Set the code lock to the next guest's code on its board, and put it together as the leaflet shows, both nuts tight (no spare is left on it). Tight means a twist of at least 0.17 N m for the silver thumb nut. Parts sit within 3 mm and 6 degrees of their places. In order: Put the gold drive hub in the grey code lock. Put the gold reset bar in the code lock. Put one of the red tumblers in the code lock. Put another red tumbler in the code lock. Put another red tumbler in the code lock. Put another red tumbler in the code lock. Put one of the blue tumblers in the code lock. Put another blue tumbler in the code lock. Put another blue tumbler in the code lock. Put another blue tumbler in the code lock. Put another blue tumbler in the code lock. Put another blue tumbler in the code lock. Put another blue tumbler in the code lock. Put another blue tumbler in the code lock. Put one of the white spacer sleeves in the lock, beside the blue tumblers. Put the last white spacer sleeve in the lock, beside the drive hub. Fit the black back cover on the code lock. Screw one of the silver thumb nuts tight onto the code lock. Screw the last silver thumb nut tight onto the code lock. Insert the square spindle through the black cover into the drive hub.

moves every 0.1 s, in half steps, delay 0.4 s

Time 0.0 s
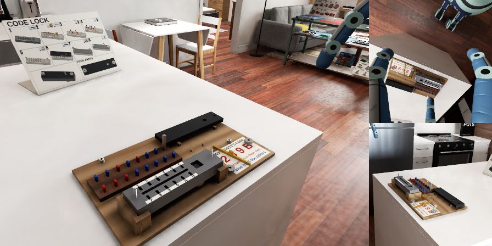C531 R563524322501600500418501442142t500418647i571541647m429541647e595468241

hold
B504500500
B515502500
B530504500
B544505499
B553506499
B557506499
B556506500
B550506500
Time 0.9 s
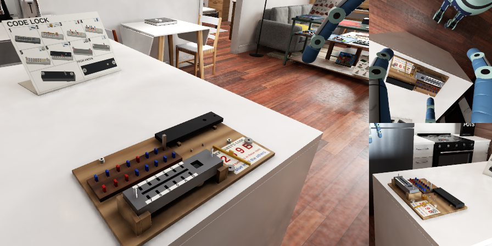C531 R558523328500600501418501442142t500418647i571541647m429541647e591468246

B542505500
B529503499
B514501500
hold
hold
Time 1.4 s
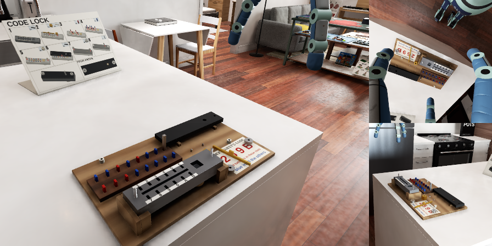C531 R537524352501600500418501443142t500418647i571541647m429541647e571468269

hold
hold
hold
hold
hold
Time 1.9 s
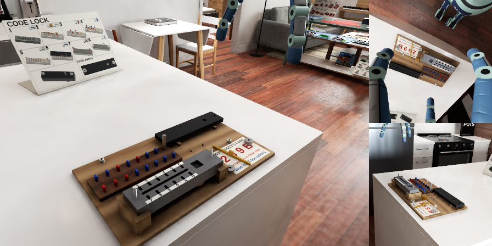C531 R534523355501600501418501443142t500418647i571541647m429541647e565468275

R499514502500514500500t500507500i494497500m506497500
R497532508500528500500t500512500i490494500m510494500
R489550522500534500500t500511500i490494500m510494500
R481564539500536500500t500509499i491495499m509495499
R473574557500536500500t500506500i491495500m509495500
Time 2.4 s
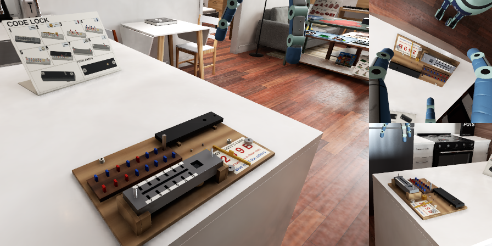C531 R534523356501600500418501443142t500418647i571541647m429541647e565468275

R466576569500538500500t500505500i490495500m510495500
R463576570500538500500t500505500i490494500m510494500
R464580568502540501500t500507500i490494500m510494500
R468586563502540501500t500508500i490494500m510494500
R473590557502540501500t500508500i490494500m510494500
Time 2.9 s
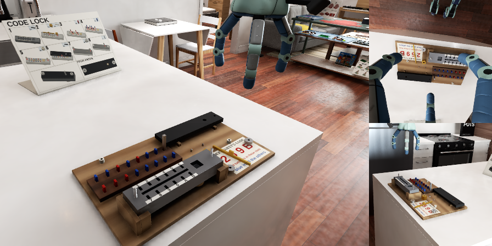C531 R529540366501600500403501474113t500434647i555532647m445532647e562469283

R476596549502540501500t500508500i490494500m510494500
R479602542502540501500t500508500i490494500m510494500
R485604531503538500500t500509500i489494500m511494500
R491604523503536500500t500511500i489494500m511494500
R494592511502534501500t500512500i489494500m511494500
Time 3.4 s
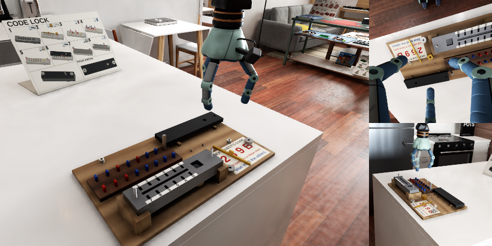C531 R520564383501600499401501512082t500445647i540523647m460523647e553476304

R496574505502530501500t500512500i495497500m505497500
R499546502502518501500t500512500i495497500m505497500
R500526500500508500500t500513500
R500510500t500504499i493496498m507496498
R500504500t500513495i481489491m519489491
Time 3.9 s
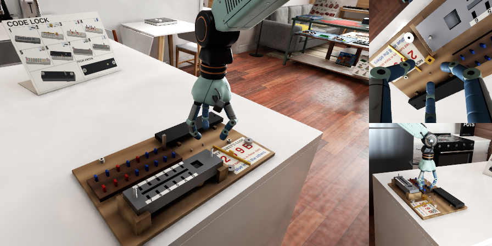C531 R517591389501600499411501545048t500461647i525514647m475514647e547485319

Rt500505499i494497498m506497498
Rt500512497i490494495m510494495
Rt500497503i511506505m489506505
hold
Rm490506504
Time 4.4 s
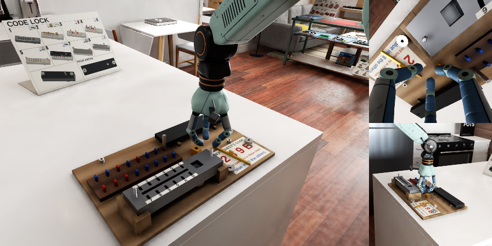C531 R517597389501600499414501551017t500478644i512507643m488507643e545487322

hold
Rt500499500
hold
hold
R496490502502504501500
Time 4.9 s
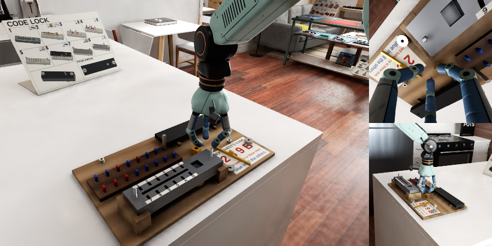C531 R517597389501600499414501551030t500477647i520511647m480511647e545487322

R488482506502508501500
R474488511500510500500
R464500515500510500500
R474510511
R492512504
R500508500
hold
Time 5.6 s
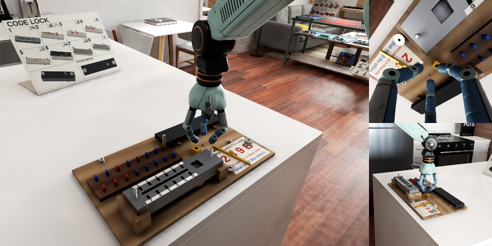C531 R514594391500600500417500555032t500476647i521512647m480512647e545488322

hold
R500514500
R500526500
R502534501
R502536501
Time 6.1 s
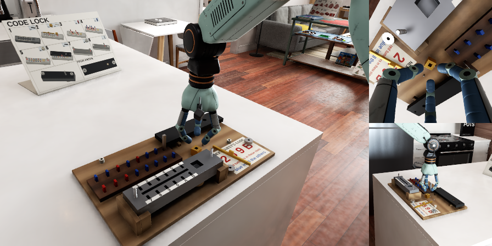C531 R511596392500600500418500557032t500476647i521512647m480512647e543490324

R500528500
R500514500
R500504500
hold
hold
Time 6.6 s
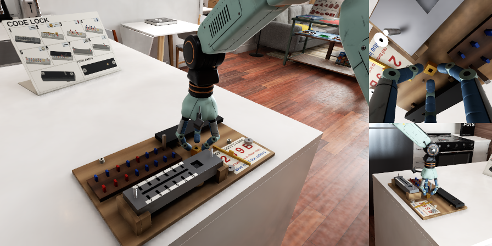C531 R511603392500600500418500557032t500476647i521512647m480512647e542492326

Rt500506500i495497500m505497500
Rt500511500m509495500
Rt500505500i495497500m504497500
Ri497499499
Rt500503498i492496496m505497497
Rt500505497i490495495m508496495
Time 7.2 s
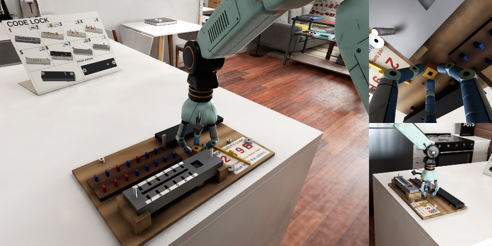C531 R511605392500600500418500557027t500479647i519511647m482511647e541493327

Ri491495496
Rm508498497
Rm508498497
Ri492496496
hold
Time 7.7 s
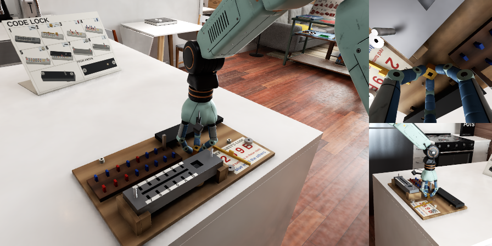C531 R511605392500600500418500557021t500483646i517510647m483509646e541493327

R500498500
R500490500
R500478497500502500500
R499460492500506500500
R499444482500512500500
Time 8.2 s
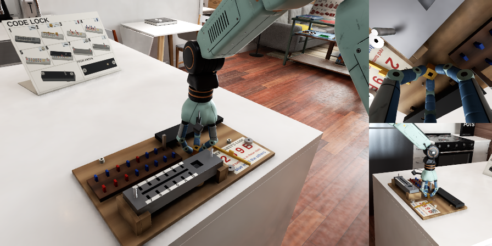C531 R511605392500600500418500557021t500483646i517509647m483509646e541493327

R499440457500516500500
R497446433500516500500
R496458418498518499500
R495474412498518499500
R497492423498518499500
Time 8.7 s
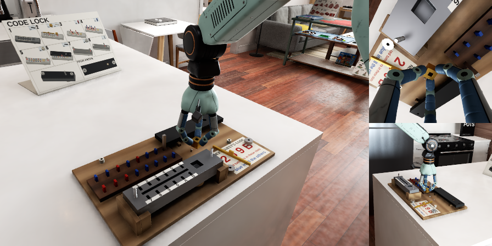C531 R511595389500600501422499562021t500483646i517509647m483509646e543489322

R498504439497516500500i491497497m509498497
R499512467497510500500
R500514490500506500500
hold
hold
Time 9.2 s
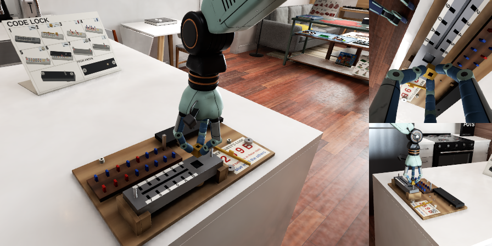C531 R510587368500600501433500574021t500483646i517509647m483509646e548478306

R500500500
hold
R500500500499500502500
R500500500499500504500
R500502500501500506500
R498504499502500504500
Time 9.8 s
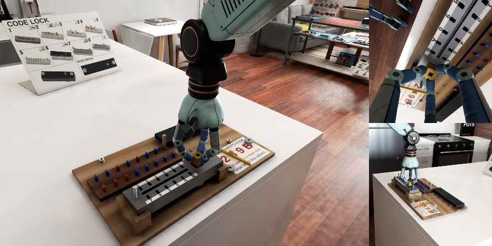C531 R510590365500600501436500577021t500483646i517510647m484509647e548477304

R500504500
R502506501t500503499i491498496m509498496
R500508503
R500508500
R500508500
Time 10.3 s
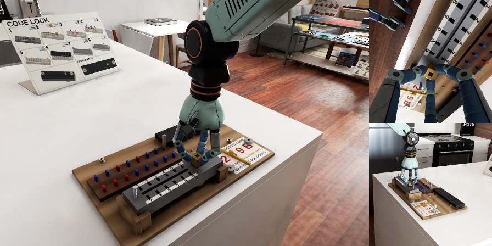C531 R509590365497600501436497577021t500483646i517510647m484509647e549477304

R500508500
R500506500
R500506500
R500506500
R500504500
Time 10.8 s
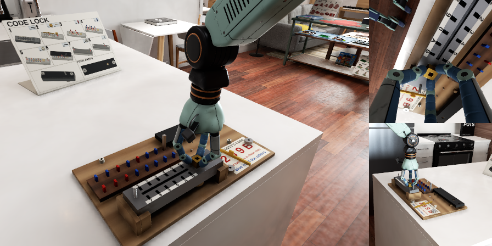C531 R510593365497600501436497577021t500483646i517510647m484510646e548478305

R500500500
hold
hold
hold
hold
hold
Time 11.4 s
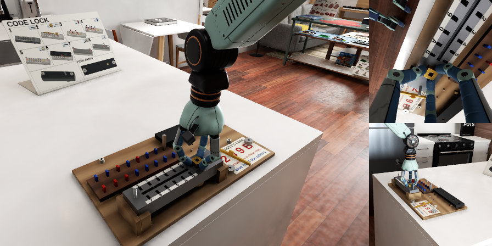C531 R510594365497600501436497577021t500483646i517510647m484510646e548478305

Rt500501500i495499498m505499498
Rt500501500i499500500m501500500
Rt500498500i502501500m498501500
Rt500496500i503502500m497502500
Rt500495500i503502500m497502500
hold
Rm498501500
hold
R500494500t500499500
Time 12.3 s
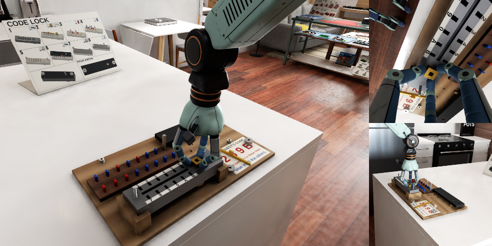C531 R510593365497600501436497577025t500482646i520511647m482511646e548478305

R500480500500504500500
R510466510500522500500t500499500i499500499
R530458527497552500500t500499500
R550464547496576499500
R567482567497588498500t500499500
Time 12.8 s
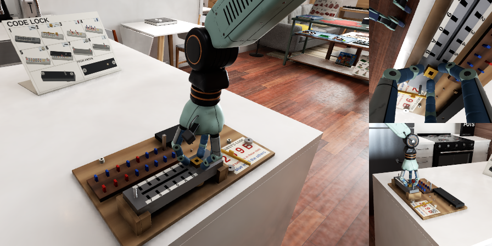C531 R510592365497600501437497577032t500478646i522512647m480512646e548478305

R577504577497592498500
R579524578497594498500
R566540566500592497500
R547554544501588496500
R525552523501568496500
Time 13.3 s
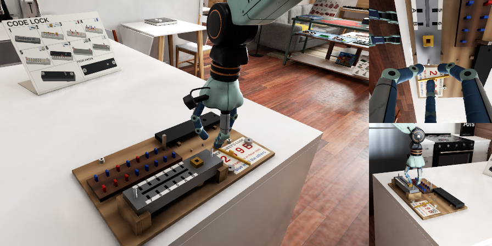C531 R522585377498600500493500600032t500477646i521512646m479512646e552477306

R510536510501536498500
R500518503501512498500
R498508499
hold
R500500500
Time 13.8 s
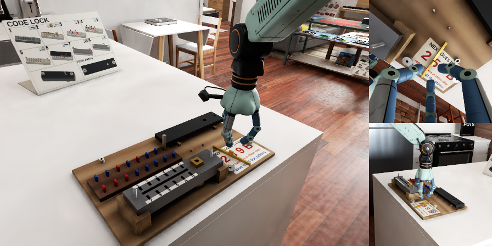C531 R536596390500600500564500577032t500476646i521512646m479512646e553484320

hold
R502504501t500504500i496498500m504498500
R501516506502498501500
R501528508i496498500m504498500
R501536506500498500500t500504500i496497500m504497500
R500534503
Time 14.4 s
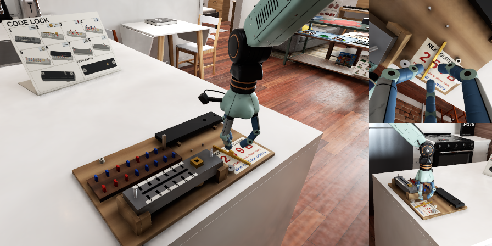C531 R536598390500600500566500575032t500476646i520512646m479512646e552485321

R499520502t500502499i497498498m503498498
R500510500t500510495i486492492m514492492
Rt500502500i497498499m504498499
Rt500508497i489494495m511494495
Rt500515492i484490489m516490489
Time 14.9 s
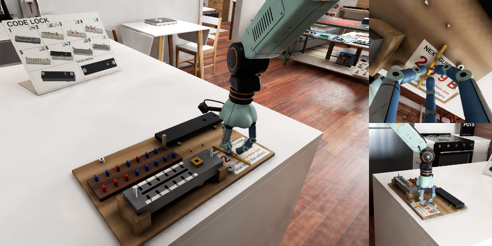C531 R536606392500600500564500576019t500483646i515509646m485509646e552488325

Ri485490489m515490489
Rt500510495i491494494m509494494
Rt500507497i494496497m506495497
Rt500505498i497497498m503497498
Rt500504499i498498499m502497499
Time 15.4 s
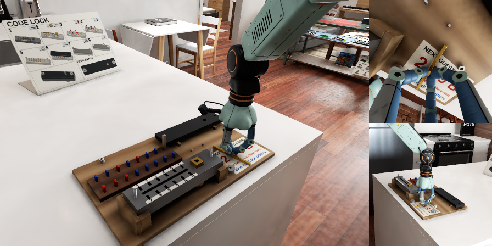C531 R536606392500600501565499576003t500487644i506505642m494505642e551488325

Ri499498499m501498499
Rt500503499i500499500m500499500
hold
R500496500t500502499i500499500m500499500
R500486500t500503499m500498500
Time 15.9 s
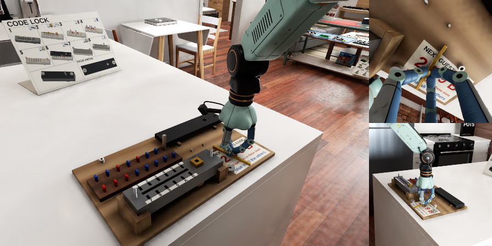C531 R536606391500600501564499576004t500487645i507505643m494505643e551488325

R498470499500494500500
R495448496500482500500
R484436485500470500500i500498500
R463432465500460500500
R445440450500452500500
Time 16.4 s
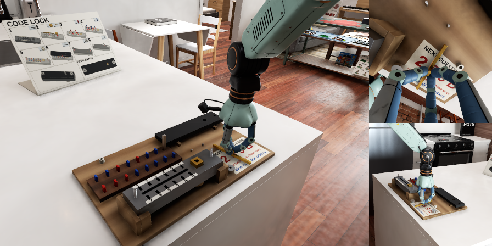C531 R536604391500600501564499577005t500486646i507506644m493505644e552488325

R435454440498446499500
R430466436497444500500
R427476434499444502500
R427486431499442502500
R426492432499442502500
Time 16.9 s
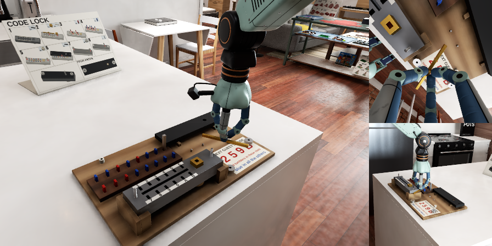C531 R526588383500600501533499594006t500486646i507505644m493505644e552480313

R424500431497444500500
R426510432498446499500
R435522440499448502500
R450532453499450502500
R469534472499458502500
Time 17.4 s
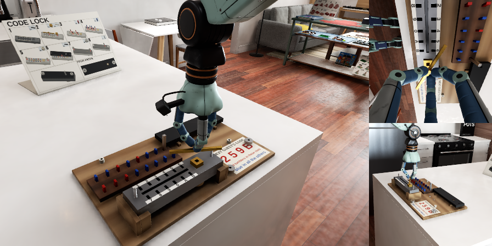C531 R506583364500600501478499598006t500486646i507505644m493505644e549476302

R486528489499474502500
R497516498499488502500
R500506500i499499500m501499500
hold
hold
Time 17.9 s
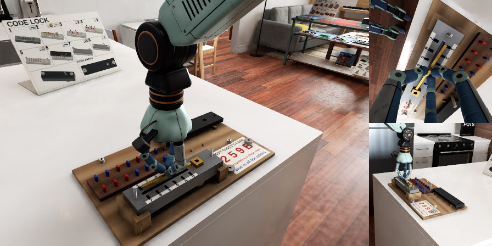C531 R492590352500600500438500579006t500486646i508505644m493505644e543477301

hold
R499500502495500496500
R496500505492500491500
R496502505493500492500
R499502502
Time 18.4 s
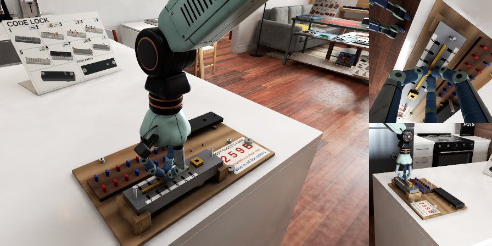C531 R492591352500600500436500577006t500487646i507506645m493506645e542478301

R502504501
R503506500
R500508500
R497508500
hold
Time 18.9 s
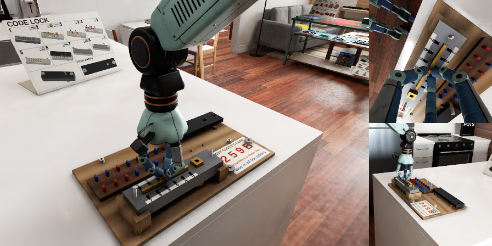C531 R492592352504600495436506577006t500487646i507506645m493506645e540480304

R500498500
hold
R500500500
hold
hold
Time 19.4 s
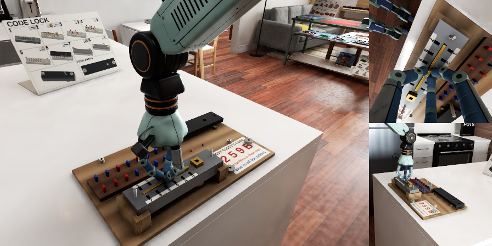C531 R492593352504600495436506577006t500487646i507506645m493506645e539480305

hold
R500496500
R500492500
hold
hold
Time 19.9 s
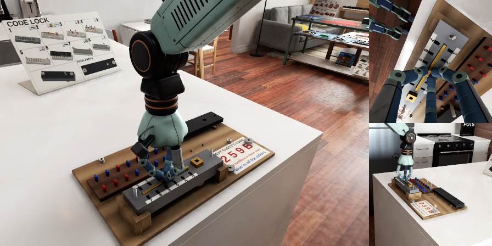C531 R492593352504600495436506577006t500487646i507506645m493506645e540480304

hold
R500500500497500500500
R500498500493502502500
R500498500493502502500
Ri498499499m502498499
hold
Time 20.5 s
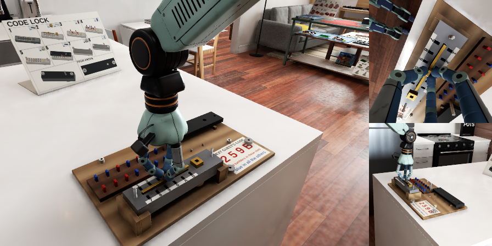C531 R492592352504600495436506577006t500487646i507506645m493506645e540480304

R500504500
R500506500
R500508500
hold
hold
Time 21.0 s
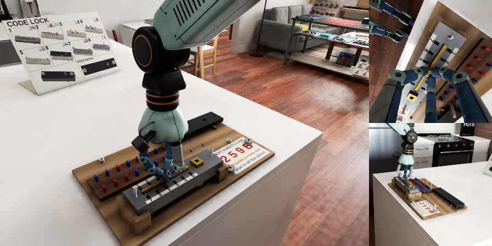C531 R492592352503600492437508577006t500487646i507506645m493506645e540480305

hold
Rt500502499i499499499m501499499
Rt500499500i499500500m500499500
R500492500t500499500i501500500m499500500
R500478500t500501500i501500500m499500500
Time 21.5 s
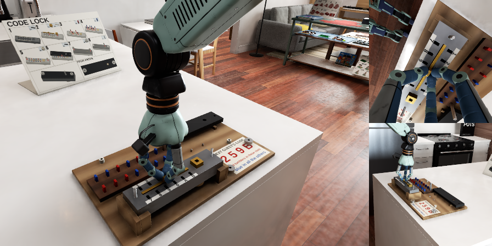C531 R492593352503600492437508577006t500487646i507506645m493506645e539481306

R482474504502500501500t500501500i500500499m501500500
R446484512504500501500i502501501m497501501
R414500519504500501500i503501501m496501501
R399516522506500502500t500499501i504501502m496501501
R405530521508500503500
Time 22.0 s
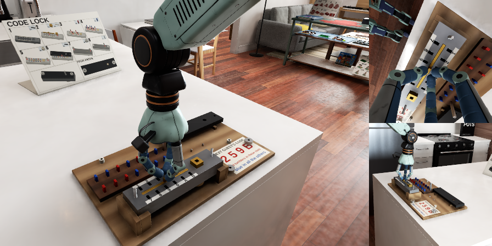C531 R492591352503600492437508577007t500486646i508506645m492506645e540480305

R424542516508500503500
R450542510506500502500
R476534505505500504500m499500501
R492522501
hold
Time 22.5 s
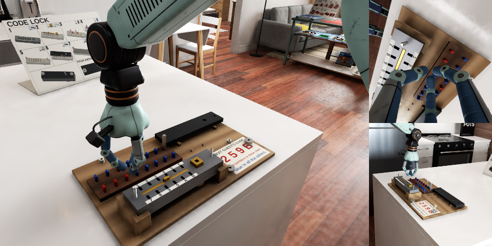C531 R470592357502600497437504577012t500486646i511507646m489507646e528488310

hold
hold
R500510500
R501520498
R501520498
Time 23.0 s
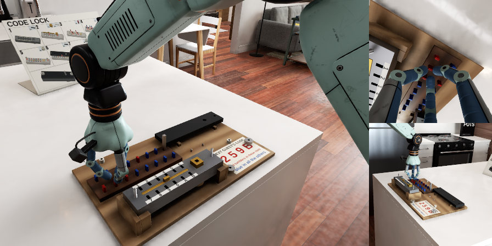C531 R463600359500600500436500577013t500485647i512507646m487507647e522493312

R500514500
R500508500
hold
hold
hold
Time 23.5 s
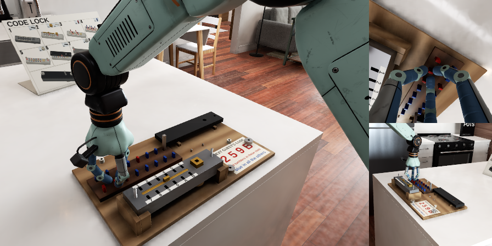C531 R463603358500600500436500577013t500485647i512507646m487507647e522494313

Rt500505500i496498501m505497500
hold
Rt500505500i496497500m505497500
Rt500503500i497497499
R500492500t500504498i494496497m505497497
R500478500m506497496
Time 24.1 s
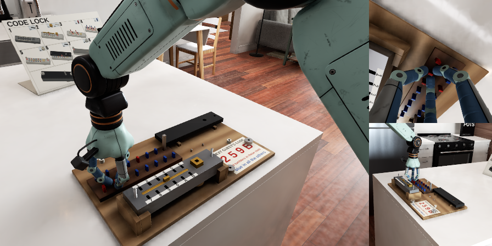C531 R463604358500600500436500577009t500488647i511507647m489506647e521494313

R506458499i495498497
R515438494
R536432485503500500500i495499497m505498497
R565438473
R587454467500500500500
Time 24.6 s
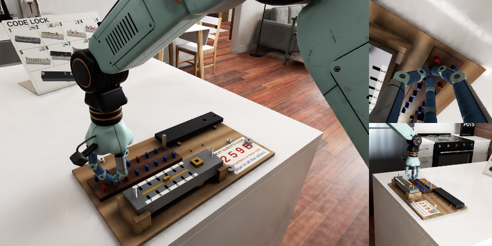C531 R463600358500600500436500577004t500491647i509505647m491505647e522493313

R597474463500500500500
R589496464500500500500
R574512470500500500500
R547522483
R520522493
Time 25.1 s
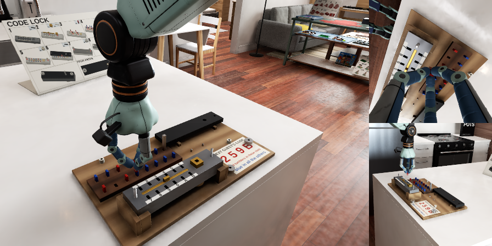C531 R479585352499600502436498577004t500491646i509505647m491505647e536481303

R504516498
hold
hold
hold
R500502500
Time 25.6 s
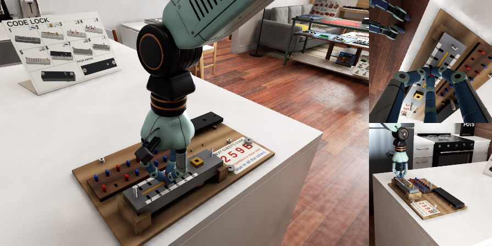C531 R493589346498600502436498577004t500491646i509505647m491505647e546475297

hold
R500504500
R500508500
R500508500
R500508500
R500508500
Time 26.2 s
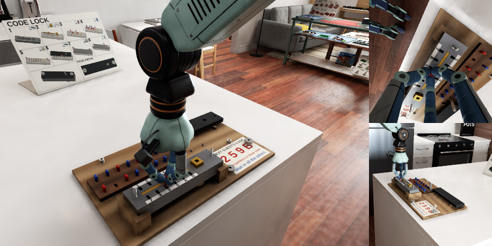C531 R493589346499600502436498577004t500491646i509505647m491505647e546475297

R500508500
R500508500
R500508500
R500506500
hold
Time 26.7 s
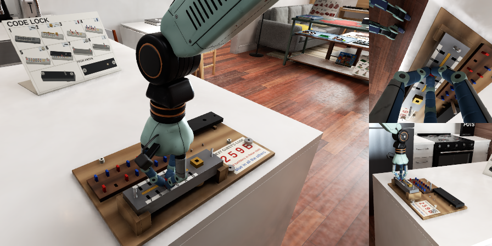C531 R493592346499600502436498577004t500491646i509505647m491505647e545476298

hold
hold
Rt500501499i497500499m503499499
Rt500499500i499500500m501500500
Rt500498500i502501500m498501500
Rt500496500i504502500m496502500
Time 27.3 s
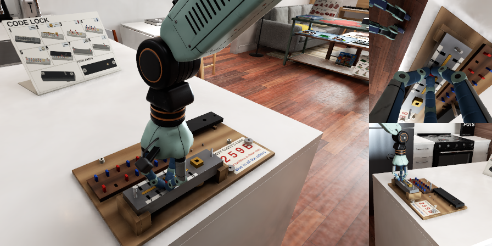C531 R493593346499600502436498577004t500491646i509505647m491505647e544476299

hold
hold
Ri501501500m498502500
hold
R500494500
R500480500m499502501
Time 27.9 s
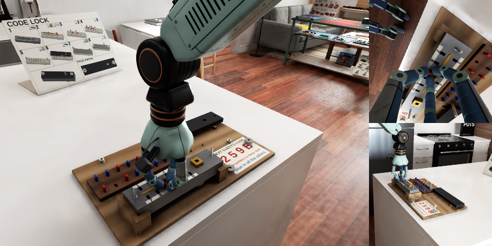C531 R493593346499600502436498577010t500487646i512507647m489506647e544476299

R485474504500488500500
R456478509500466500500
R428490516501450498500t500499500m501500500
R411502519501442498500
R403514520498436499500
R403524520498434499500
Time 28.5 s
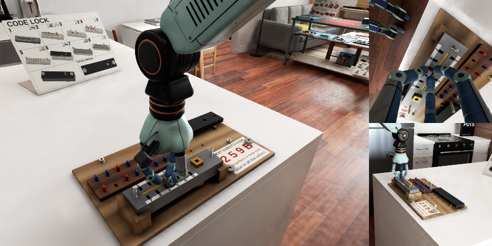C531 R492590347498600502433498575013t500486646i513507647m487508647e545476298

R414532519500436500500
R434538516502440501500
R457538511502446501500
R482530504500458500500
R496518499500474500500
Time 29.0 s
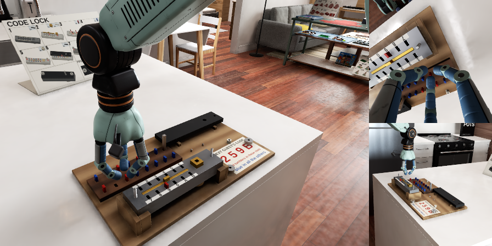C531 R468591352500600500404500528014t500485646i513507647m488508647e529486306

R500508500
R500502500
hold
hold
R500510500
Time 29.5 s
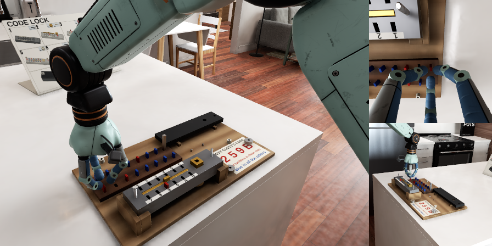C531 R458600354501600500401501484014t500485646i513507647m488508647e520494311

R500520500499500502500
R500520500
R500514500
R500508500
hold
hold
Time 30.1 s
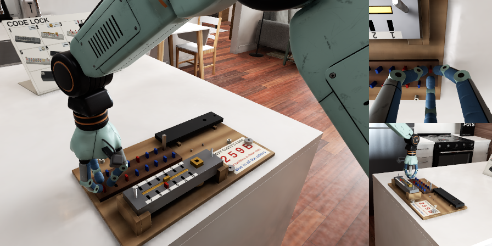C531 R458602354500600500401500483014t500485646i513507647m488508647e519494311

hold
Rt500504500i495497500m505497500
hold
Rt500504501i495497500m505497500
Rt500504500i495497499m505496499
Rt500502499i496498498m504497498
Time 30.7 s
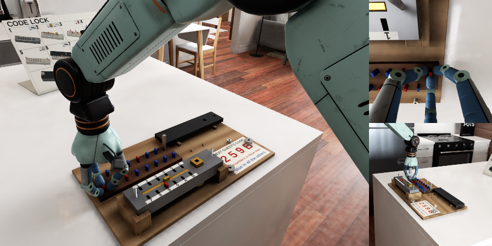C531 R458604354500600500401500483013t500486646i513507647m488508647e519495312

Rt500503497i495497496m505497496
R500494500
R500482500t500503498i496497497m504498497
R506464499m503498499
R511446498
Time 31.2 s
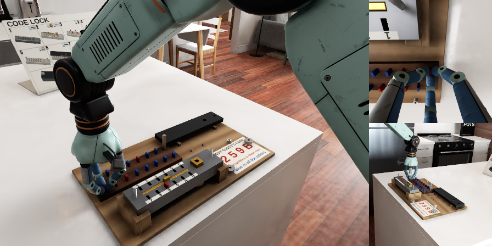C531 R458604354500600500401500483004t500489647i508505647m492505647e519495312

R529440494
R554444490498500499500
R572456486i497497499m503499498
R584472485497500498500
R581488485
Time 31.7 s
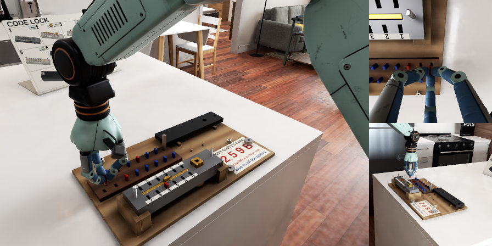C531 R459595354500600500401500483004t500489646i508505646m492504647e522492310

R565502486
R543512492
R518516496500500497500
R503512500
hold
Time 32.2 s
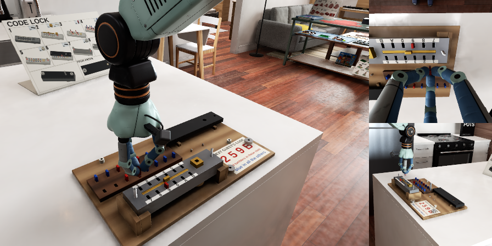C531 R480586350500600499401500483004t500489646i508505647m493504646e536481303

Ri497496498
hold
hold
R500502500500502500500
R498502499500504500500
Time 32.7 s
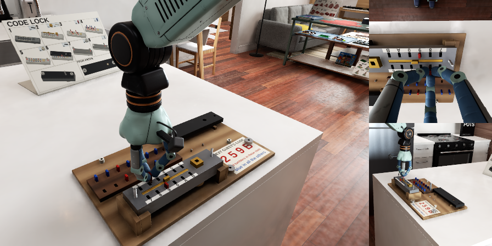C531 R484589349501600499401501483004t500489646i508505647m493504646e539479302

R498504499500504500500
R497508500
R499510502i496496497m502499499
R500508500
R502508501
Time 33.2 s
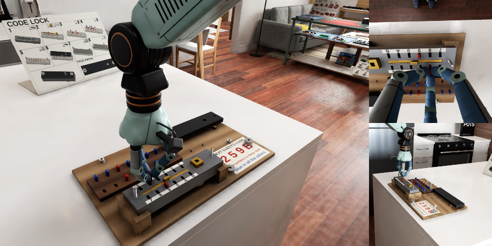C531 R483589349501600499401501485004t500489646i509504647m493504646e538479302

R502510501
R499510502
R499508502
R500506500
hold
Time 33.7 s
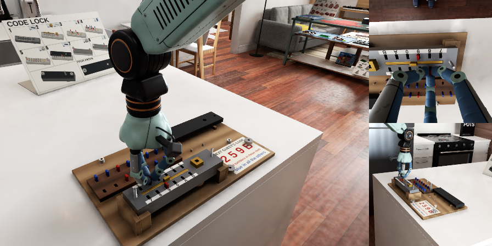C531 R483592349501600499401501486004t500489646i508504646m493504646e537480303

hold
hold
Rt500502499i498498499m501500500
Rt500501500i499500500m501500500
Rt500498500i502501500m498501500
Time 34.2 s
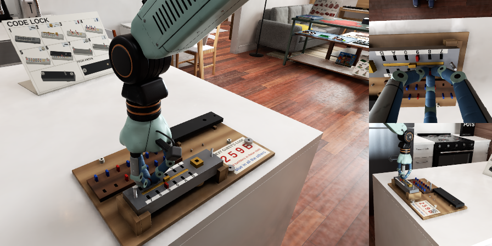C531 R483593349501600499401501486004t500489646i508504646m493504646e537481303

Rt500497500i503501500m497501500
hold
Rt500498500m498501500
Rt500499500i502501500m498502500
hold
R500494500i501501500m498501500
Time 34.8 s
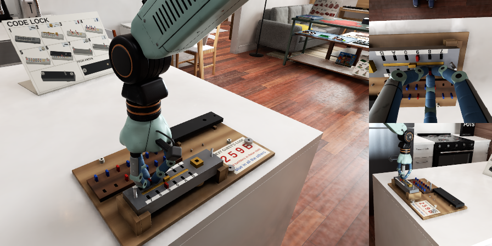C531 R483593349501600499401501486008t500487646i510505647m491505646e537481303

R500482500
R490478510i500501500
R471484526502500501500
R455498541
R446516550502498501500
R449532549502496501500
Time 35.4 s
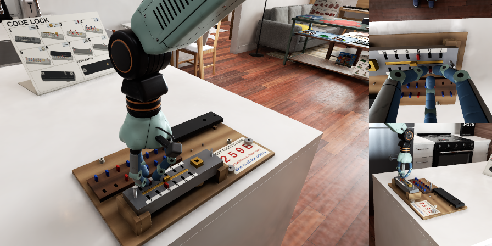C531 R483591349501600499401501486013t500485646i512507647m488507646e537480303

R460540537
R476538522502498501500
R490530510
R499518502
hold
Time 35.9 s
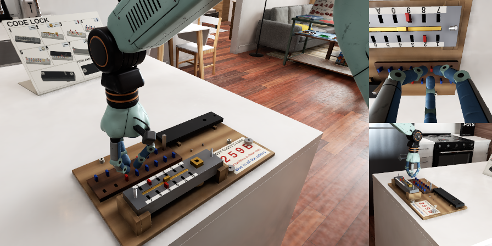C531 R471594361501600499401501484013t500485646i512507647m488507646e529488310

R500500500502500501500
R500500500
hold
R500506500
R500514500
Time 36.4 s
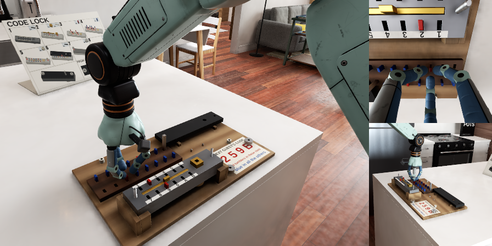C531 R469600363500600500401500483013t500485646i512507647m488507646e525492314

R500518500
R500516500
R500512500
hold
hold
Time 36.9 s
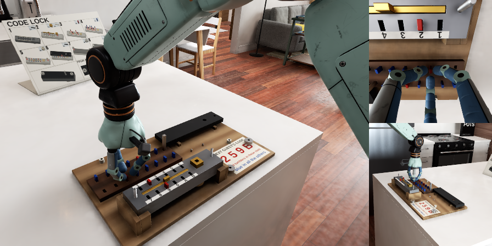C531 R469602363500600501401500483013t500485646i512507647m488507646e524493314

hold
Rt500504500i495497500m504498500
hold
Rt500504500i495497500m504498500
Rt500504500i495497499m504497500
R500494500t500502499i496498497m503498498
R500482500t500502498i495497496m504498497
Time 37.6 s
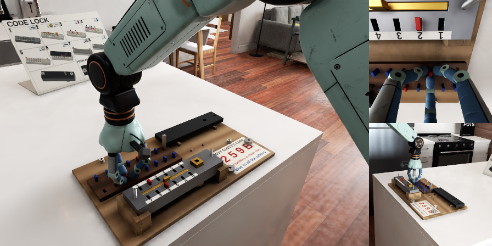C531 R469604363500600501401500483012t500486646i512507647m488507646e524493315

R504464498i496497497
R512444497t500503498
R532438497498500499500
R559446494
R579460491
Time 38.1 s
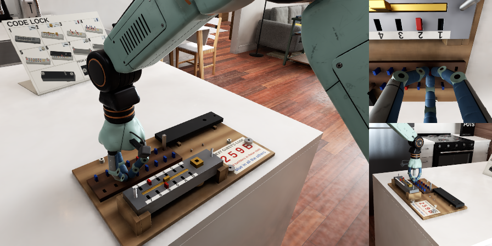C531 R469603363500600501401500483005t500489647i508505647m491505647e524493314

R590472489498500499500
R586488489497500498500
R570502492
R545512496
R520516497500500497500
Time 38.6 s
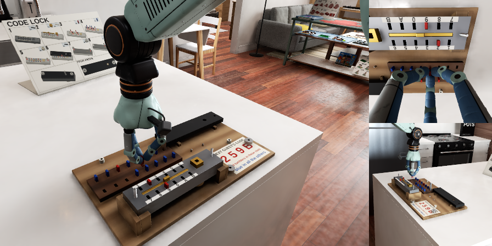C531 R481588362500600500401500483004t500489646i508505646m491505646e535483308

R503512500
R500506500i498496498m502499499
hold
R500500500
hold
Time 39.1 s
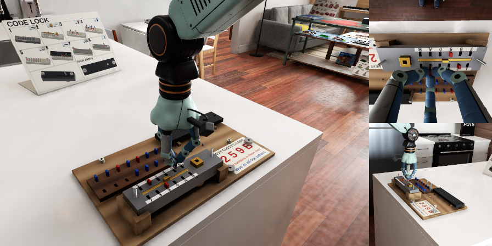C531 R496589359501600499401501483004t500489646i508505646m491505646e543479304

hold
R500502497500502500500
R498504499500504500500
R497506500
R499508502
R500510500
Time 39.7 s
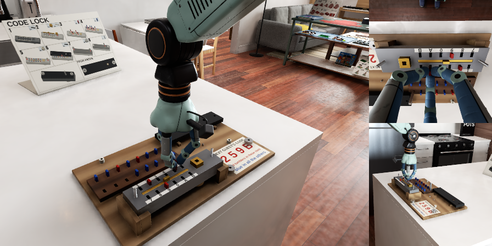C531 R496589359502600499401502483005t500489646i508504646m491505646e543479305

R500510500
R499508502
R499508502
R500508500
R500506500
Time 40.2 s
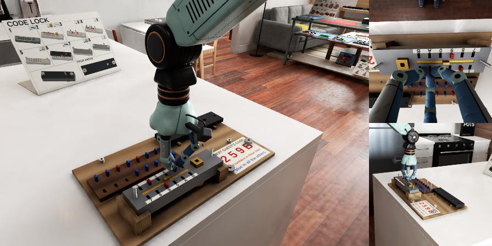C531 R496591359502600499401502485005t500489646i508504646m491505646e542479305

hold
hold
hold
Rt500502499i499498499m501499499
Rt500501500i499500500m501500500
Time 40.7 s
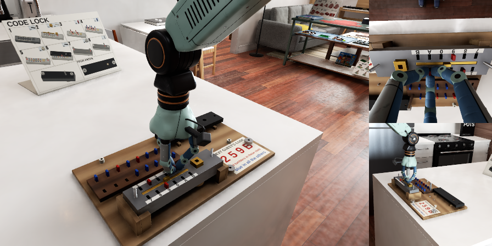C531 R496593359502600499401502485005t500489646i508504646m491505646e541480306

Rt500498500i502501500m498501500
Rt500497500
Rm498501500
Rt500499500i502501500
R500494500i502502500m498501500
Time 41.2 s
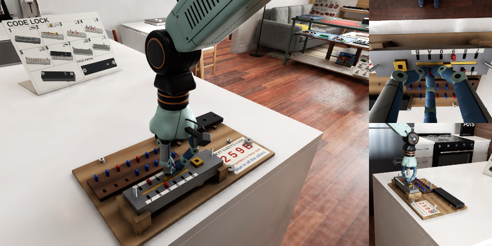C531 R496593360502600499401501485005t500488646i509505647m491505646e541480306

R500482500
R491476508
R472480524m499501500
R453490540500498500500i501500500m499501501
R439502552502498501500
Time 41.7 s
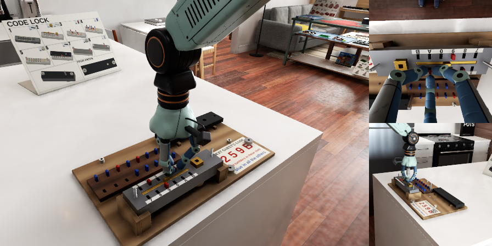C531 R496592360502600499401502485011t500486646i511506646m489506646e541480306

R436514557
R436524557
R443532550500498503500
R454538538502498504500
R472536524
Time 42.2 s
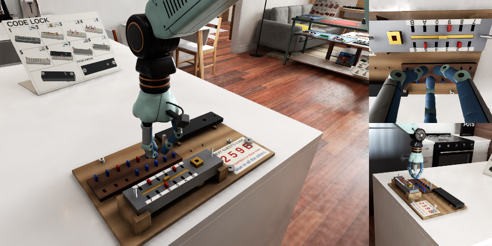C531 R485589369502600499401501484013t500486646i513507646m487507647e536484311

R487528510
R496518502
R500508500
hold
hold
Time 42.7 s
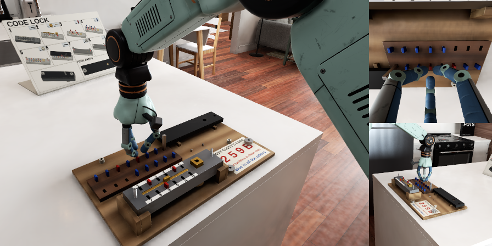C531 R473598380500600500401500483013t500486646i513507646m487507647e526497322

hold
R500510500
R500520500
R500520500
R500514500
hold
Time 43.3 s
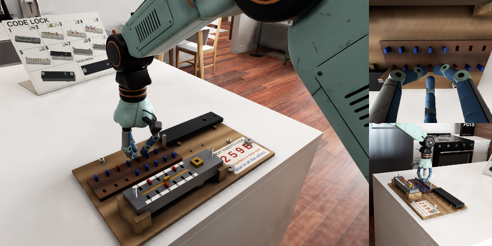C531 R473600380500600500401500483013t500486646i513507646m487507647e525498322

hold
hold
Rt500504500i496498500m505498500
hold
Rt500504500i496498500m505497500
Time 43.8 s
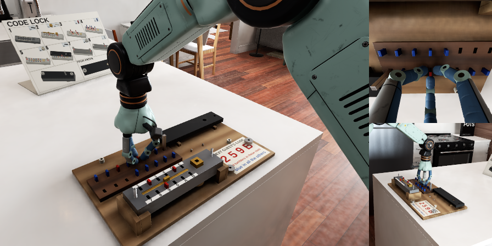C531 R473604380500600500401500483013t500486646i513507646m487507647e524499323

Rt500504500i496498500m505497499
R500494500t500501499i497499498m503498498
R500482500t500502498i496497497m504497497
R504464495
R512444491m502499499
R530440480t500503499i498498499
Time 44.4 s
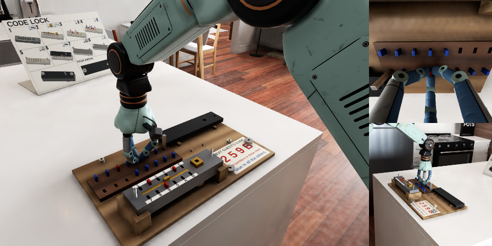C531 R473604380500600500401500483006t500490647i510506647m491506647e524499323

R553446465498500499500
R569460454
R575470449
R576482447497500498500
R579492447
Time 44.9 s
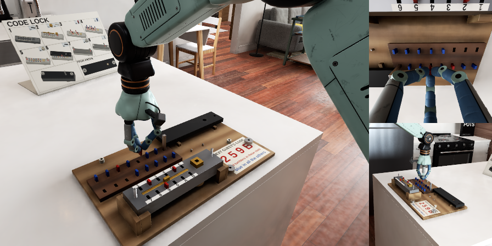C531 R476593378500600500401500483004t500489646i508505646m493504646e529493319

R573500452i498497498
R560510460
R539516471
R516516489
R503514500
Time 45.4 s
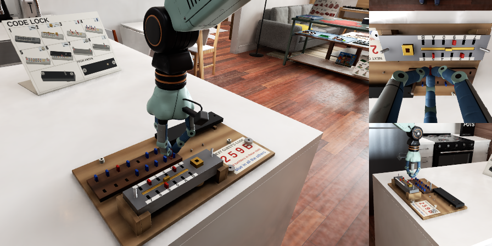C531 R496586364500600499401500483004t500490646i509505646m493504646e543479305

hold
R500500500498500499500
hold
hold
R500502500
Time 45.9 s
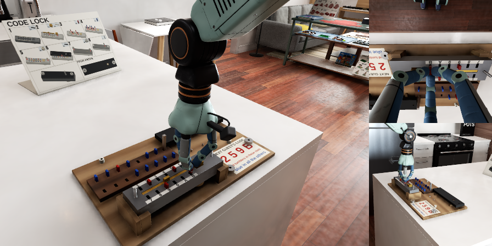C531 R505589357501600499401500483004t500490646i509505646m493504646e548476301

R500502500500498500500
R500504500
R499506502
R499508502
R499510502
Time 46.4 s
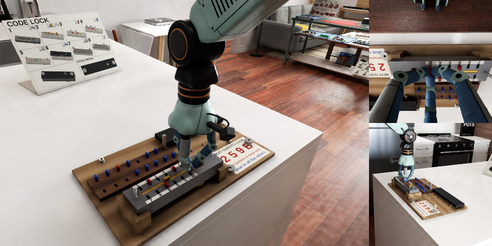C531 R505589357501600498401501483004t500490646i509505646m493504646e547476302

R500510500t500503498i498496498m501499499
R500510500
R499508502
R499508502
R500506500
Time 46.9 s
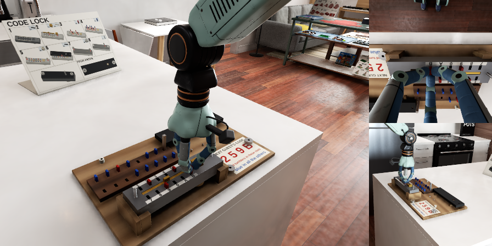C531 R505591358501600498402501482004t500490646i509505646m493504646e547477303

hold
hold
R500500500i498498499m500499500
Rt500501500i499499500m501500500
Rt500499500i501501500m499501500
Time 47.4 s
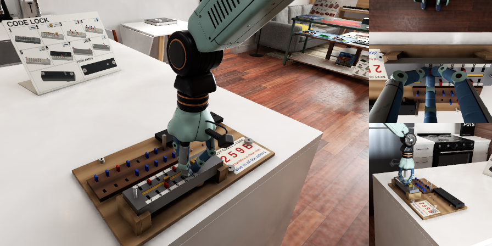C531 R505593358501600498402501482004t500490646i509504646m493504646e546478304

Rt500497500i502501500m498501500
hold
Rt500499500
R500498500m497502500
R500486500t500499500i501501500
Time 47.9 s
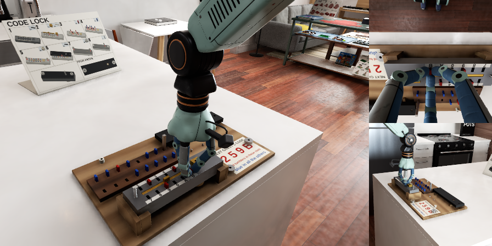C531 R505593358501600498402501482006t500489646i510505646m492505646e546478304

R493472500t500499501
R463470503
R432478504502500501500i501501501
R405492507m499500501
R392500507
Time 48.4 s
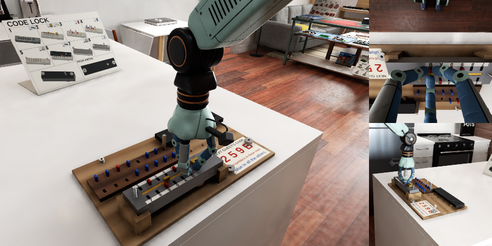C531 R505591358501600498402501482011t500486646i511506646m489507646e546477303

R387508508
R387514508502500501500
R390522508
R394528509
R411536506
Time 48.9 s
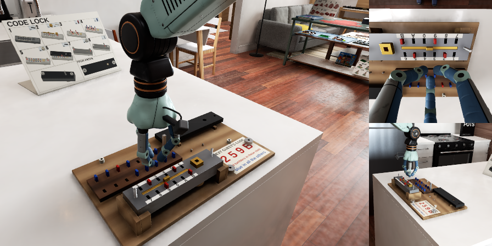C531 R482588359501600499402501482013t500486647i513507647m487507647e538481306

R432540504503500502500
R462536504
R486526502
R499514502
hold
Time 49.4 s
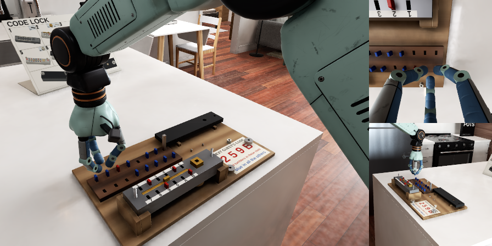C531 R456594361502600499402501483013t500486647i513507647m487507647e519496314

R500500500
hold
R500502500
R500510500
R500518500499502502500
R499520502
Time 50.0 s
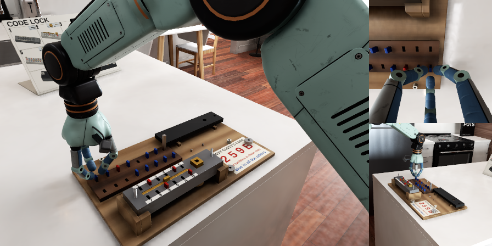C531 R451600362501600501402501483013t500486647i513507647m487507647e515501315

R502516501500500500500
R500508500
hold
hold
hold
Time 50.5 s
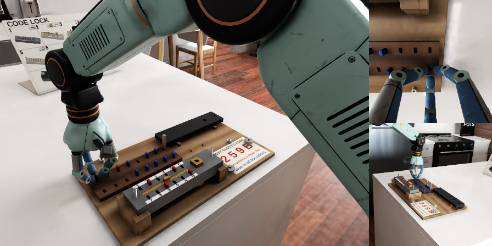C531 R451603362500600500401500483013t500486647i513507647m487507647e514502316

Rt500505500i495497500m505497500
hold
Rt500506500i495497500m505497500
Rt500502499i498499499m502499499
Rt500504498i494497497m506497497
Rm506497496
R500492500m505497497
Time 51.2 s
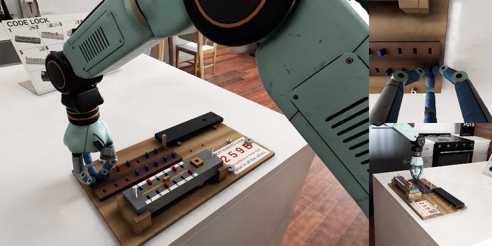C531 R451604362500600500401500483007t500489647i510506647m490506647e514502316

R500480500i496496497
R505460496
R512440491m503499498
R530430480
R553436465498500499500
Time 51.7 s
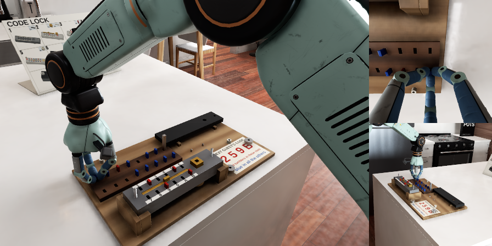C531 R451603362500600500401500483004t500490647i508506647m492504646e514502316

R572448454
R579464447
R583480445497500498500
R587492443
R577508450498500496500
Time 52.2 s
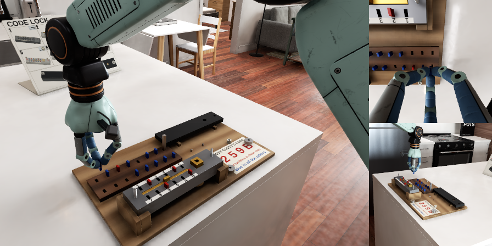C531 R458588357500600500401500483004t500490647i508505647m492504646e523491310

R556526462t500504498i497496498m502498500
R531532478
R513526492
R503516500
R500506500
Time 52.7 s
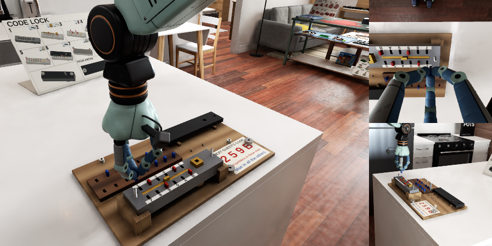C531 R480584343501600499401500483004t500490647i508505647m492504646e540477298

R500502500
hold
hold
hold
R499500502
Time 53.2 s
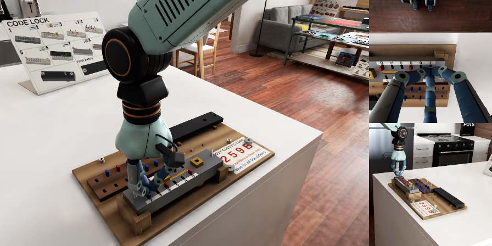C531 R484589340502600499401501483004t500490647i509505647m492504647e541477298

R499504502
R498508503
R499508502
R500508500
R500508500
R500508500
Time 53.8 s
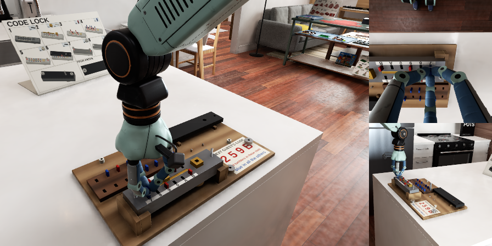C531 R484590340502600499401501483004t500490647i509505647m492504647e540477298

R500508500
R500510500
R500508500
hold
hold
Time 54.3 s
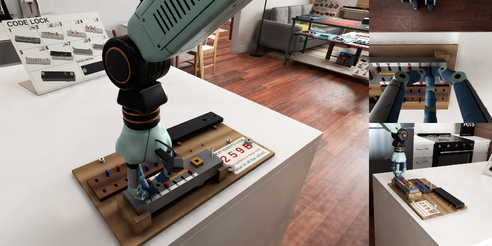C531 R484592340502600499401501483004t500490647i509505647m492504647e539478299

Rt500503498i498496498m501500499
Rt500501500i499499500
Rt500499500i501501500m499501500
Rt500497500i503502500m497501500
Rt500495500i504502500m496502500
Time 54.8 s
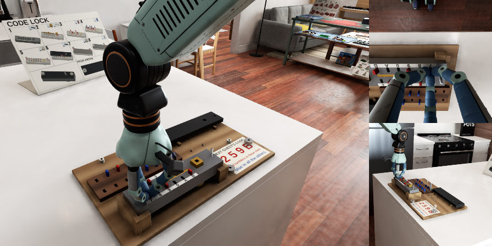C531 R484593340502600499401501483004t500490647i509505647m492504647e539478299

Rt500496500
Rt500498500m497502500
hold
R500498500
R500488500
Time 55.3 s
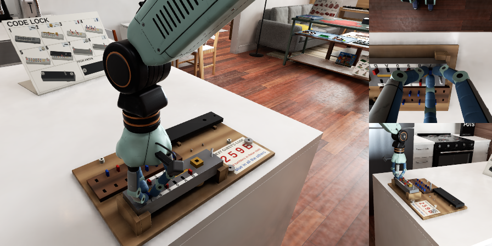C531 R484593340502600499401501483011t500486647i512507647m489506647e539478299

R499474504
R493462517
R483460533
R473474557
R464494575502500501500m501500500
R461510583
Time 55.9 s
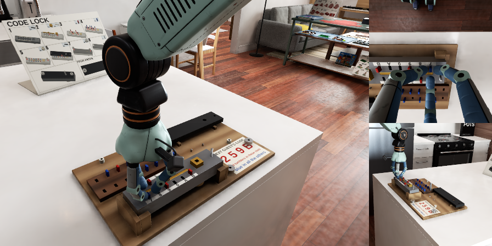C531 R484591341502600499401501483014t500485647i513508647m487507647e540478298

R460518585
R461528580
R464538575
R472546559503500502500
R481550539
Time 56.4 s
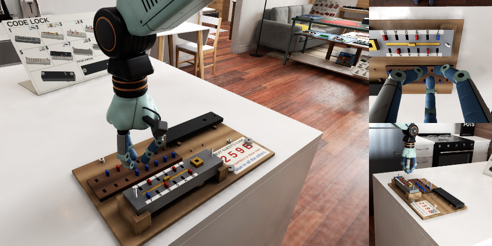C531 R476586357501600499401501483014t500485647i513508647m487507647e534483306

R491540518
R497526508
R499514502
hold
hold
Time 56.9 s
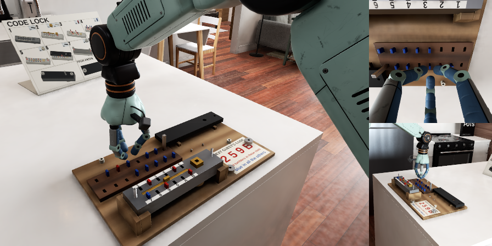C531 R468596375501600499401501483014t500485647i513508647m488507647e523497319

hold
R500508500
R501518498500500503500
R500520500
R500514500500500500500
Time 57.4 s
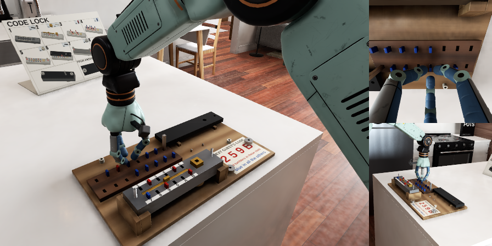C531 R467600376501600500401501483014t500485647i513508647m488507647e522499320

R500508500
hold
hold
hold
Rt500506500i495497500m504497500
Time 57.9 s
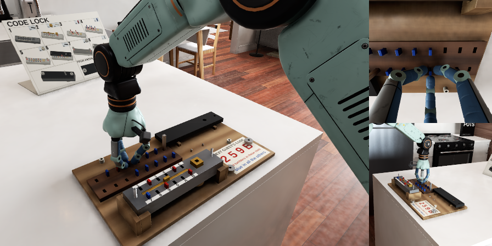C531 R467604375500600500401500483014t500485647i513508647m488507647e522499321

hold
Rt500506500i494497500m505497500
Rt500504499i496498499m505497499
R500492500t500504498i495497497m505498498
R500482500i495496496m505497496
R502464497m504498497
R506442492
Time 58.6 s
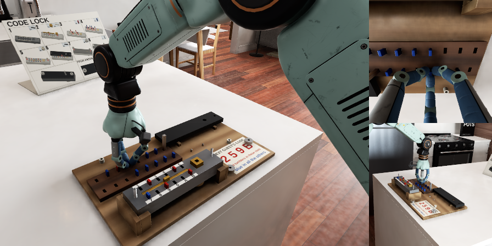C531 R467604375500600500401500483006t500490647i510506648m490505647e522500321

R516436475m503498498
R531446451498500499500
R544460433
R550472425
R552482419497500498500
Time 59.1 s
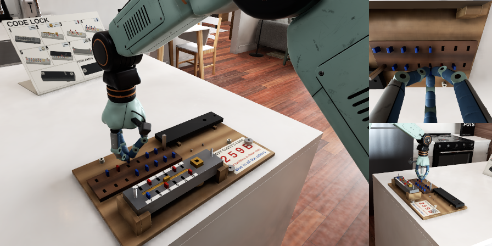C531 R468596375500600500401500483004t500490647i509505647m492505646e524496319

R552492419
R546502427
R540510440
R527516460497500498500
R512518484
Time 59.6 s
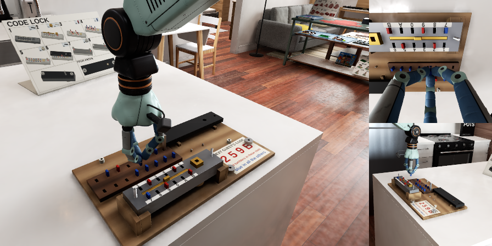C531 R479586357500600500401500483004t500490647i509505647m492504646e536482305

R501514498
hold
hold
hold
Rt500504498i496496498m502499499
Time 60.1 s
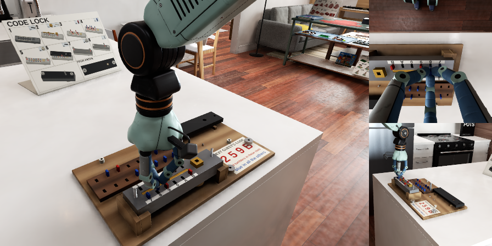C531 R488588343501600499401501483004t500490647i509505647m492504646e543477298

R501502498500498500500
R501504498
R499508502
R499510502
R499508502
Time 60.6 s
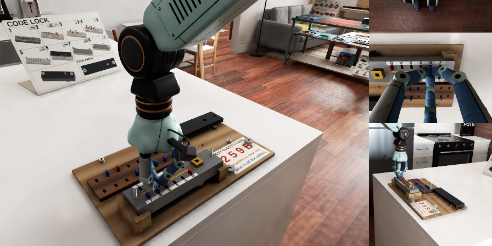C531 R488589343501600498401501483004t500490647i509505647m492505646e542477298

R500506500
R500508500
R500508500
R499508502
hold
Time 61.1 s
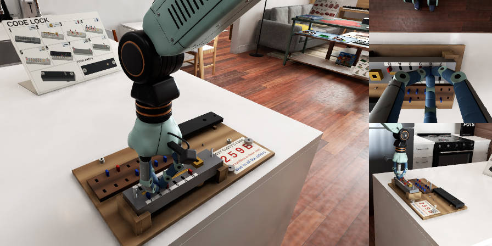C531 R488591344501600498402501482004t500491647i509505647m492505646e542477299

R500502500
hold
hold
Rt500503498i497496498m501499499
Rt500501500i499499500m501500500
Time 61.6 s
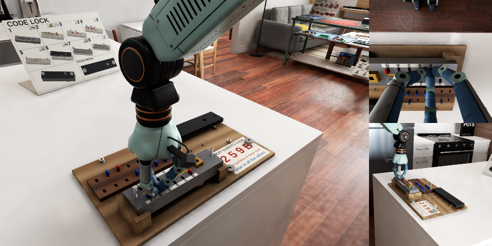C531 R488593344501600498402501482004t500491647i509505647m492505646e541478300

Rt500499500i501501500m499501500
Rt500497500i503502500m497502500
Rt500496500i504502500m496502500
Ri503502500
Rt500498500i503502500
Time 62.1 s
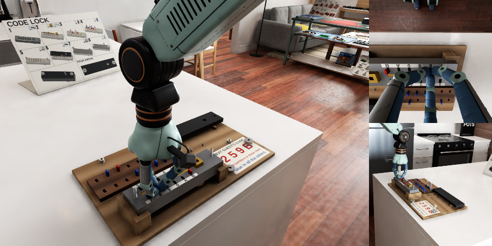C531 R488593344501600498402501482005t500490647i509506648m491505647e541478300

Rt500498500
R500498500i503502501
R500486500t500497500m497502501
R496476505i503502501
R482478531502500501500t500499500i500501500m499500500
R464490558i499499499m501500500
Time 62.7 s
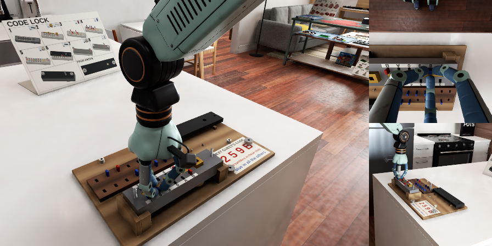C531 R488593343501600498402501482011t500487646i512507646m489506646e541478300

R452508579t500501500i498499499
R449524586502500501500
R455538574
R468544553503502502500
R483538530
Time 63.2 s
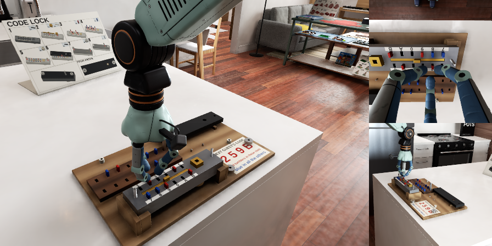C531 R483589352501600499402501482015t500485647i514508647m487508647e539479302

R494528511
R499514502
R500506500503500500500
hold
hold
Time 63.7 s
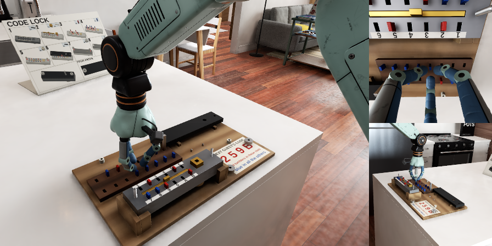C531 R474599367500600499401500483014t500485647i513508647m488508647e528491315

R500510497
R500518497
R500518500
R500514500
R500508500
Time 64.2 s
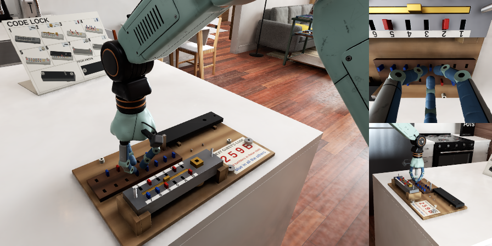C531 R474600367500600501401500483014t500485647i513508647m488508647e527492315

hold
hold
Rt500505500i496497500m504497500
hold
Rt500505500i496497500m504497500
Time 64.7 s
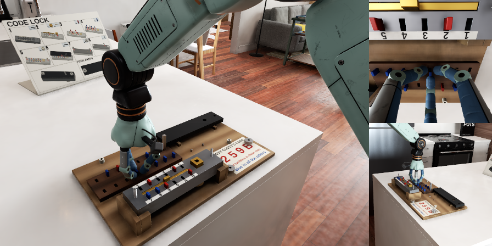C531 R474604367500600501401500483014t500485647i513508647m488508647e526493316

Rt500505500i495497500m505497500
Rt500502499i497498498m503498498
Rt500503498i495497497m505497497
R500498500
R500486500m503498498
R501470498i497498498
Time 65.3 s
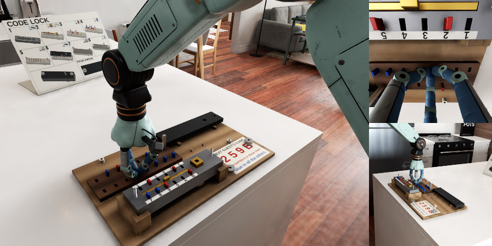C531 R474604367500600501401500483005t500490647i509506648m491505648e526493316

R509450492
R519434481497500500500
R536438462
R553450445498500499500
R556474442498500496500
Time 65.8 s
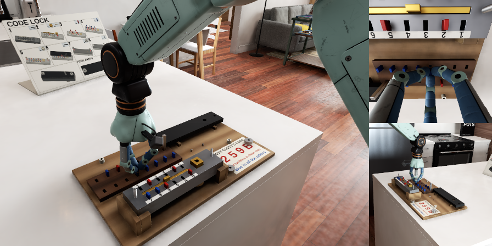C531 R474599367500600501401500483004t500490647i509505647m492505646e527492315

R546496452
R526510472
R507516490
R501512498498500499500i497497498
R500504500
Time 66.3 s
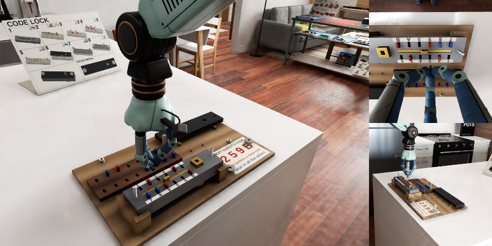C531 R485587356500600500401500483004t500490647i509505647m492504646e539480304

hold
hold
hold
R500502500
hold
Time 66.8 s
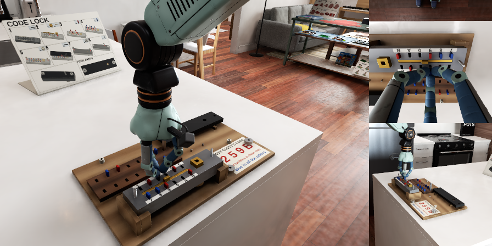C531 R488589352501600499401501483004t500490647i509505647m492504646e540479303

R502506501
R500508503
R499508502
R500508500
R500510500
R500508500
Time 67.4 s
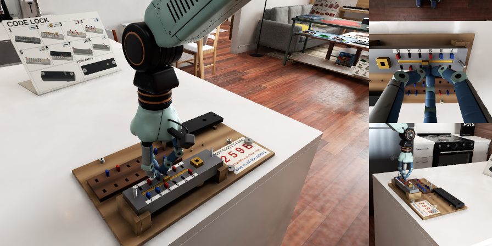C531 R488590352501600499401501483004t500490647i509505647m492504646e540479303

R499508502
R499508502
Ri497496498m502499499
hold
hold
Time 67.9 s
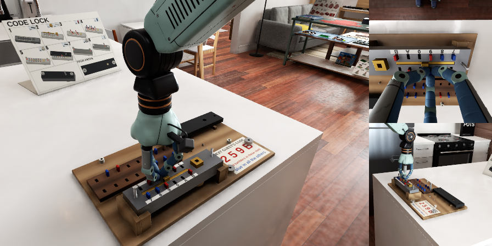C531 R488592353502600499401501483004t500490647i509505647m492504646e539480304

Rt500502499i498498499m501500500
Rt500501500i500501500m500499500
Rt500498500i502501500m498501500
Rt500496500i503502500m497502500
hold
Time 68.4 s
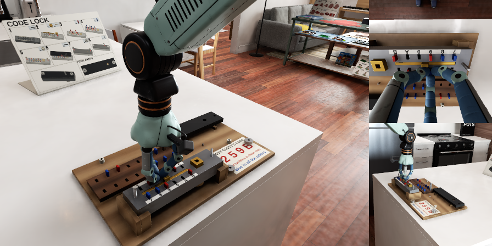C531 R488593353501600499401501483004t500490647i509505647m492505646e539480304

Ri502501500
Ri502501500
Rt500499500
R500494500
R501482498i502501501
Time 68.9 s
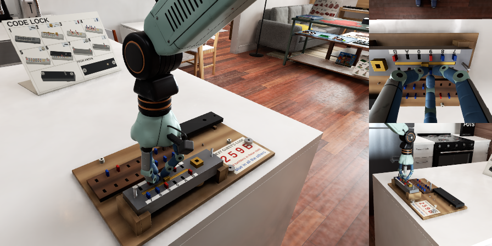C531 R488593353501600499401501483011t500486647i512506646m489506647e539480304

R494478511i500500501
R484484535m499500500
R474500558502500501500i499500500
R468518571
R470532567
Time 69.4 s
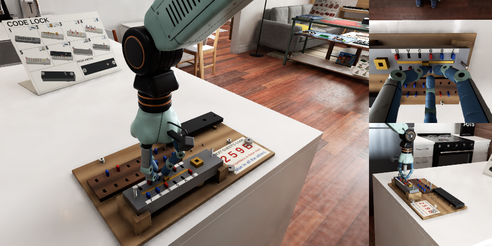C531 R488590353501600499401501483013t500485647i513507647m489507647e539480303

R476542552502500501500
R486540532503500502500
R495530514
R500518503
hold
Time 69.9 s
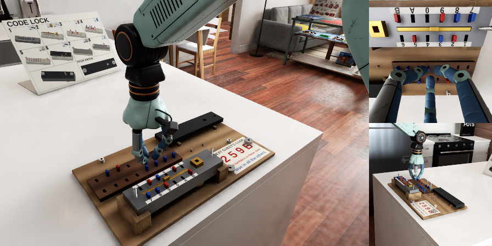C531 R480594369501600499401501483013t500485647i513507647m488507647e533487313

R500502500
hold
hold
R498510499
R498518499
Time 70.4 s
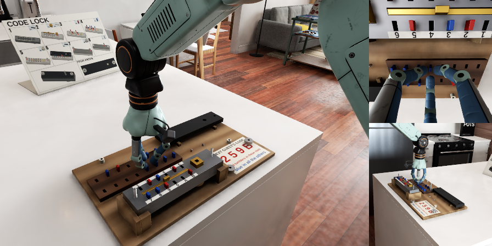C531 R479600372500600500401500483013t500485647i513507647m488507647e530491317

R500518500
R500514500
hold
R500502500
hold
hold
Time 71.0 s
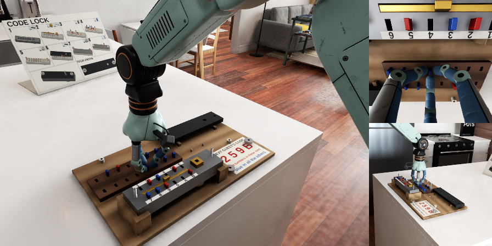C531 R479603372500600500401500483013t500485647i513507647m488507647e529492318

Rt500505500i495497500m505498500
hold
Rt500505500i495497500m505497500
Rt500503500m501499500
R500492500t500503498i495497497m505497497
R500480500i494497496
R504460495t500503498
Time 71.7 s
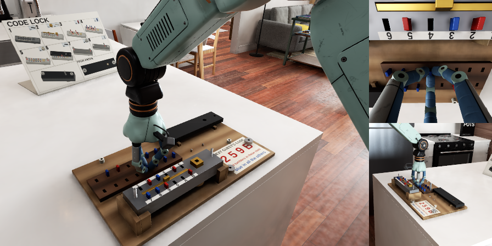C531 R479604372500600500401500483006t500489647i510506648m491506647e528493318

R511440488i496497497
R524434471498500499500i497497498
R542442447
R552464436497500498500
R548486441
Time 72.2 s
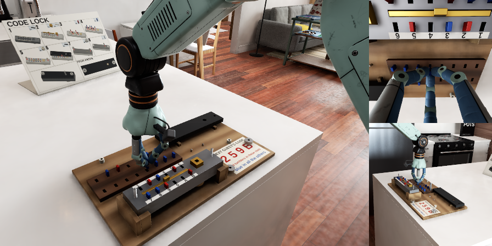C531 R480597371500600500401500483004t500489647i508505647m492504647e530491316

R533504459497500498500
R516514482
R502514497
R500508500
hold
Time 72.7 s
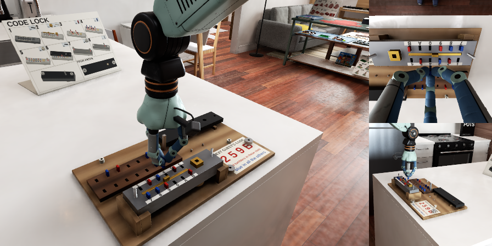C531 R491587357501600499401501483004t500489647i508505647m492504646e541479304

Rt500504498i497496498m503499498
hold
hold
R500502500
R500504500
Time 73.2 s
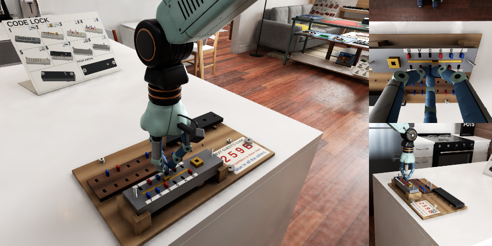C531 R492589356501600498401501483004t500489647i508505647m492504646e542479304

R499508502
R499508502
R500508503
R502508501i497496498m502498499
R500508500
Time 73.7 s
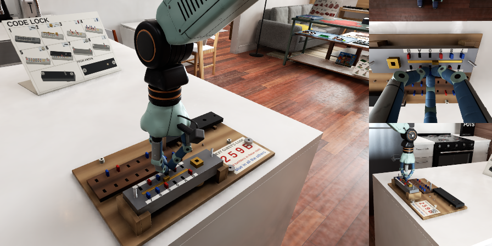C531 R492590356501600498401501483004t500490646i508505647m492505646e541479304

R497508500
R499508502
R500506500
R500502500
hold
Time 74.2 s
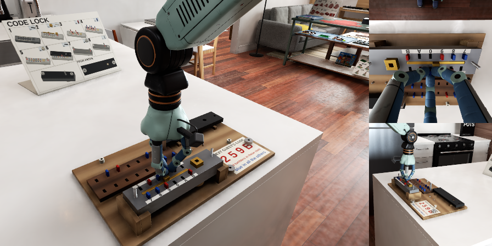C531 R492592356502600498401501483004t500490646i508505647m492504646e540480305

hold
Rt500503498i498497498m502499499
Rt500501500i499499500m501500500
Rt500499500i501501500m499501500
Rt500497500i503502500m497502500
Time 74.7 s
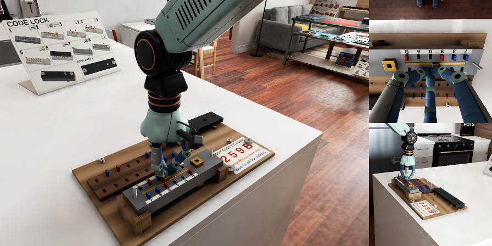C531 R492593356501600498401501483004t500490646i508505647m492504646e540480305

Rt500496500m497502500
Rt500497500
Rt500499500i502501500
Rm499500500
R500498500
R500488500i502501501
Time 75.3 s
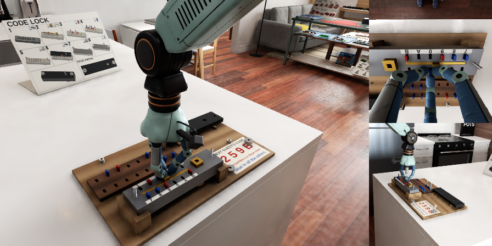C531 R492593356501600498401501483009t500487647i510506647m490506646e540480305

R499478504
R491480526502498501500
R483490550m499501500
R474510568502500501500
R472526574
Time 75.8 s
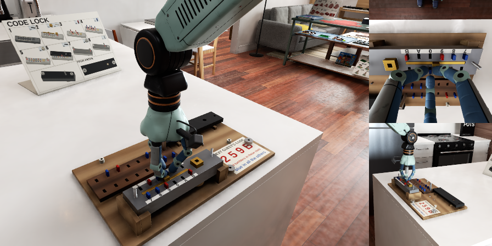C531 R492592356501600498401501483012t500486646i512507646m488506646e540480305

R478538563
R485542544503500502500
R492536521
R497524508
R499512502
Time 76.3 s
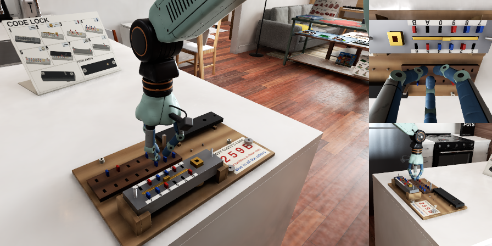C531 R487592370501600499402501483013t500486646i513507647m488507646e536486313

hold
hold
hold
R501510498
R501520498
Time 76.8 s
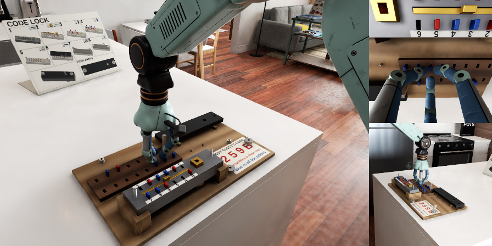C531 R485600376500600500402500483013t500486646i513507647m487507646e532491319

R500520500
R499514502
R500506500
hold
R500500500
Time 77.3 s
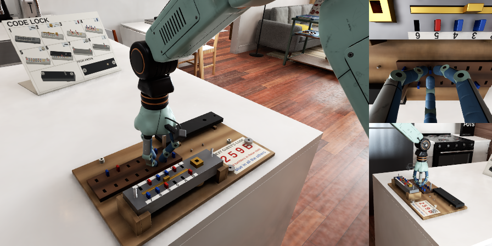C531 R485603376500600500402500483013t500486646i513507647m487507646e531492319

hold
Rt500505500i495497500m504498500
hold
Rt500505500i495497499m504498500
Rt500501500i498499499
Rt500503498i495497497m504498497
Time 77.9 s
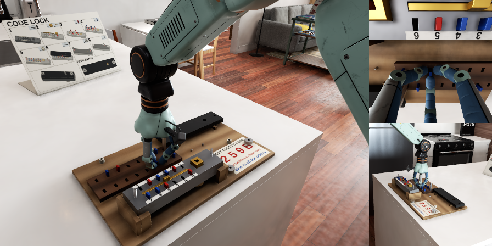C531 R485604376500600500402500483013t500486647i513507647m487507646e531493320

Ri494497497
R500498500i495497497
R500486500m503498499
R501472498
R505452494i497497498
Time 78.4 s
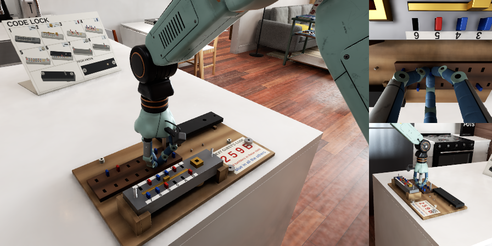C531 R485604376500600500402500483005t500490647i509505647m491505646e531493320

R511436486
R526432465498500499500
R542444444
R551462431
R553480425497500498500
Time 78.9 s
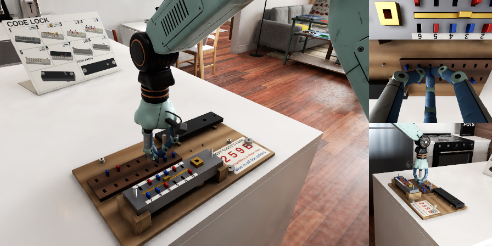C531 R485596375500600501402500483005t500490646i508505647m491505646e533490317

R546502435
R536520452497500498500
R518524476
R505518494
R500510500t500504498i497496498
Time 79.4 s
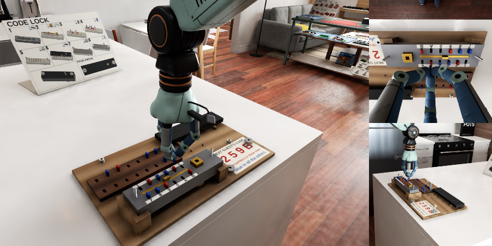C531 R497585359500600500402500483005t500490646i509505647m491505646e544478303

hold
hold
hold
R500502500500502500500
R501504498500504500500
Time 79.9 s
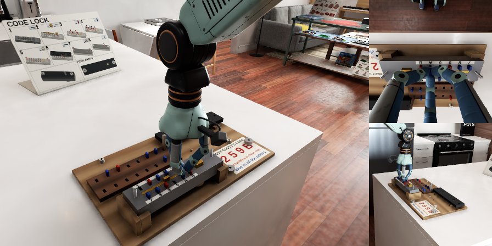C531 R501589354501600499402501483005t500490646i509505647m491505646e546476300

R500506500
R499506502
R499508502
R500510500
R500510500
R500508500
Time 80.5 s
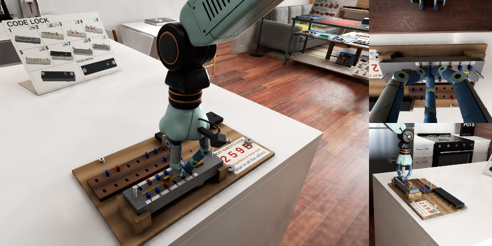C531 R501590354501600499401501484005t500490646i509505647m491505646e546476301

R500508500
R500508500
hold
R500502500
hold
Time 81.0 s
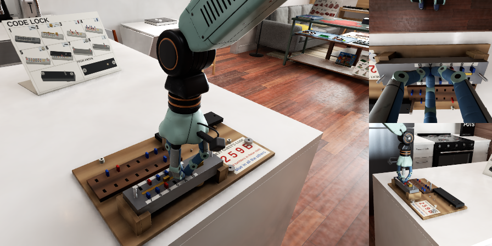C531 R501592354501600499401501484005t500490646i509505647m491505646e545477302

hold
Rt500503499i498497499m502499499
Rt500501500i499499500m501500500
Rt500499500i501501500m499501500
Rt500497500i502502500m497502500
Ri503501500
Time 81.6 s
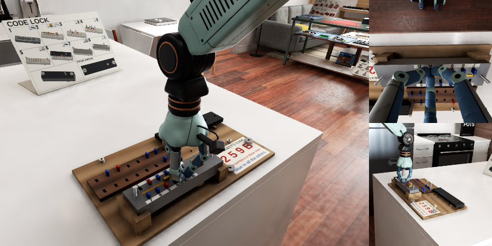C531 R501593354501600498401501484005t500490646i509505647m491505646e545477302

hold
Ri501500500m497501501
Rm497501501
R500498500
R500486500m497502501
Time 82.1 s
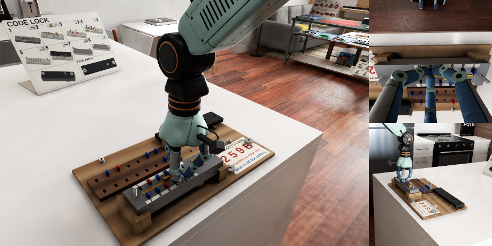C531 R501593354501600499401501484009t500487647i511506647m490506646e545477302

R498474506m497502501
R485476534t500499500i501501500m499501501
R473490567502500501500
R465510588502498501500m501500500
R461524596502498501500
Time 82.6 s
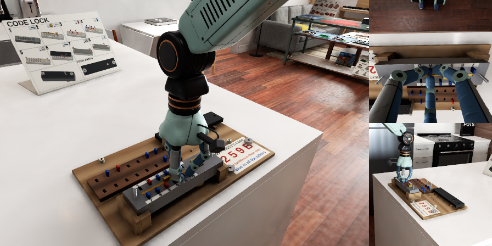C531 R501593354501600499401501484011t500487647i512506647m488506646e545477301

R467536582
R475542561503500502500
R485538534
R494528511
R499514502
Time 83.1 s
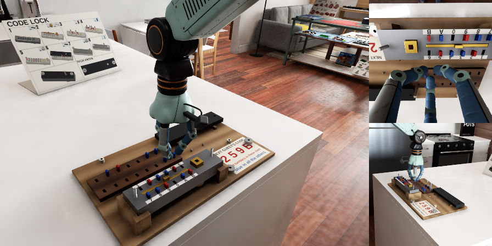C531 R494591372501600499401501483014t500486647i513507647m487508647e539484313

hold
hold
hold
R501510498
R501520498
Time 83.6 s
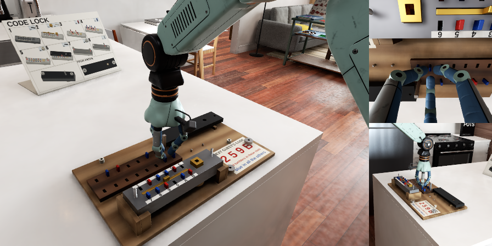C531 R490600381500600500401500483014t500486647i513507647m487508647e534491320

R502520501
R500514503502498501500
hold
R500502500500500500500
hold
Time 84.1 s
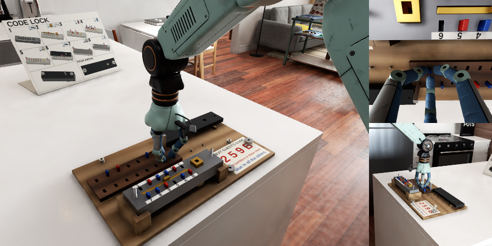C531 R490603380500600500401500483014t500486647i513507647m487508647e533492321

hold
Rt500505500i494497500m505497500
hold
Rt500505500i494497499m505497500
Rt500501499i498498498m501499499
Rt500504498i494496497m505497497
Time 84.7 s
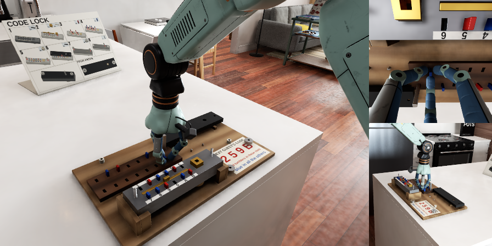C531 R490604381499600501402500483014t500486647i513507647m487508647e533493322

Ri494496497
R501498498i495497497
R501486498
R500470497
R504448491
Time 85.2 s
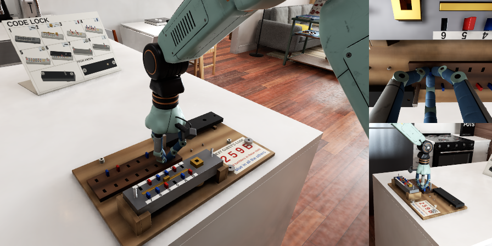C531 R490604381499600501402500483005t500489647i509505647m491505647e533493322

R513434480498500499500
R527438453
R541452431498500499500
R541476431497500498500
R533498442
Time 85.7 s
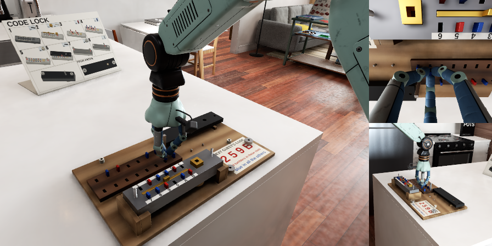C531 R491597380499600501402500483004t500490647i508505647m491505647e535490319

R519510467
R507514490i496496498
R501512498
R500504500498500499500
hold
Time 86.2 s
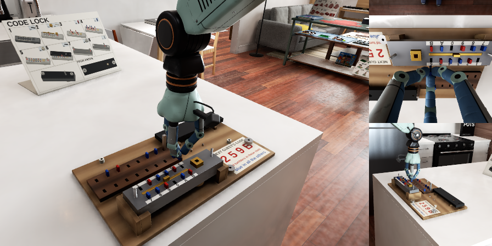C531 R500587364500600500401500483004t500490647i508505647m491505647e544479305

hold
hold
R500502500500502500500
R500504500500504500500
R499506502
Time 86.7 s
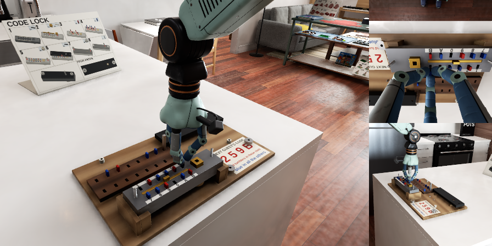C531 R501589363501600499402501483004t500490647i509505647m491505647e544479305

R498508503
R499508502
R500508500
R500508500
R500508500
R500508500
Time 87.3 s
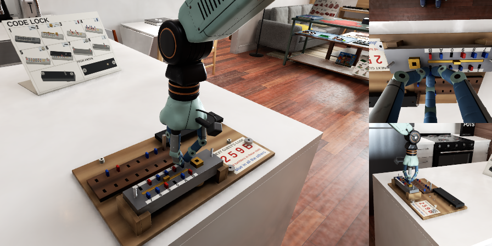C531 R501590363501600499401501484004t500490647i509505647m491505647e544479306

R500508500
hold
hold
hold
Rt500502499i498498499m502499499
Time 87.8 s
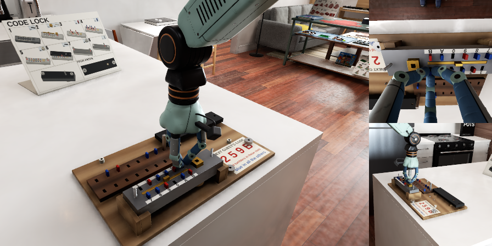C531 R501593363501600499401501484004t500490647i509505647m492505647e543480307

Rt500501500i499500500m501500500
Rt500498500i502501500m498501500
Rt500496500i504502500m496502500
hold
Rt500497500
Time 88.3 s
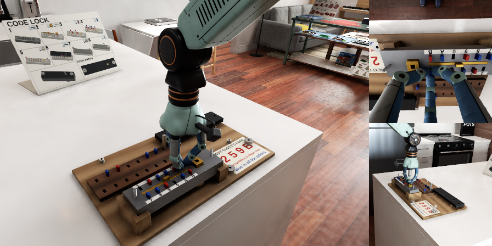C531 R501593363501600499401501484005t500490647i509505647m491505647e543480307

Rt500499500
Ri503502500
R498494499
R498484499i503503501
R490476510500512500500
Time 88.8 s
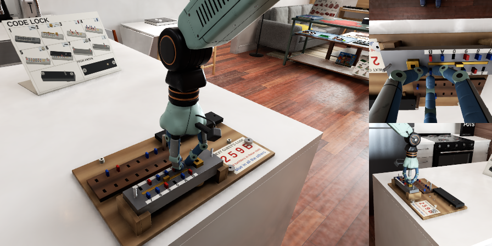C531 R501593363501600499401501484012t500485647i511506647m488507647e543480307

R473478527502534501500
R455490541500550500500i499499500
R442502554500558500500
R438514561503562500500i498499499
R437524558503562500500
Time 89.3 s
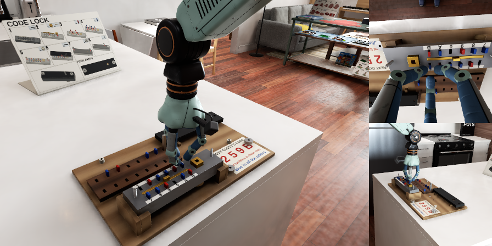C531 R499589365501600499400501492015t500485647i514508647m488507647e543480307

R445532551502562501500
R459538539503562502500
R475536524503554502500
R489530512502540501500
R498518503502524501500
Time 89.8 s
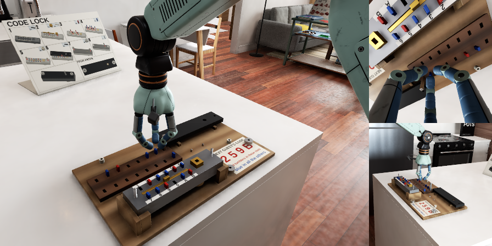C531 R483592380501600499412501547013t500485647i513507647m488507647e533490318

R500508500502510501500
hold
hold
R500510500
R500518500
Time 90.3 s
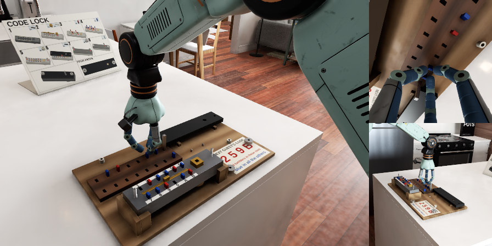C531 R478600384500600501436499577013t500485647i512507647m487507647e527498324

R500518500
R500514500
hold
hold
hold
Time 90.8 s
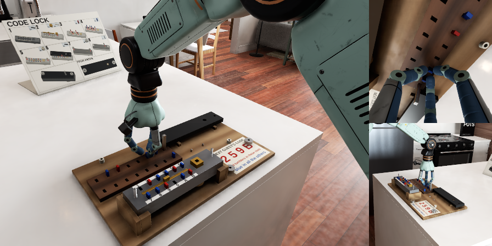C531 R478602384500600501436499577013t500485647i512507647m487507647e527498324

Rt500506500i496497500m505497500
hold
Rt500506500i496497500m505497500
Rt500504500i495497500m505497500
R500494500t500504498i496498498m504498497
R500482500t500504497i495498497m505497496
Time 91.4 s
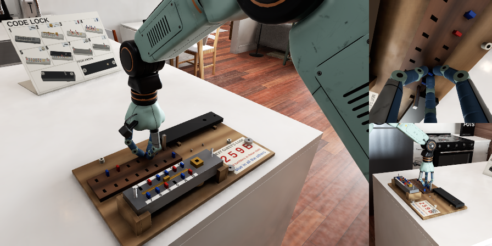C531 R478604384500600501436499577009t500488647i511506647m489506647e527499325

R502462497i495498496
R506442489m505498497
R517436470t500502499
R530440445
R541452428502500501500
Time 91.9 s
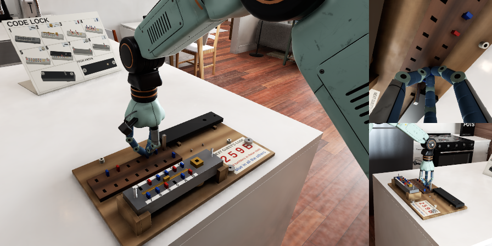C531 R478601384500600501436499577003t500492646i509505647m491504647e527498324

R545468419
R547480416
R549492414
R543506422500500500500
R534520438
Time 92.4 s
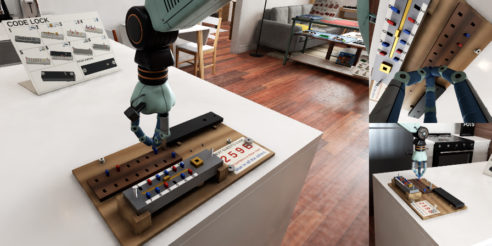C531 R485586371499600503436497577003t500492646i509505646m492504646e536485312

R521524461
R509522484
R502514497
R500506500
hold
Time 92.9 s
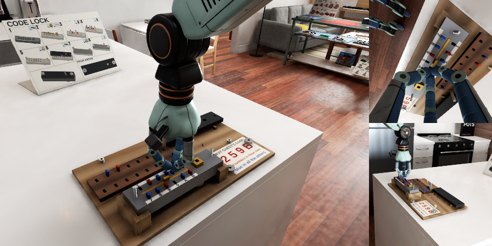C531 R497587351498600503436496576003t500492646i509505646m492504646e547475297

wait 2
R500502500
R500504497500502500500
R500506500
R500508503
R500508503
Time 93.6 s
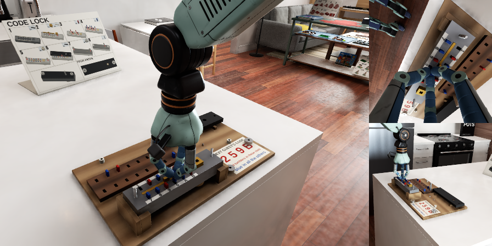C531 R497589350498600503436497577003t500492646i509505646m492504646e547475297

R501508498
R501508498
R500508500
R500508500
R500508500
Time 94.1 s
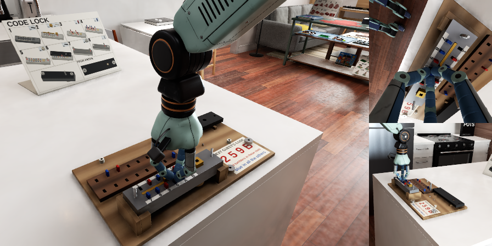C531 R497591350498600503436497577003t500492646i509505646m492504646e546475298

Ri495499498m505499498
hold
hold
Rt500501500i497500499m503499499
Rt500499500i500499500m500499500
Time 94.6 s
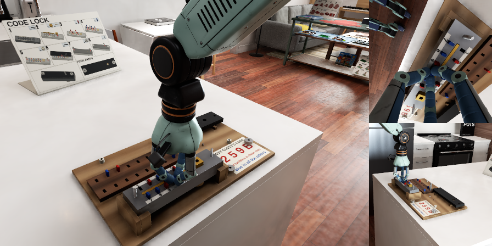C531 R497593350498600503436497577003t500492646i509505646m492504646e546476299

Rt500498500i502501500m498501500
Rt500496500i504502500m496502500
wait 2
Ri502502500m497502500
hold
R500494500m497502501
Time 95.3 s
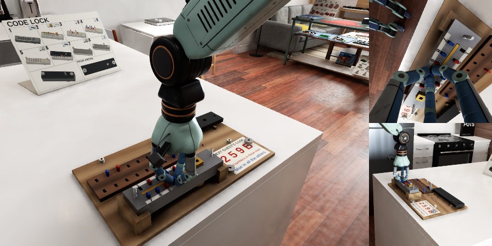C531 R497593350498600503436497577008t500488647i511505646m490505646e546476299

R500482500
R486476505
R462476514t500499499i499500500m500500501
R437484525t500499500m501500500
R419494532t500499500
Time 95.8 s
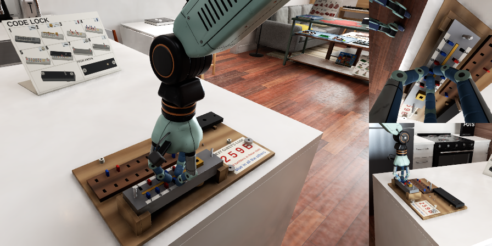C531 R497592350498600503436497577012t500487647i513507646m487507646e546476299

R414504536497500500500
R414512536i500500501
R414518536
R412524535500498500500
R423532530
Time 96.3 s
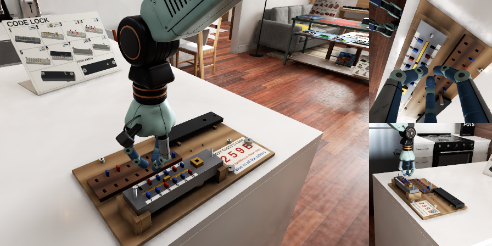C531 R482588356499600502436497577013t500486646i512507646m487507647e540479302

R441538523
R463536517
R484528508499500502500
R496518502
R500508500
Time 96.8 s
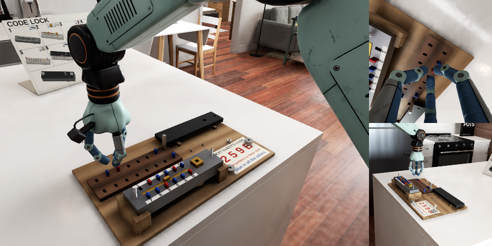C531 R460594365500600501436499577013t500486646i513507647m487508647e523493314

hold
hold
hold
R500510500
R500518500501500498500
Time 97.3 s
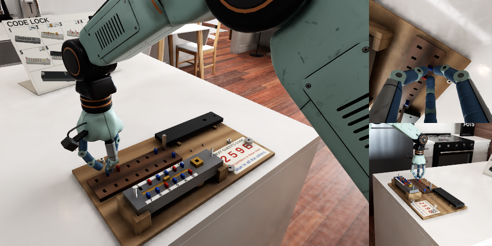C531 R456600366499600500436500577013t500486646i513507647m487508647e518499317

R500520500
R500514500
hold
R502502501
hold
hold
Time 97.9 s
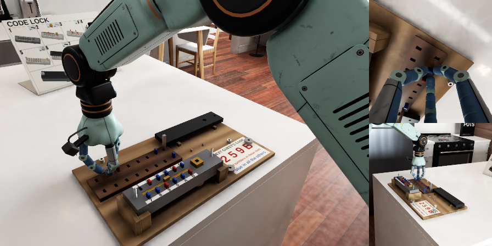C531 R456602366500600501436499577013t500486646i513507647m487508647e517500317

Rt500505500i495497500m505497500
hold
Rt500505500i495497500
hold
Rt500503498i495497497m505497497
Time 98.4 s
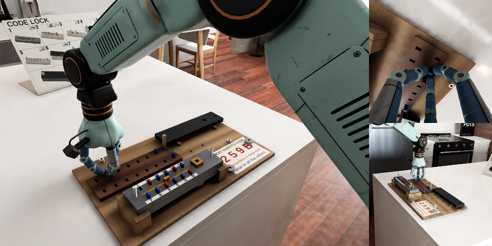C531 R457604367500600501436499577013t500486646i513507647m487507647e517501318

Ri494497496
R500498500
R500486500i495498497
R501470498
R509452492
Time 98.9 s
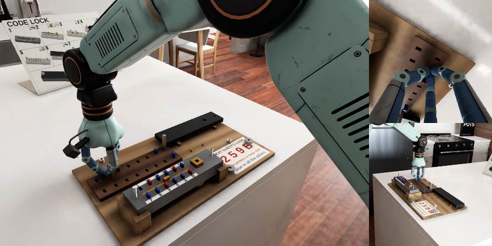C531 R457604367500600501436499577004t500491647i509505647m491505647e517501318

R519438481502500501500
R540440463
R560452445
R570468435500500500500
R573482432500500500500
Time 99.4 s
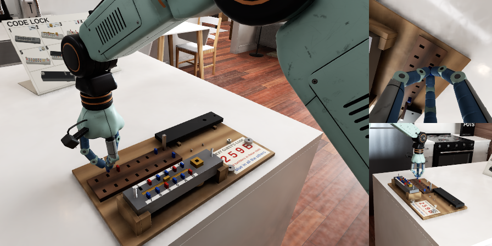C531 R458596365500600501436499577004t500491646i509505647m491505647e519498316

R563496442500500500500
R551508455500500500500
R528516476
R509516492
hold
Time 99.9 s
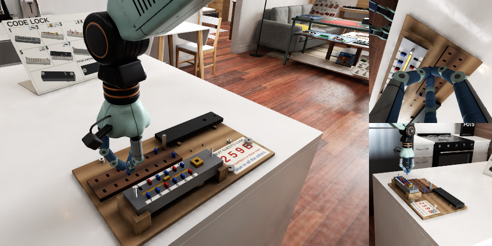C531 R475586350498600503436497577004t500491646i509505647m491505647e534482303

R500504500
hold
hold
hold
R497502500
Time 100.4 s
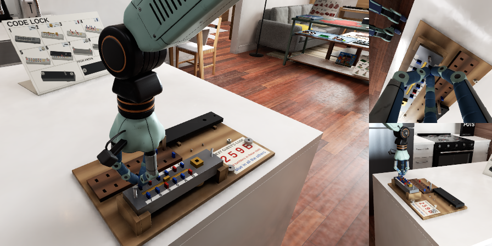C531 R480589345498600503436497577004t500491646i509505647m491505647e539478299

R497504500
R499506502500502500500
R500508503
R502508501
R501508498
R501508498
R500508500
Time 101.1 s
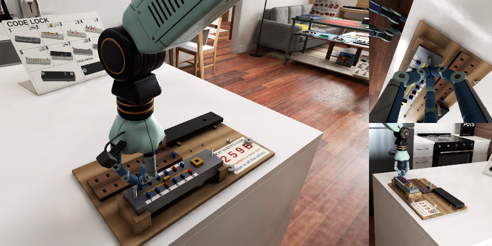C531 R479590345498600502436497577004t500491646i509505647m491505647e538479300

R500508500
R500508500
R500506500
hold
R500498500
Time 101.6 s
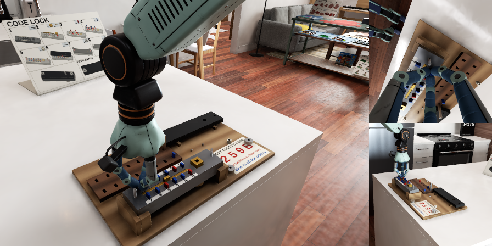C531 R480592345498600502437497577004t500491646i509505647m491505647e538479300

hold
hold
hold
hold
hold
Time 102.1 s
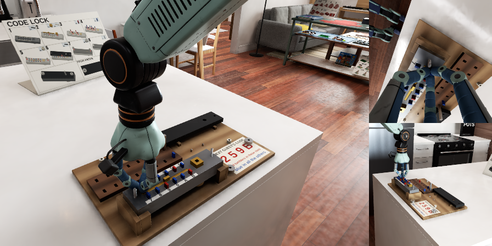C531 R480593345498600502437497577004t500490646i509504647m491504647e537479301

Rt500501500i498499499m503499499
Rt500499500i499500500m501500500
Rt500498500i502501500m498501500
Rt500496500i503502500m497502500
hold
Rt500498500
Rm498501500
Rm498501500
R500494500m497501500
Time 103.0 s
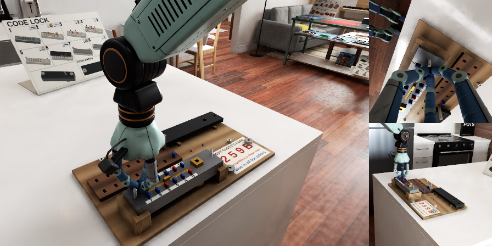C531 R480593345498600502437497577009t500487646i511505647m490506647e537479301

R500480500
R488472513i501501500
R468472536500502500500m500500501
R450482558500504500500m501500500
R438494574498506499500
R432504579498506499500
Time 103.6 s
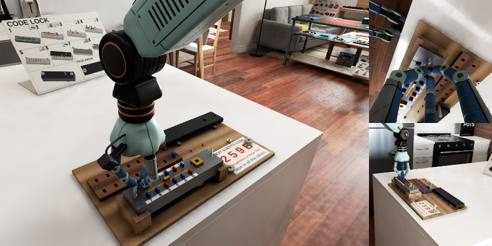C531 R479590345498600502437497577013t500486646i512506647m487507646e538479300

R431510580500504500500t500499500
R432516579500504500500
R433522577500506500500
R442532569502506501500
R458542551502504501500
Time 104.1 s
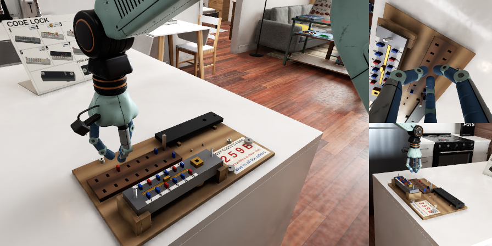C531 R464587363499600501440499580013t500486646i513507647m487507646e528488310

R475538531502504501500
R489528512
R499516502
hold
R500502500
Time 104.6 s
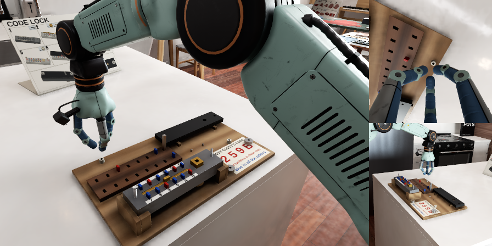C531 R449596381500600500444500583014t500485646i513507647m487507646e513510324

hold
hold
R500510500t500497500i503502499m497502500
R498524499
R497534500i502502500
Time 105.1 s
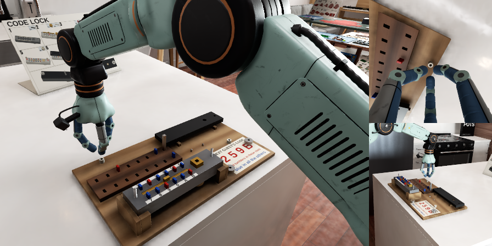C531 R449599382500600501444499583014t500485646i513507647m487507646e512513325

R499536502
R500526500
R500514500
hold
hold
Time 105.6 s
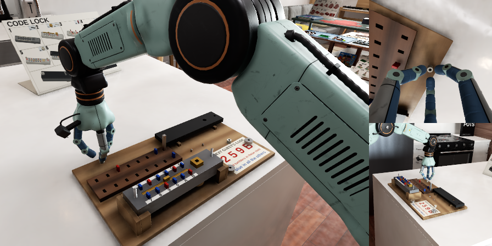C531 R448604382500600501444499583020t500482646i515509646m485509646e511515326

hold
Rt500505500i496497500m504498500
hold
Ri495497500m504498500
Rt500505500i495497500m504497500
Ri495497500m504497500
Rt500501500i498499499m502499499
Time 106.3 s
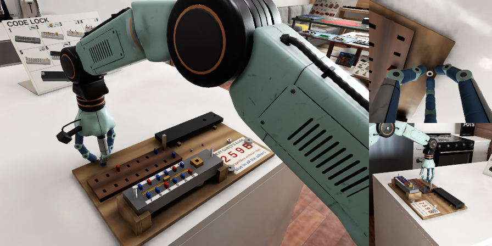C531 R448607382500600501444499583019t500483646i515509647m485509647e510516326

Rt500502498i495497497m505498497
hold
hold
Rm504498498
hold
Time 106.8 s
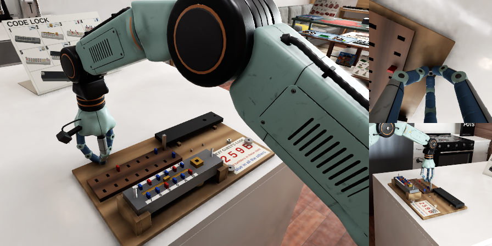C531 R448607382499600501444499583010t500488647i511506648m488507647e510516326

hold
R500490500
R501476498500498500500
R505456494500490500500
R512440484500482500500
R527434463498478499500
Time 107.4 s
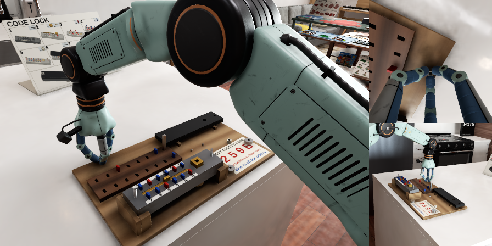C531 R448607382500600501444499583009t500488646i511505647m489506647e510516326

R540434443498474499500
R551444428500472500500
R554456420500472500500
R556468417498472499500
R560478415498472499500
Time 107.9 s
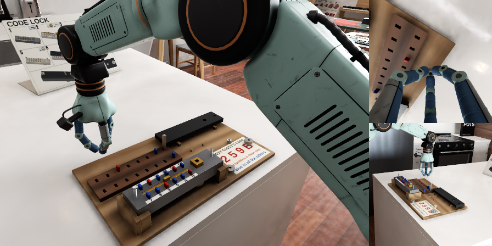C531 R451595378500600501435499576009t500488646i511505647m489506647e514507322

R560486415498472499500
R557494416498472499500
R551504428498472499500
R539512444500476497500
R520518470500484497500
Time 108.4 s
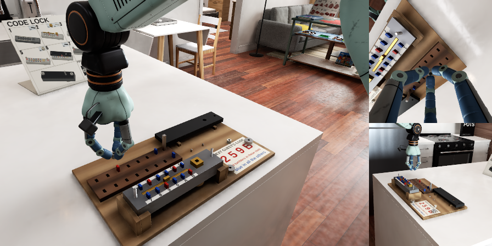C531 R466583356499600501417498556009t500488646i511505647m489506647e530485306

R507518490498492499500
hold
R500502500
hold
R500500500500498500500
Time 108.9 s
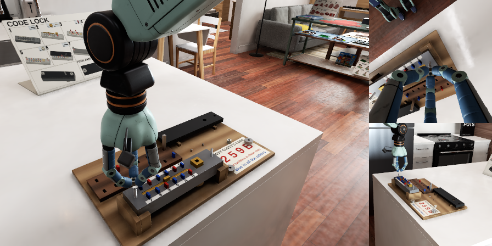C531 R478585339499600501407499536009t500488646i511505647m489506647e540477297

Ri495499497
R500500500500500500500
hold
R500502500
R500504500
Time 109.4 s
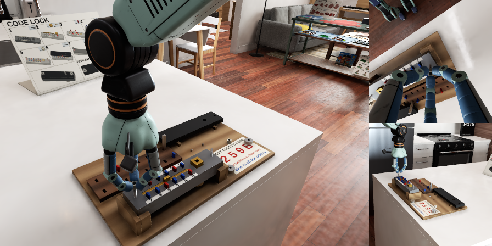C531 R478586339499600501406499534009t500488646i511505647m489506647e540477297

R502506501
R500508503
R499510502
R500510500
R500510500
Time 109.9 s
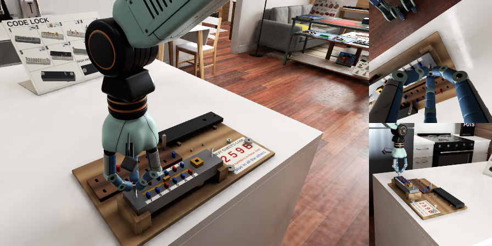C531 R478586339499600501406499534009t500488646i510506646m489506647e539477297

R500510500
R500510500
R500512500
R499512502
R499510502i496498499
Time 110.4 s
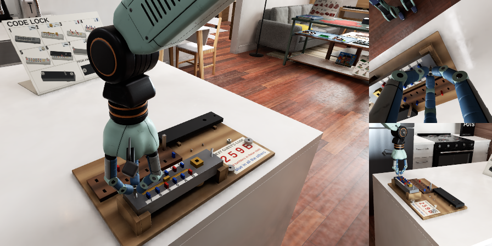C531 R478589339499600501406499534009t500488646i510506646m489506647e538478298

R499510502
R500510500
R500500500
hold
hold
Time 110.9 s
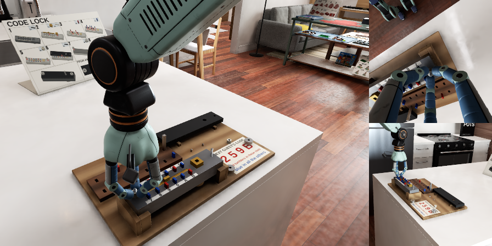C531 R478592339499600501406499534009t500488646i510506646m489506647e537479299

hold
hold
hold
Rm503498498
Rt500501499i498499499m501499499
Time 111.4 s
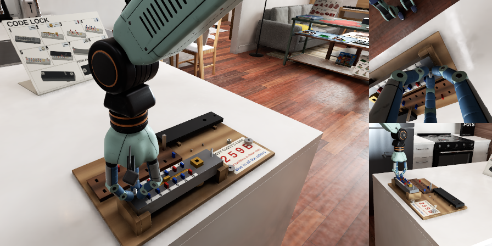C531 R478592339499600501406499534009t500488646i511506647m489506646e537479299

Rt500499500i501500500m499500500
Rt500497500i502501500m498502500
Rt500496500i504502500m496502500
Ri503502500m497502500
Ri503502500m498501500
hold
Rt500499500
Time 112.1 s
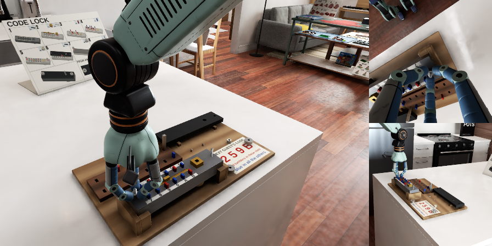C531 R478592339499600501406499534012t500486646i512506647m488507647e537479299

R502488501
R502474501
R514462515500504500500
R530458537500512500500
R550468560500518500500
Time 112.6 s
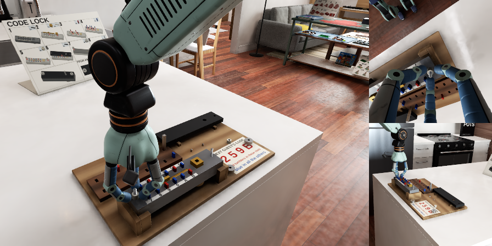C531 R478592339499600501406499534019t500483646i515508647m485508646e537479299

R566482579500522500500
R573492589500524500500
R576498589500524497500
R576504589500526497500
R575506590501526498500
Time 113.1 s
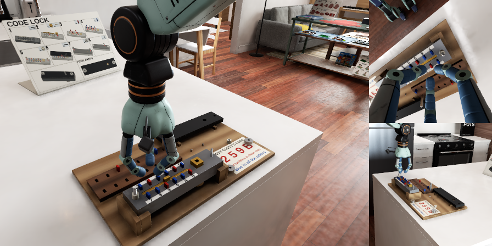C531 R486583349499600501410499544019t500482646i516508647m485508646e543477298

R575508590501526498500
R576512589501526498500
R576516589501526498500
R573520589501526498500
R573526589503526500500
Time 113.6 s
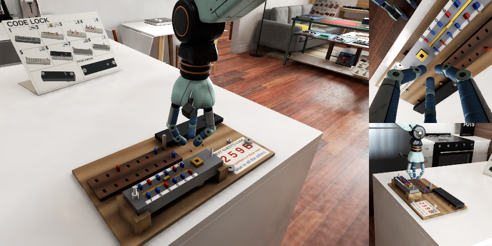C531 R507583374499600500423500564019t500482646i516508647m485508646e547479307

R573532586503524500500
R560540570501524498500
R542548551501522498500
R521542528501514498500
R507530510501508498500
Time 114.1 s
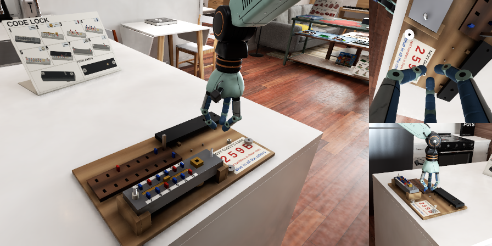C531 R528589398499600500441500581019t500482646i516508647m485508646e550486322

R500516500
hold
hold
R500512500i500501499m500501500
R500524497
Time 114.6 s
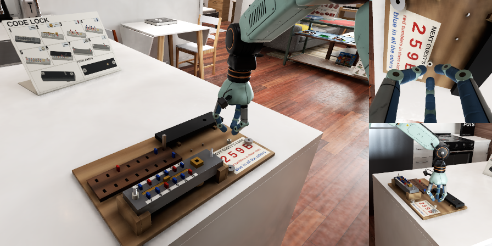C531 R537598408500600500453501588019t500482646i516508647m485508646e552494333

R500534497
R500536500
R500526500
R500512500
hold
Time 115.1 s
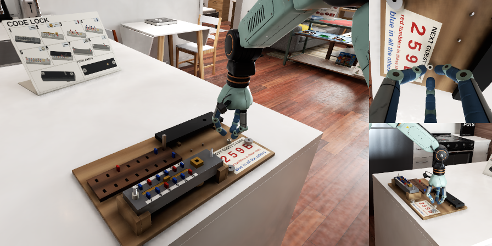C531 R536602407500600500453500588020t500482646i515509646m485509646e552495333

R500502500
hold
hold
Rt500504500i497498500m504497500
hold
Rt500504500i497498500m504497500
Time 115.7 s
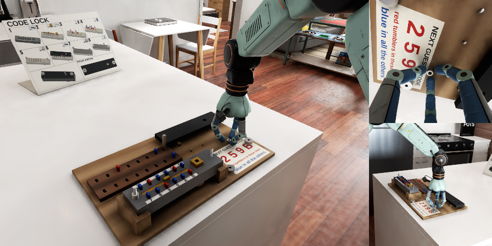C531 R536607407500600500453500588020t500482646i515509646m485509646e551497335

Rt500504500i496498500m504498500
Rt500504500i496498500m504498500
Rt500501500i500499500m501500500
Rt500502498i496498497m505497497
hold
Rt500504498i495497497m505497497
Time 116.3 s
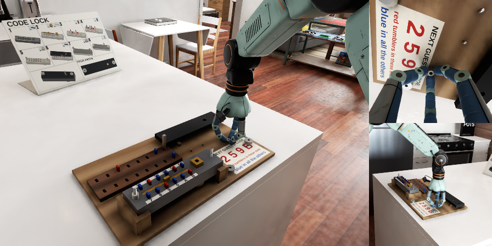C531 R536607407500600500453500588011t500487646i512507646m489506647e551497336

Rt500504499i495497498m505498498
hold
hold
hold
R500490500
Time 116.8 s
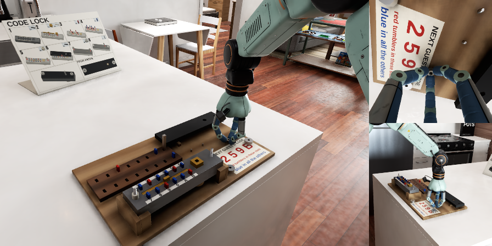C531 R536607407500600500453500588009t500488646i512507646m490505646e551497335

R500476497
R498456493
R492440484
R482430464
R470432443
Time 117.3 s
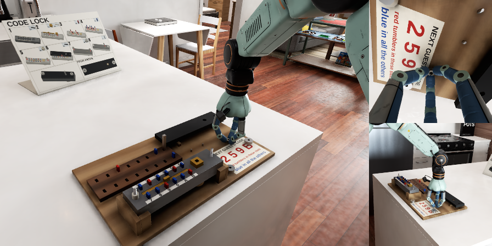C531 R536606407500600500453500588009t500488646i512507646m490506647e551497335

R462444427
R458458419
R456472415
R454482414
R460496426
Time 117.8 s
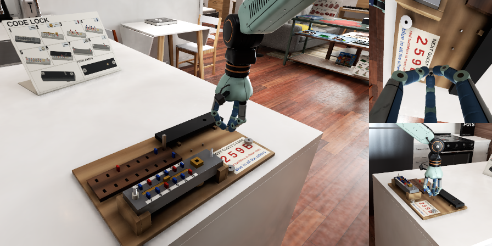C531 R532591400500600501453500588009t500488646i512507646m490506647e551487324

R468508442
R484516468
R496516489
R500510500
hold
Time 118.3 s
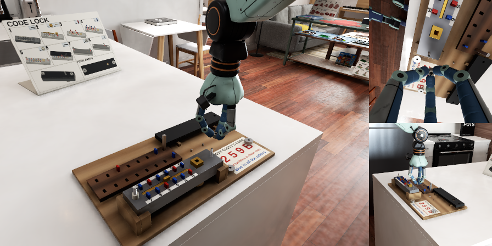C531 R521584377501600501453499588009t500488646i512507646m490506647e551478307

hold
hold
R501502498
R503504500
R503506500
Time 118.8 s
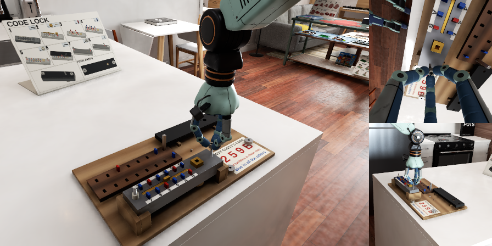C531 R518586373500600500453500588009t500488646i512507646m490506647e550477306

R502508501
R502508501
R500510500
R500510500
R500510500
R500510500
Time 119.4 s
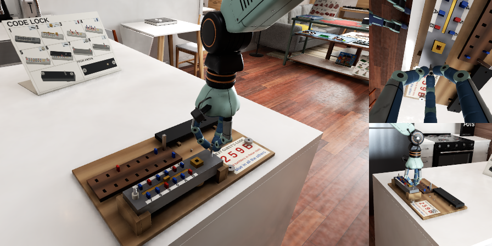C531 R519588373500600500453500588009t500488646i512507646m490506647e550478307

R500510500
R499510502
R499510502
R500510500
R500508500
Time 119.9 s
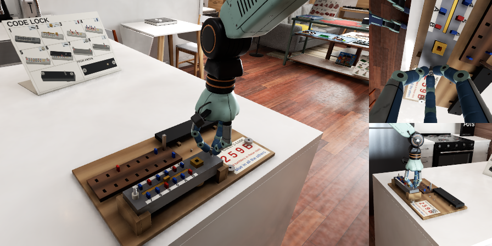C531 R519590373500600500453500588009t500488646i512507646m490506647e550478308

R500504500
R500502500
hold
hold
Rt500502499i497499499m502499499
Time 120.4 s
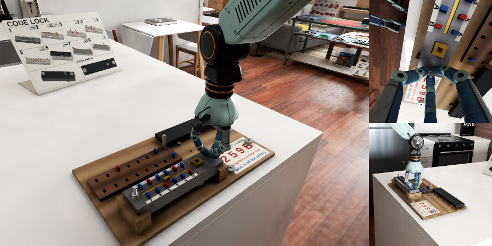C531 R519593373500600500453500588009t500488646i512507646m490505647e549479309

Rt500499500i499500500m501500500
Rt500498500i502501500m498501500
Rt500496500i504502500m496502500
Rt500496500
Ri502501500m496502500
Ri500501500
Ri499500500
R500492500
R500478500
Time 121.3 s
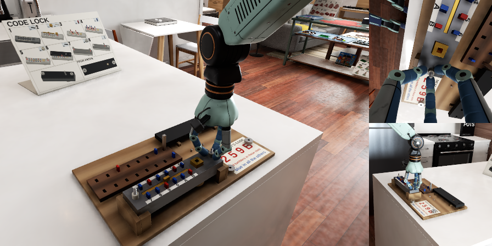C531 R519593373500600500453500588017t500484647i516509647m487507647e549479309

R497464510500490500500
R493454532502470501500
R488460560500450500500
R483478587500438500500
R478492603500432500500
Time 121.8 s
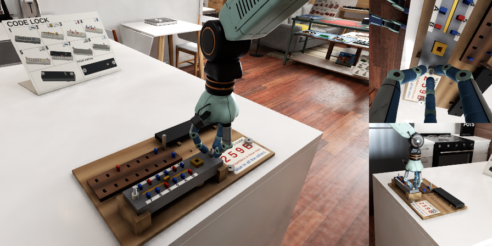C531 R519590373500600500452500588019t500483647i515509647m485508647e550479308

R479500606500428500500
R480508605503426500500
R480518605503428500500
R482528591502432501500
R484538568502436501500
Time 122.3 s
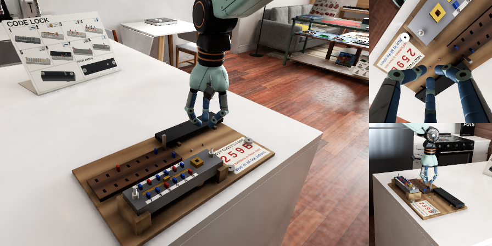C531 R515583391500600500418500557019t500483647i515509647m485508647e547485318

R490538540503450500500
R496528515503476500500
R500516503502494501500
R500506500
hold
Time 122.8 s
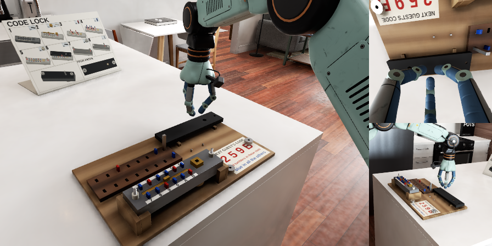C531 R510590418500600500401500489019t500483647i515509647m485508647e541504338

hold
hold
R501504498t500488500i510506500m490506500
R501512498t500476500i521512500m480512500
R504526498t500467500i529517500m471517500
R504538498t500470500i527516500m473516500
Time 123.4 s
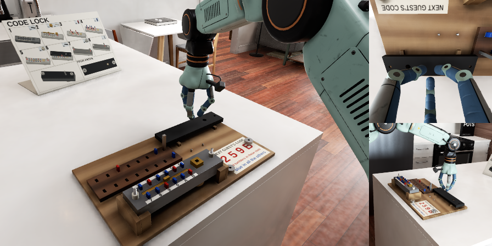C531 R510593419500600500401500483019t500483647i515509647m485508647e540507340

R503542500
R501542498
R500530500
R500516500
R500506500
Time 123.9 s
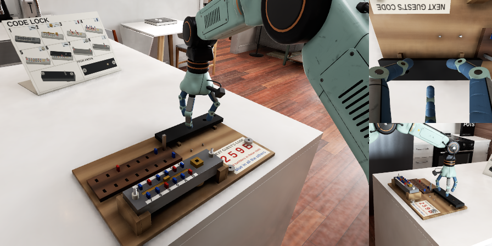C531 R510598418500600500401500483081t500450647i541524647m459524647e540508341

hold
hold
Rt500514500i490494500m510494500
hold
Ri490494500m510494500
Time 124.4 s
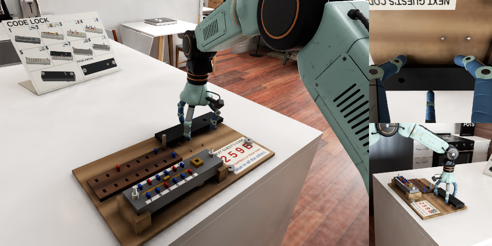C531 R511605418500600500401500483100t500442647i550529647m450529647e540510342

Rt500511500i490494500m510494500
Rt500499500i490494500m500500499
Ri489494499
Ri488495499
Rt500502499i497500499m501500500
Rt500506499i496499499m507497500
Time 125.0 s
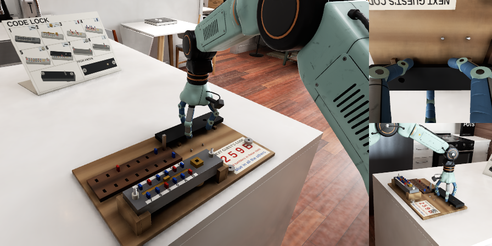C531 R511605418500600500401500483075t500456647i539522647m458524647e540510342

Rt500509498i492497497m512494499
Rt500508499i491496497m513494499
R500494500
R500484500
R500466500
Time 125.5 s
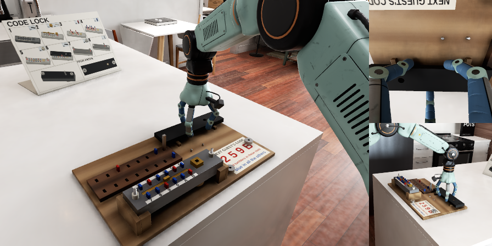C531 R511605418500600500401500483071t500457646i533518647m456524647e540510342

R500446500
R500428490
R496420475
R492430450
R488456422500500500500
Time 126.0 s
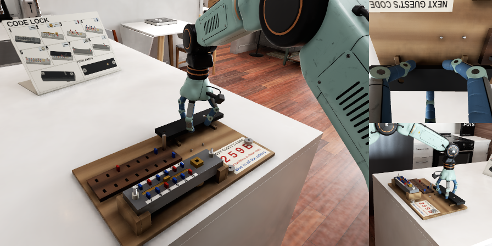C531 R511599418500600500401500483067t500461646i532515646m457524647e540509341

R484474404
R485484399i491499499
R485490399m512493499
R485494399
R483498398i492500498
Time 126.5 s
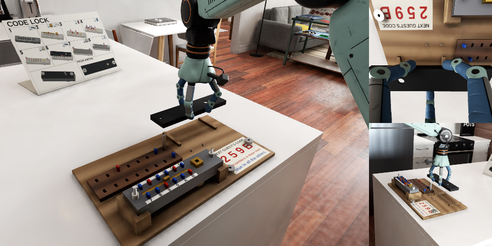C531 R509583405500600501401500483067t500461646i532515645m457524647e542495330

R483500398m512494498
R485504399
R484510401
R485518412
R491528438m512494499
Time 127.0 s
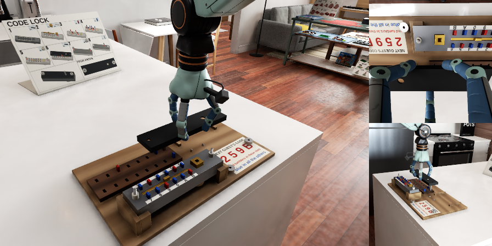C531 R504581377500600501401500483067t500461646i531515646m456524647e545481311

R493532465
R497526488
R500514497
hold
Ri492501498
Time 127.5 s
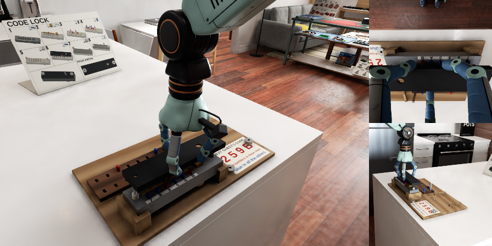C531 R501586354500600501401500483067t500461646i531515646m456524646e548475298

R500500500
Ri492501499
R500502500i493498499
R501502496503500500500
R502502494
R501502498
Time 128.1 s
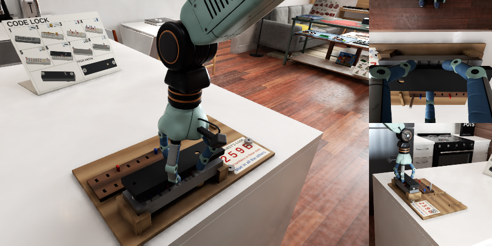C531 R500589353500600501401500483067t500461646i531515645m456524647e547476299

R500506500502500501500i492499498
R499508502
R500508500i492500498
R500508500
R500508500
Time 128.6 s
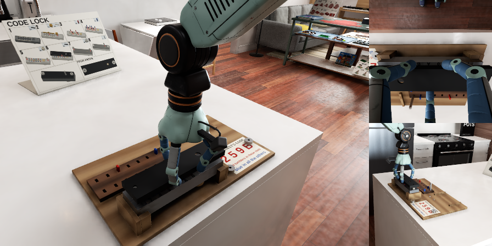C531 R501590353500600502401500483067t500461646i531514646m456524647e547475299

R500508500
R500508500
R500508500
R500506500
hold
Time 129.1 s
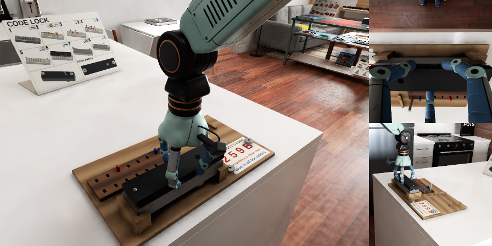C531 R500592353500600502401500483067t500461646i531515646m456524647e547476299

R500500500
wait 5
Ri493500499m510494499
Rt500501500i497500500m504498500
Rt500499500i501500500m499500500
Rt500497500i502501500m498501500
Rt500495500i504503500m496502500
Rt500486500i515511500m491506500
Rt500488501i514511501m493505500
Rt500493500i510508500m498502499
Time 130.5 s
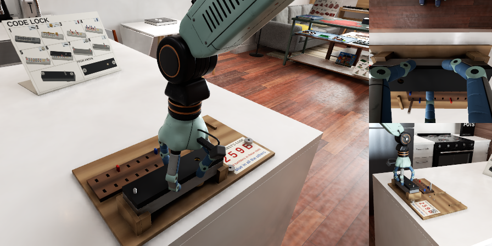C531 R500593353500600503401500483068t500460646i532515646m455525647e546476300

Ri503504500m504498500
R500492500m507497500
R500484500m505498500
R501474498
R501468498
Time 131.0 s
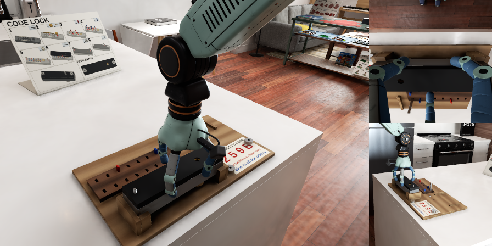C531 R500593353499600503401500483094t500447647i546525647m448529647e546476300

R500476500
hold
hold
R508496509498496499500t500504500i497498500m503498500
R519490521498492499500t500512500i489494500m511494500
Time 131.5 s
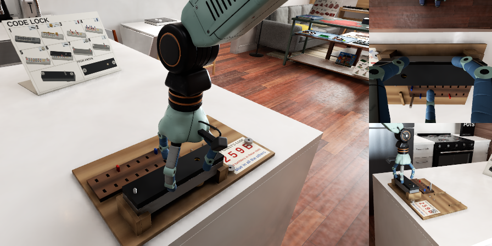C531 R500589353499600503401500483090t500447646i546526646m454527646e548475298

R534488538500490500500t500512500
R548492553500490500500t500512500i490494500m510494500
R561496565500490500500t500511500i490494500m510494500
R567498574500490500500t500511500i490494500m510494500
R570500577501488498500t500511500i490494500m510494500
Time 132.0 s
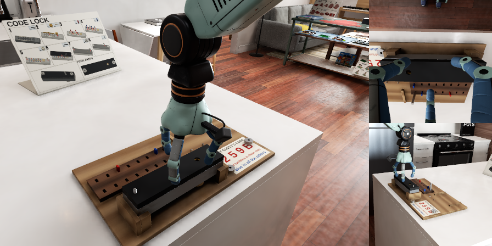C531 R502586355500600502402500480082t500452646i543525646m457525646e549475298

R570504577501488498500t500504500m507496500
R570508577501490498500t500508497i490494496m511494496
R570510577501490498500t500503500i496498500m504498500
R570512577500488497500t500509498i489494496m510494496
R568516576500488497500t500518493i478487488m522487488
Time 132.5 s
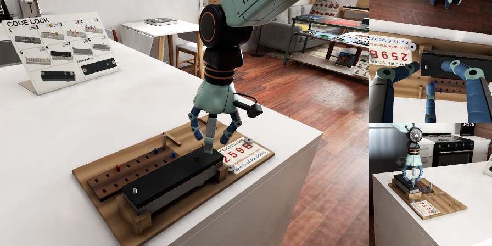C531 R519585373499600501405500470046t500471646i527516647m473516647e551477305

R568524576501490498500t500503500i496497499m505497499
R565530570501492498500t500493504i509505505m492505505
R551538555501492498500t500488505
R533544537503492500500
R516536519503494500500
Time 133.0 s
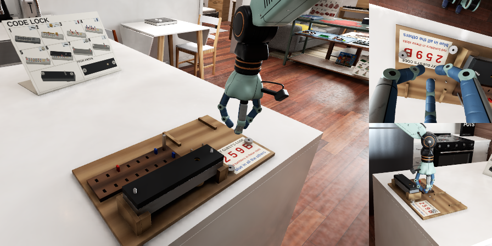C531 R539588394500600500408500460014t500483643i512507642m488507642e554483319

R504522505
hold
R498502499500500500500
hold
hold
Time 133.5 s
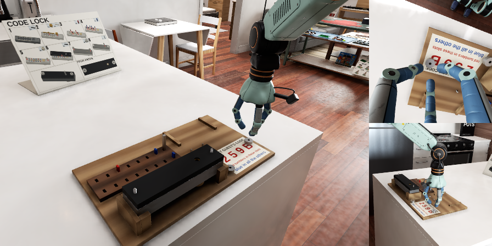C531 R551597407500600500412500453031t500476646i520511647m480512647e558492331

R501512498
R501526498
R503534500
R502536501
R500526500
R500514500
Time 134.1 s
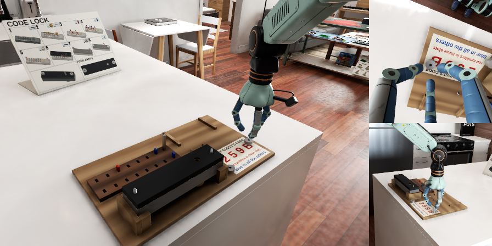C531 R551600407500600500412500453032t500476646i520512647m480512647e558492332

hold
hold
hold
Rt500510500i495498500m504497500
hold
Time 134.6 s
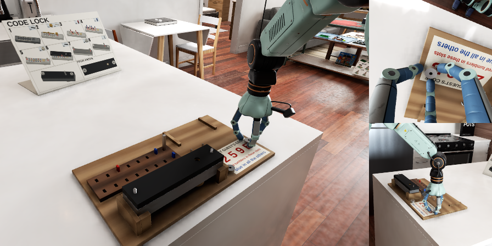C531 R551607407500600500412500453032t500476646i520512647m480512647e557495335

Rt500505500i495497500m505497500
Ri498498500m505497500
Rt500503499i496497498m504498498
Rt500508497i492495496m507496496
Rt500507498i493497497m505497497
Rt500505498
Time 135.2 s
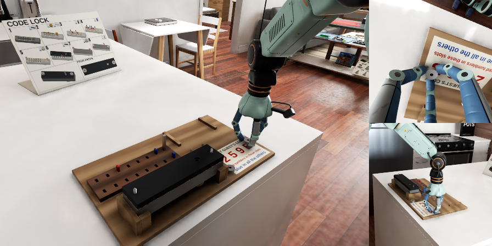C531 R551607407500600500412500453022t500483647i517511647m483510647e557495335

hold
R500494500i494496497
R500484500
R497468498500490500500
R495448494500474500500
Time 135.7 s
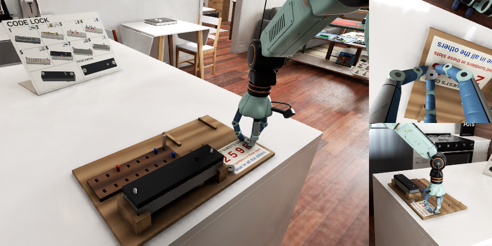C531 R551607407500600500412500453020t500484647i517510647m484509647e557495335

R483430483500458500500
R468424466500450500500
R456428452500446500500
R446440442498442499500t500506497m506496497
R438452436498440499500i493495496m507496496
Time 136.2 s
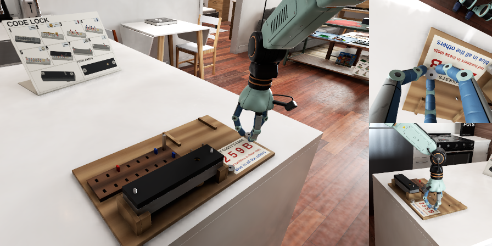C531 R550600406500600500417500445021t500484647i517510647m484509647e557492332

R434464431499442502500t500507497i492495496m508495496
R434472428499442502500
R432482427500442500500
R437494434500444500500
R448504446497448500500
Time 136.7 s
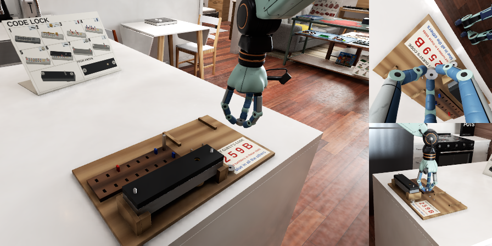C531 R538582393501600501456501410020t500484646i517510647m484509647e555481316

R466512465497460500500
R485516484499476502500
R495512496499488502500
R500506500
hold
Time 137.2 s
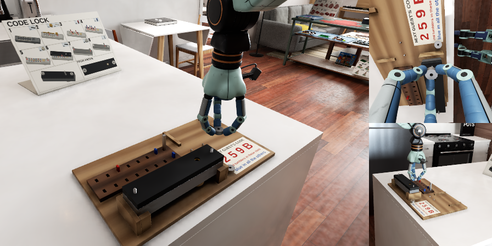C531 R520579375501600501509501400020t500484647i516510647m484509646e552476304

hold
R502502501
R502506501
R500508503501500498500
R500510503502500497500
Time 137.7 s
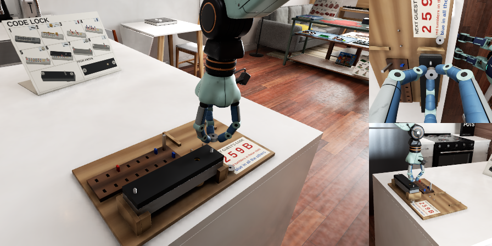C531 R518581373500600500521500402020t500484647i516510647m484509646e551476304

R500510503
R500510503501500498500
R502512501
R500512500
R500510500
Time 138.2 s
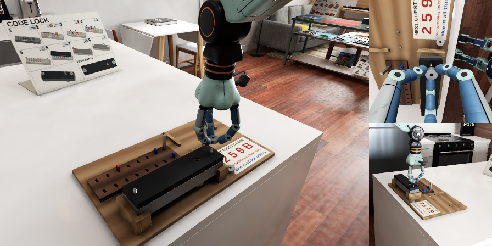C531 R518583373502600501521501402020t500484647i516510647m484509646e551477305

R500510500
R498510499
R497510498
R498510499
R500510500
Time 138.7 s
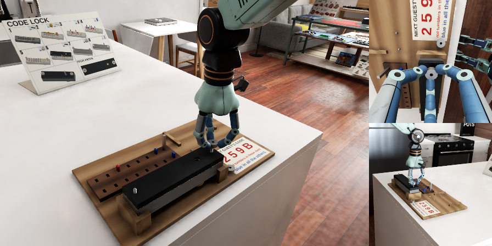C531 R519586373502600501521501402020t500484647i516510647m484509646e550477306

hold
R500502500
R500500500
hold
hold
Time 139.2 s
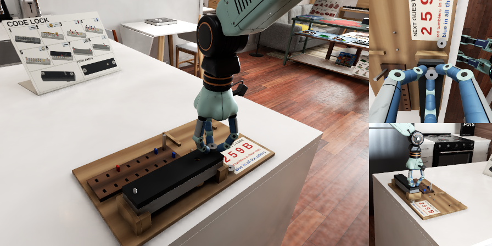C531 R518589373502600502521501402020t500484646i517510647m484509646e550478307

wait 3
R501500498499524502500
R502500497498550503500
R502502497498578503500m506494497
R500502497499600502500
R500500497500612500500
R500500497500614500500
R498500499500614500500
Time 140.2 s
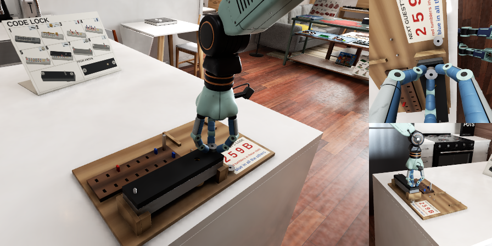C531 R518589373501600500495500400020t500484647i517509646m484509646e550478307

R498500499500614500500
R498502499500614500500
R498500499500612500500
R497500500499612502500
R497502500499612502500
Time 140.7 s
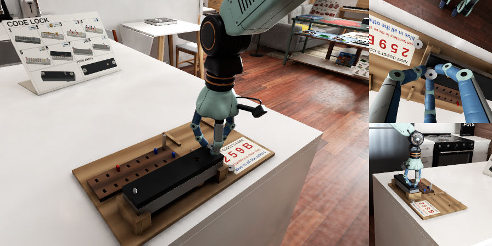C531 R519589373500600501411501455020t500483647i516508646m484508646e550478307

R499500502500612500500
R499500502500614500500
R499500502500614500500
R499500502500612500500
R499502502500612500500
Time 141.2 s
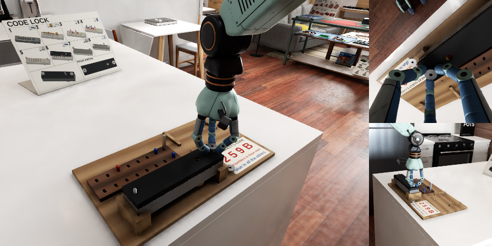C531 R519589373500600500418500557020t500483647i516509646m483508646e550478307

R499502502500612500500
R499500502502612501500
R502500501502612501500
R502502501500612500500
R502502501500614500500
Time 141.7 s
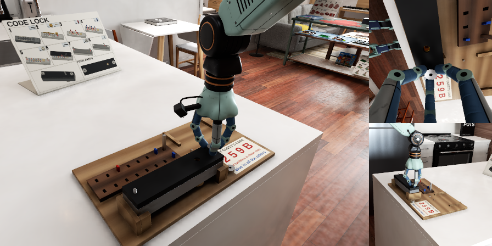C531 R518589372501600500512500599020t500483647i516509646m483508646e550478307

R502500501500612500500t500508496i493497497m507496497
R502500501500612500500
R502502501500612500500
R500502500500612500500
R501500498500614500500
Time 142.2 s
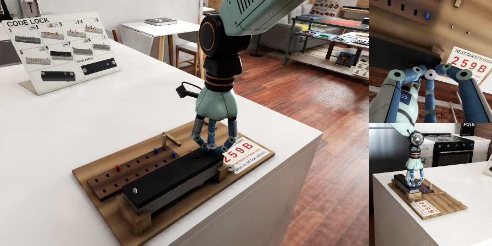C531 R518589373500600501593500537020t500483647i516509646m483508646e550478307

R503500500500606500500
R501500498500566500500
R501500498
hold
R501500498498500499500
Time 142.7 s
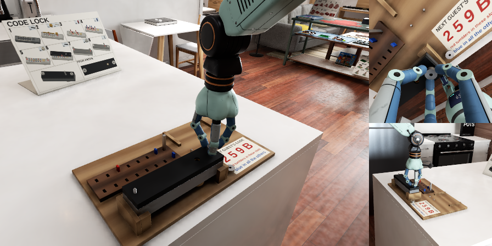C531 R518589373500600501577500436020t500483646i516509646m484509646e550478307

hold
hold
R501502498500472500500t500506498i495498498m505496498
R501502498500442500500t500502499i498499499m502499499
R501500498500416500500t500499500i501500500m499501500
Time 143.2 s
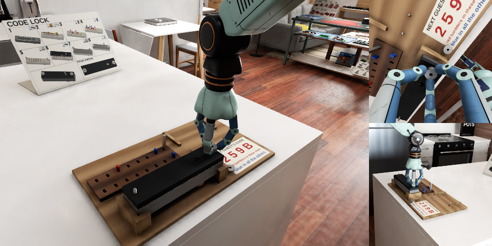C531 R518589373500600500563500423020t500483646i516509646m484508646e550478307

R501500498500398500500t500497500i503501500m498503500
R501502498500388500500t500496500i504502500m497503500
R500500500500386500500
R500500500500386500500t500498500i501500500
R500500500500388500500
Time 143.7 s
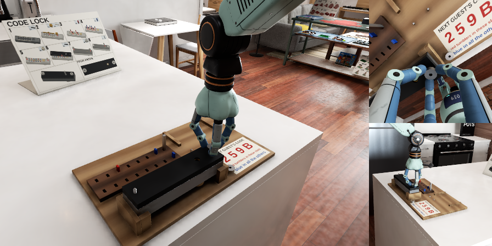C531 R518589373500600501592500461023t500482647i517510647m482508647e550478307

R500500500500388500500t500499500i499500500
R500500500500388500500i500501500
R500500500500386500500
R500500500500386500500
R500500500500388500500
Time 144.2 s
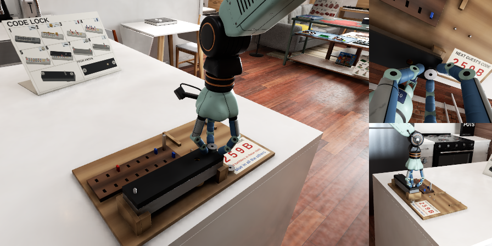C531 R519589373500600501578499563029t500478647i520511646m480511647e550478307

R500500500500388500500
R500500500500388500500
R500500500500388500500
R500500500500388500500
R500500500500388500500
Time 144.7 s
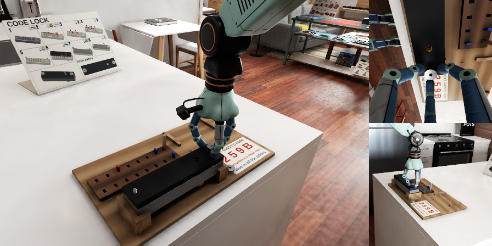C531 R519589373500600501481499598030t500477647i520512646m480511647e550478307

R499500502500388500500
R499500502501386498500
R500500500501386498500
R501500498500388500500
R500500500500388500500
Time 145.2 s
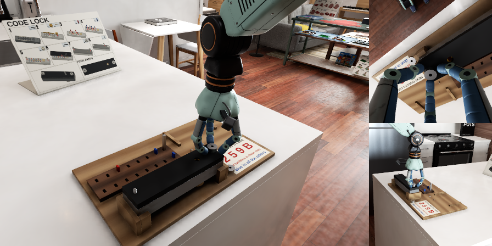C531 R519589373500600500404500530030t500477647i520512646m480511647e550478307

R500500500500386500500
R500500500500386500500
R500500500500388500500
R500500500500386500500
R500500500500396500500
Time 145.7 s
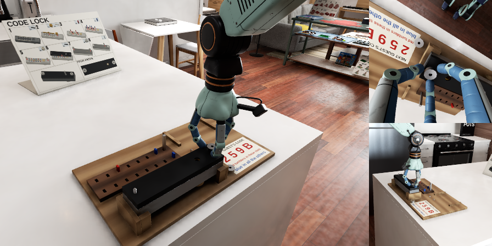C531 R518589373500600500429500430030t500477647i520512646m480511647e550478307

R500500500502436501500
hold
R500500500500498500500
hold
R500500500t500506500i496497500m505498500
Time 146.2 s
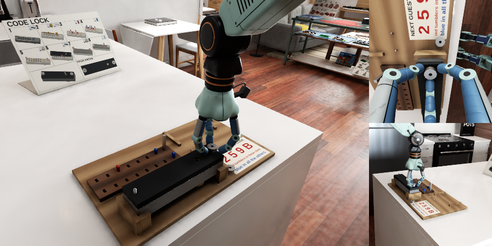C531 R518589373500600500521500402030t500477647i520512646m480511647e550478307

hold
Rt500506500m505498500
Rt500501499i496498500m505498500
Rt500504498i496498498m504498498
Rt500509496i491495495m509495495
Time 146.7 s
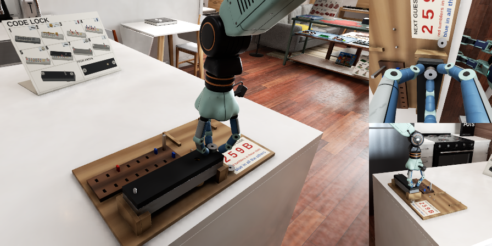C531 R518589373500600500525500403026t500480647i518511647m481510647e550478307

Rt500513494i487492492m513492492
Ri487492493m513492492
R500500500500502500500
R500498500500518500500
R503498500500542500500m513493493
R503498500500574500500
R500498500500600500500
R500498500500610500500i487494493m512491493
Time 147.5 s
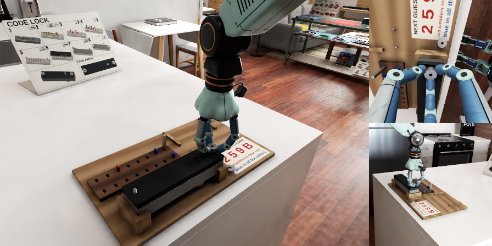C531 R518589373500600500525500403020t500482647i516509646m485509646e550478307

R501498498500614500500
R501498498500616500500
R500498500498614499500i486495493m511490493
R500498500498612499500
R500498500500614500500
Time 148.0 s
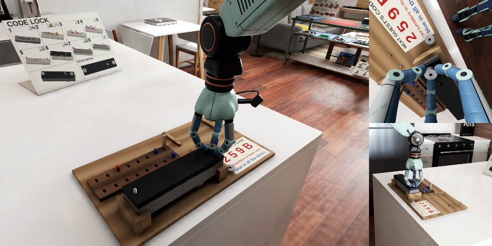C531 R518589373500600501453501412020t500483646i516508646m486510646e550478307

R500498500502614501500
R500498500500614500500
R500498500499614502500
R500498500500612500500
R500498500500614500500
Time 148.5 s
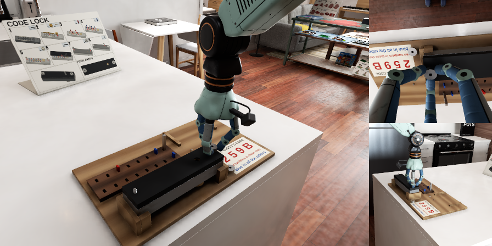C531 R519589373501600500400501502020t500483646i516509646m485509646e550478307

R500498500500614500500
R500498500500614500500
R500498500500614500500
R502498501502614501500
R502498501502614501500
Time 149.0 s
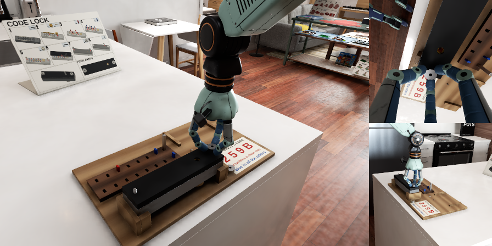C531 R519589373501600500446500584020t500483646i516509646m485509646e550478307

R500498500500614500500
R500498500500614500500m511490493
R500498500500614500500
R500498500500612500500
R502498501500614500500
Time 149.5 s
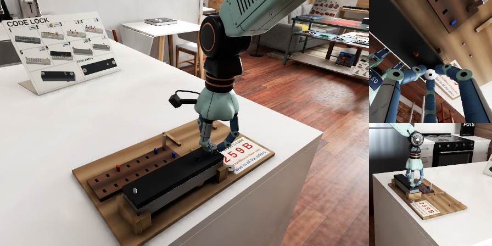C531 R519589373500600501559499581020t500483646i516509646m485509646e550478307

R500498500500616500500
R500498500500614500500
R501498498500606500500
R501498498500568500500
hold
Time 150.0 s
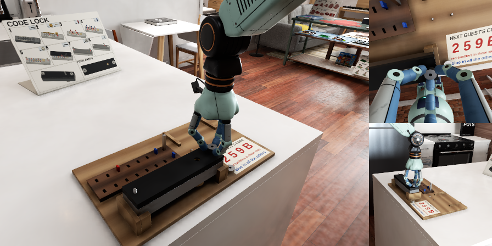C531 R519589373500600500599500486020t500483646i515509646m484508646e550478307

hold
R500498500
R500498500500496500500t500509497i491495496m509493495
R500498500500474500500t500503499i497498499m503497499
R500498500500446500500t500499500i501500500m499501500
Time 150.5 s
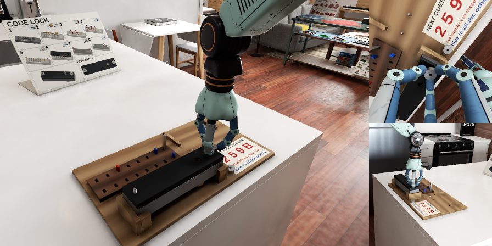C531 R519589373500600500564500423020t500483646i515509646m484508646e550478307

R500498500500416500500t500497500i503501500m498502500
R501500498500396500500t500497499i503501499m498502499
R501500498500390500500
R500500500500388500500t500498500i501501500m499501500
R499500502500386500500
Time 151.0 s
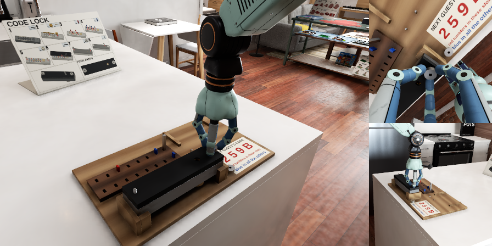C531 R519589373500600500579500438022t500481647i516510646m482508647e550478307

R500500500500386500500i501501501m499501501
R500500500500388500500t500499500
R500500500500388500500
R500500500500388500500
R500500500500386500500
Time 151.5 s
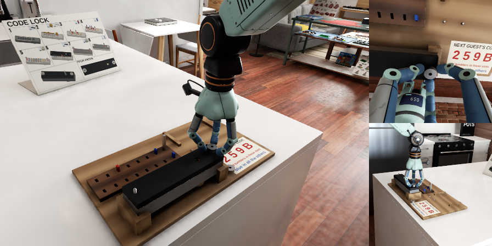C531 R519589373501600500593499536028t500478647i519511646m481510646e550478307

R500500500500386500500
R500500500500388500500
R500500500500388500500
R500500500500388500500
R500500500500388500500
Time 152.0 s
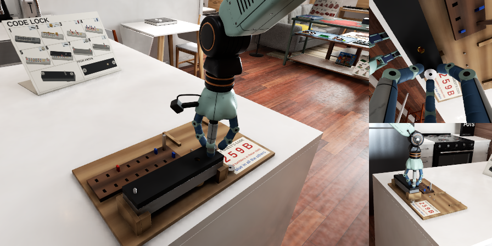C531 R519589373501600501512499599030t500477647i519512646m480511647e550478307

R500500500500388500500
R500500500500388500500
R500500500500388500500
R500500500501388498500
R500500500501388498500
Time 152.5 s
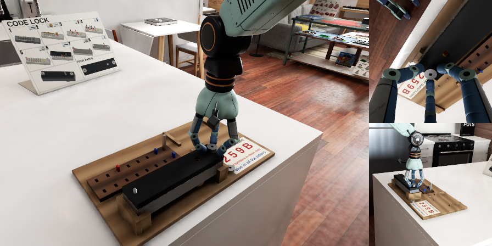C531 R519589373500600501418500558030t500477647i519512646m480511647e550478307

R500500500500388500500
R500500500500388500500
R500500500500388500500
R500500500500386500500
R500500500500386500500
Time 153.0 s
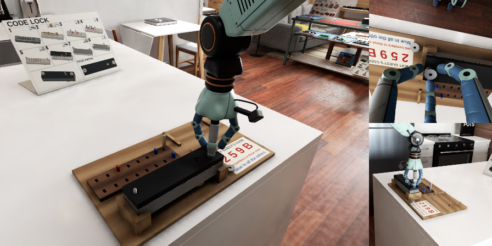C531 R519589373500600501410501456030t500477647i519512646m480511647e550478307

R500500500500396500500
R500500500500436500500
hold
hold
hold
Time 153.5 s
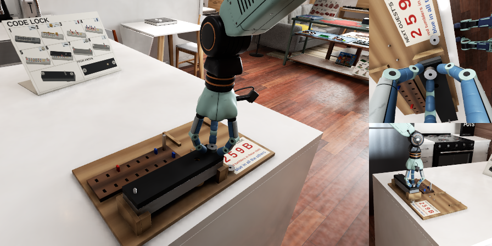C531 R519589373500600500497500400030t500477647i519512646m480511647e550478307

Rt500505500i496497500m505498500
hold
Rt500505500i496497500m505497500
Rt500501500i496497500m505497500
R500500500500510500500t500503499i497498499m504498498
R500500500500528500500t500507497i492495496m509495495
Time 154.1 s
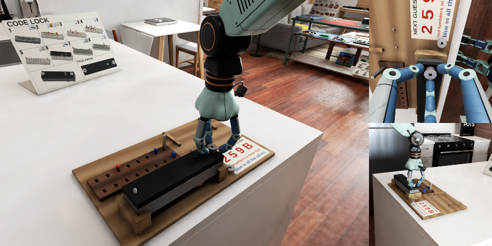C531 R519589373500600500525500403028t500478647i519511647m481511647e550478307

R500500500500556500500t500511494i487493492m514492491
R500500500500588500500t500511495i486493492
R502500501500608500500
R502498501500614500500i486494493m512491493
R500498500500614500500
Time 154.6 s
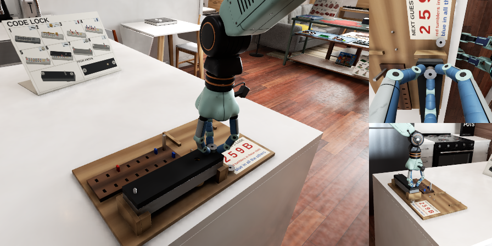C531 R519589373500600500515500401021t500481647i516508647m485509647e550478307

R500498500500614500500m512490493
R500498500500614500500
R500500500500612500500
R502500501500614500500
R502498501500614500500
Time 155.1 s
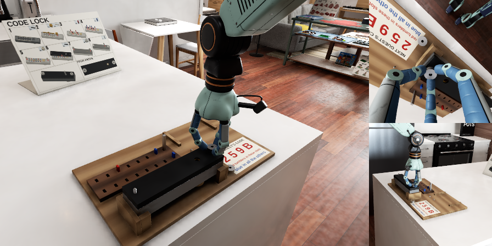C531 R519589373500600501427500432019t500482646i515508646m485509646e550478307

R502498501500614500500
R502500501499614502500
R500500500499614502500
R500498500500614500500
R500498500500616500500
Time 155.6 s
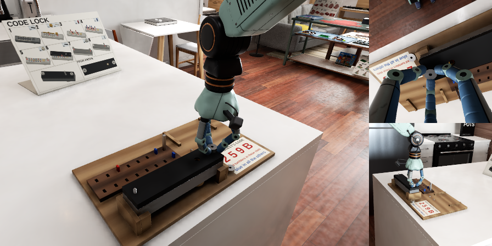C531 R518589373501600501406500534019t500482646i515508646m485509646e550478307

R502500501500614500500
R502500501500612500500
R500498500500614500500
R500498500500616500500
R500500500500614500500
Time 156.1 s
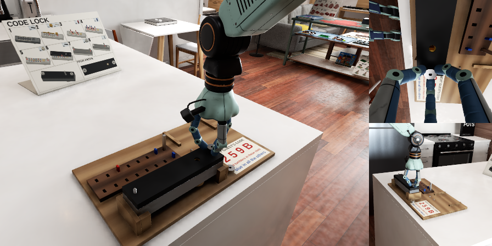C531 R518589373500600501487499599019t500482646i515508646m485509646e550478307

R500500500502614501500
R500498500502614501500i486495493
R500498500500616500500
R500500500500614500500
R500500500500614500500
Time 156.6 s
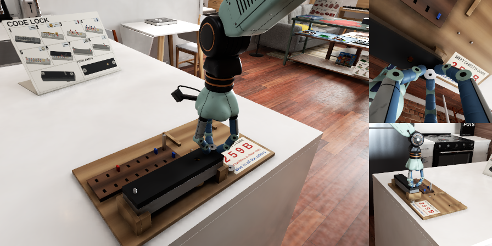C531 R519589373501600500582499558019t500482646i515508646m485509646e550478307

R500498500500614500500
R500498500500588500500
R500500500500540500500
R500500500500510500500
hold
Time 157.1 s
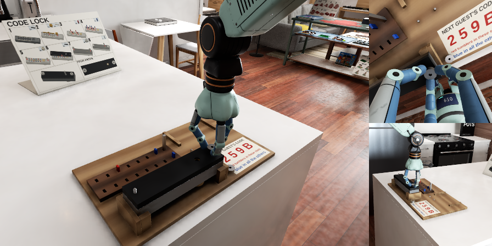C531 R519589373500600501589500454019t500482646i515509646m485509646e550478307

hold
R500498500500472500500t500505498i493497497m506495497
R500498500500444500500t500501500i499500500m501500500
R500498500500418500500t500498500i502501500m499502500
R500500500500398500500t500496500i504501500m497503500
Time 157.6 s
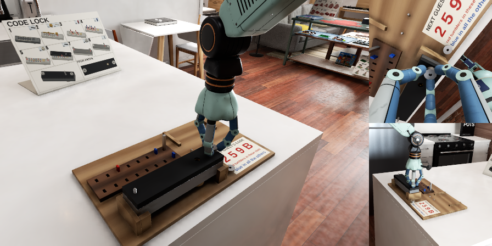C531 R519589373500600501564500423019t500482646i515509646m485509646e550478307

R500500500500388500500
R500500500500386500500
R500500500500388500500i502501500
R500500500500388500500
R500500500500388500500
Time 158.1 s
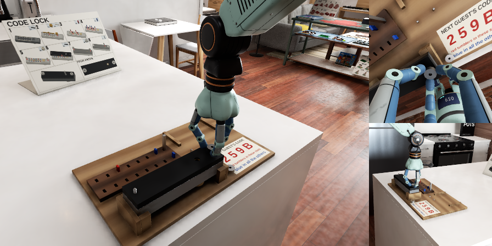C531 R519589373500600501596500472025t500480647i517511647m482510647e550478307

R500500500500388500500t500499500
R500500500500388500500
R500500500500388500500
R500500500500386500500
R500500500500386500500
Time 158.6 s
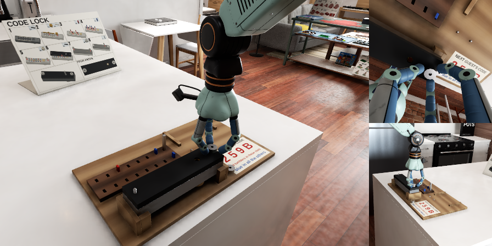C531 R519589373500600501570499572029t500478647i519511646m480511647e550478307

R500500500500386500500
R500500500500388500500
R500500500500388500500
R500500500501388498500
R500500500501386498500
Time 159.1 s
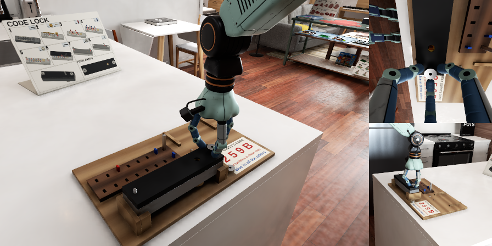C531 R519589373500600501470499595030t500477647i520512646m480511647e550478307

R500500500500386500500
R500500500500388500500
R500500500500388500500
R500500500500388500500
R500500500500388500500
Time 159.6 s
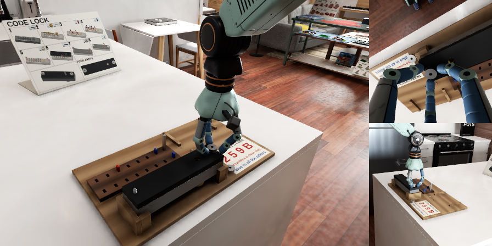C531 R519589373500600501402500518030t500477647i520512646m480511647e550478307

R500500500501386498500
R500500500501386498500
R500500500500386500500
R500500500500396500500
R500500500500436500500
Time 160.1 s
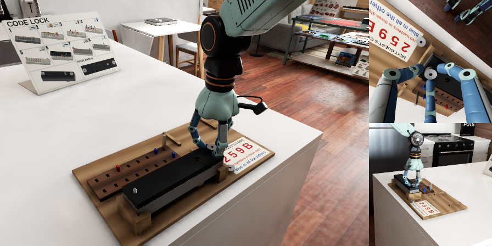C531 R519589373500600500429500430030t500477647i520512646m480511647e550478307

R500500500500478500500
R500500500500496500500
hold
hold
Rt500505500i496498500m505497500
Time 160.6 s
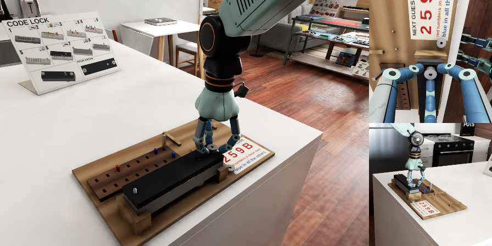C531 R519589373501600500524500403030t500477647i520512646m480511647e550478307

hold
Rt500505500i496497500m505497500
Rt500505500i496497500m501499499
R500500500500504500500t500502499i498498499m504498498
R500500500500520500500t500506497i492496496m510495495
R500500500500542500500t500508496i490495494m512493494
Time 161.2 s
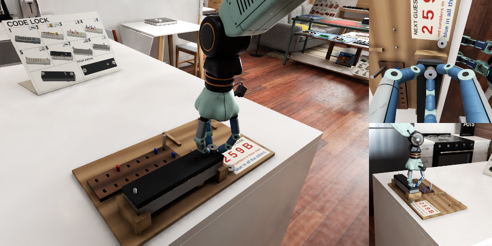C531 R519589373501600500526500403024t500480647i517510647m483510647e550478307

R502500501500574500500
R502500501500600500500m510493495
R500500500500612500500m511493494
R500500500500614500500t500509496i489494495m512492494
R500500500500614500500i488493494m514491493
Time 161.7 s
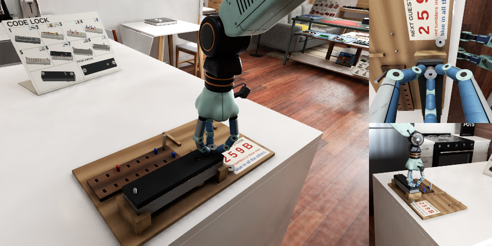C531 R518589373501600500510500400021t500482647i516509646m485509647e550478307

R500500500500612500500t500510495i487493493m514491492
R500498500500614500500
R502498501499614502500
R500500500499614502500
R500500500500614500500
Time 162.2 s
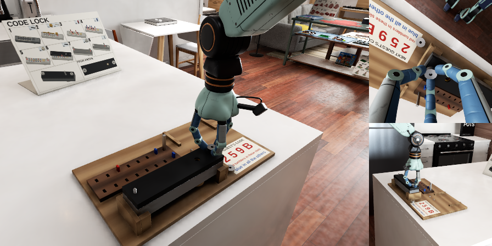C531 R519589373500600501419501441020t500482646i516509646m485509647e550478307

R500498500500614500500
R500498500500614500500
R500500500500614500500
R500500500500614500500
R500498500499616502500
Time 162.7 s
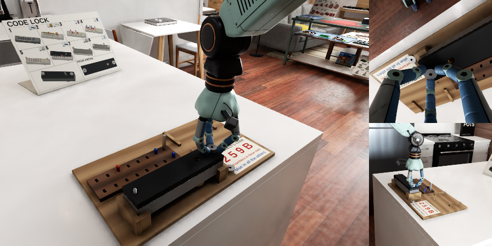C531 R519589373500600501410500544020t500483646i516509646m485509646e550478307

R500498500499614502500
R500500500500614500500
R500500500500614500500i486494493m513491493
R500498500500614500500
R500498500500614500500
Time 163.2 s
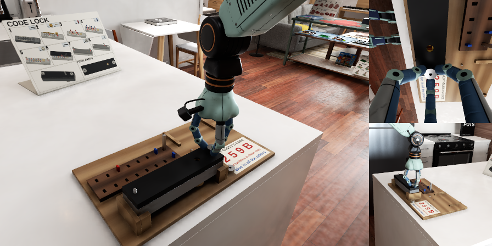C531 R519589373500600500497500600020t500482646i516509646m485509646e550478307

R500500500500614500500
R502500501500614500500
R502498501500614500500
R500498500500614500500
R500500500500612500500
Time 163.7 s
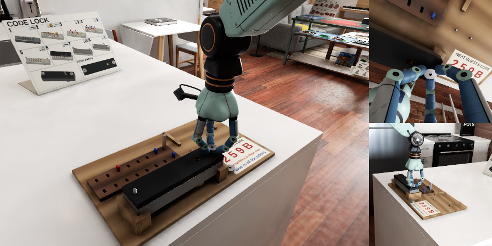C531 R519590373500600500587500549020t500482646i515509646m485508647e550478307

R500500500500606500500
R500498500500566500500
R500498500500524500500
Rt500509496i490494495m512493494
Rt500508497i492496496m510494495
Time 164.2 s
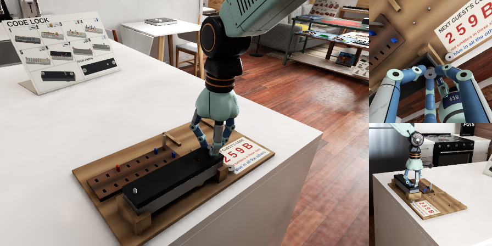C531 R519590373500600500584500445020t500482646i515509646m484508647e550478307

hold
hold
R500500500500472500500t500504498i496498498m505497498
R502500501500442500500t500500499i500499500m501500500
R500500500501420498500t500498500i502500500m498501500
R500500500501402498500t500496500i504501500m497502500
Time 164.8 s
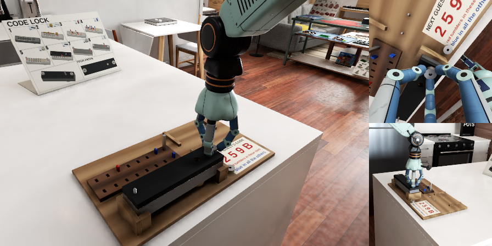C531 R519590373500600500564500423020t500482646i515509646m484508647e550478307

R500500500500396500500
R502500501500396500500i502501500
R500500500500392500500m499502499
R500500500500394500500i501500500
R500500500500394500500
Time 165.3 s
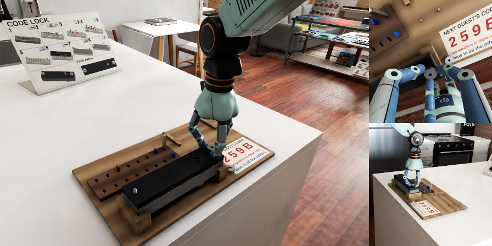C531 R519589373501600501598500480026t500479646i517511646m481509647e550478307

R500500500500394500500m500501500
R500500500500392500500
R500500500500394500500
R500500500500394500500
R500500500500396500500
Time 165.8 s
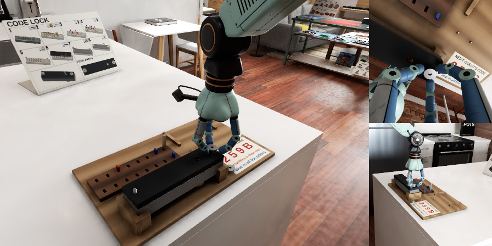C531 R519589373500600501569499573029t500478646i519511646m480511646e550478307

R500500500500394500500
R500500500500394500500
R500500500501394498500
R500500500501394498500
R500500500500394500500
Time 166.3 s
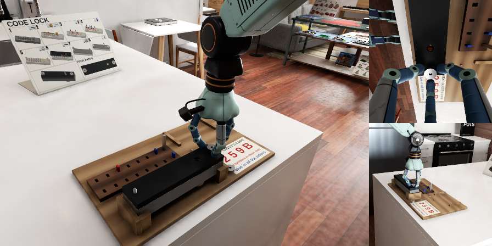C531 R519589373500600501474499597030t500478646i519511646m480512646e550478307

R500500500500394500500
R500500500500394500500
R500500500500396500500
R500500500501396498500
R500500500501400498500
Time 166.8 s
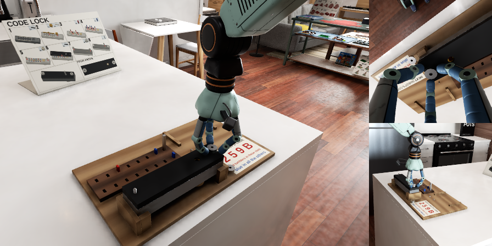C531 R519589373500600501404500528030t500478646i519511646m480512646e550478307

R500500500500438500500
R500500500500480500500
hold
hold
Rt500505500i497498500m504498500
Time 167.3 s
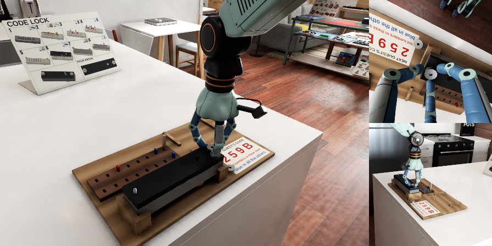C531 R519589373500600501421501439030t500478646i519511646m480512646e550478307

hold
Ri497498500m504498500
Rt500499500i496498500m504497500
R500500500500510500500t500503499i497499499m503498499
R500500500500528500500t500507497i493496496m508495496
R500500500500556500500t500511495i488493493m513493492
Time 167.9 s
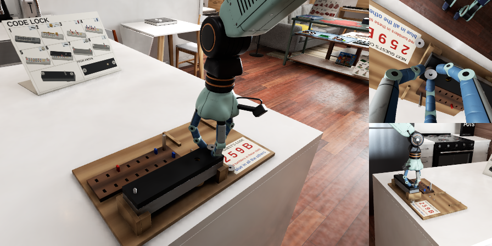C531 R519589373500600501423501437024t500481647i518510646m482510646e550478307

R500500500500588500500i487493493m513492492
R500500500500606500500i487494494
R500498500499612502500i487495494m510491494
R500498500499612502500
R500498500500612500500
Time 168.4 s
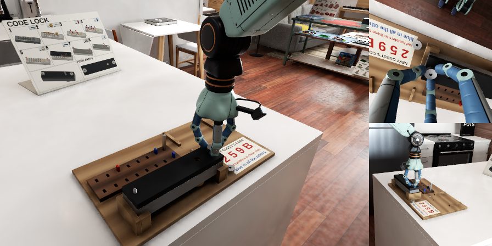C531 R519590373500600501410501456020t500483646i516508646m485510646e550478307

R500498500500614500500
R500498500500612500500
R500498500500612500500t500510496i486496494
R500498500500612500500
R500498500500614500500
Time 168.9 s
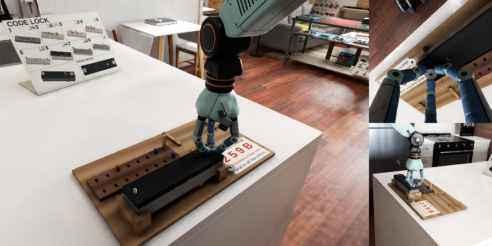C531 R519590373500600501417500556020t500483646i516508646m485509646e550478307

R500498500500614500500
R502498501502614501500
R502498501502612501500
R500498500500586500500
R500500500500542500500
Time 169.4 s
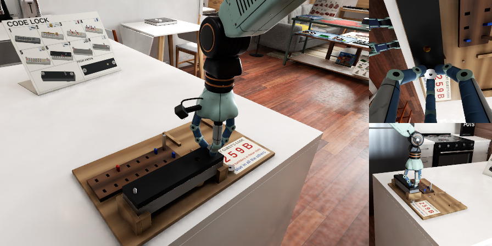C531 R519590373501600500510500600020t500483646i516509646m485509646e550478307

hold
hold
R500500500500500500500
hold
hold
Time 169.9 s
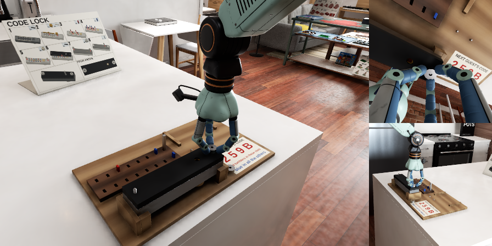C531 R518590373500600501580499560020t500483646i515509646m485509646e550478307

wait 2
Rt500513493i484493491m515490491
Rt500523486i473487481m526484481
R502500501500506500500t500530480i465482471m534480471
R502498501500514500500
R502496501500526500500
R502498501500534500500m534479472
R503498500500538500500
R503496500500538500500
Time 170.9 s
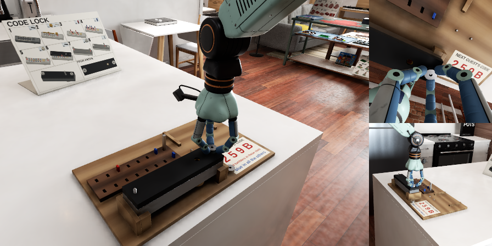C531 R518590373500600501582499557018t500484645i515509645m485509645e550478307

R502496501500540500500
R502498501500540500500
R503498500500538500500
R503496500500538500500
R502496501500538500500
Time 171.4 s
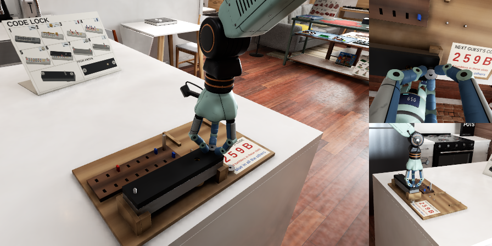C531 R518590373500600500596500528018t500484645i515508645m486509645e550478307

R502498501500540500500
R503498500500540500500
R503496500500540500500
R502496501500540500500i463485472m531477473
R502498501500536500500
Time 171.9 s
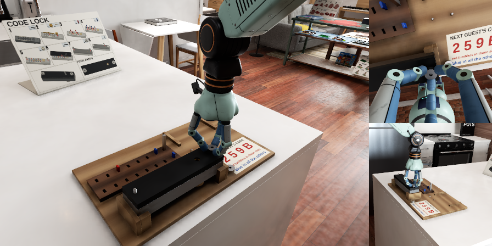C531 R518590373500600500600500492018t500484645i515508645m486510645e550478307

R503498500500528500500
R503496500500520500500
R500500500500498500500
hold
Ri462486471m530476472
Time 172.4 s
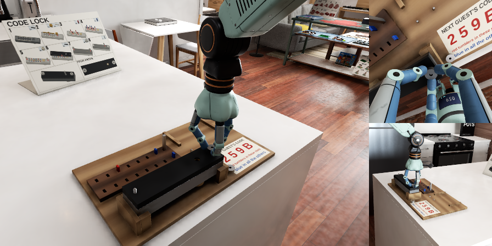C531 R518590373500600500591500459018t500484645i516507645m487510645e550478307

hold
hold
R503498500500512500500
R503496500500522500500
R503496500500518500500
hold
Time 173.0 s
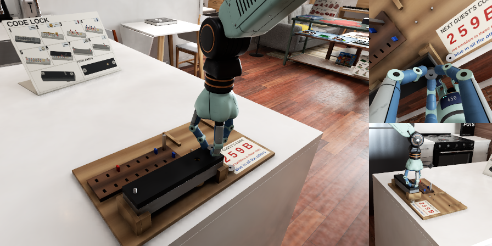C531 R518590373500600500591500458017t500485645i515508645m487510645e550478307

hold
R503496500500508500500
R503496500500516500500t501529481i462486471m530475472
R503496500500512500500
hold
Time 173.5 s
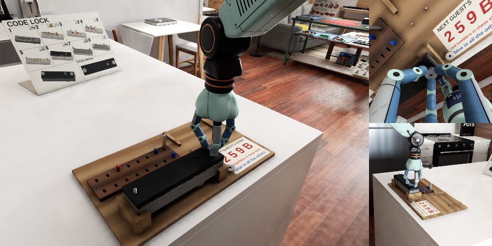C531 R518590373500600500586500449018t500484645i515508645m487510645e550478307

hold
R503496500500506500500
R503496500500510500500
R503496500500508500500
hold
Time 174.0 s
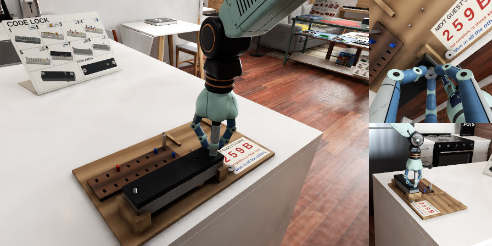C531 R518590373500600500582500443017t500484645i515508645m486510645e550478307

Rt501529481i462487471
hold
R501500498500500500500
Rt501529481i462488471m529474473
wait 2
R500500500500500500500
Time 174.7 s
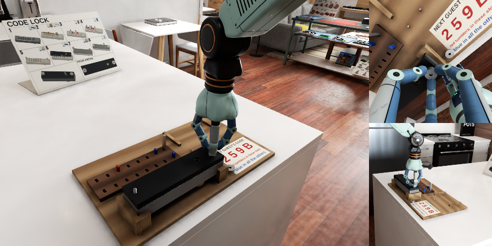C531 R518590373500600500580500440017t500484645i515508645m486510645e550478307

hold
hold
hold
Rt501527482i463486472m530476473
Rt500514493i481492490m516487490
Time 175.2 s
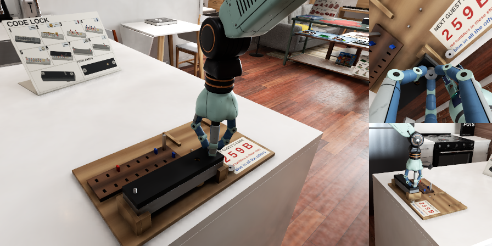C531 R518590373500600500580500441017t500485645i515509645m486509645e550478307

Rt500499500i500500501m500500501
Rt500498500i502501500m498501500
Rt500496500i502503500m497501500
hold
Rm498500500
hold
Rt500498500i501500500m498501500
R500498500t500497501i502501501m497501501
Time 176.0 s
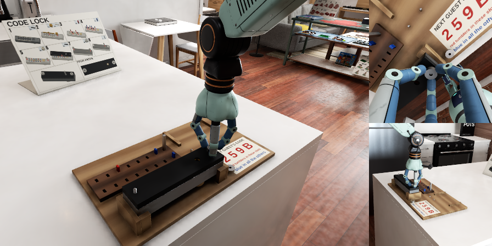C531 R518590373500600500580500440023t500481645i518509646m484511646e550478307

R503494500500502500500
R503490500500504500500
R502490501m499500500
R500490500t500499500i501500500
R500490500
R500490500
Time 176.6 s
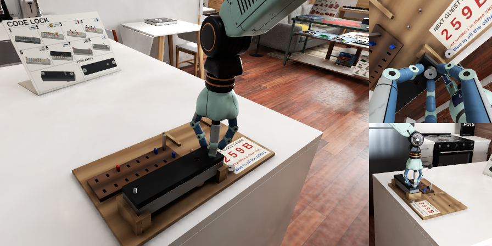C531 R519589373500600500580500440030t500477646i520512646m480512647e550478307

R500490500
R500490500500484500500
R503490500500460500500
R506490502500440500500
R508492503500428500500
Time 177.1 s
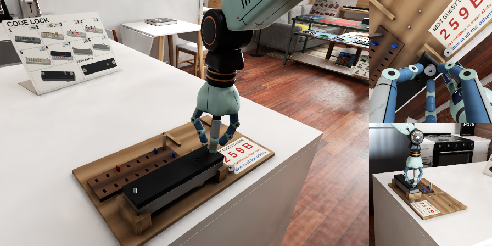C531 R519586373500600500579500439032t500476646i521512647m480512647e551477306

R509496502500422500500
R509498502500416500500
R510498503500412500500
R512496501500412500500
R512498501500410500500
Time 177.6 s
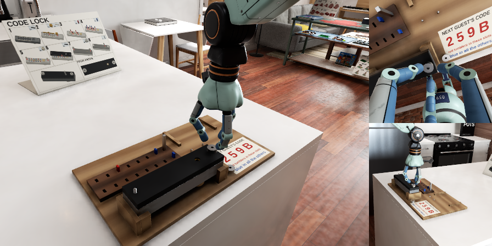C531 R520584373500600500599500484032t500476646i521512647m479512647e552477305

R510498503502406501500
R510498503500406500500
R512500501501404498500
R510500503501402498500
R510500503500404500500
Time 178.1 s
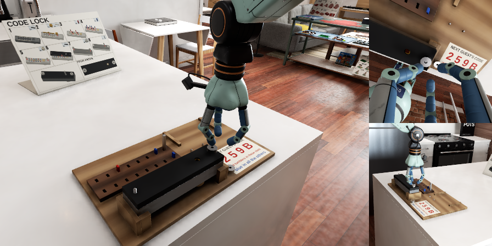C531 R523583374500600500577500563032t500476646i521512647m479512647e553476304

R510500503500404500500
R510500503500402500500
R509500502500404500500
R509500502500406500500
R512502501501406498500
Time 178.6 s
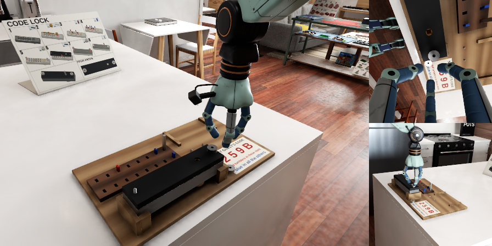C531 R526583374500600501506499600032t500476646i521512647m479512647e553476304

R512502501501408498500
R510502503500410500500
R510502503500412500500
R510504503500414500500
R510504503500416500500
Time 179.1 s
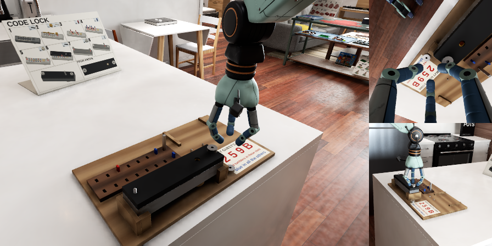C531 R529583375500600501419500559032t500476646i521512647m479512647e554476304

R509506502501424498500
R507508500501432498500
R503508500500452500500
R502510501500478500500
R500510500
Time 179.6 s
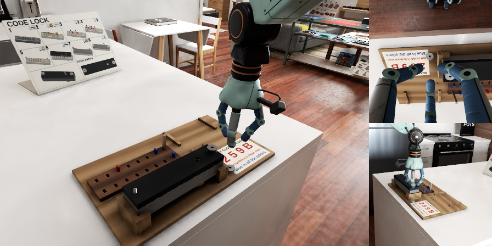C531 R532584375500600500402500481032t500476646i521512647m479512647e555476304

R500510500
R500510500
R500512500
R500512500
R500510500
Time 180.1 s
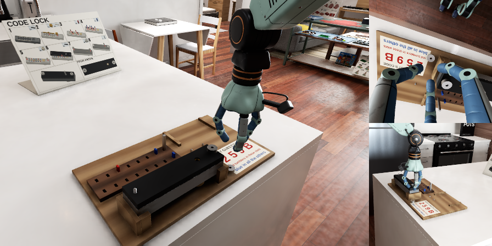C531 R532587375500600500412500453032t500476646i521512647m479512647e555476305

R500510500
R500512500
R500512500
R500510500
R500510500
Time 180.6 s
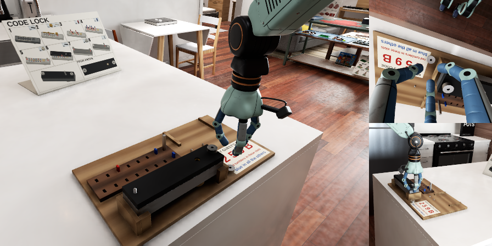C531 R532590375500600501411500454032t500476646i521512647m479512647e554477307

R500510500
R500510500
R500512500
R500512500
R500510500
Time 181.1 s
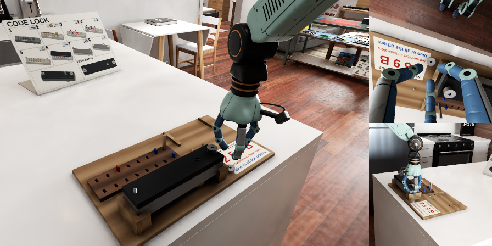C531 R532593375500600501411500454032t500476646i521512647m479512647e554478308

R500510500
R500510500
R500510500
R500508500
R500506500
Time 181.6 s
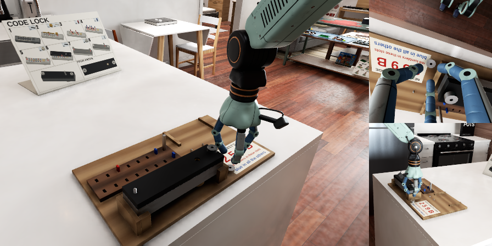C531 R532596375500600501411500454032t500476646i521512647m479512647e553479310

R500504500
hold
hold
R500502500
R500512500
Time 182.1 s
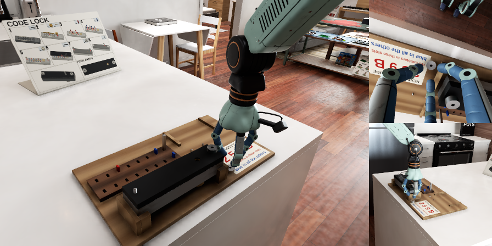C531 R532598375500600501411500454032t500476646i521512647m479512647e553479311

R498524499
R498534499
R497536500
R500526500
R500514500
hold
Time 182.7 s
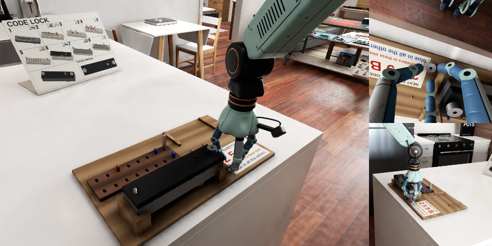C531 R532602375500600500411500454032t500476646i521512647m479512647e552480313

hold
hold
Rt500510500i495498500m504497500
hold
Rt500505500i495497500m505497500
Rt500501500i495497500m505497500
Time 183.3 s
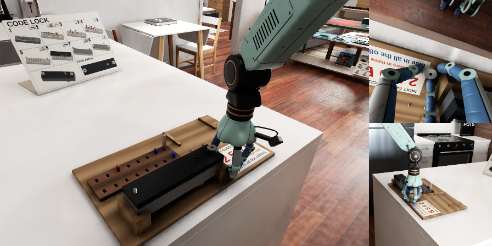C531 R532607375500600501411500454032t500476646i521512647m479512647e551482316

Rt500503499i496497498m504498498
Rt500507497i493496496m507496496
Rt500508497i492495495m508495495
hold
hold
R500490500
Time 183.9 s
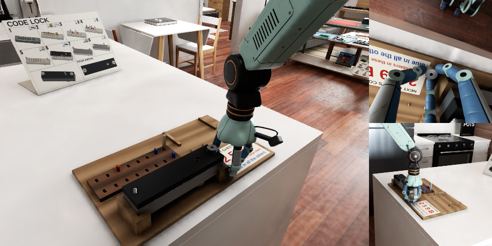C531 R532607375500600501411500454021t500483647i517510648m483510648e551482316

R500476500
R500454500
R498434499500498500500
R492418494500488500500
R481412486500474500500
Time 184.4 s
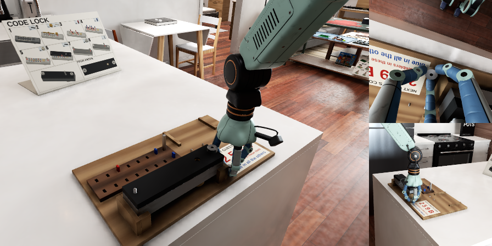C531 R532606375500600501411500454020t500484647i516509646m483509646e551482316

R455426469498454499500
R433448456498440499500
R421464449500434500500
R418472447499430502500
R417480444497428500500
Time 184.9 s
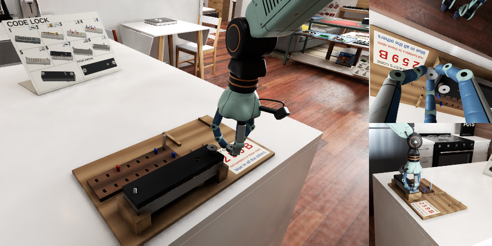C531 R531590374500600501415501448020t500484647i516509646m483509646e554476305

R414486444499426502500
R414492444499426502500
R414496444499426502500
R414500444499428502500
R417506444499430502500
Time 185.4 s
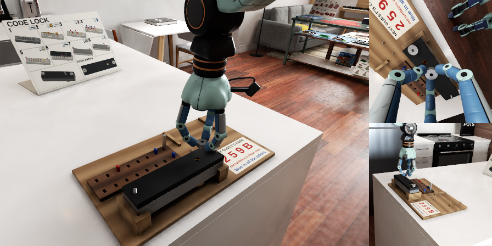C531 R509577360501600501466501406020t500484647i516509646m483509646e552473296

R428514452499434502500
R446520465499440502500
R470520483499458502500
R491518496499478502500
R500510500499492502500
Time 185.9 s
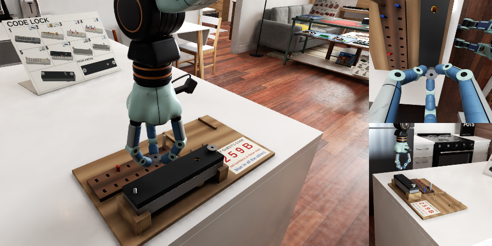C531 R485576344500600501534501406020t500484647i516509646m483509646e546475295

hold
hold
hold
R500504500503500500500
R499510502506500499500
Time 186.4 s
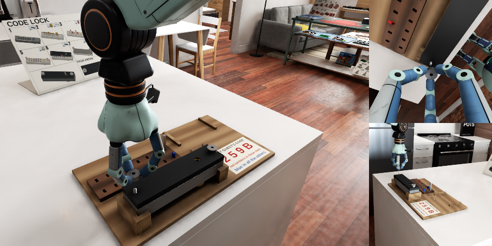C531 R478581340500600500564500423020t500484647i516509646m483509646e541476296

R499512502506500499500
R499510502
R502510501
R502512501
R500512500
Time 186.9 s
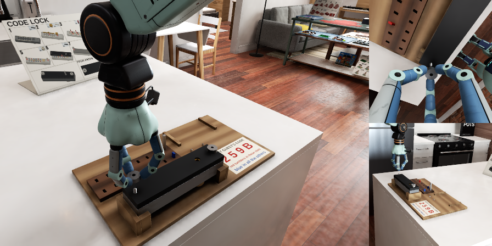C531 R478582340500600503564502423020t500484647i516509646m483509646e541476296

R499512502
R500510500
R501510498
R500510497
R498510499
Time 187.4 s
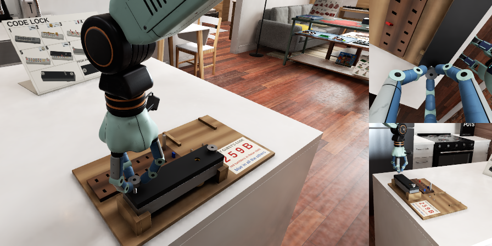C531 R478585340500600503564502423020t500484647i516509646m483509646e540477296

R500510500
R500506500
R500502500
hold
hold
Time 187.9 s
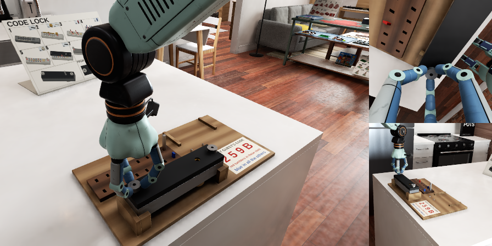C531 R478588340500600503564502423020t500484647i516509646m483509646e539478297

R501502498497524500500t500507496m507495497
R501502498494552501500
R501502498496578502500
R501500498499600502500
R501500498500610500500i492497497m506495497
R500502497498610499500
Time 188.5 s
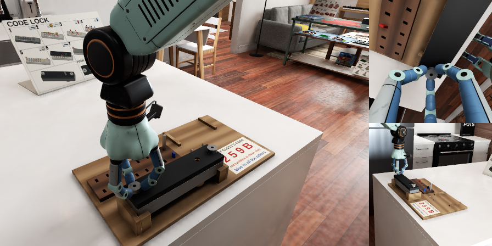C531 R478589340500600502553502415020t500484646i517509646m484509646e538478298

R498500499500610500500
R498500499500610500500
R498502499499612502500
R498502499499612502500
R498500499500612500500
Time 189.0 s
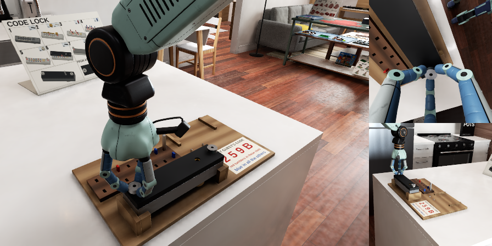C531 R478589340500600501460501408020t500484646i516509646m483509646e538478298

R497500500500612500500
R497502500500612500500
R497500500499612502500
R497500500499612502500
R499502502500610500500
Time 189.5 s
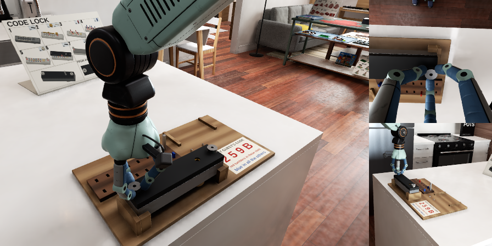C531 R478589339500600501401500490020t500484646i516509646m483509646e538478298

R498502503500612500500
R498500503502610501500
R499500502502612501500
R499502502500612500500
R500502503500612500500
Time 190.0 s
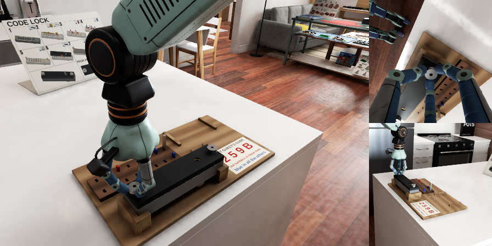C531 R478589339500600500443500582020t500484646i516509646m483509646e538478298

R500500503500612500500
R500500503500610500500
R500502503500610500500
R502502501502612501500m505495497
R502500501502612501500
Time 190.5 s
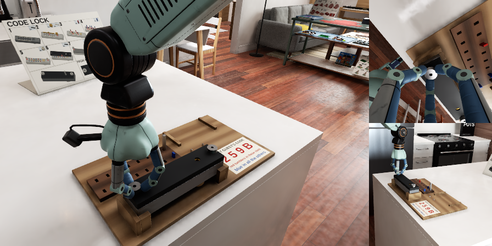C531 R478589339500600501544499590020t500483646i516509646m483509646e538478298

R502500501500610500500
R502502501500604500500
R503502500500564500500
R501500498500522500500
hold
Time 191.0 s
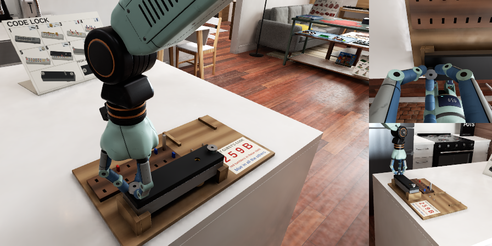C531 R478589339500600501600500505020t500483646i516509646m483508646e538478298

hold
R501502498500474500500t500506498i495497498m505497498
R501502498500444500500t500502499i498499499m502499499
R501500498498416499500t500499500i501500500m499501500
R501500498498396499500t500497500i503501500m497502500
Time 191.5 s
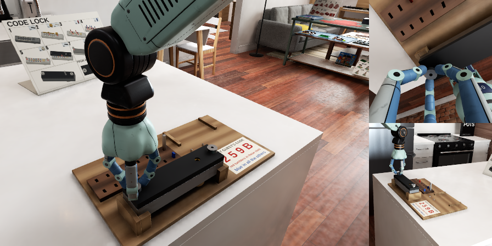C531 R478589339500600501594500466020t500484646i516509646m483508646e538478298

R501502498500388500500t500497500i503502500m497502500
R500500500500386500500
R500500500500386500500t500498500m500501500
R500500500500386500500t500498500i501500500m501501500
R500500500500386500500i501500500m501501500
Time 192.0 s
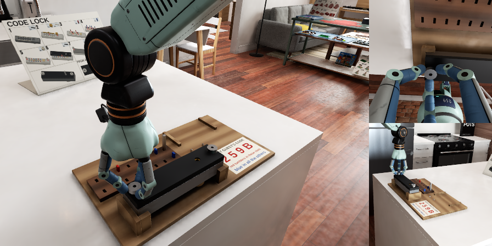C531 R478589339500600500594500534025t500480647i518510646m481509646e538478298

R500500500500388500500m500501500
R500500500500388500500t500499500
R500500500500386500500
R500500500500388500500
R500500500500386500500m500501500
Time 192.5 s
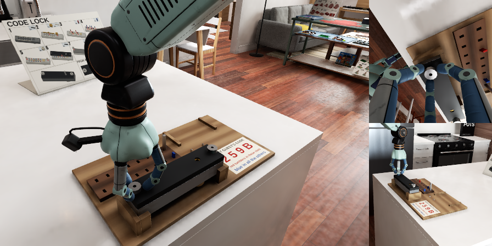C531 R478589339500600501513499599029t500478647i520511647m480510646e538478298

R500500500500388500500
R500500500500388500500
R500500500500386500500
R499500502501388498500
R499500502501386498500
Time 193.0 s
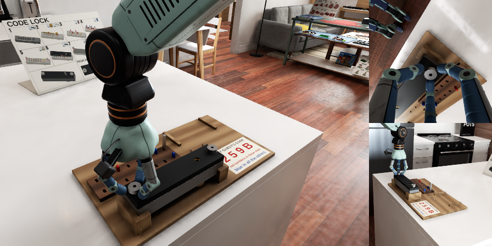C531 R478589339500600501419499559030t500477647i520511647m480511646e538478298

R500500500500386500500
R501500498500388500500
R500500500500386500500
R500500500500388500500
R500500500500388500500
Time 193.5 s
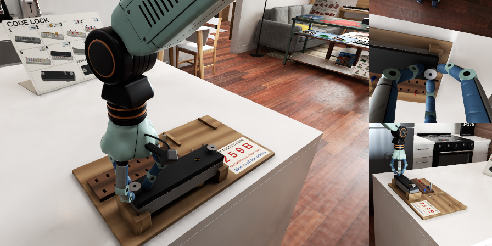C531 R478589339500600501410500456030t500477647i520511647m480512646e538478298

R500500500501388498500
R500500500502388501500
R500500500500388500500
R502500501500396500500
R500500500500436500500
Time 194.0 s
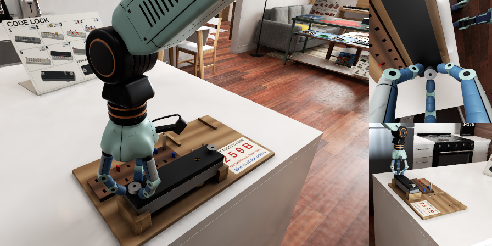C531 R478589339500600500496500400030t500477647i520511647m480512646e538478298

R500500500500478500500
hold
R500500500
Rt500505500i496498500m504497500
Rm508495500
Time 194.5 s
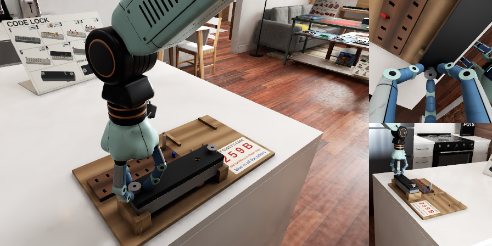C531 R478589339500600500570500429030t500477647i520511647m480512646e538478298

Rt500505500i496498500m504498500
Rt500501500i496497500
R500500500500502500500t500503499i497498499m503498499
R500500500500518500500t500506497i493496496m509495496
R500500500500542500500t500509496i490495494m511493494
R500500500500574500500
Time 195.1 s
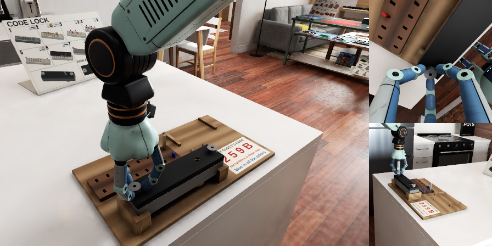C531 R478589339500600500571500430023t500481647i517510647m483509647e538478298

R500500500500600500500m509493495
R500498500500610500500i489495495m510492495
R500498500500614500500t500510496i488495494m511492494
R500500500500616500500t500511495i486494493m513491493
R500500500500614500500
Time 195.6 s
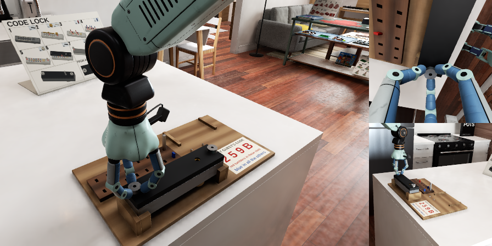C531 R478589339500600500535500406020t500482646i516508646m485509646e538478298

R500498500500614500500m512490493
R500498500500612500500
R500500500500614500500
R500500500499614502500
R500498500499614502500
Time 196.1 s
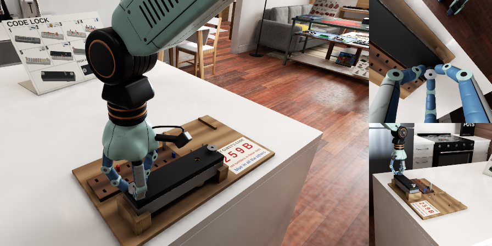C531 R478589339500600501434501425020t500482646i516508646m485509646e538478298

R500498500500614500500
R500500500500614500500
R500500500499616502500i486495493
R500498500499616502500
R500498500500614500500
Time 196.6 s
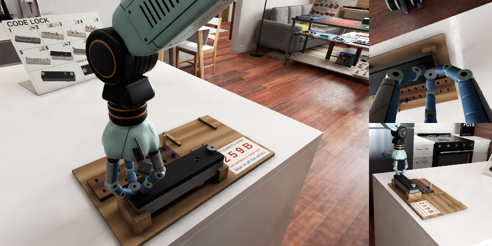C531 R478589339500600501403500524020t500482646i516508646m485509646e538478298

R500500500500612500500
R500500500499614502500
R500498500499614502500
R500498500500614500500
R500500500500614500500
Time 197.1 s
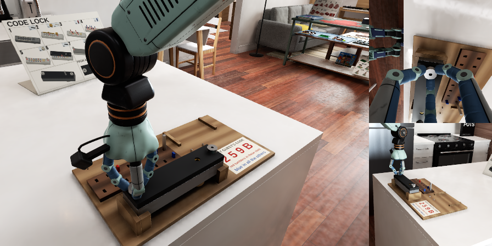C531 R478589339500600501477499597020t500482646i516509646m485509646e538478298

R500500500500614500500
R500498500500614500500
R500498500500614500500
R500500500500614500500
R500500500500606500500
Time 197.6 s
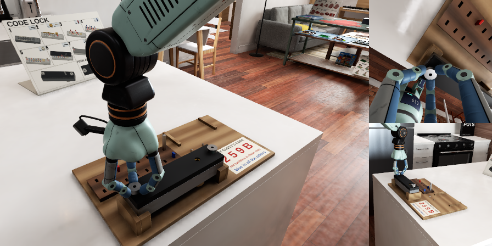C531 R478589339500600501576500565020t500482646i515509646m485509646e538478298

R500498500500566500500
R500498500500522500500
Rt500509496i488497495m510491494
Rt500507497i490498496m508492495
hold
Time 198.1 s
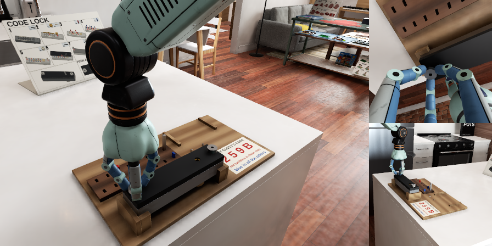C531 R478589339500600500595500470020t500482646i515509646m485509646e538478298

Ri491497496
R500500500500486500500t500504499i495498498m505496498
R500500500500460500500t500501500i500499500m501500500
R500498500500430500500t500498500i502501500m499501500
R500500500500406500500t500496500i503501500m498502500
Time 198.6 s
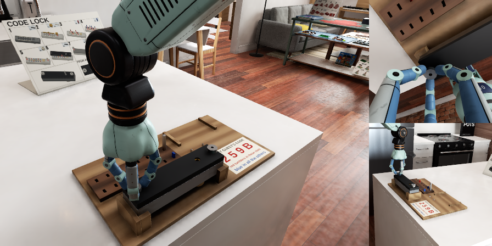C531 R478589339500600501594500466020t500482646i515510646m484508646e538478298

R500500500500392500500t500497499
R500500500500388500500
R500500500500386500500t500499500m499501500
R500500500500386500500i501500500m499501500
R500500500500388500500
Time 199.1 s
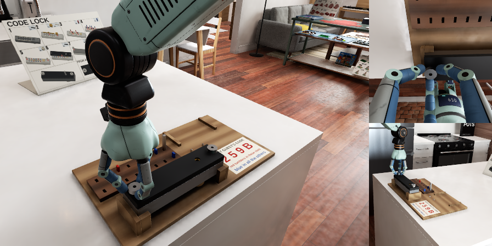C531 R478589339500600500599500515025t500480647i517511646m482509647e538478298

R500500500500390500500i501500500m499501500
R500500500500388500500i501500500
R500500500500388500500
R500500500500386500500
R500500500500386500500
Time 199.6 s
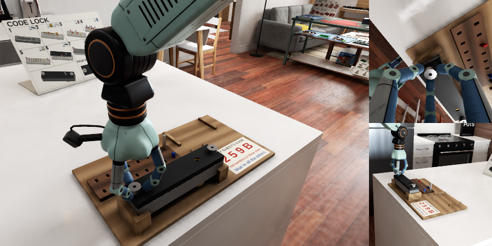C531 R478589339500600501523499597029t500477647i519511646m480511647e538478298

R500500500500388500500
R500500500500388500500
R500500500500388500500
R500500500500388500500
R500500500501388498500
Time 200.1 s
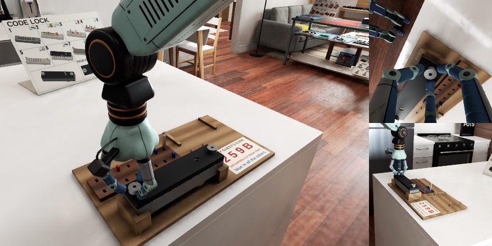C531 R478589339500600501425499567030t500477647i520511646m480511647e538478298

R500500500501388498500
R500500500500388500500
R500500500500386500500
R500500500500388500500
R500500500500388500500
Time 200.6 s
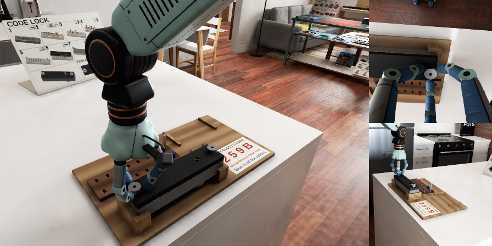C531 R478589339500600501406500466030t500477647i520511646m480511647e538478298

R500500500500386500500
R500500500500388500500
R500500500502388501500
R500500500502388501500
R500500500500412500500
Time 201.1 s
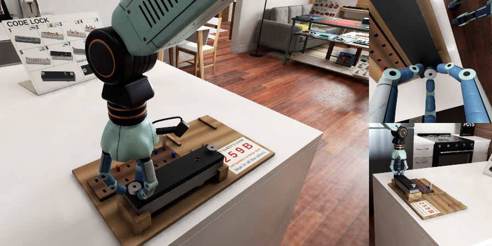C531 R478589339500600500486500401030t500477647i520511646m480511647e538478298

R500500500500458500500
hold
hold
Rt500505500i496498500m505497500
hold
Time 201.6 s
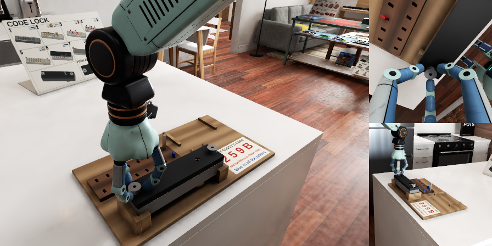C531 R478589339500600500570500429030t500477647i520511646m480511647e538478298

Rt500505500i496498500m505497500
Rt500501500i496497500m501500499
Rt500504498i495497498m506497497
Rt500508496i490494495m511494494
R500500500500504500500
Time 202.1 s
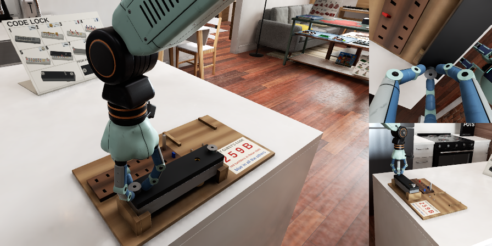C531 R478589339500600501571501430023t500481647i517510647m483509648e538478298

R500500500500518500500
R500500500500540500500
R500500500500572500500
R500500500500600500500i491496495
R502500501500612500500
R502500501500614500500t500509496i488495494m510492494
R500500500500614500500i487495494m512491494
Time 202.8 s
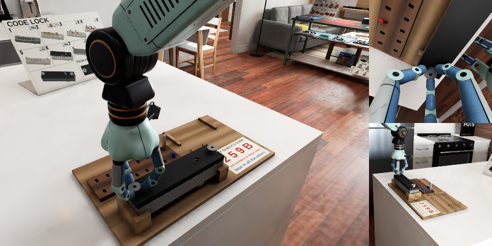C531 R478589339500600501559501420020t500482646i516509647m485509646e538478298

R500498500500616500500t500510496i486494493m513490493
R500498500499616502500m512490493
R500500500499616502500
R500500500500614500500
R500500500500612500500
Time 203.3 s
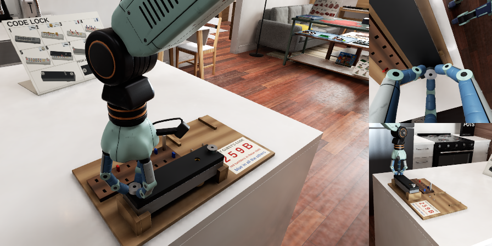C531 R478589339500600501462501407020t500483646i516509646m485509646e538478298

R500500500499614502500
R500498500499614502500
R500500500500614500500
R500500500500614500500
R500498500499614502500
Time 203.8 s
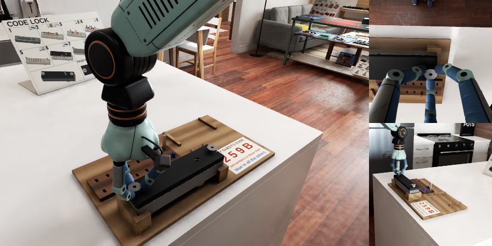C531 R478589339500600501400500491020t500483646i516509646m485509646e538478298

R500500500499614502500
R500500500500614500500
R500500500500614500500
R500500500500614500500
R500498500500614500500
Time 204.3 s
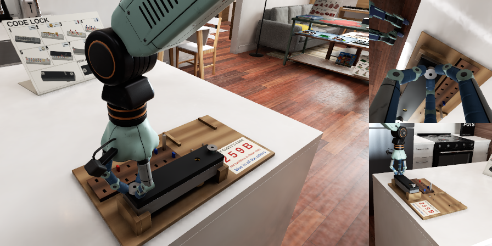C531 R478589339500600501447499585020t500483646i516509646m485509646e538478298

R500500500500614500500
R500500500500614500500
R502500501502614501500
R502500501502614501500
R500498500500614500500
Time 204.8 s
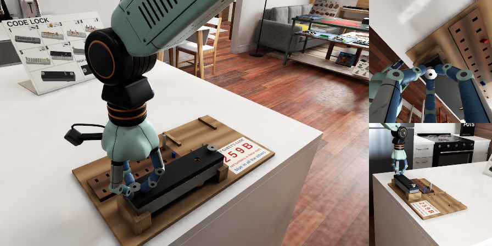C531 R478589339500600501550499586020t500482646i516509646m485509646e538478298

R500500500500608500500
R500500500500566500500
hold
R500500500500504500500
hold
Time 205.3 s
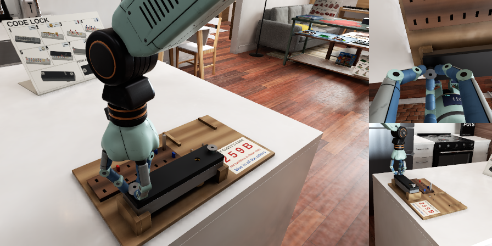C531 R478589339500600501600500495020t500482646i515509646m485508646e538478298

hold
R500498500500472500500t500508496i490496495m509493495
R500498500500442500500t500503499i496499499m503498499
R500500500500418500500t500499500i501500500m500501500
R500500500500398500500t500497500i503500500m498502500
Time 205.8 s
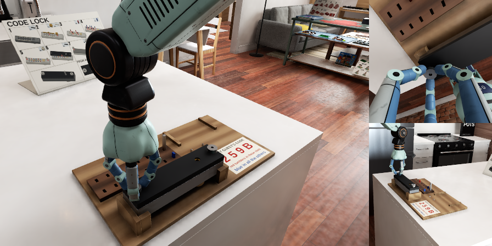C531 R478589339500600501594500466020t500482646i515509646m485508646e538478298

R500500500500390500500t500496500i504501500m498502500
R502500501501388498500
R502500501501386498500i501501500m498502500
R500500500500386500500i501500500
R498500499500386500500
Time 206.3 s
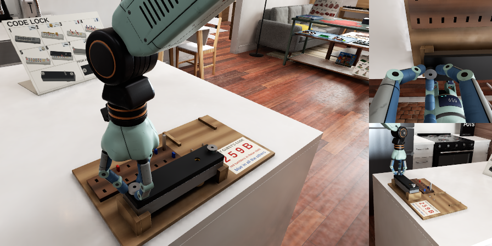C531 R478589339500600501597500525024t500480647i517510646m482509647e538478298

R500500500500388500500i501500500
R500500500498388499500
R500500500498386499500
R500500500500386500500
R500500500500386500500
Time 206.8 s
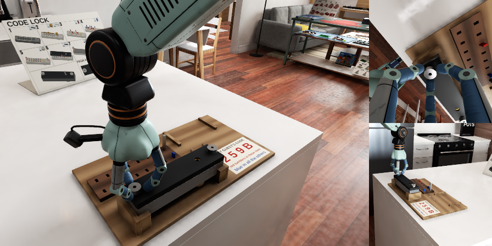C531 R478589339500600501524499597029t500478647i519511646m480511647e538478298

R500500500500388500500
R500500500500388500500
R500500500500388500500
R500500500500388500500
R500500500500388500500
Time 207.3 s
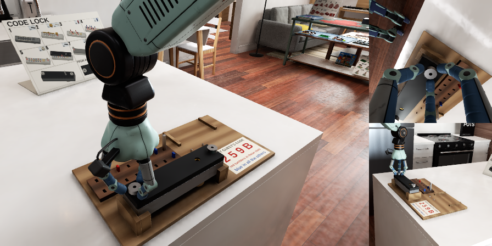C531 R478589339500600501425500566030t500478647i520511646m480511647e538478298

R500500500500388500500
R500500500501388498500
R500500500501386498500
R500500500500386500500
R500500500500388500500
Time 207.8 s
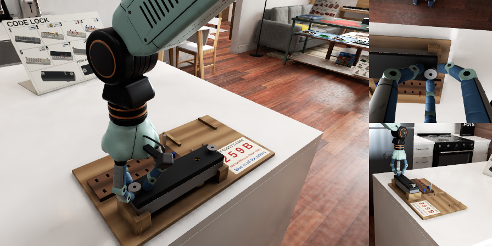C531 R478589339500600500406500466030t500478647i520511646m480511647e538478298

R500500500500388500500
R500500500500386500500
R500500500500388500500
R500500500500396500500
R500500500500434500500
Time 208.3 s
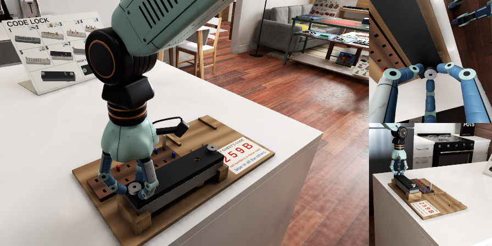C531 R478589339500600501485501401030t500478647i520511646m480511647e538478298

hold
hold
hold
Rt500505500i496498500m505498500
hold
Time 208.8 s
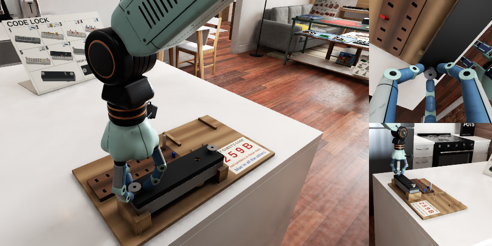C531 R478589339500600501571500429030t500477647i520511646m480511647e538478298

Rt500505500i496498500m505497500
Rt500501500i496498500m502498500
R500500500500510500500i496498500m500500499
R500500500500528500500t500504498i496498498m505497497
R500500500500558500500t500509496i492496495m510494495
R500500500500590500500t500510496i491496495m511493495
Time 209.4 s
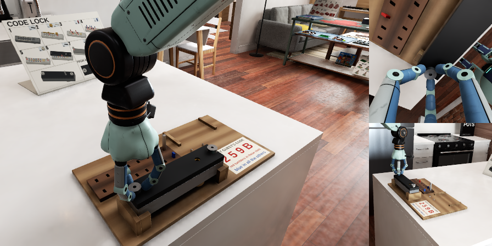C531 R478589339500600501571500430023t500481647i517509647m483510647e538478298

R500500500500608500500i490495495m511492495
R500500500500612500500t500510496i489494494m512492494
R500500500500614500500t500511495i487493493m513491493
R500500500500614500500m514490493
R500500500500612500500
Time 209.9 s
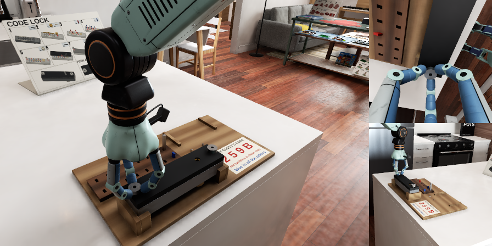C531 R478589339500600501535500406020t500482647i516508646m484510646e538478298

R500500500500614500500
R500500500500614500500i486494493
R500500500500614500500
R500500500499614502500
R500500500499614502500
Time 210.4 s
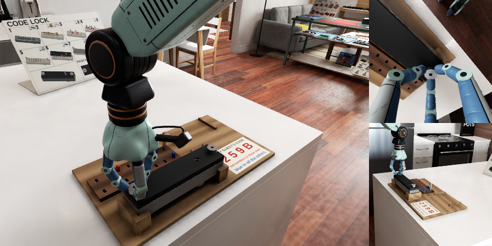C531 R478589339500600501434501425019t500483647i516508646m485510647e538478298

R500500500500616500500
R500500500500614500500
R500500500500614500500
R500500500500612500500
R500500500500614500500
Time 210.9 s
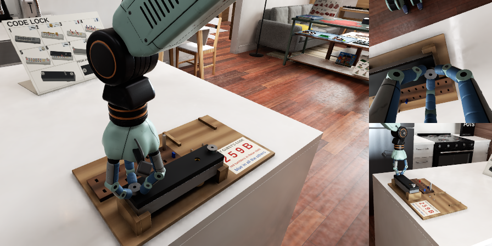C531 R478589339500600501403500524019t500483647i515509646m485509647e538478298

R502500501499614502500
R502500501499614502500
R500500500500614500500
R500500500500614500500
R502500501500614500500
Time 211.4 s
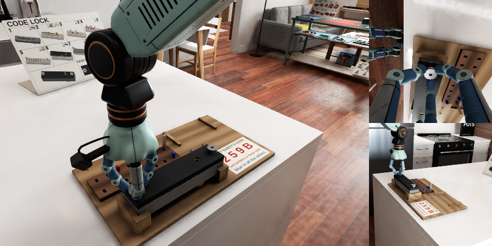C531 R478590339500600501477499597019t500483647i515509646m485509647e538478298

R502500501500614500500
R500500500500612500500
R500500500500614500500
R500500500500616500500
R500500500500588500500
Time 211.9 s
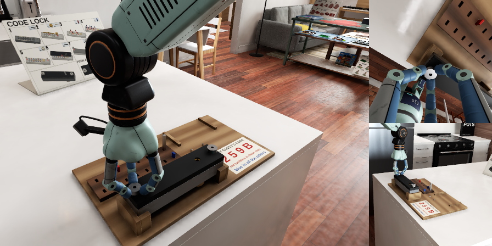C531 R478590339500600501568500573019t500483647i516508646m485509647e538478298

R500500500500540500500
R500500500500510500500t500510496i489494495m511491494
Rt500508497i491495496m509493495
hold
R500500500500484500500t500504498i495498498m505496498
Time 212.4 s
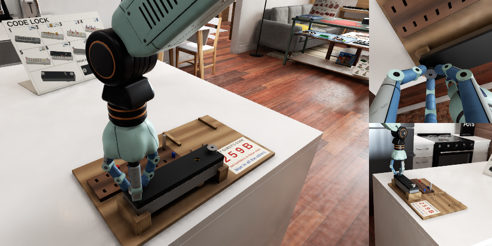C531 R478590339500600500596500471019t500483647i515509646m485509647e538478298

R500500500500458500500t500501500i499500500m501500500
R500500500500432500500t500498500i502501500m499501500
R500500500502410501500t500496500i504501500m497503500
R500500500502398501500t500496499i504501499
R500500500501394498500
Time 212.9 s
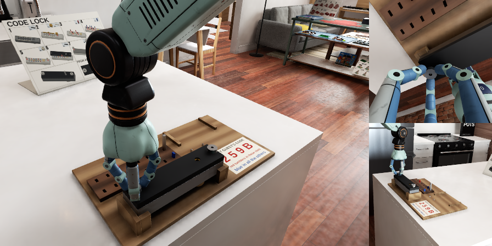C531 R478590339500600500596500471020t500482647i516509646m484509647e538478298

R500500500501392498500i501501500m498501500
R500500500500394500500m499500499
R500500500500394500500
R500500500500392500500
R500500500500394500500
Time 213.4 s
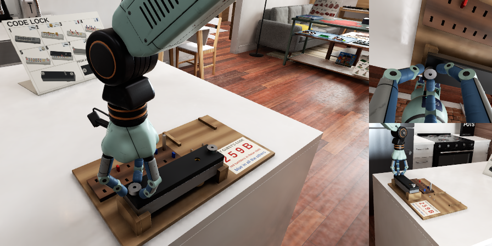C531 R478589339500600501585499553029t500478646i519511646m481511647e538478298

R500500500500394500500
R500500500500392500500
R500500500501392498500
R500500500501392498500
R500500500498394499500
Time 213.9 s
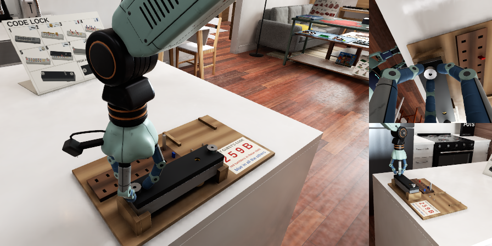C531 R478589339500600501500499600030t500477646i520511646m480511646e538478298

R500500500498394499500
R500500500500394500500
R500500500500392500500
R500500500500392500500
R500500500500394500500
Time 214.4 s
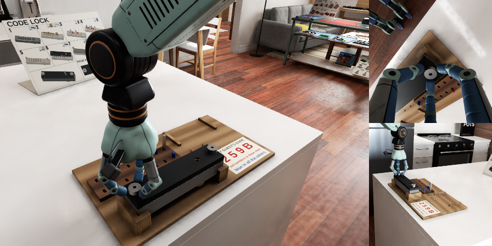C531 R478589339500600501414500551030t500477646i520511646m480511646e538478298

R500500500501394498500
R500500500503394500500
R500500500500392500500
R500500500500418500500
R500500500500462500500
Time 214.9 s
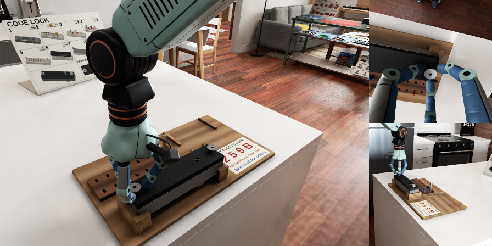C531 R478589339500600500412500453030t500477646i520511646m480511646e538478298

R500500500500490500500
R500500500
hold
Rt500504500i496498500m504498500
hold
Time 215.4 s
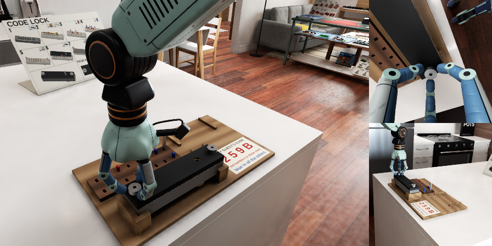C531 R478589339500600501470501405030t500477646i520511646m480511646e538478298

Rt500504500m504498500
Rt500504500i496498500m504498500
Rt500501499i498499499m502499499
Rt500505497i493496496m507496496
Rt500509495i488493493m512493493
Rt500510496i487492493m514492493
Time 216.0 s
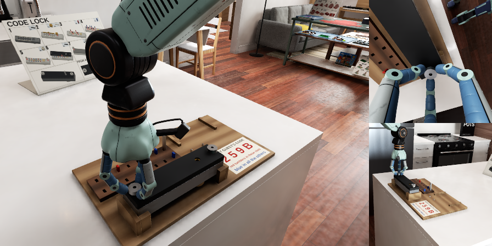C531 R478589339500600501471501404023t500481647i517510647m483510647e538478298

R500500500500510500500
R500500500500530500500i487494494
R500500500500558500500m512492493
R500500500500588500500
R500500500500608500500
R500500500500614500500
R500500500499614502500
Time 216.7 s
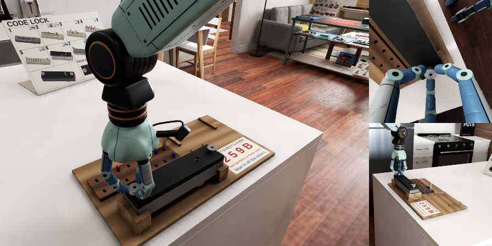C531 R478590339500600501461501408020t500482646i516508646m485509646e538478298

R500498500499614502500
R500498500500616500500
R500500500500614500500
R500500500500614500500
R500498500500614500500
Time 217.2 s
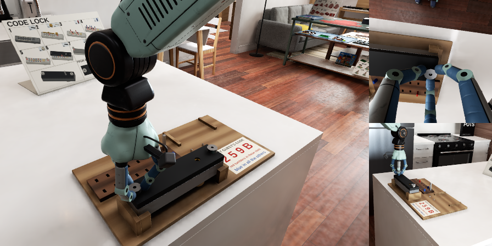C531 R478590339500600501402500481020t500482646i516509646m484509646e538478298

R500498500500614500500
R500500500499614502500
R500500500499614502500
R502498501500616500500
R500498500500590500500
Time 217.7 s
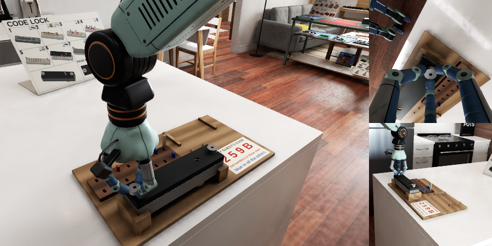C531 R478590339500600501438500578020t500482646i516509646m484508646e538478298

R500498500500542500500m512494494
hold
hold
R500500500
hold
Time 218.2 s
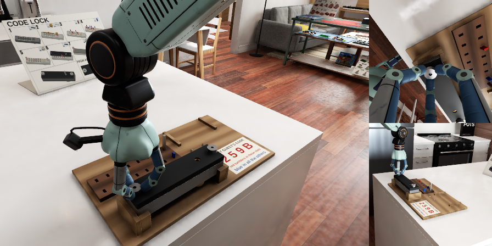C531 R478590339500600500534500594020t500482646i516509646m484508646e538478298

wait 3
Rt500517491i478489486m521488487
R500500500500502500500t500527483i467482474m532481474
R500498500500506500500t500529481i465481470m535480471
R502498501500512500500
R502498501500522500500
R502496501500532500500
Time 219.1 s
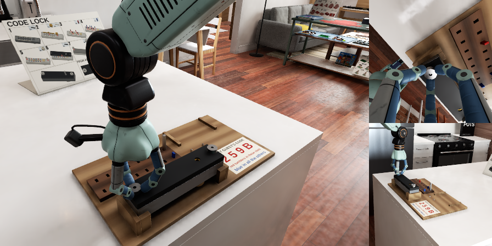C531 R478590339500600500538500592020t500482646i515509646m485509646e538478298

R502496501500538500500
R500498500500540500500
R500498500500538500500
R502496501500538500500
R502496501500538500500
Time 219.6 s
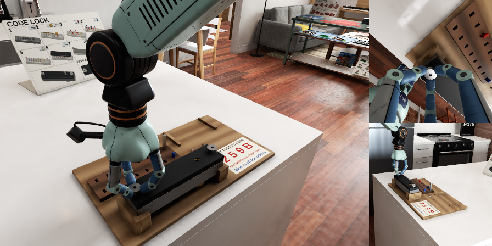C531 R478590339500600500553500585018t500483645i515508645m485508645e538478298

R502498501500538500500
R502498501500540500500
R500500500500496500500
Ri464483471m533478472
R502500501500490500500
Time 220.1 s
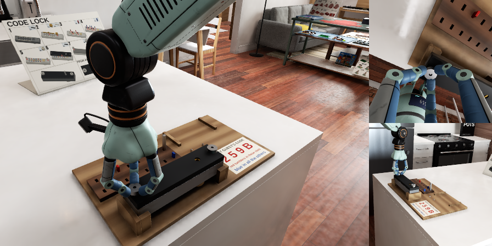C531 R478590339500600500580500560018t500483645i515508645m486509645e538478298

hold
hold
hold
R500498500500502500500
R501498498500506500500
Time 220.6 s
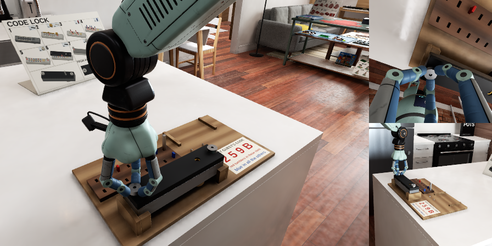C531 R478590339500600500583500556018t500483645i514509645m485508645e538478298

R503496500500512500500
R503496500500524500500
R502498501500534500500
R502496501500538500500
R502496501500538500500
R502498501500530500500
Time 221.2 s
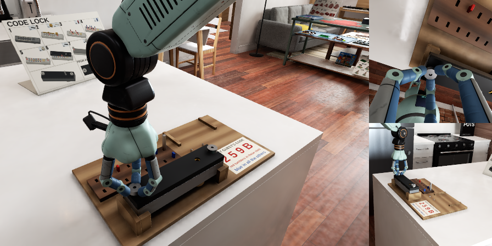C531 R478590339500600500584500554018t500483645i515509645m485508645e538478298

R502496501501520498500
R503496500501514498500m532476471
R503498500500514500500
R503496500500514500500i463487472m531474471
R503496500500516500500
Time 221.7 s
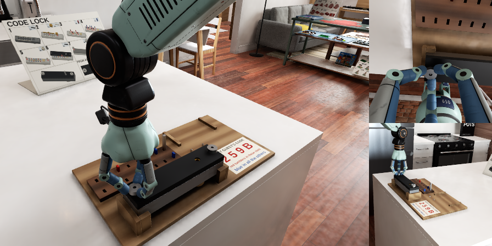C531 R478590339500600500597500524018t500483645i516506645m487511645e538478298

R503498500500524500500
R503496500500532500500i462489472m529472471
R500500500500488500500
R502500501i460492471m529472470
hold
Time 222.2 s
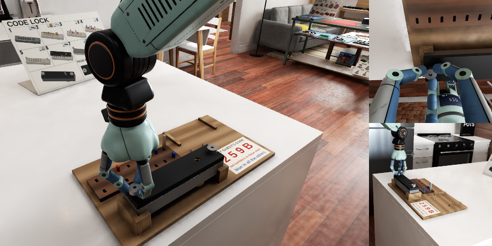C531 R478590339500600500599500511018t500483645i516504645m488512645e538478298

R501500498500502500500
hold
R503498500500508500500t501527482i461491471
R503496500500518500500
R501496498502520501500
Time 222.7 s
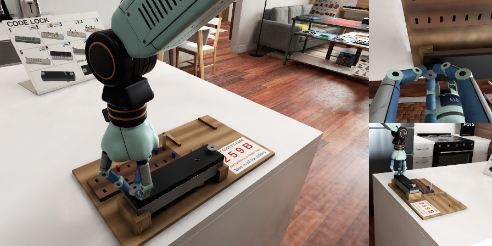C531 R478590339500600500599500511018t500484645i516505645m485509646e538478298

hold
R501498498500504500500
hold
hold
Rt500515493i480491489m518486488
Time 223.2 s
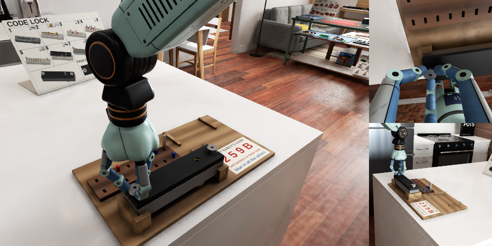C531 R478590339500600501600500502018t500484645i514508645m485509646e538478298

Rt500501500i500499500m501500500
Rt500498500i502501500m498501500
Rt500497500i502502500m497501500
Rt500498499
hold
hold
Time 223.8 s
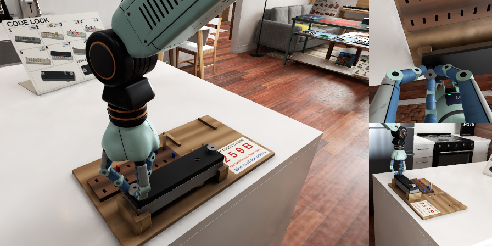C531 R478590339500600501600500501019t500482646i515509646m485510646e538478298

Rt500501500
R500492500
R500480500
R502472514500492500500i501501500m499501500
R509470539500478500500t500498501i502501500m498501500
R514474565500468500500t500497501i503501500m498501500
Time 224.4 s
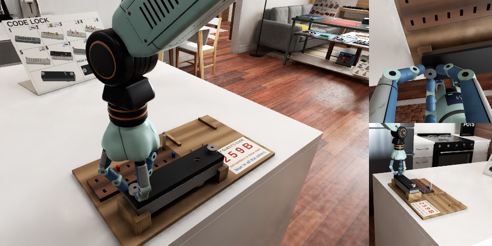C531 R478589339500600501600500500025t500480645i517511646m482511646e538478298

R518486583500462500500t500497501m498501500
R518496593500458500500t500498501i502501501
R519500596500456500500
R520504597501454498500t500499500
R520508597503454500500m499500501
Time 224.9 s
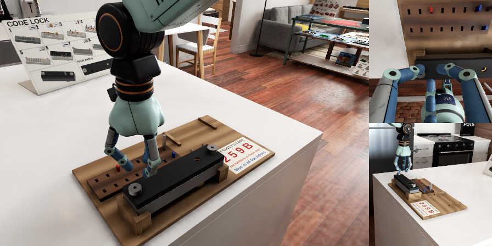C531 R480582350500600501598500518029t500478646i519512646m481512646e540478299

R519514596502454501500
R518520593502456501500
R517526582503458500500
R512534561503462500500
R507532535500472500500
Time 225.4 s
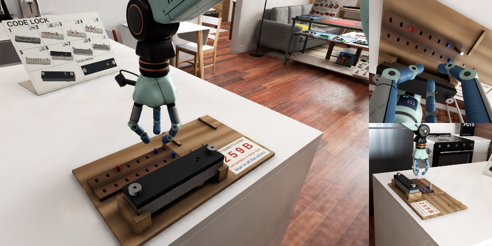C531 R486583376500600500582500557032t500476646i520512647m479512647e537485312

R502524514500486500500
R500514503
R500506500
R500502500
hold
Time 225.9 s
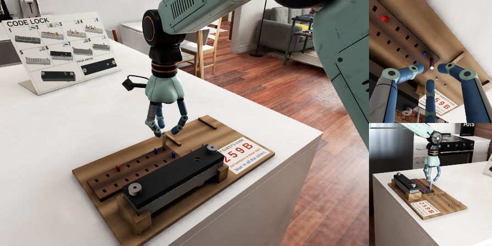C531 R489591393500600500559500581032t500476646i520512647m479512647e534495325

hold
R500512500t500504501i496497500m505497500
R499524502
R499534502t500505500i495497500m505497500
R499536502t500504498i495497498m505497498
R500526500t500511495i487492493m514492493
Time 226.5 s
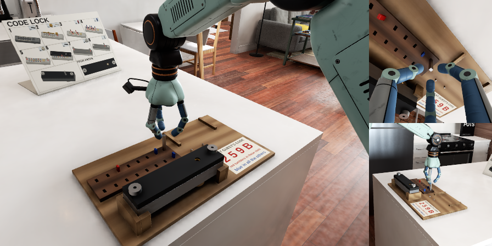C531 R489592393500600500558500581032t500476646i520512647m479512647e533496326

R500514500t500504499i495497498m505497498
Rt500507498i492495496m509495496
Rt500496502i506503503m494503503
Rt500495503i507504504m493504504
Ri508505504m492504503
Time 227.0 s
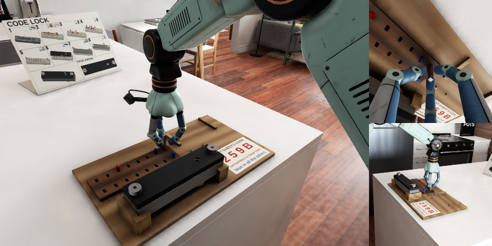C531 R489600393500600500558500581014t500484645i512507645m488507645e532498328

Rt500498501i503502502m497502501
Ri499500500
Rt500501499m501499499
Rt500506499i494497499m505497499
Rm505497500
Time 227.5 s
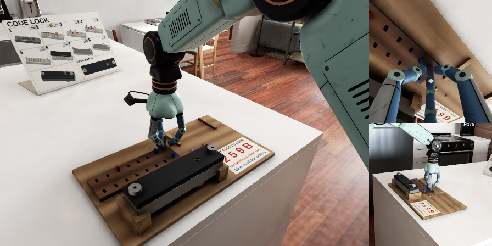C531 R489601393500600500558500581019t500482647i515509647m485509647e532499328

Rt500505500i495497500
Rt500504500i496497500m504498500
Rt500504500i496497500m505497500
Rt500501500i498499499m502499499
Rt500503498i495497497m505497497
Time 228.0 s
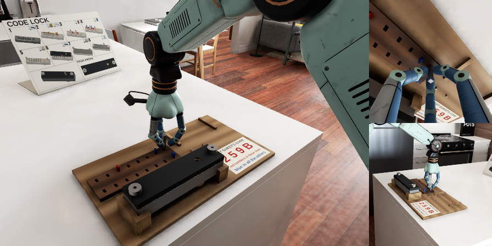C531 R489601393500600500558500581014t500486646i513508647m486508646e532499328

hold
Ri495498497
hold
R500490500
R501478498
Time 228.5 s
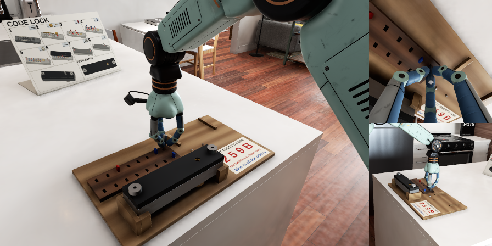C531 R489601393500600500558500581007t500489647i510505647m489506647e532499328

R504458495
R507442490
R520432473
R533432455
R544440441
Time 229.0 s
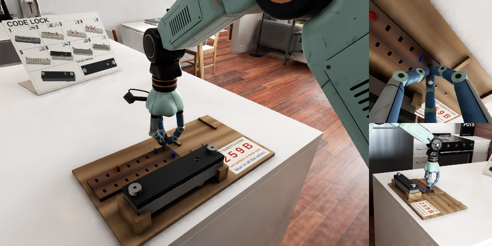C531 R489599393500600500558500581006t500489646i509505647m490506647e532498327

R550454432
R552468426
R553480425
R548494436
R537506450
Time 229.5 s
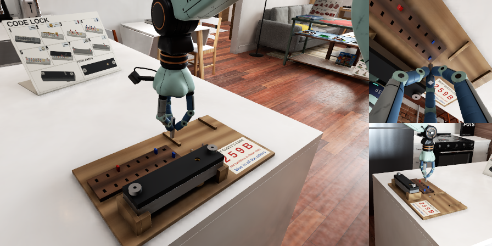C531 R496582384500600501558499581006t500489646i509505647m490506647e540485316

R520514473
R506516492
R500510500
hold
hold
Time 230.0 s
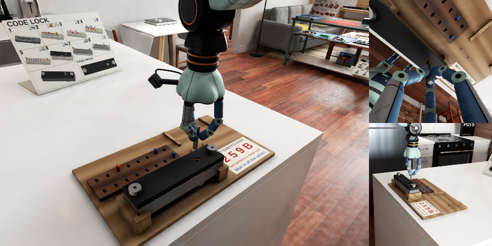C531 R509577366500600501558499581006t500489646i509505647m490506647e551475300

hold
R500506500500502500500
R500510500
R500512500501502498500
R499510502501502498500
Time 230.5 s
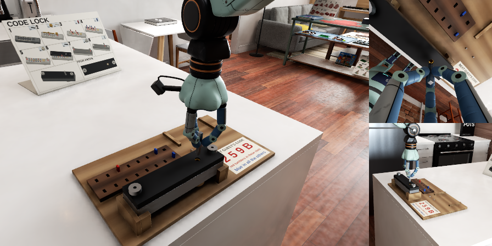C531 R510579365500600500558500581006t500489646i509505647m490506647e551475300

R499510502
R500512500498502499500
R500512500
R499510502
R500510500
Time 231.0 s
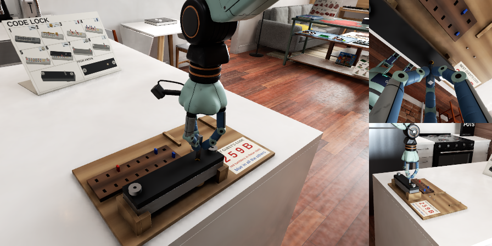C531 R510582365501600501559499580006t500489646i509505647m490506647e550475301

R500510500
R500510500i496499498
R500512500
R500512500
R500510500
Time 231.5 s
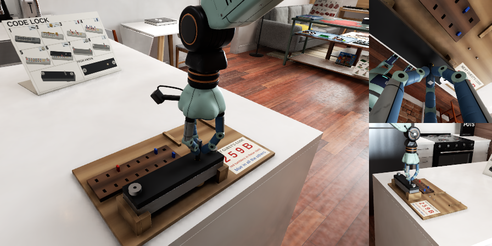C531 R510585365502600500560499580006t500489646i509505646m490506647e549476303

R500510500
R500510500
hold
R500500500
hold
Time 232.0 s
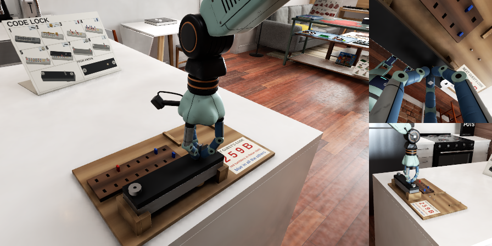C531 R510588365501600500560499580006t500489646i509505646m490506647e548477304

R500500500
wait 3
Rt500502499i497499499m504498498
Rt500501500i499499500m501499500
Rt500499500i501500500m499500500
Rt500497500i502502500m497502500
Rt500495500i504503500m496503500
Rt500485500i513508500m487508500
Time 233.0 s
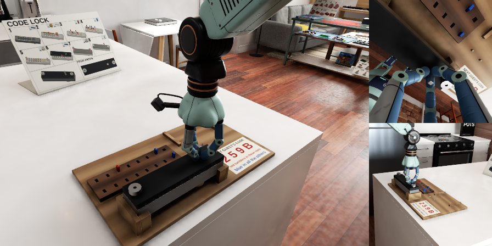C531 R510589365501600500560499580006t500490646i509505646m490506647e548477304

Rt500481500i517510500m484509500
hold
Rt500492500
hold
R500498500
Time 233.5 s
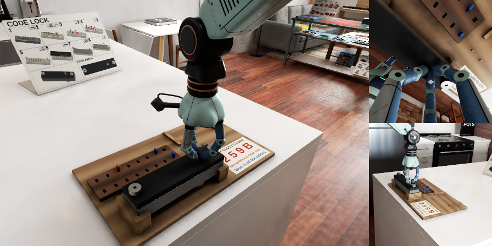C531 R510589365501600500560499580019t500483647i514508647m484509647e548477304

R501490498
R501478498
R500458500
R500440500
R498426503
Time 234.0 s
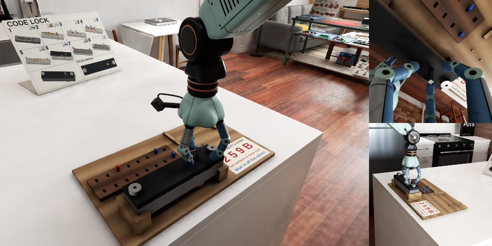C531 R510589365501600500560499580050t500467647i528517647m471516647e548477304

R495420506500500500500
R491416508502500501500
R490420510
R493436510499500502500
R495454506
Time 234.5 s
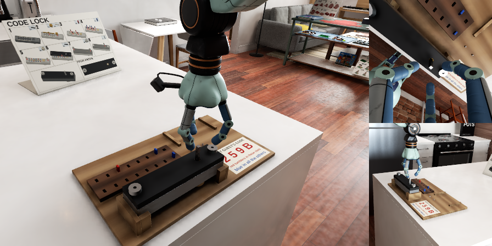C531 R510576365501600500560499580050t500467647i528517647m471516647e551475299

R498476503
hold
R500500500
R500500500
hold
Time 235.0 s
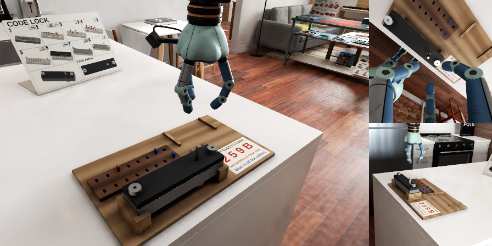C531 R508557368500600501560500580050t500467647i529517647m471516647e553473296

hold
hold
hold
hold
hold
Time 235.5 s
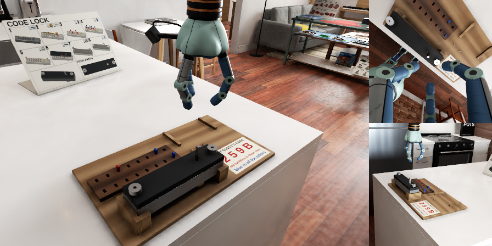C531 R508555368500600501560500580050t500467647i529517647m471516647e553473296

hold
hold
hold
hold
hold
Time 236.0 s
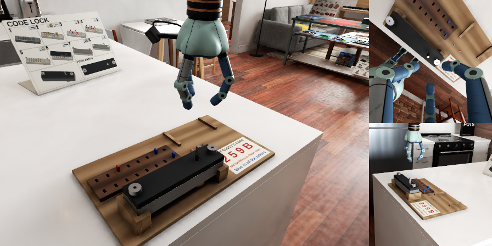C531 R508555368500600501560500580050t500467647i529517647m471516647e553473296

done
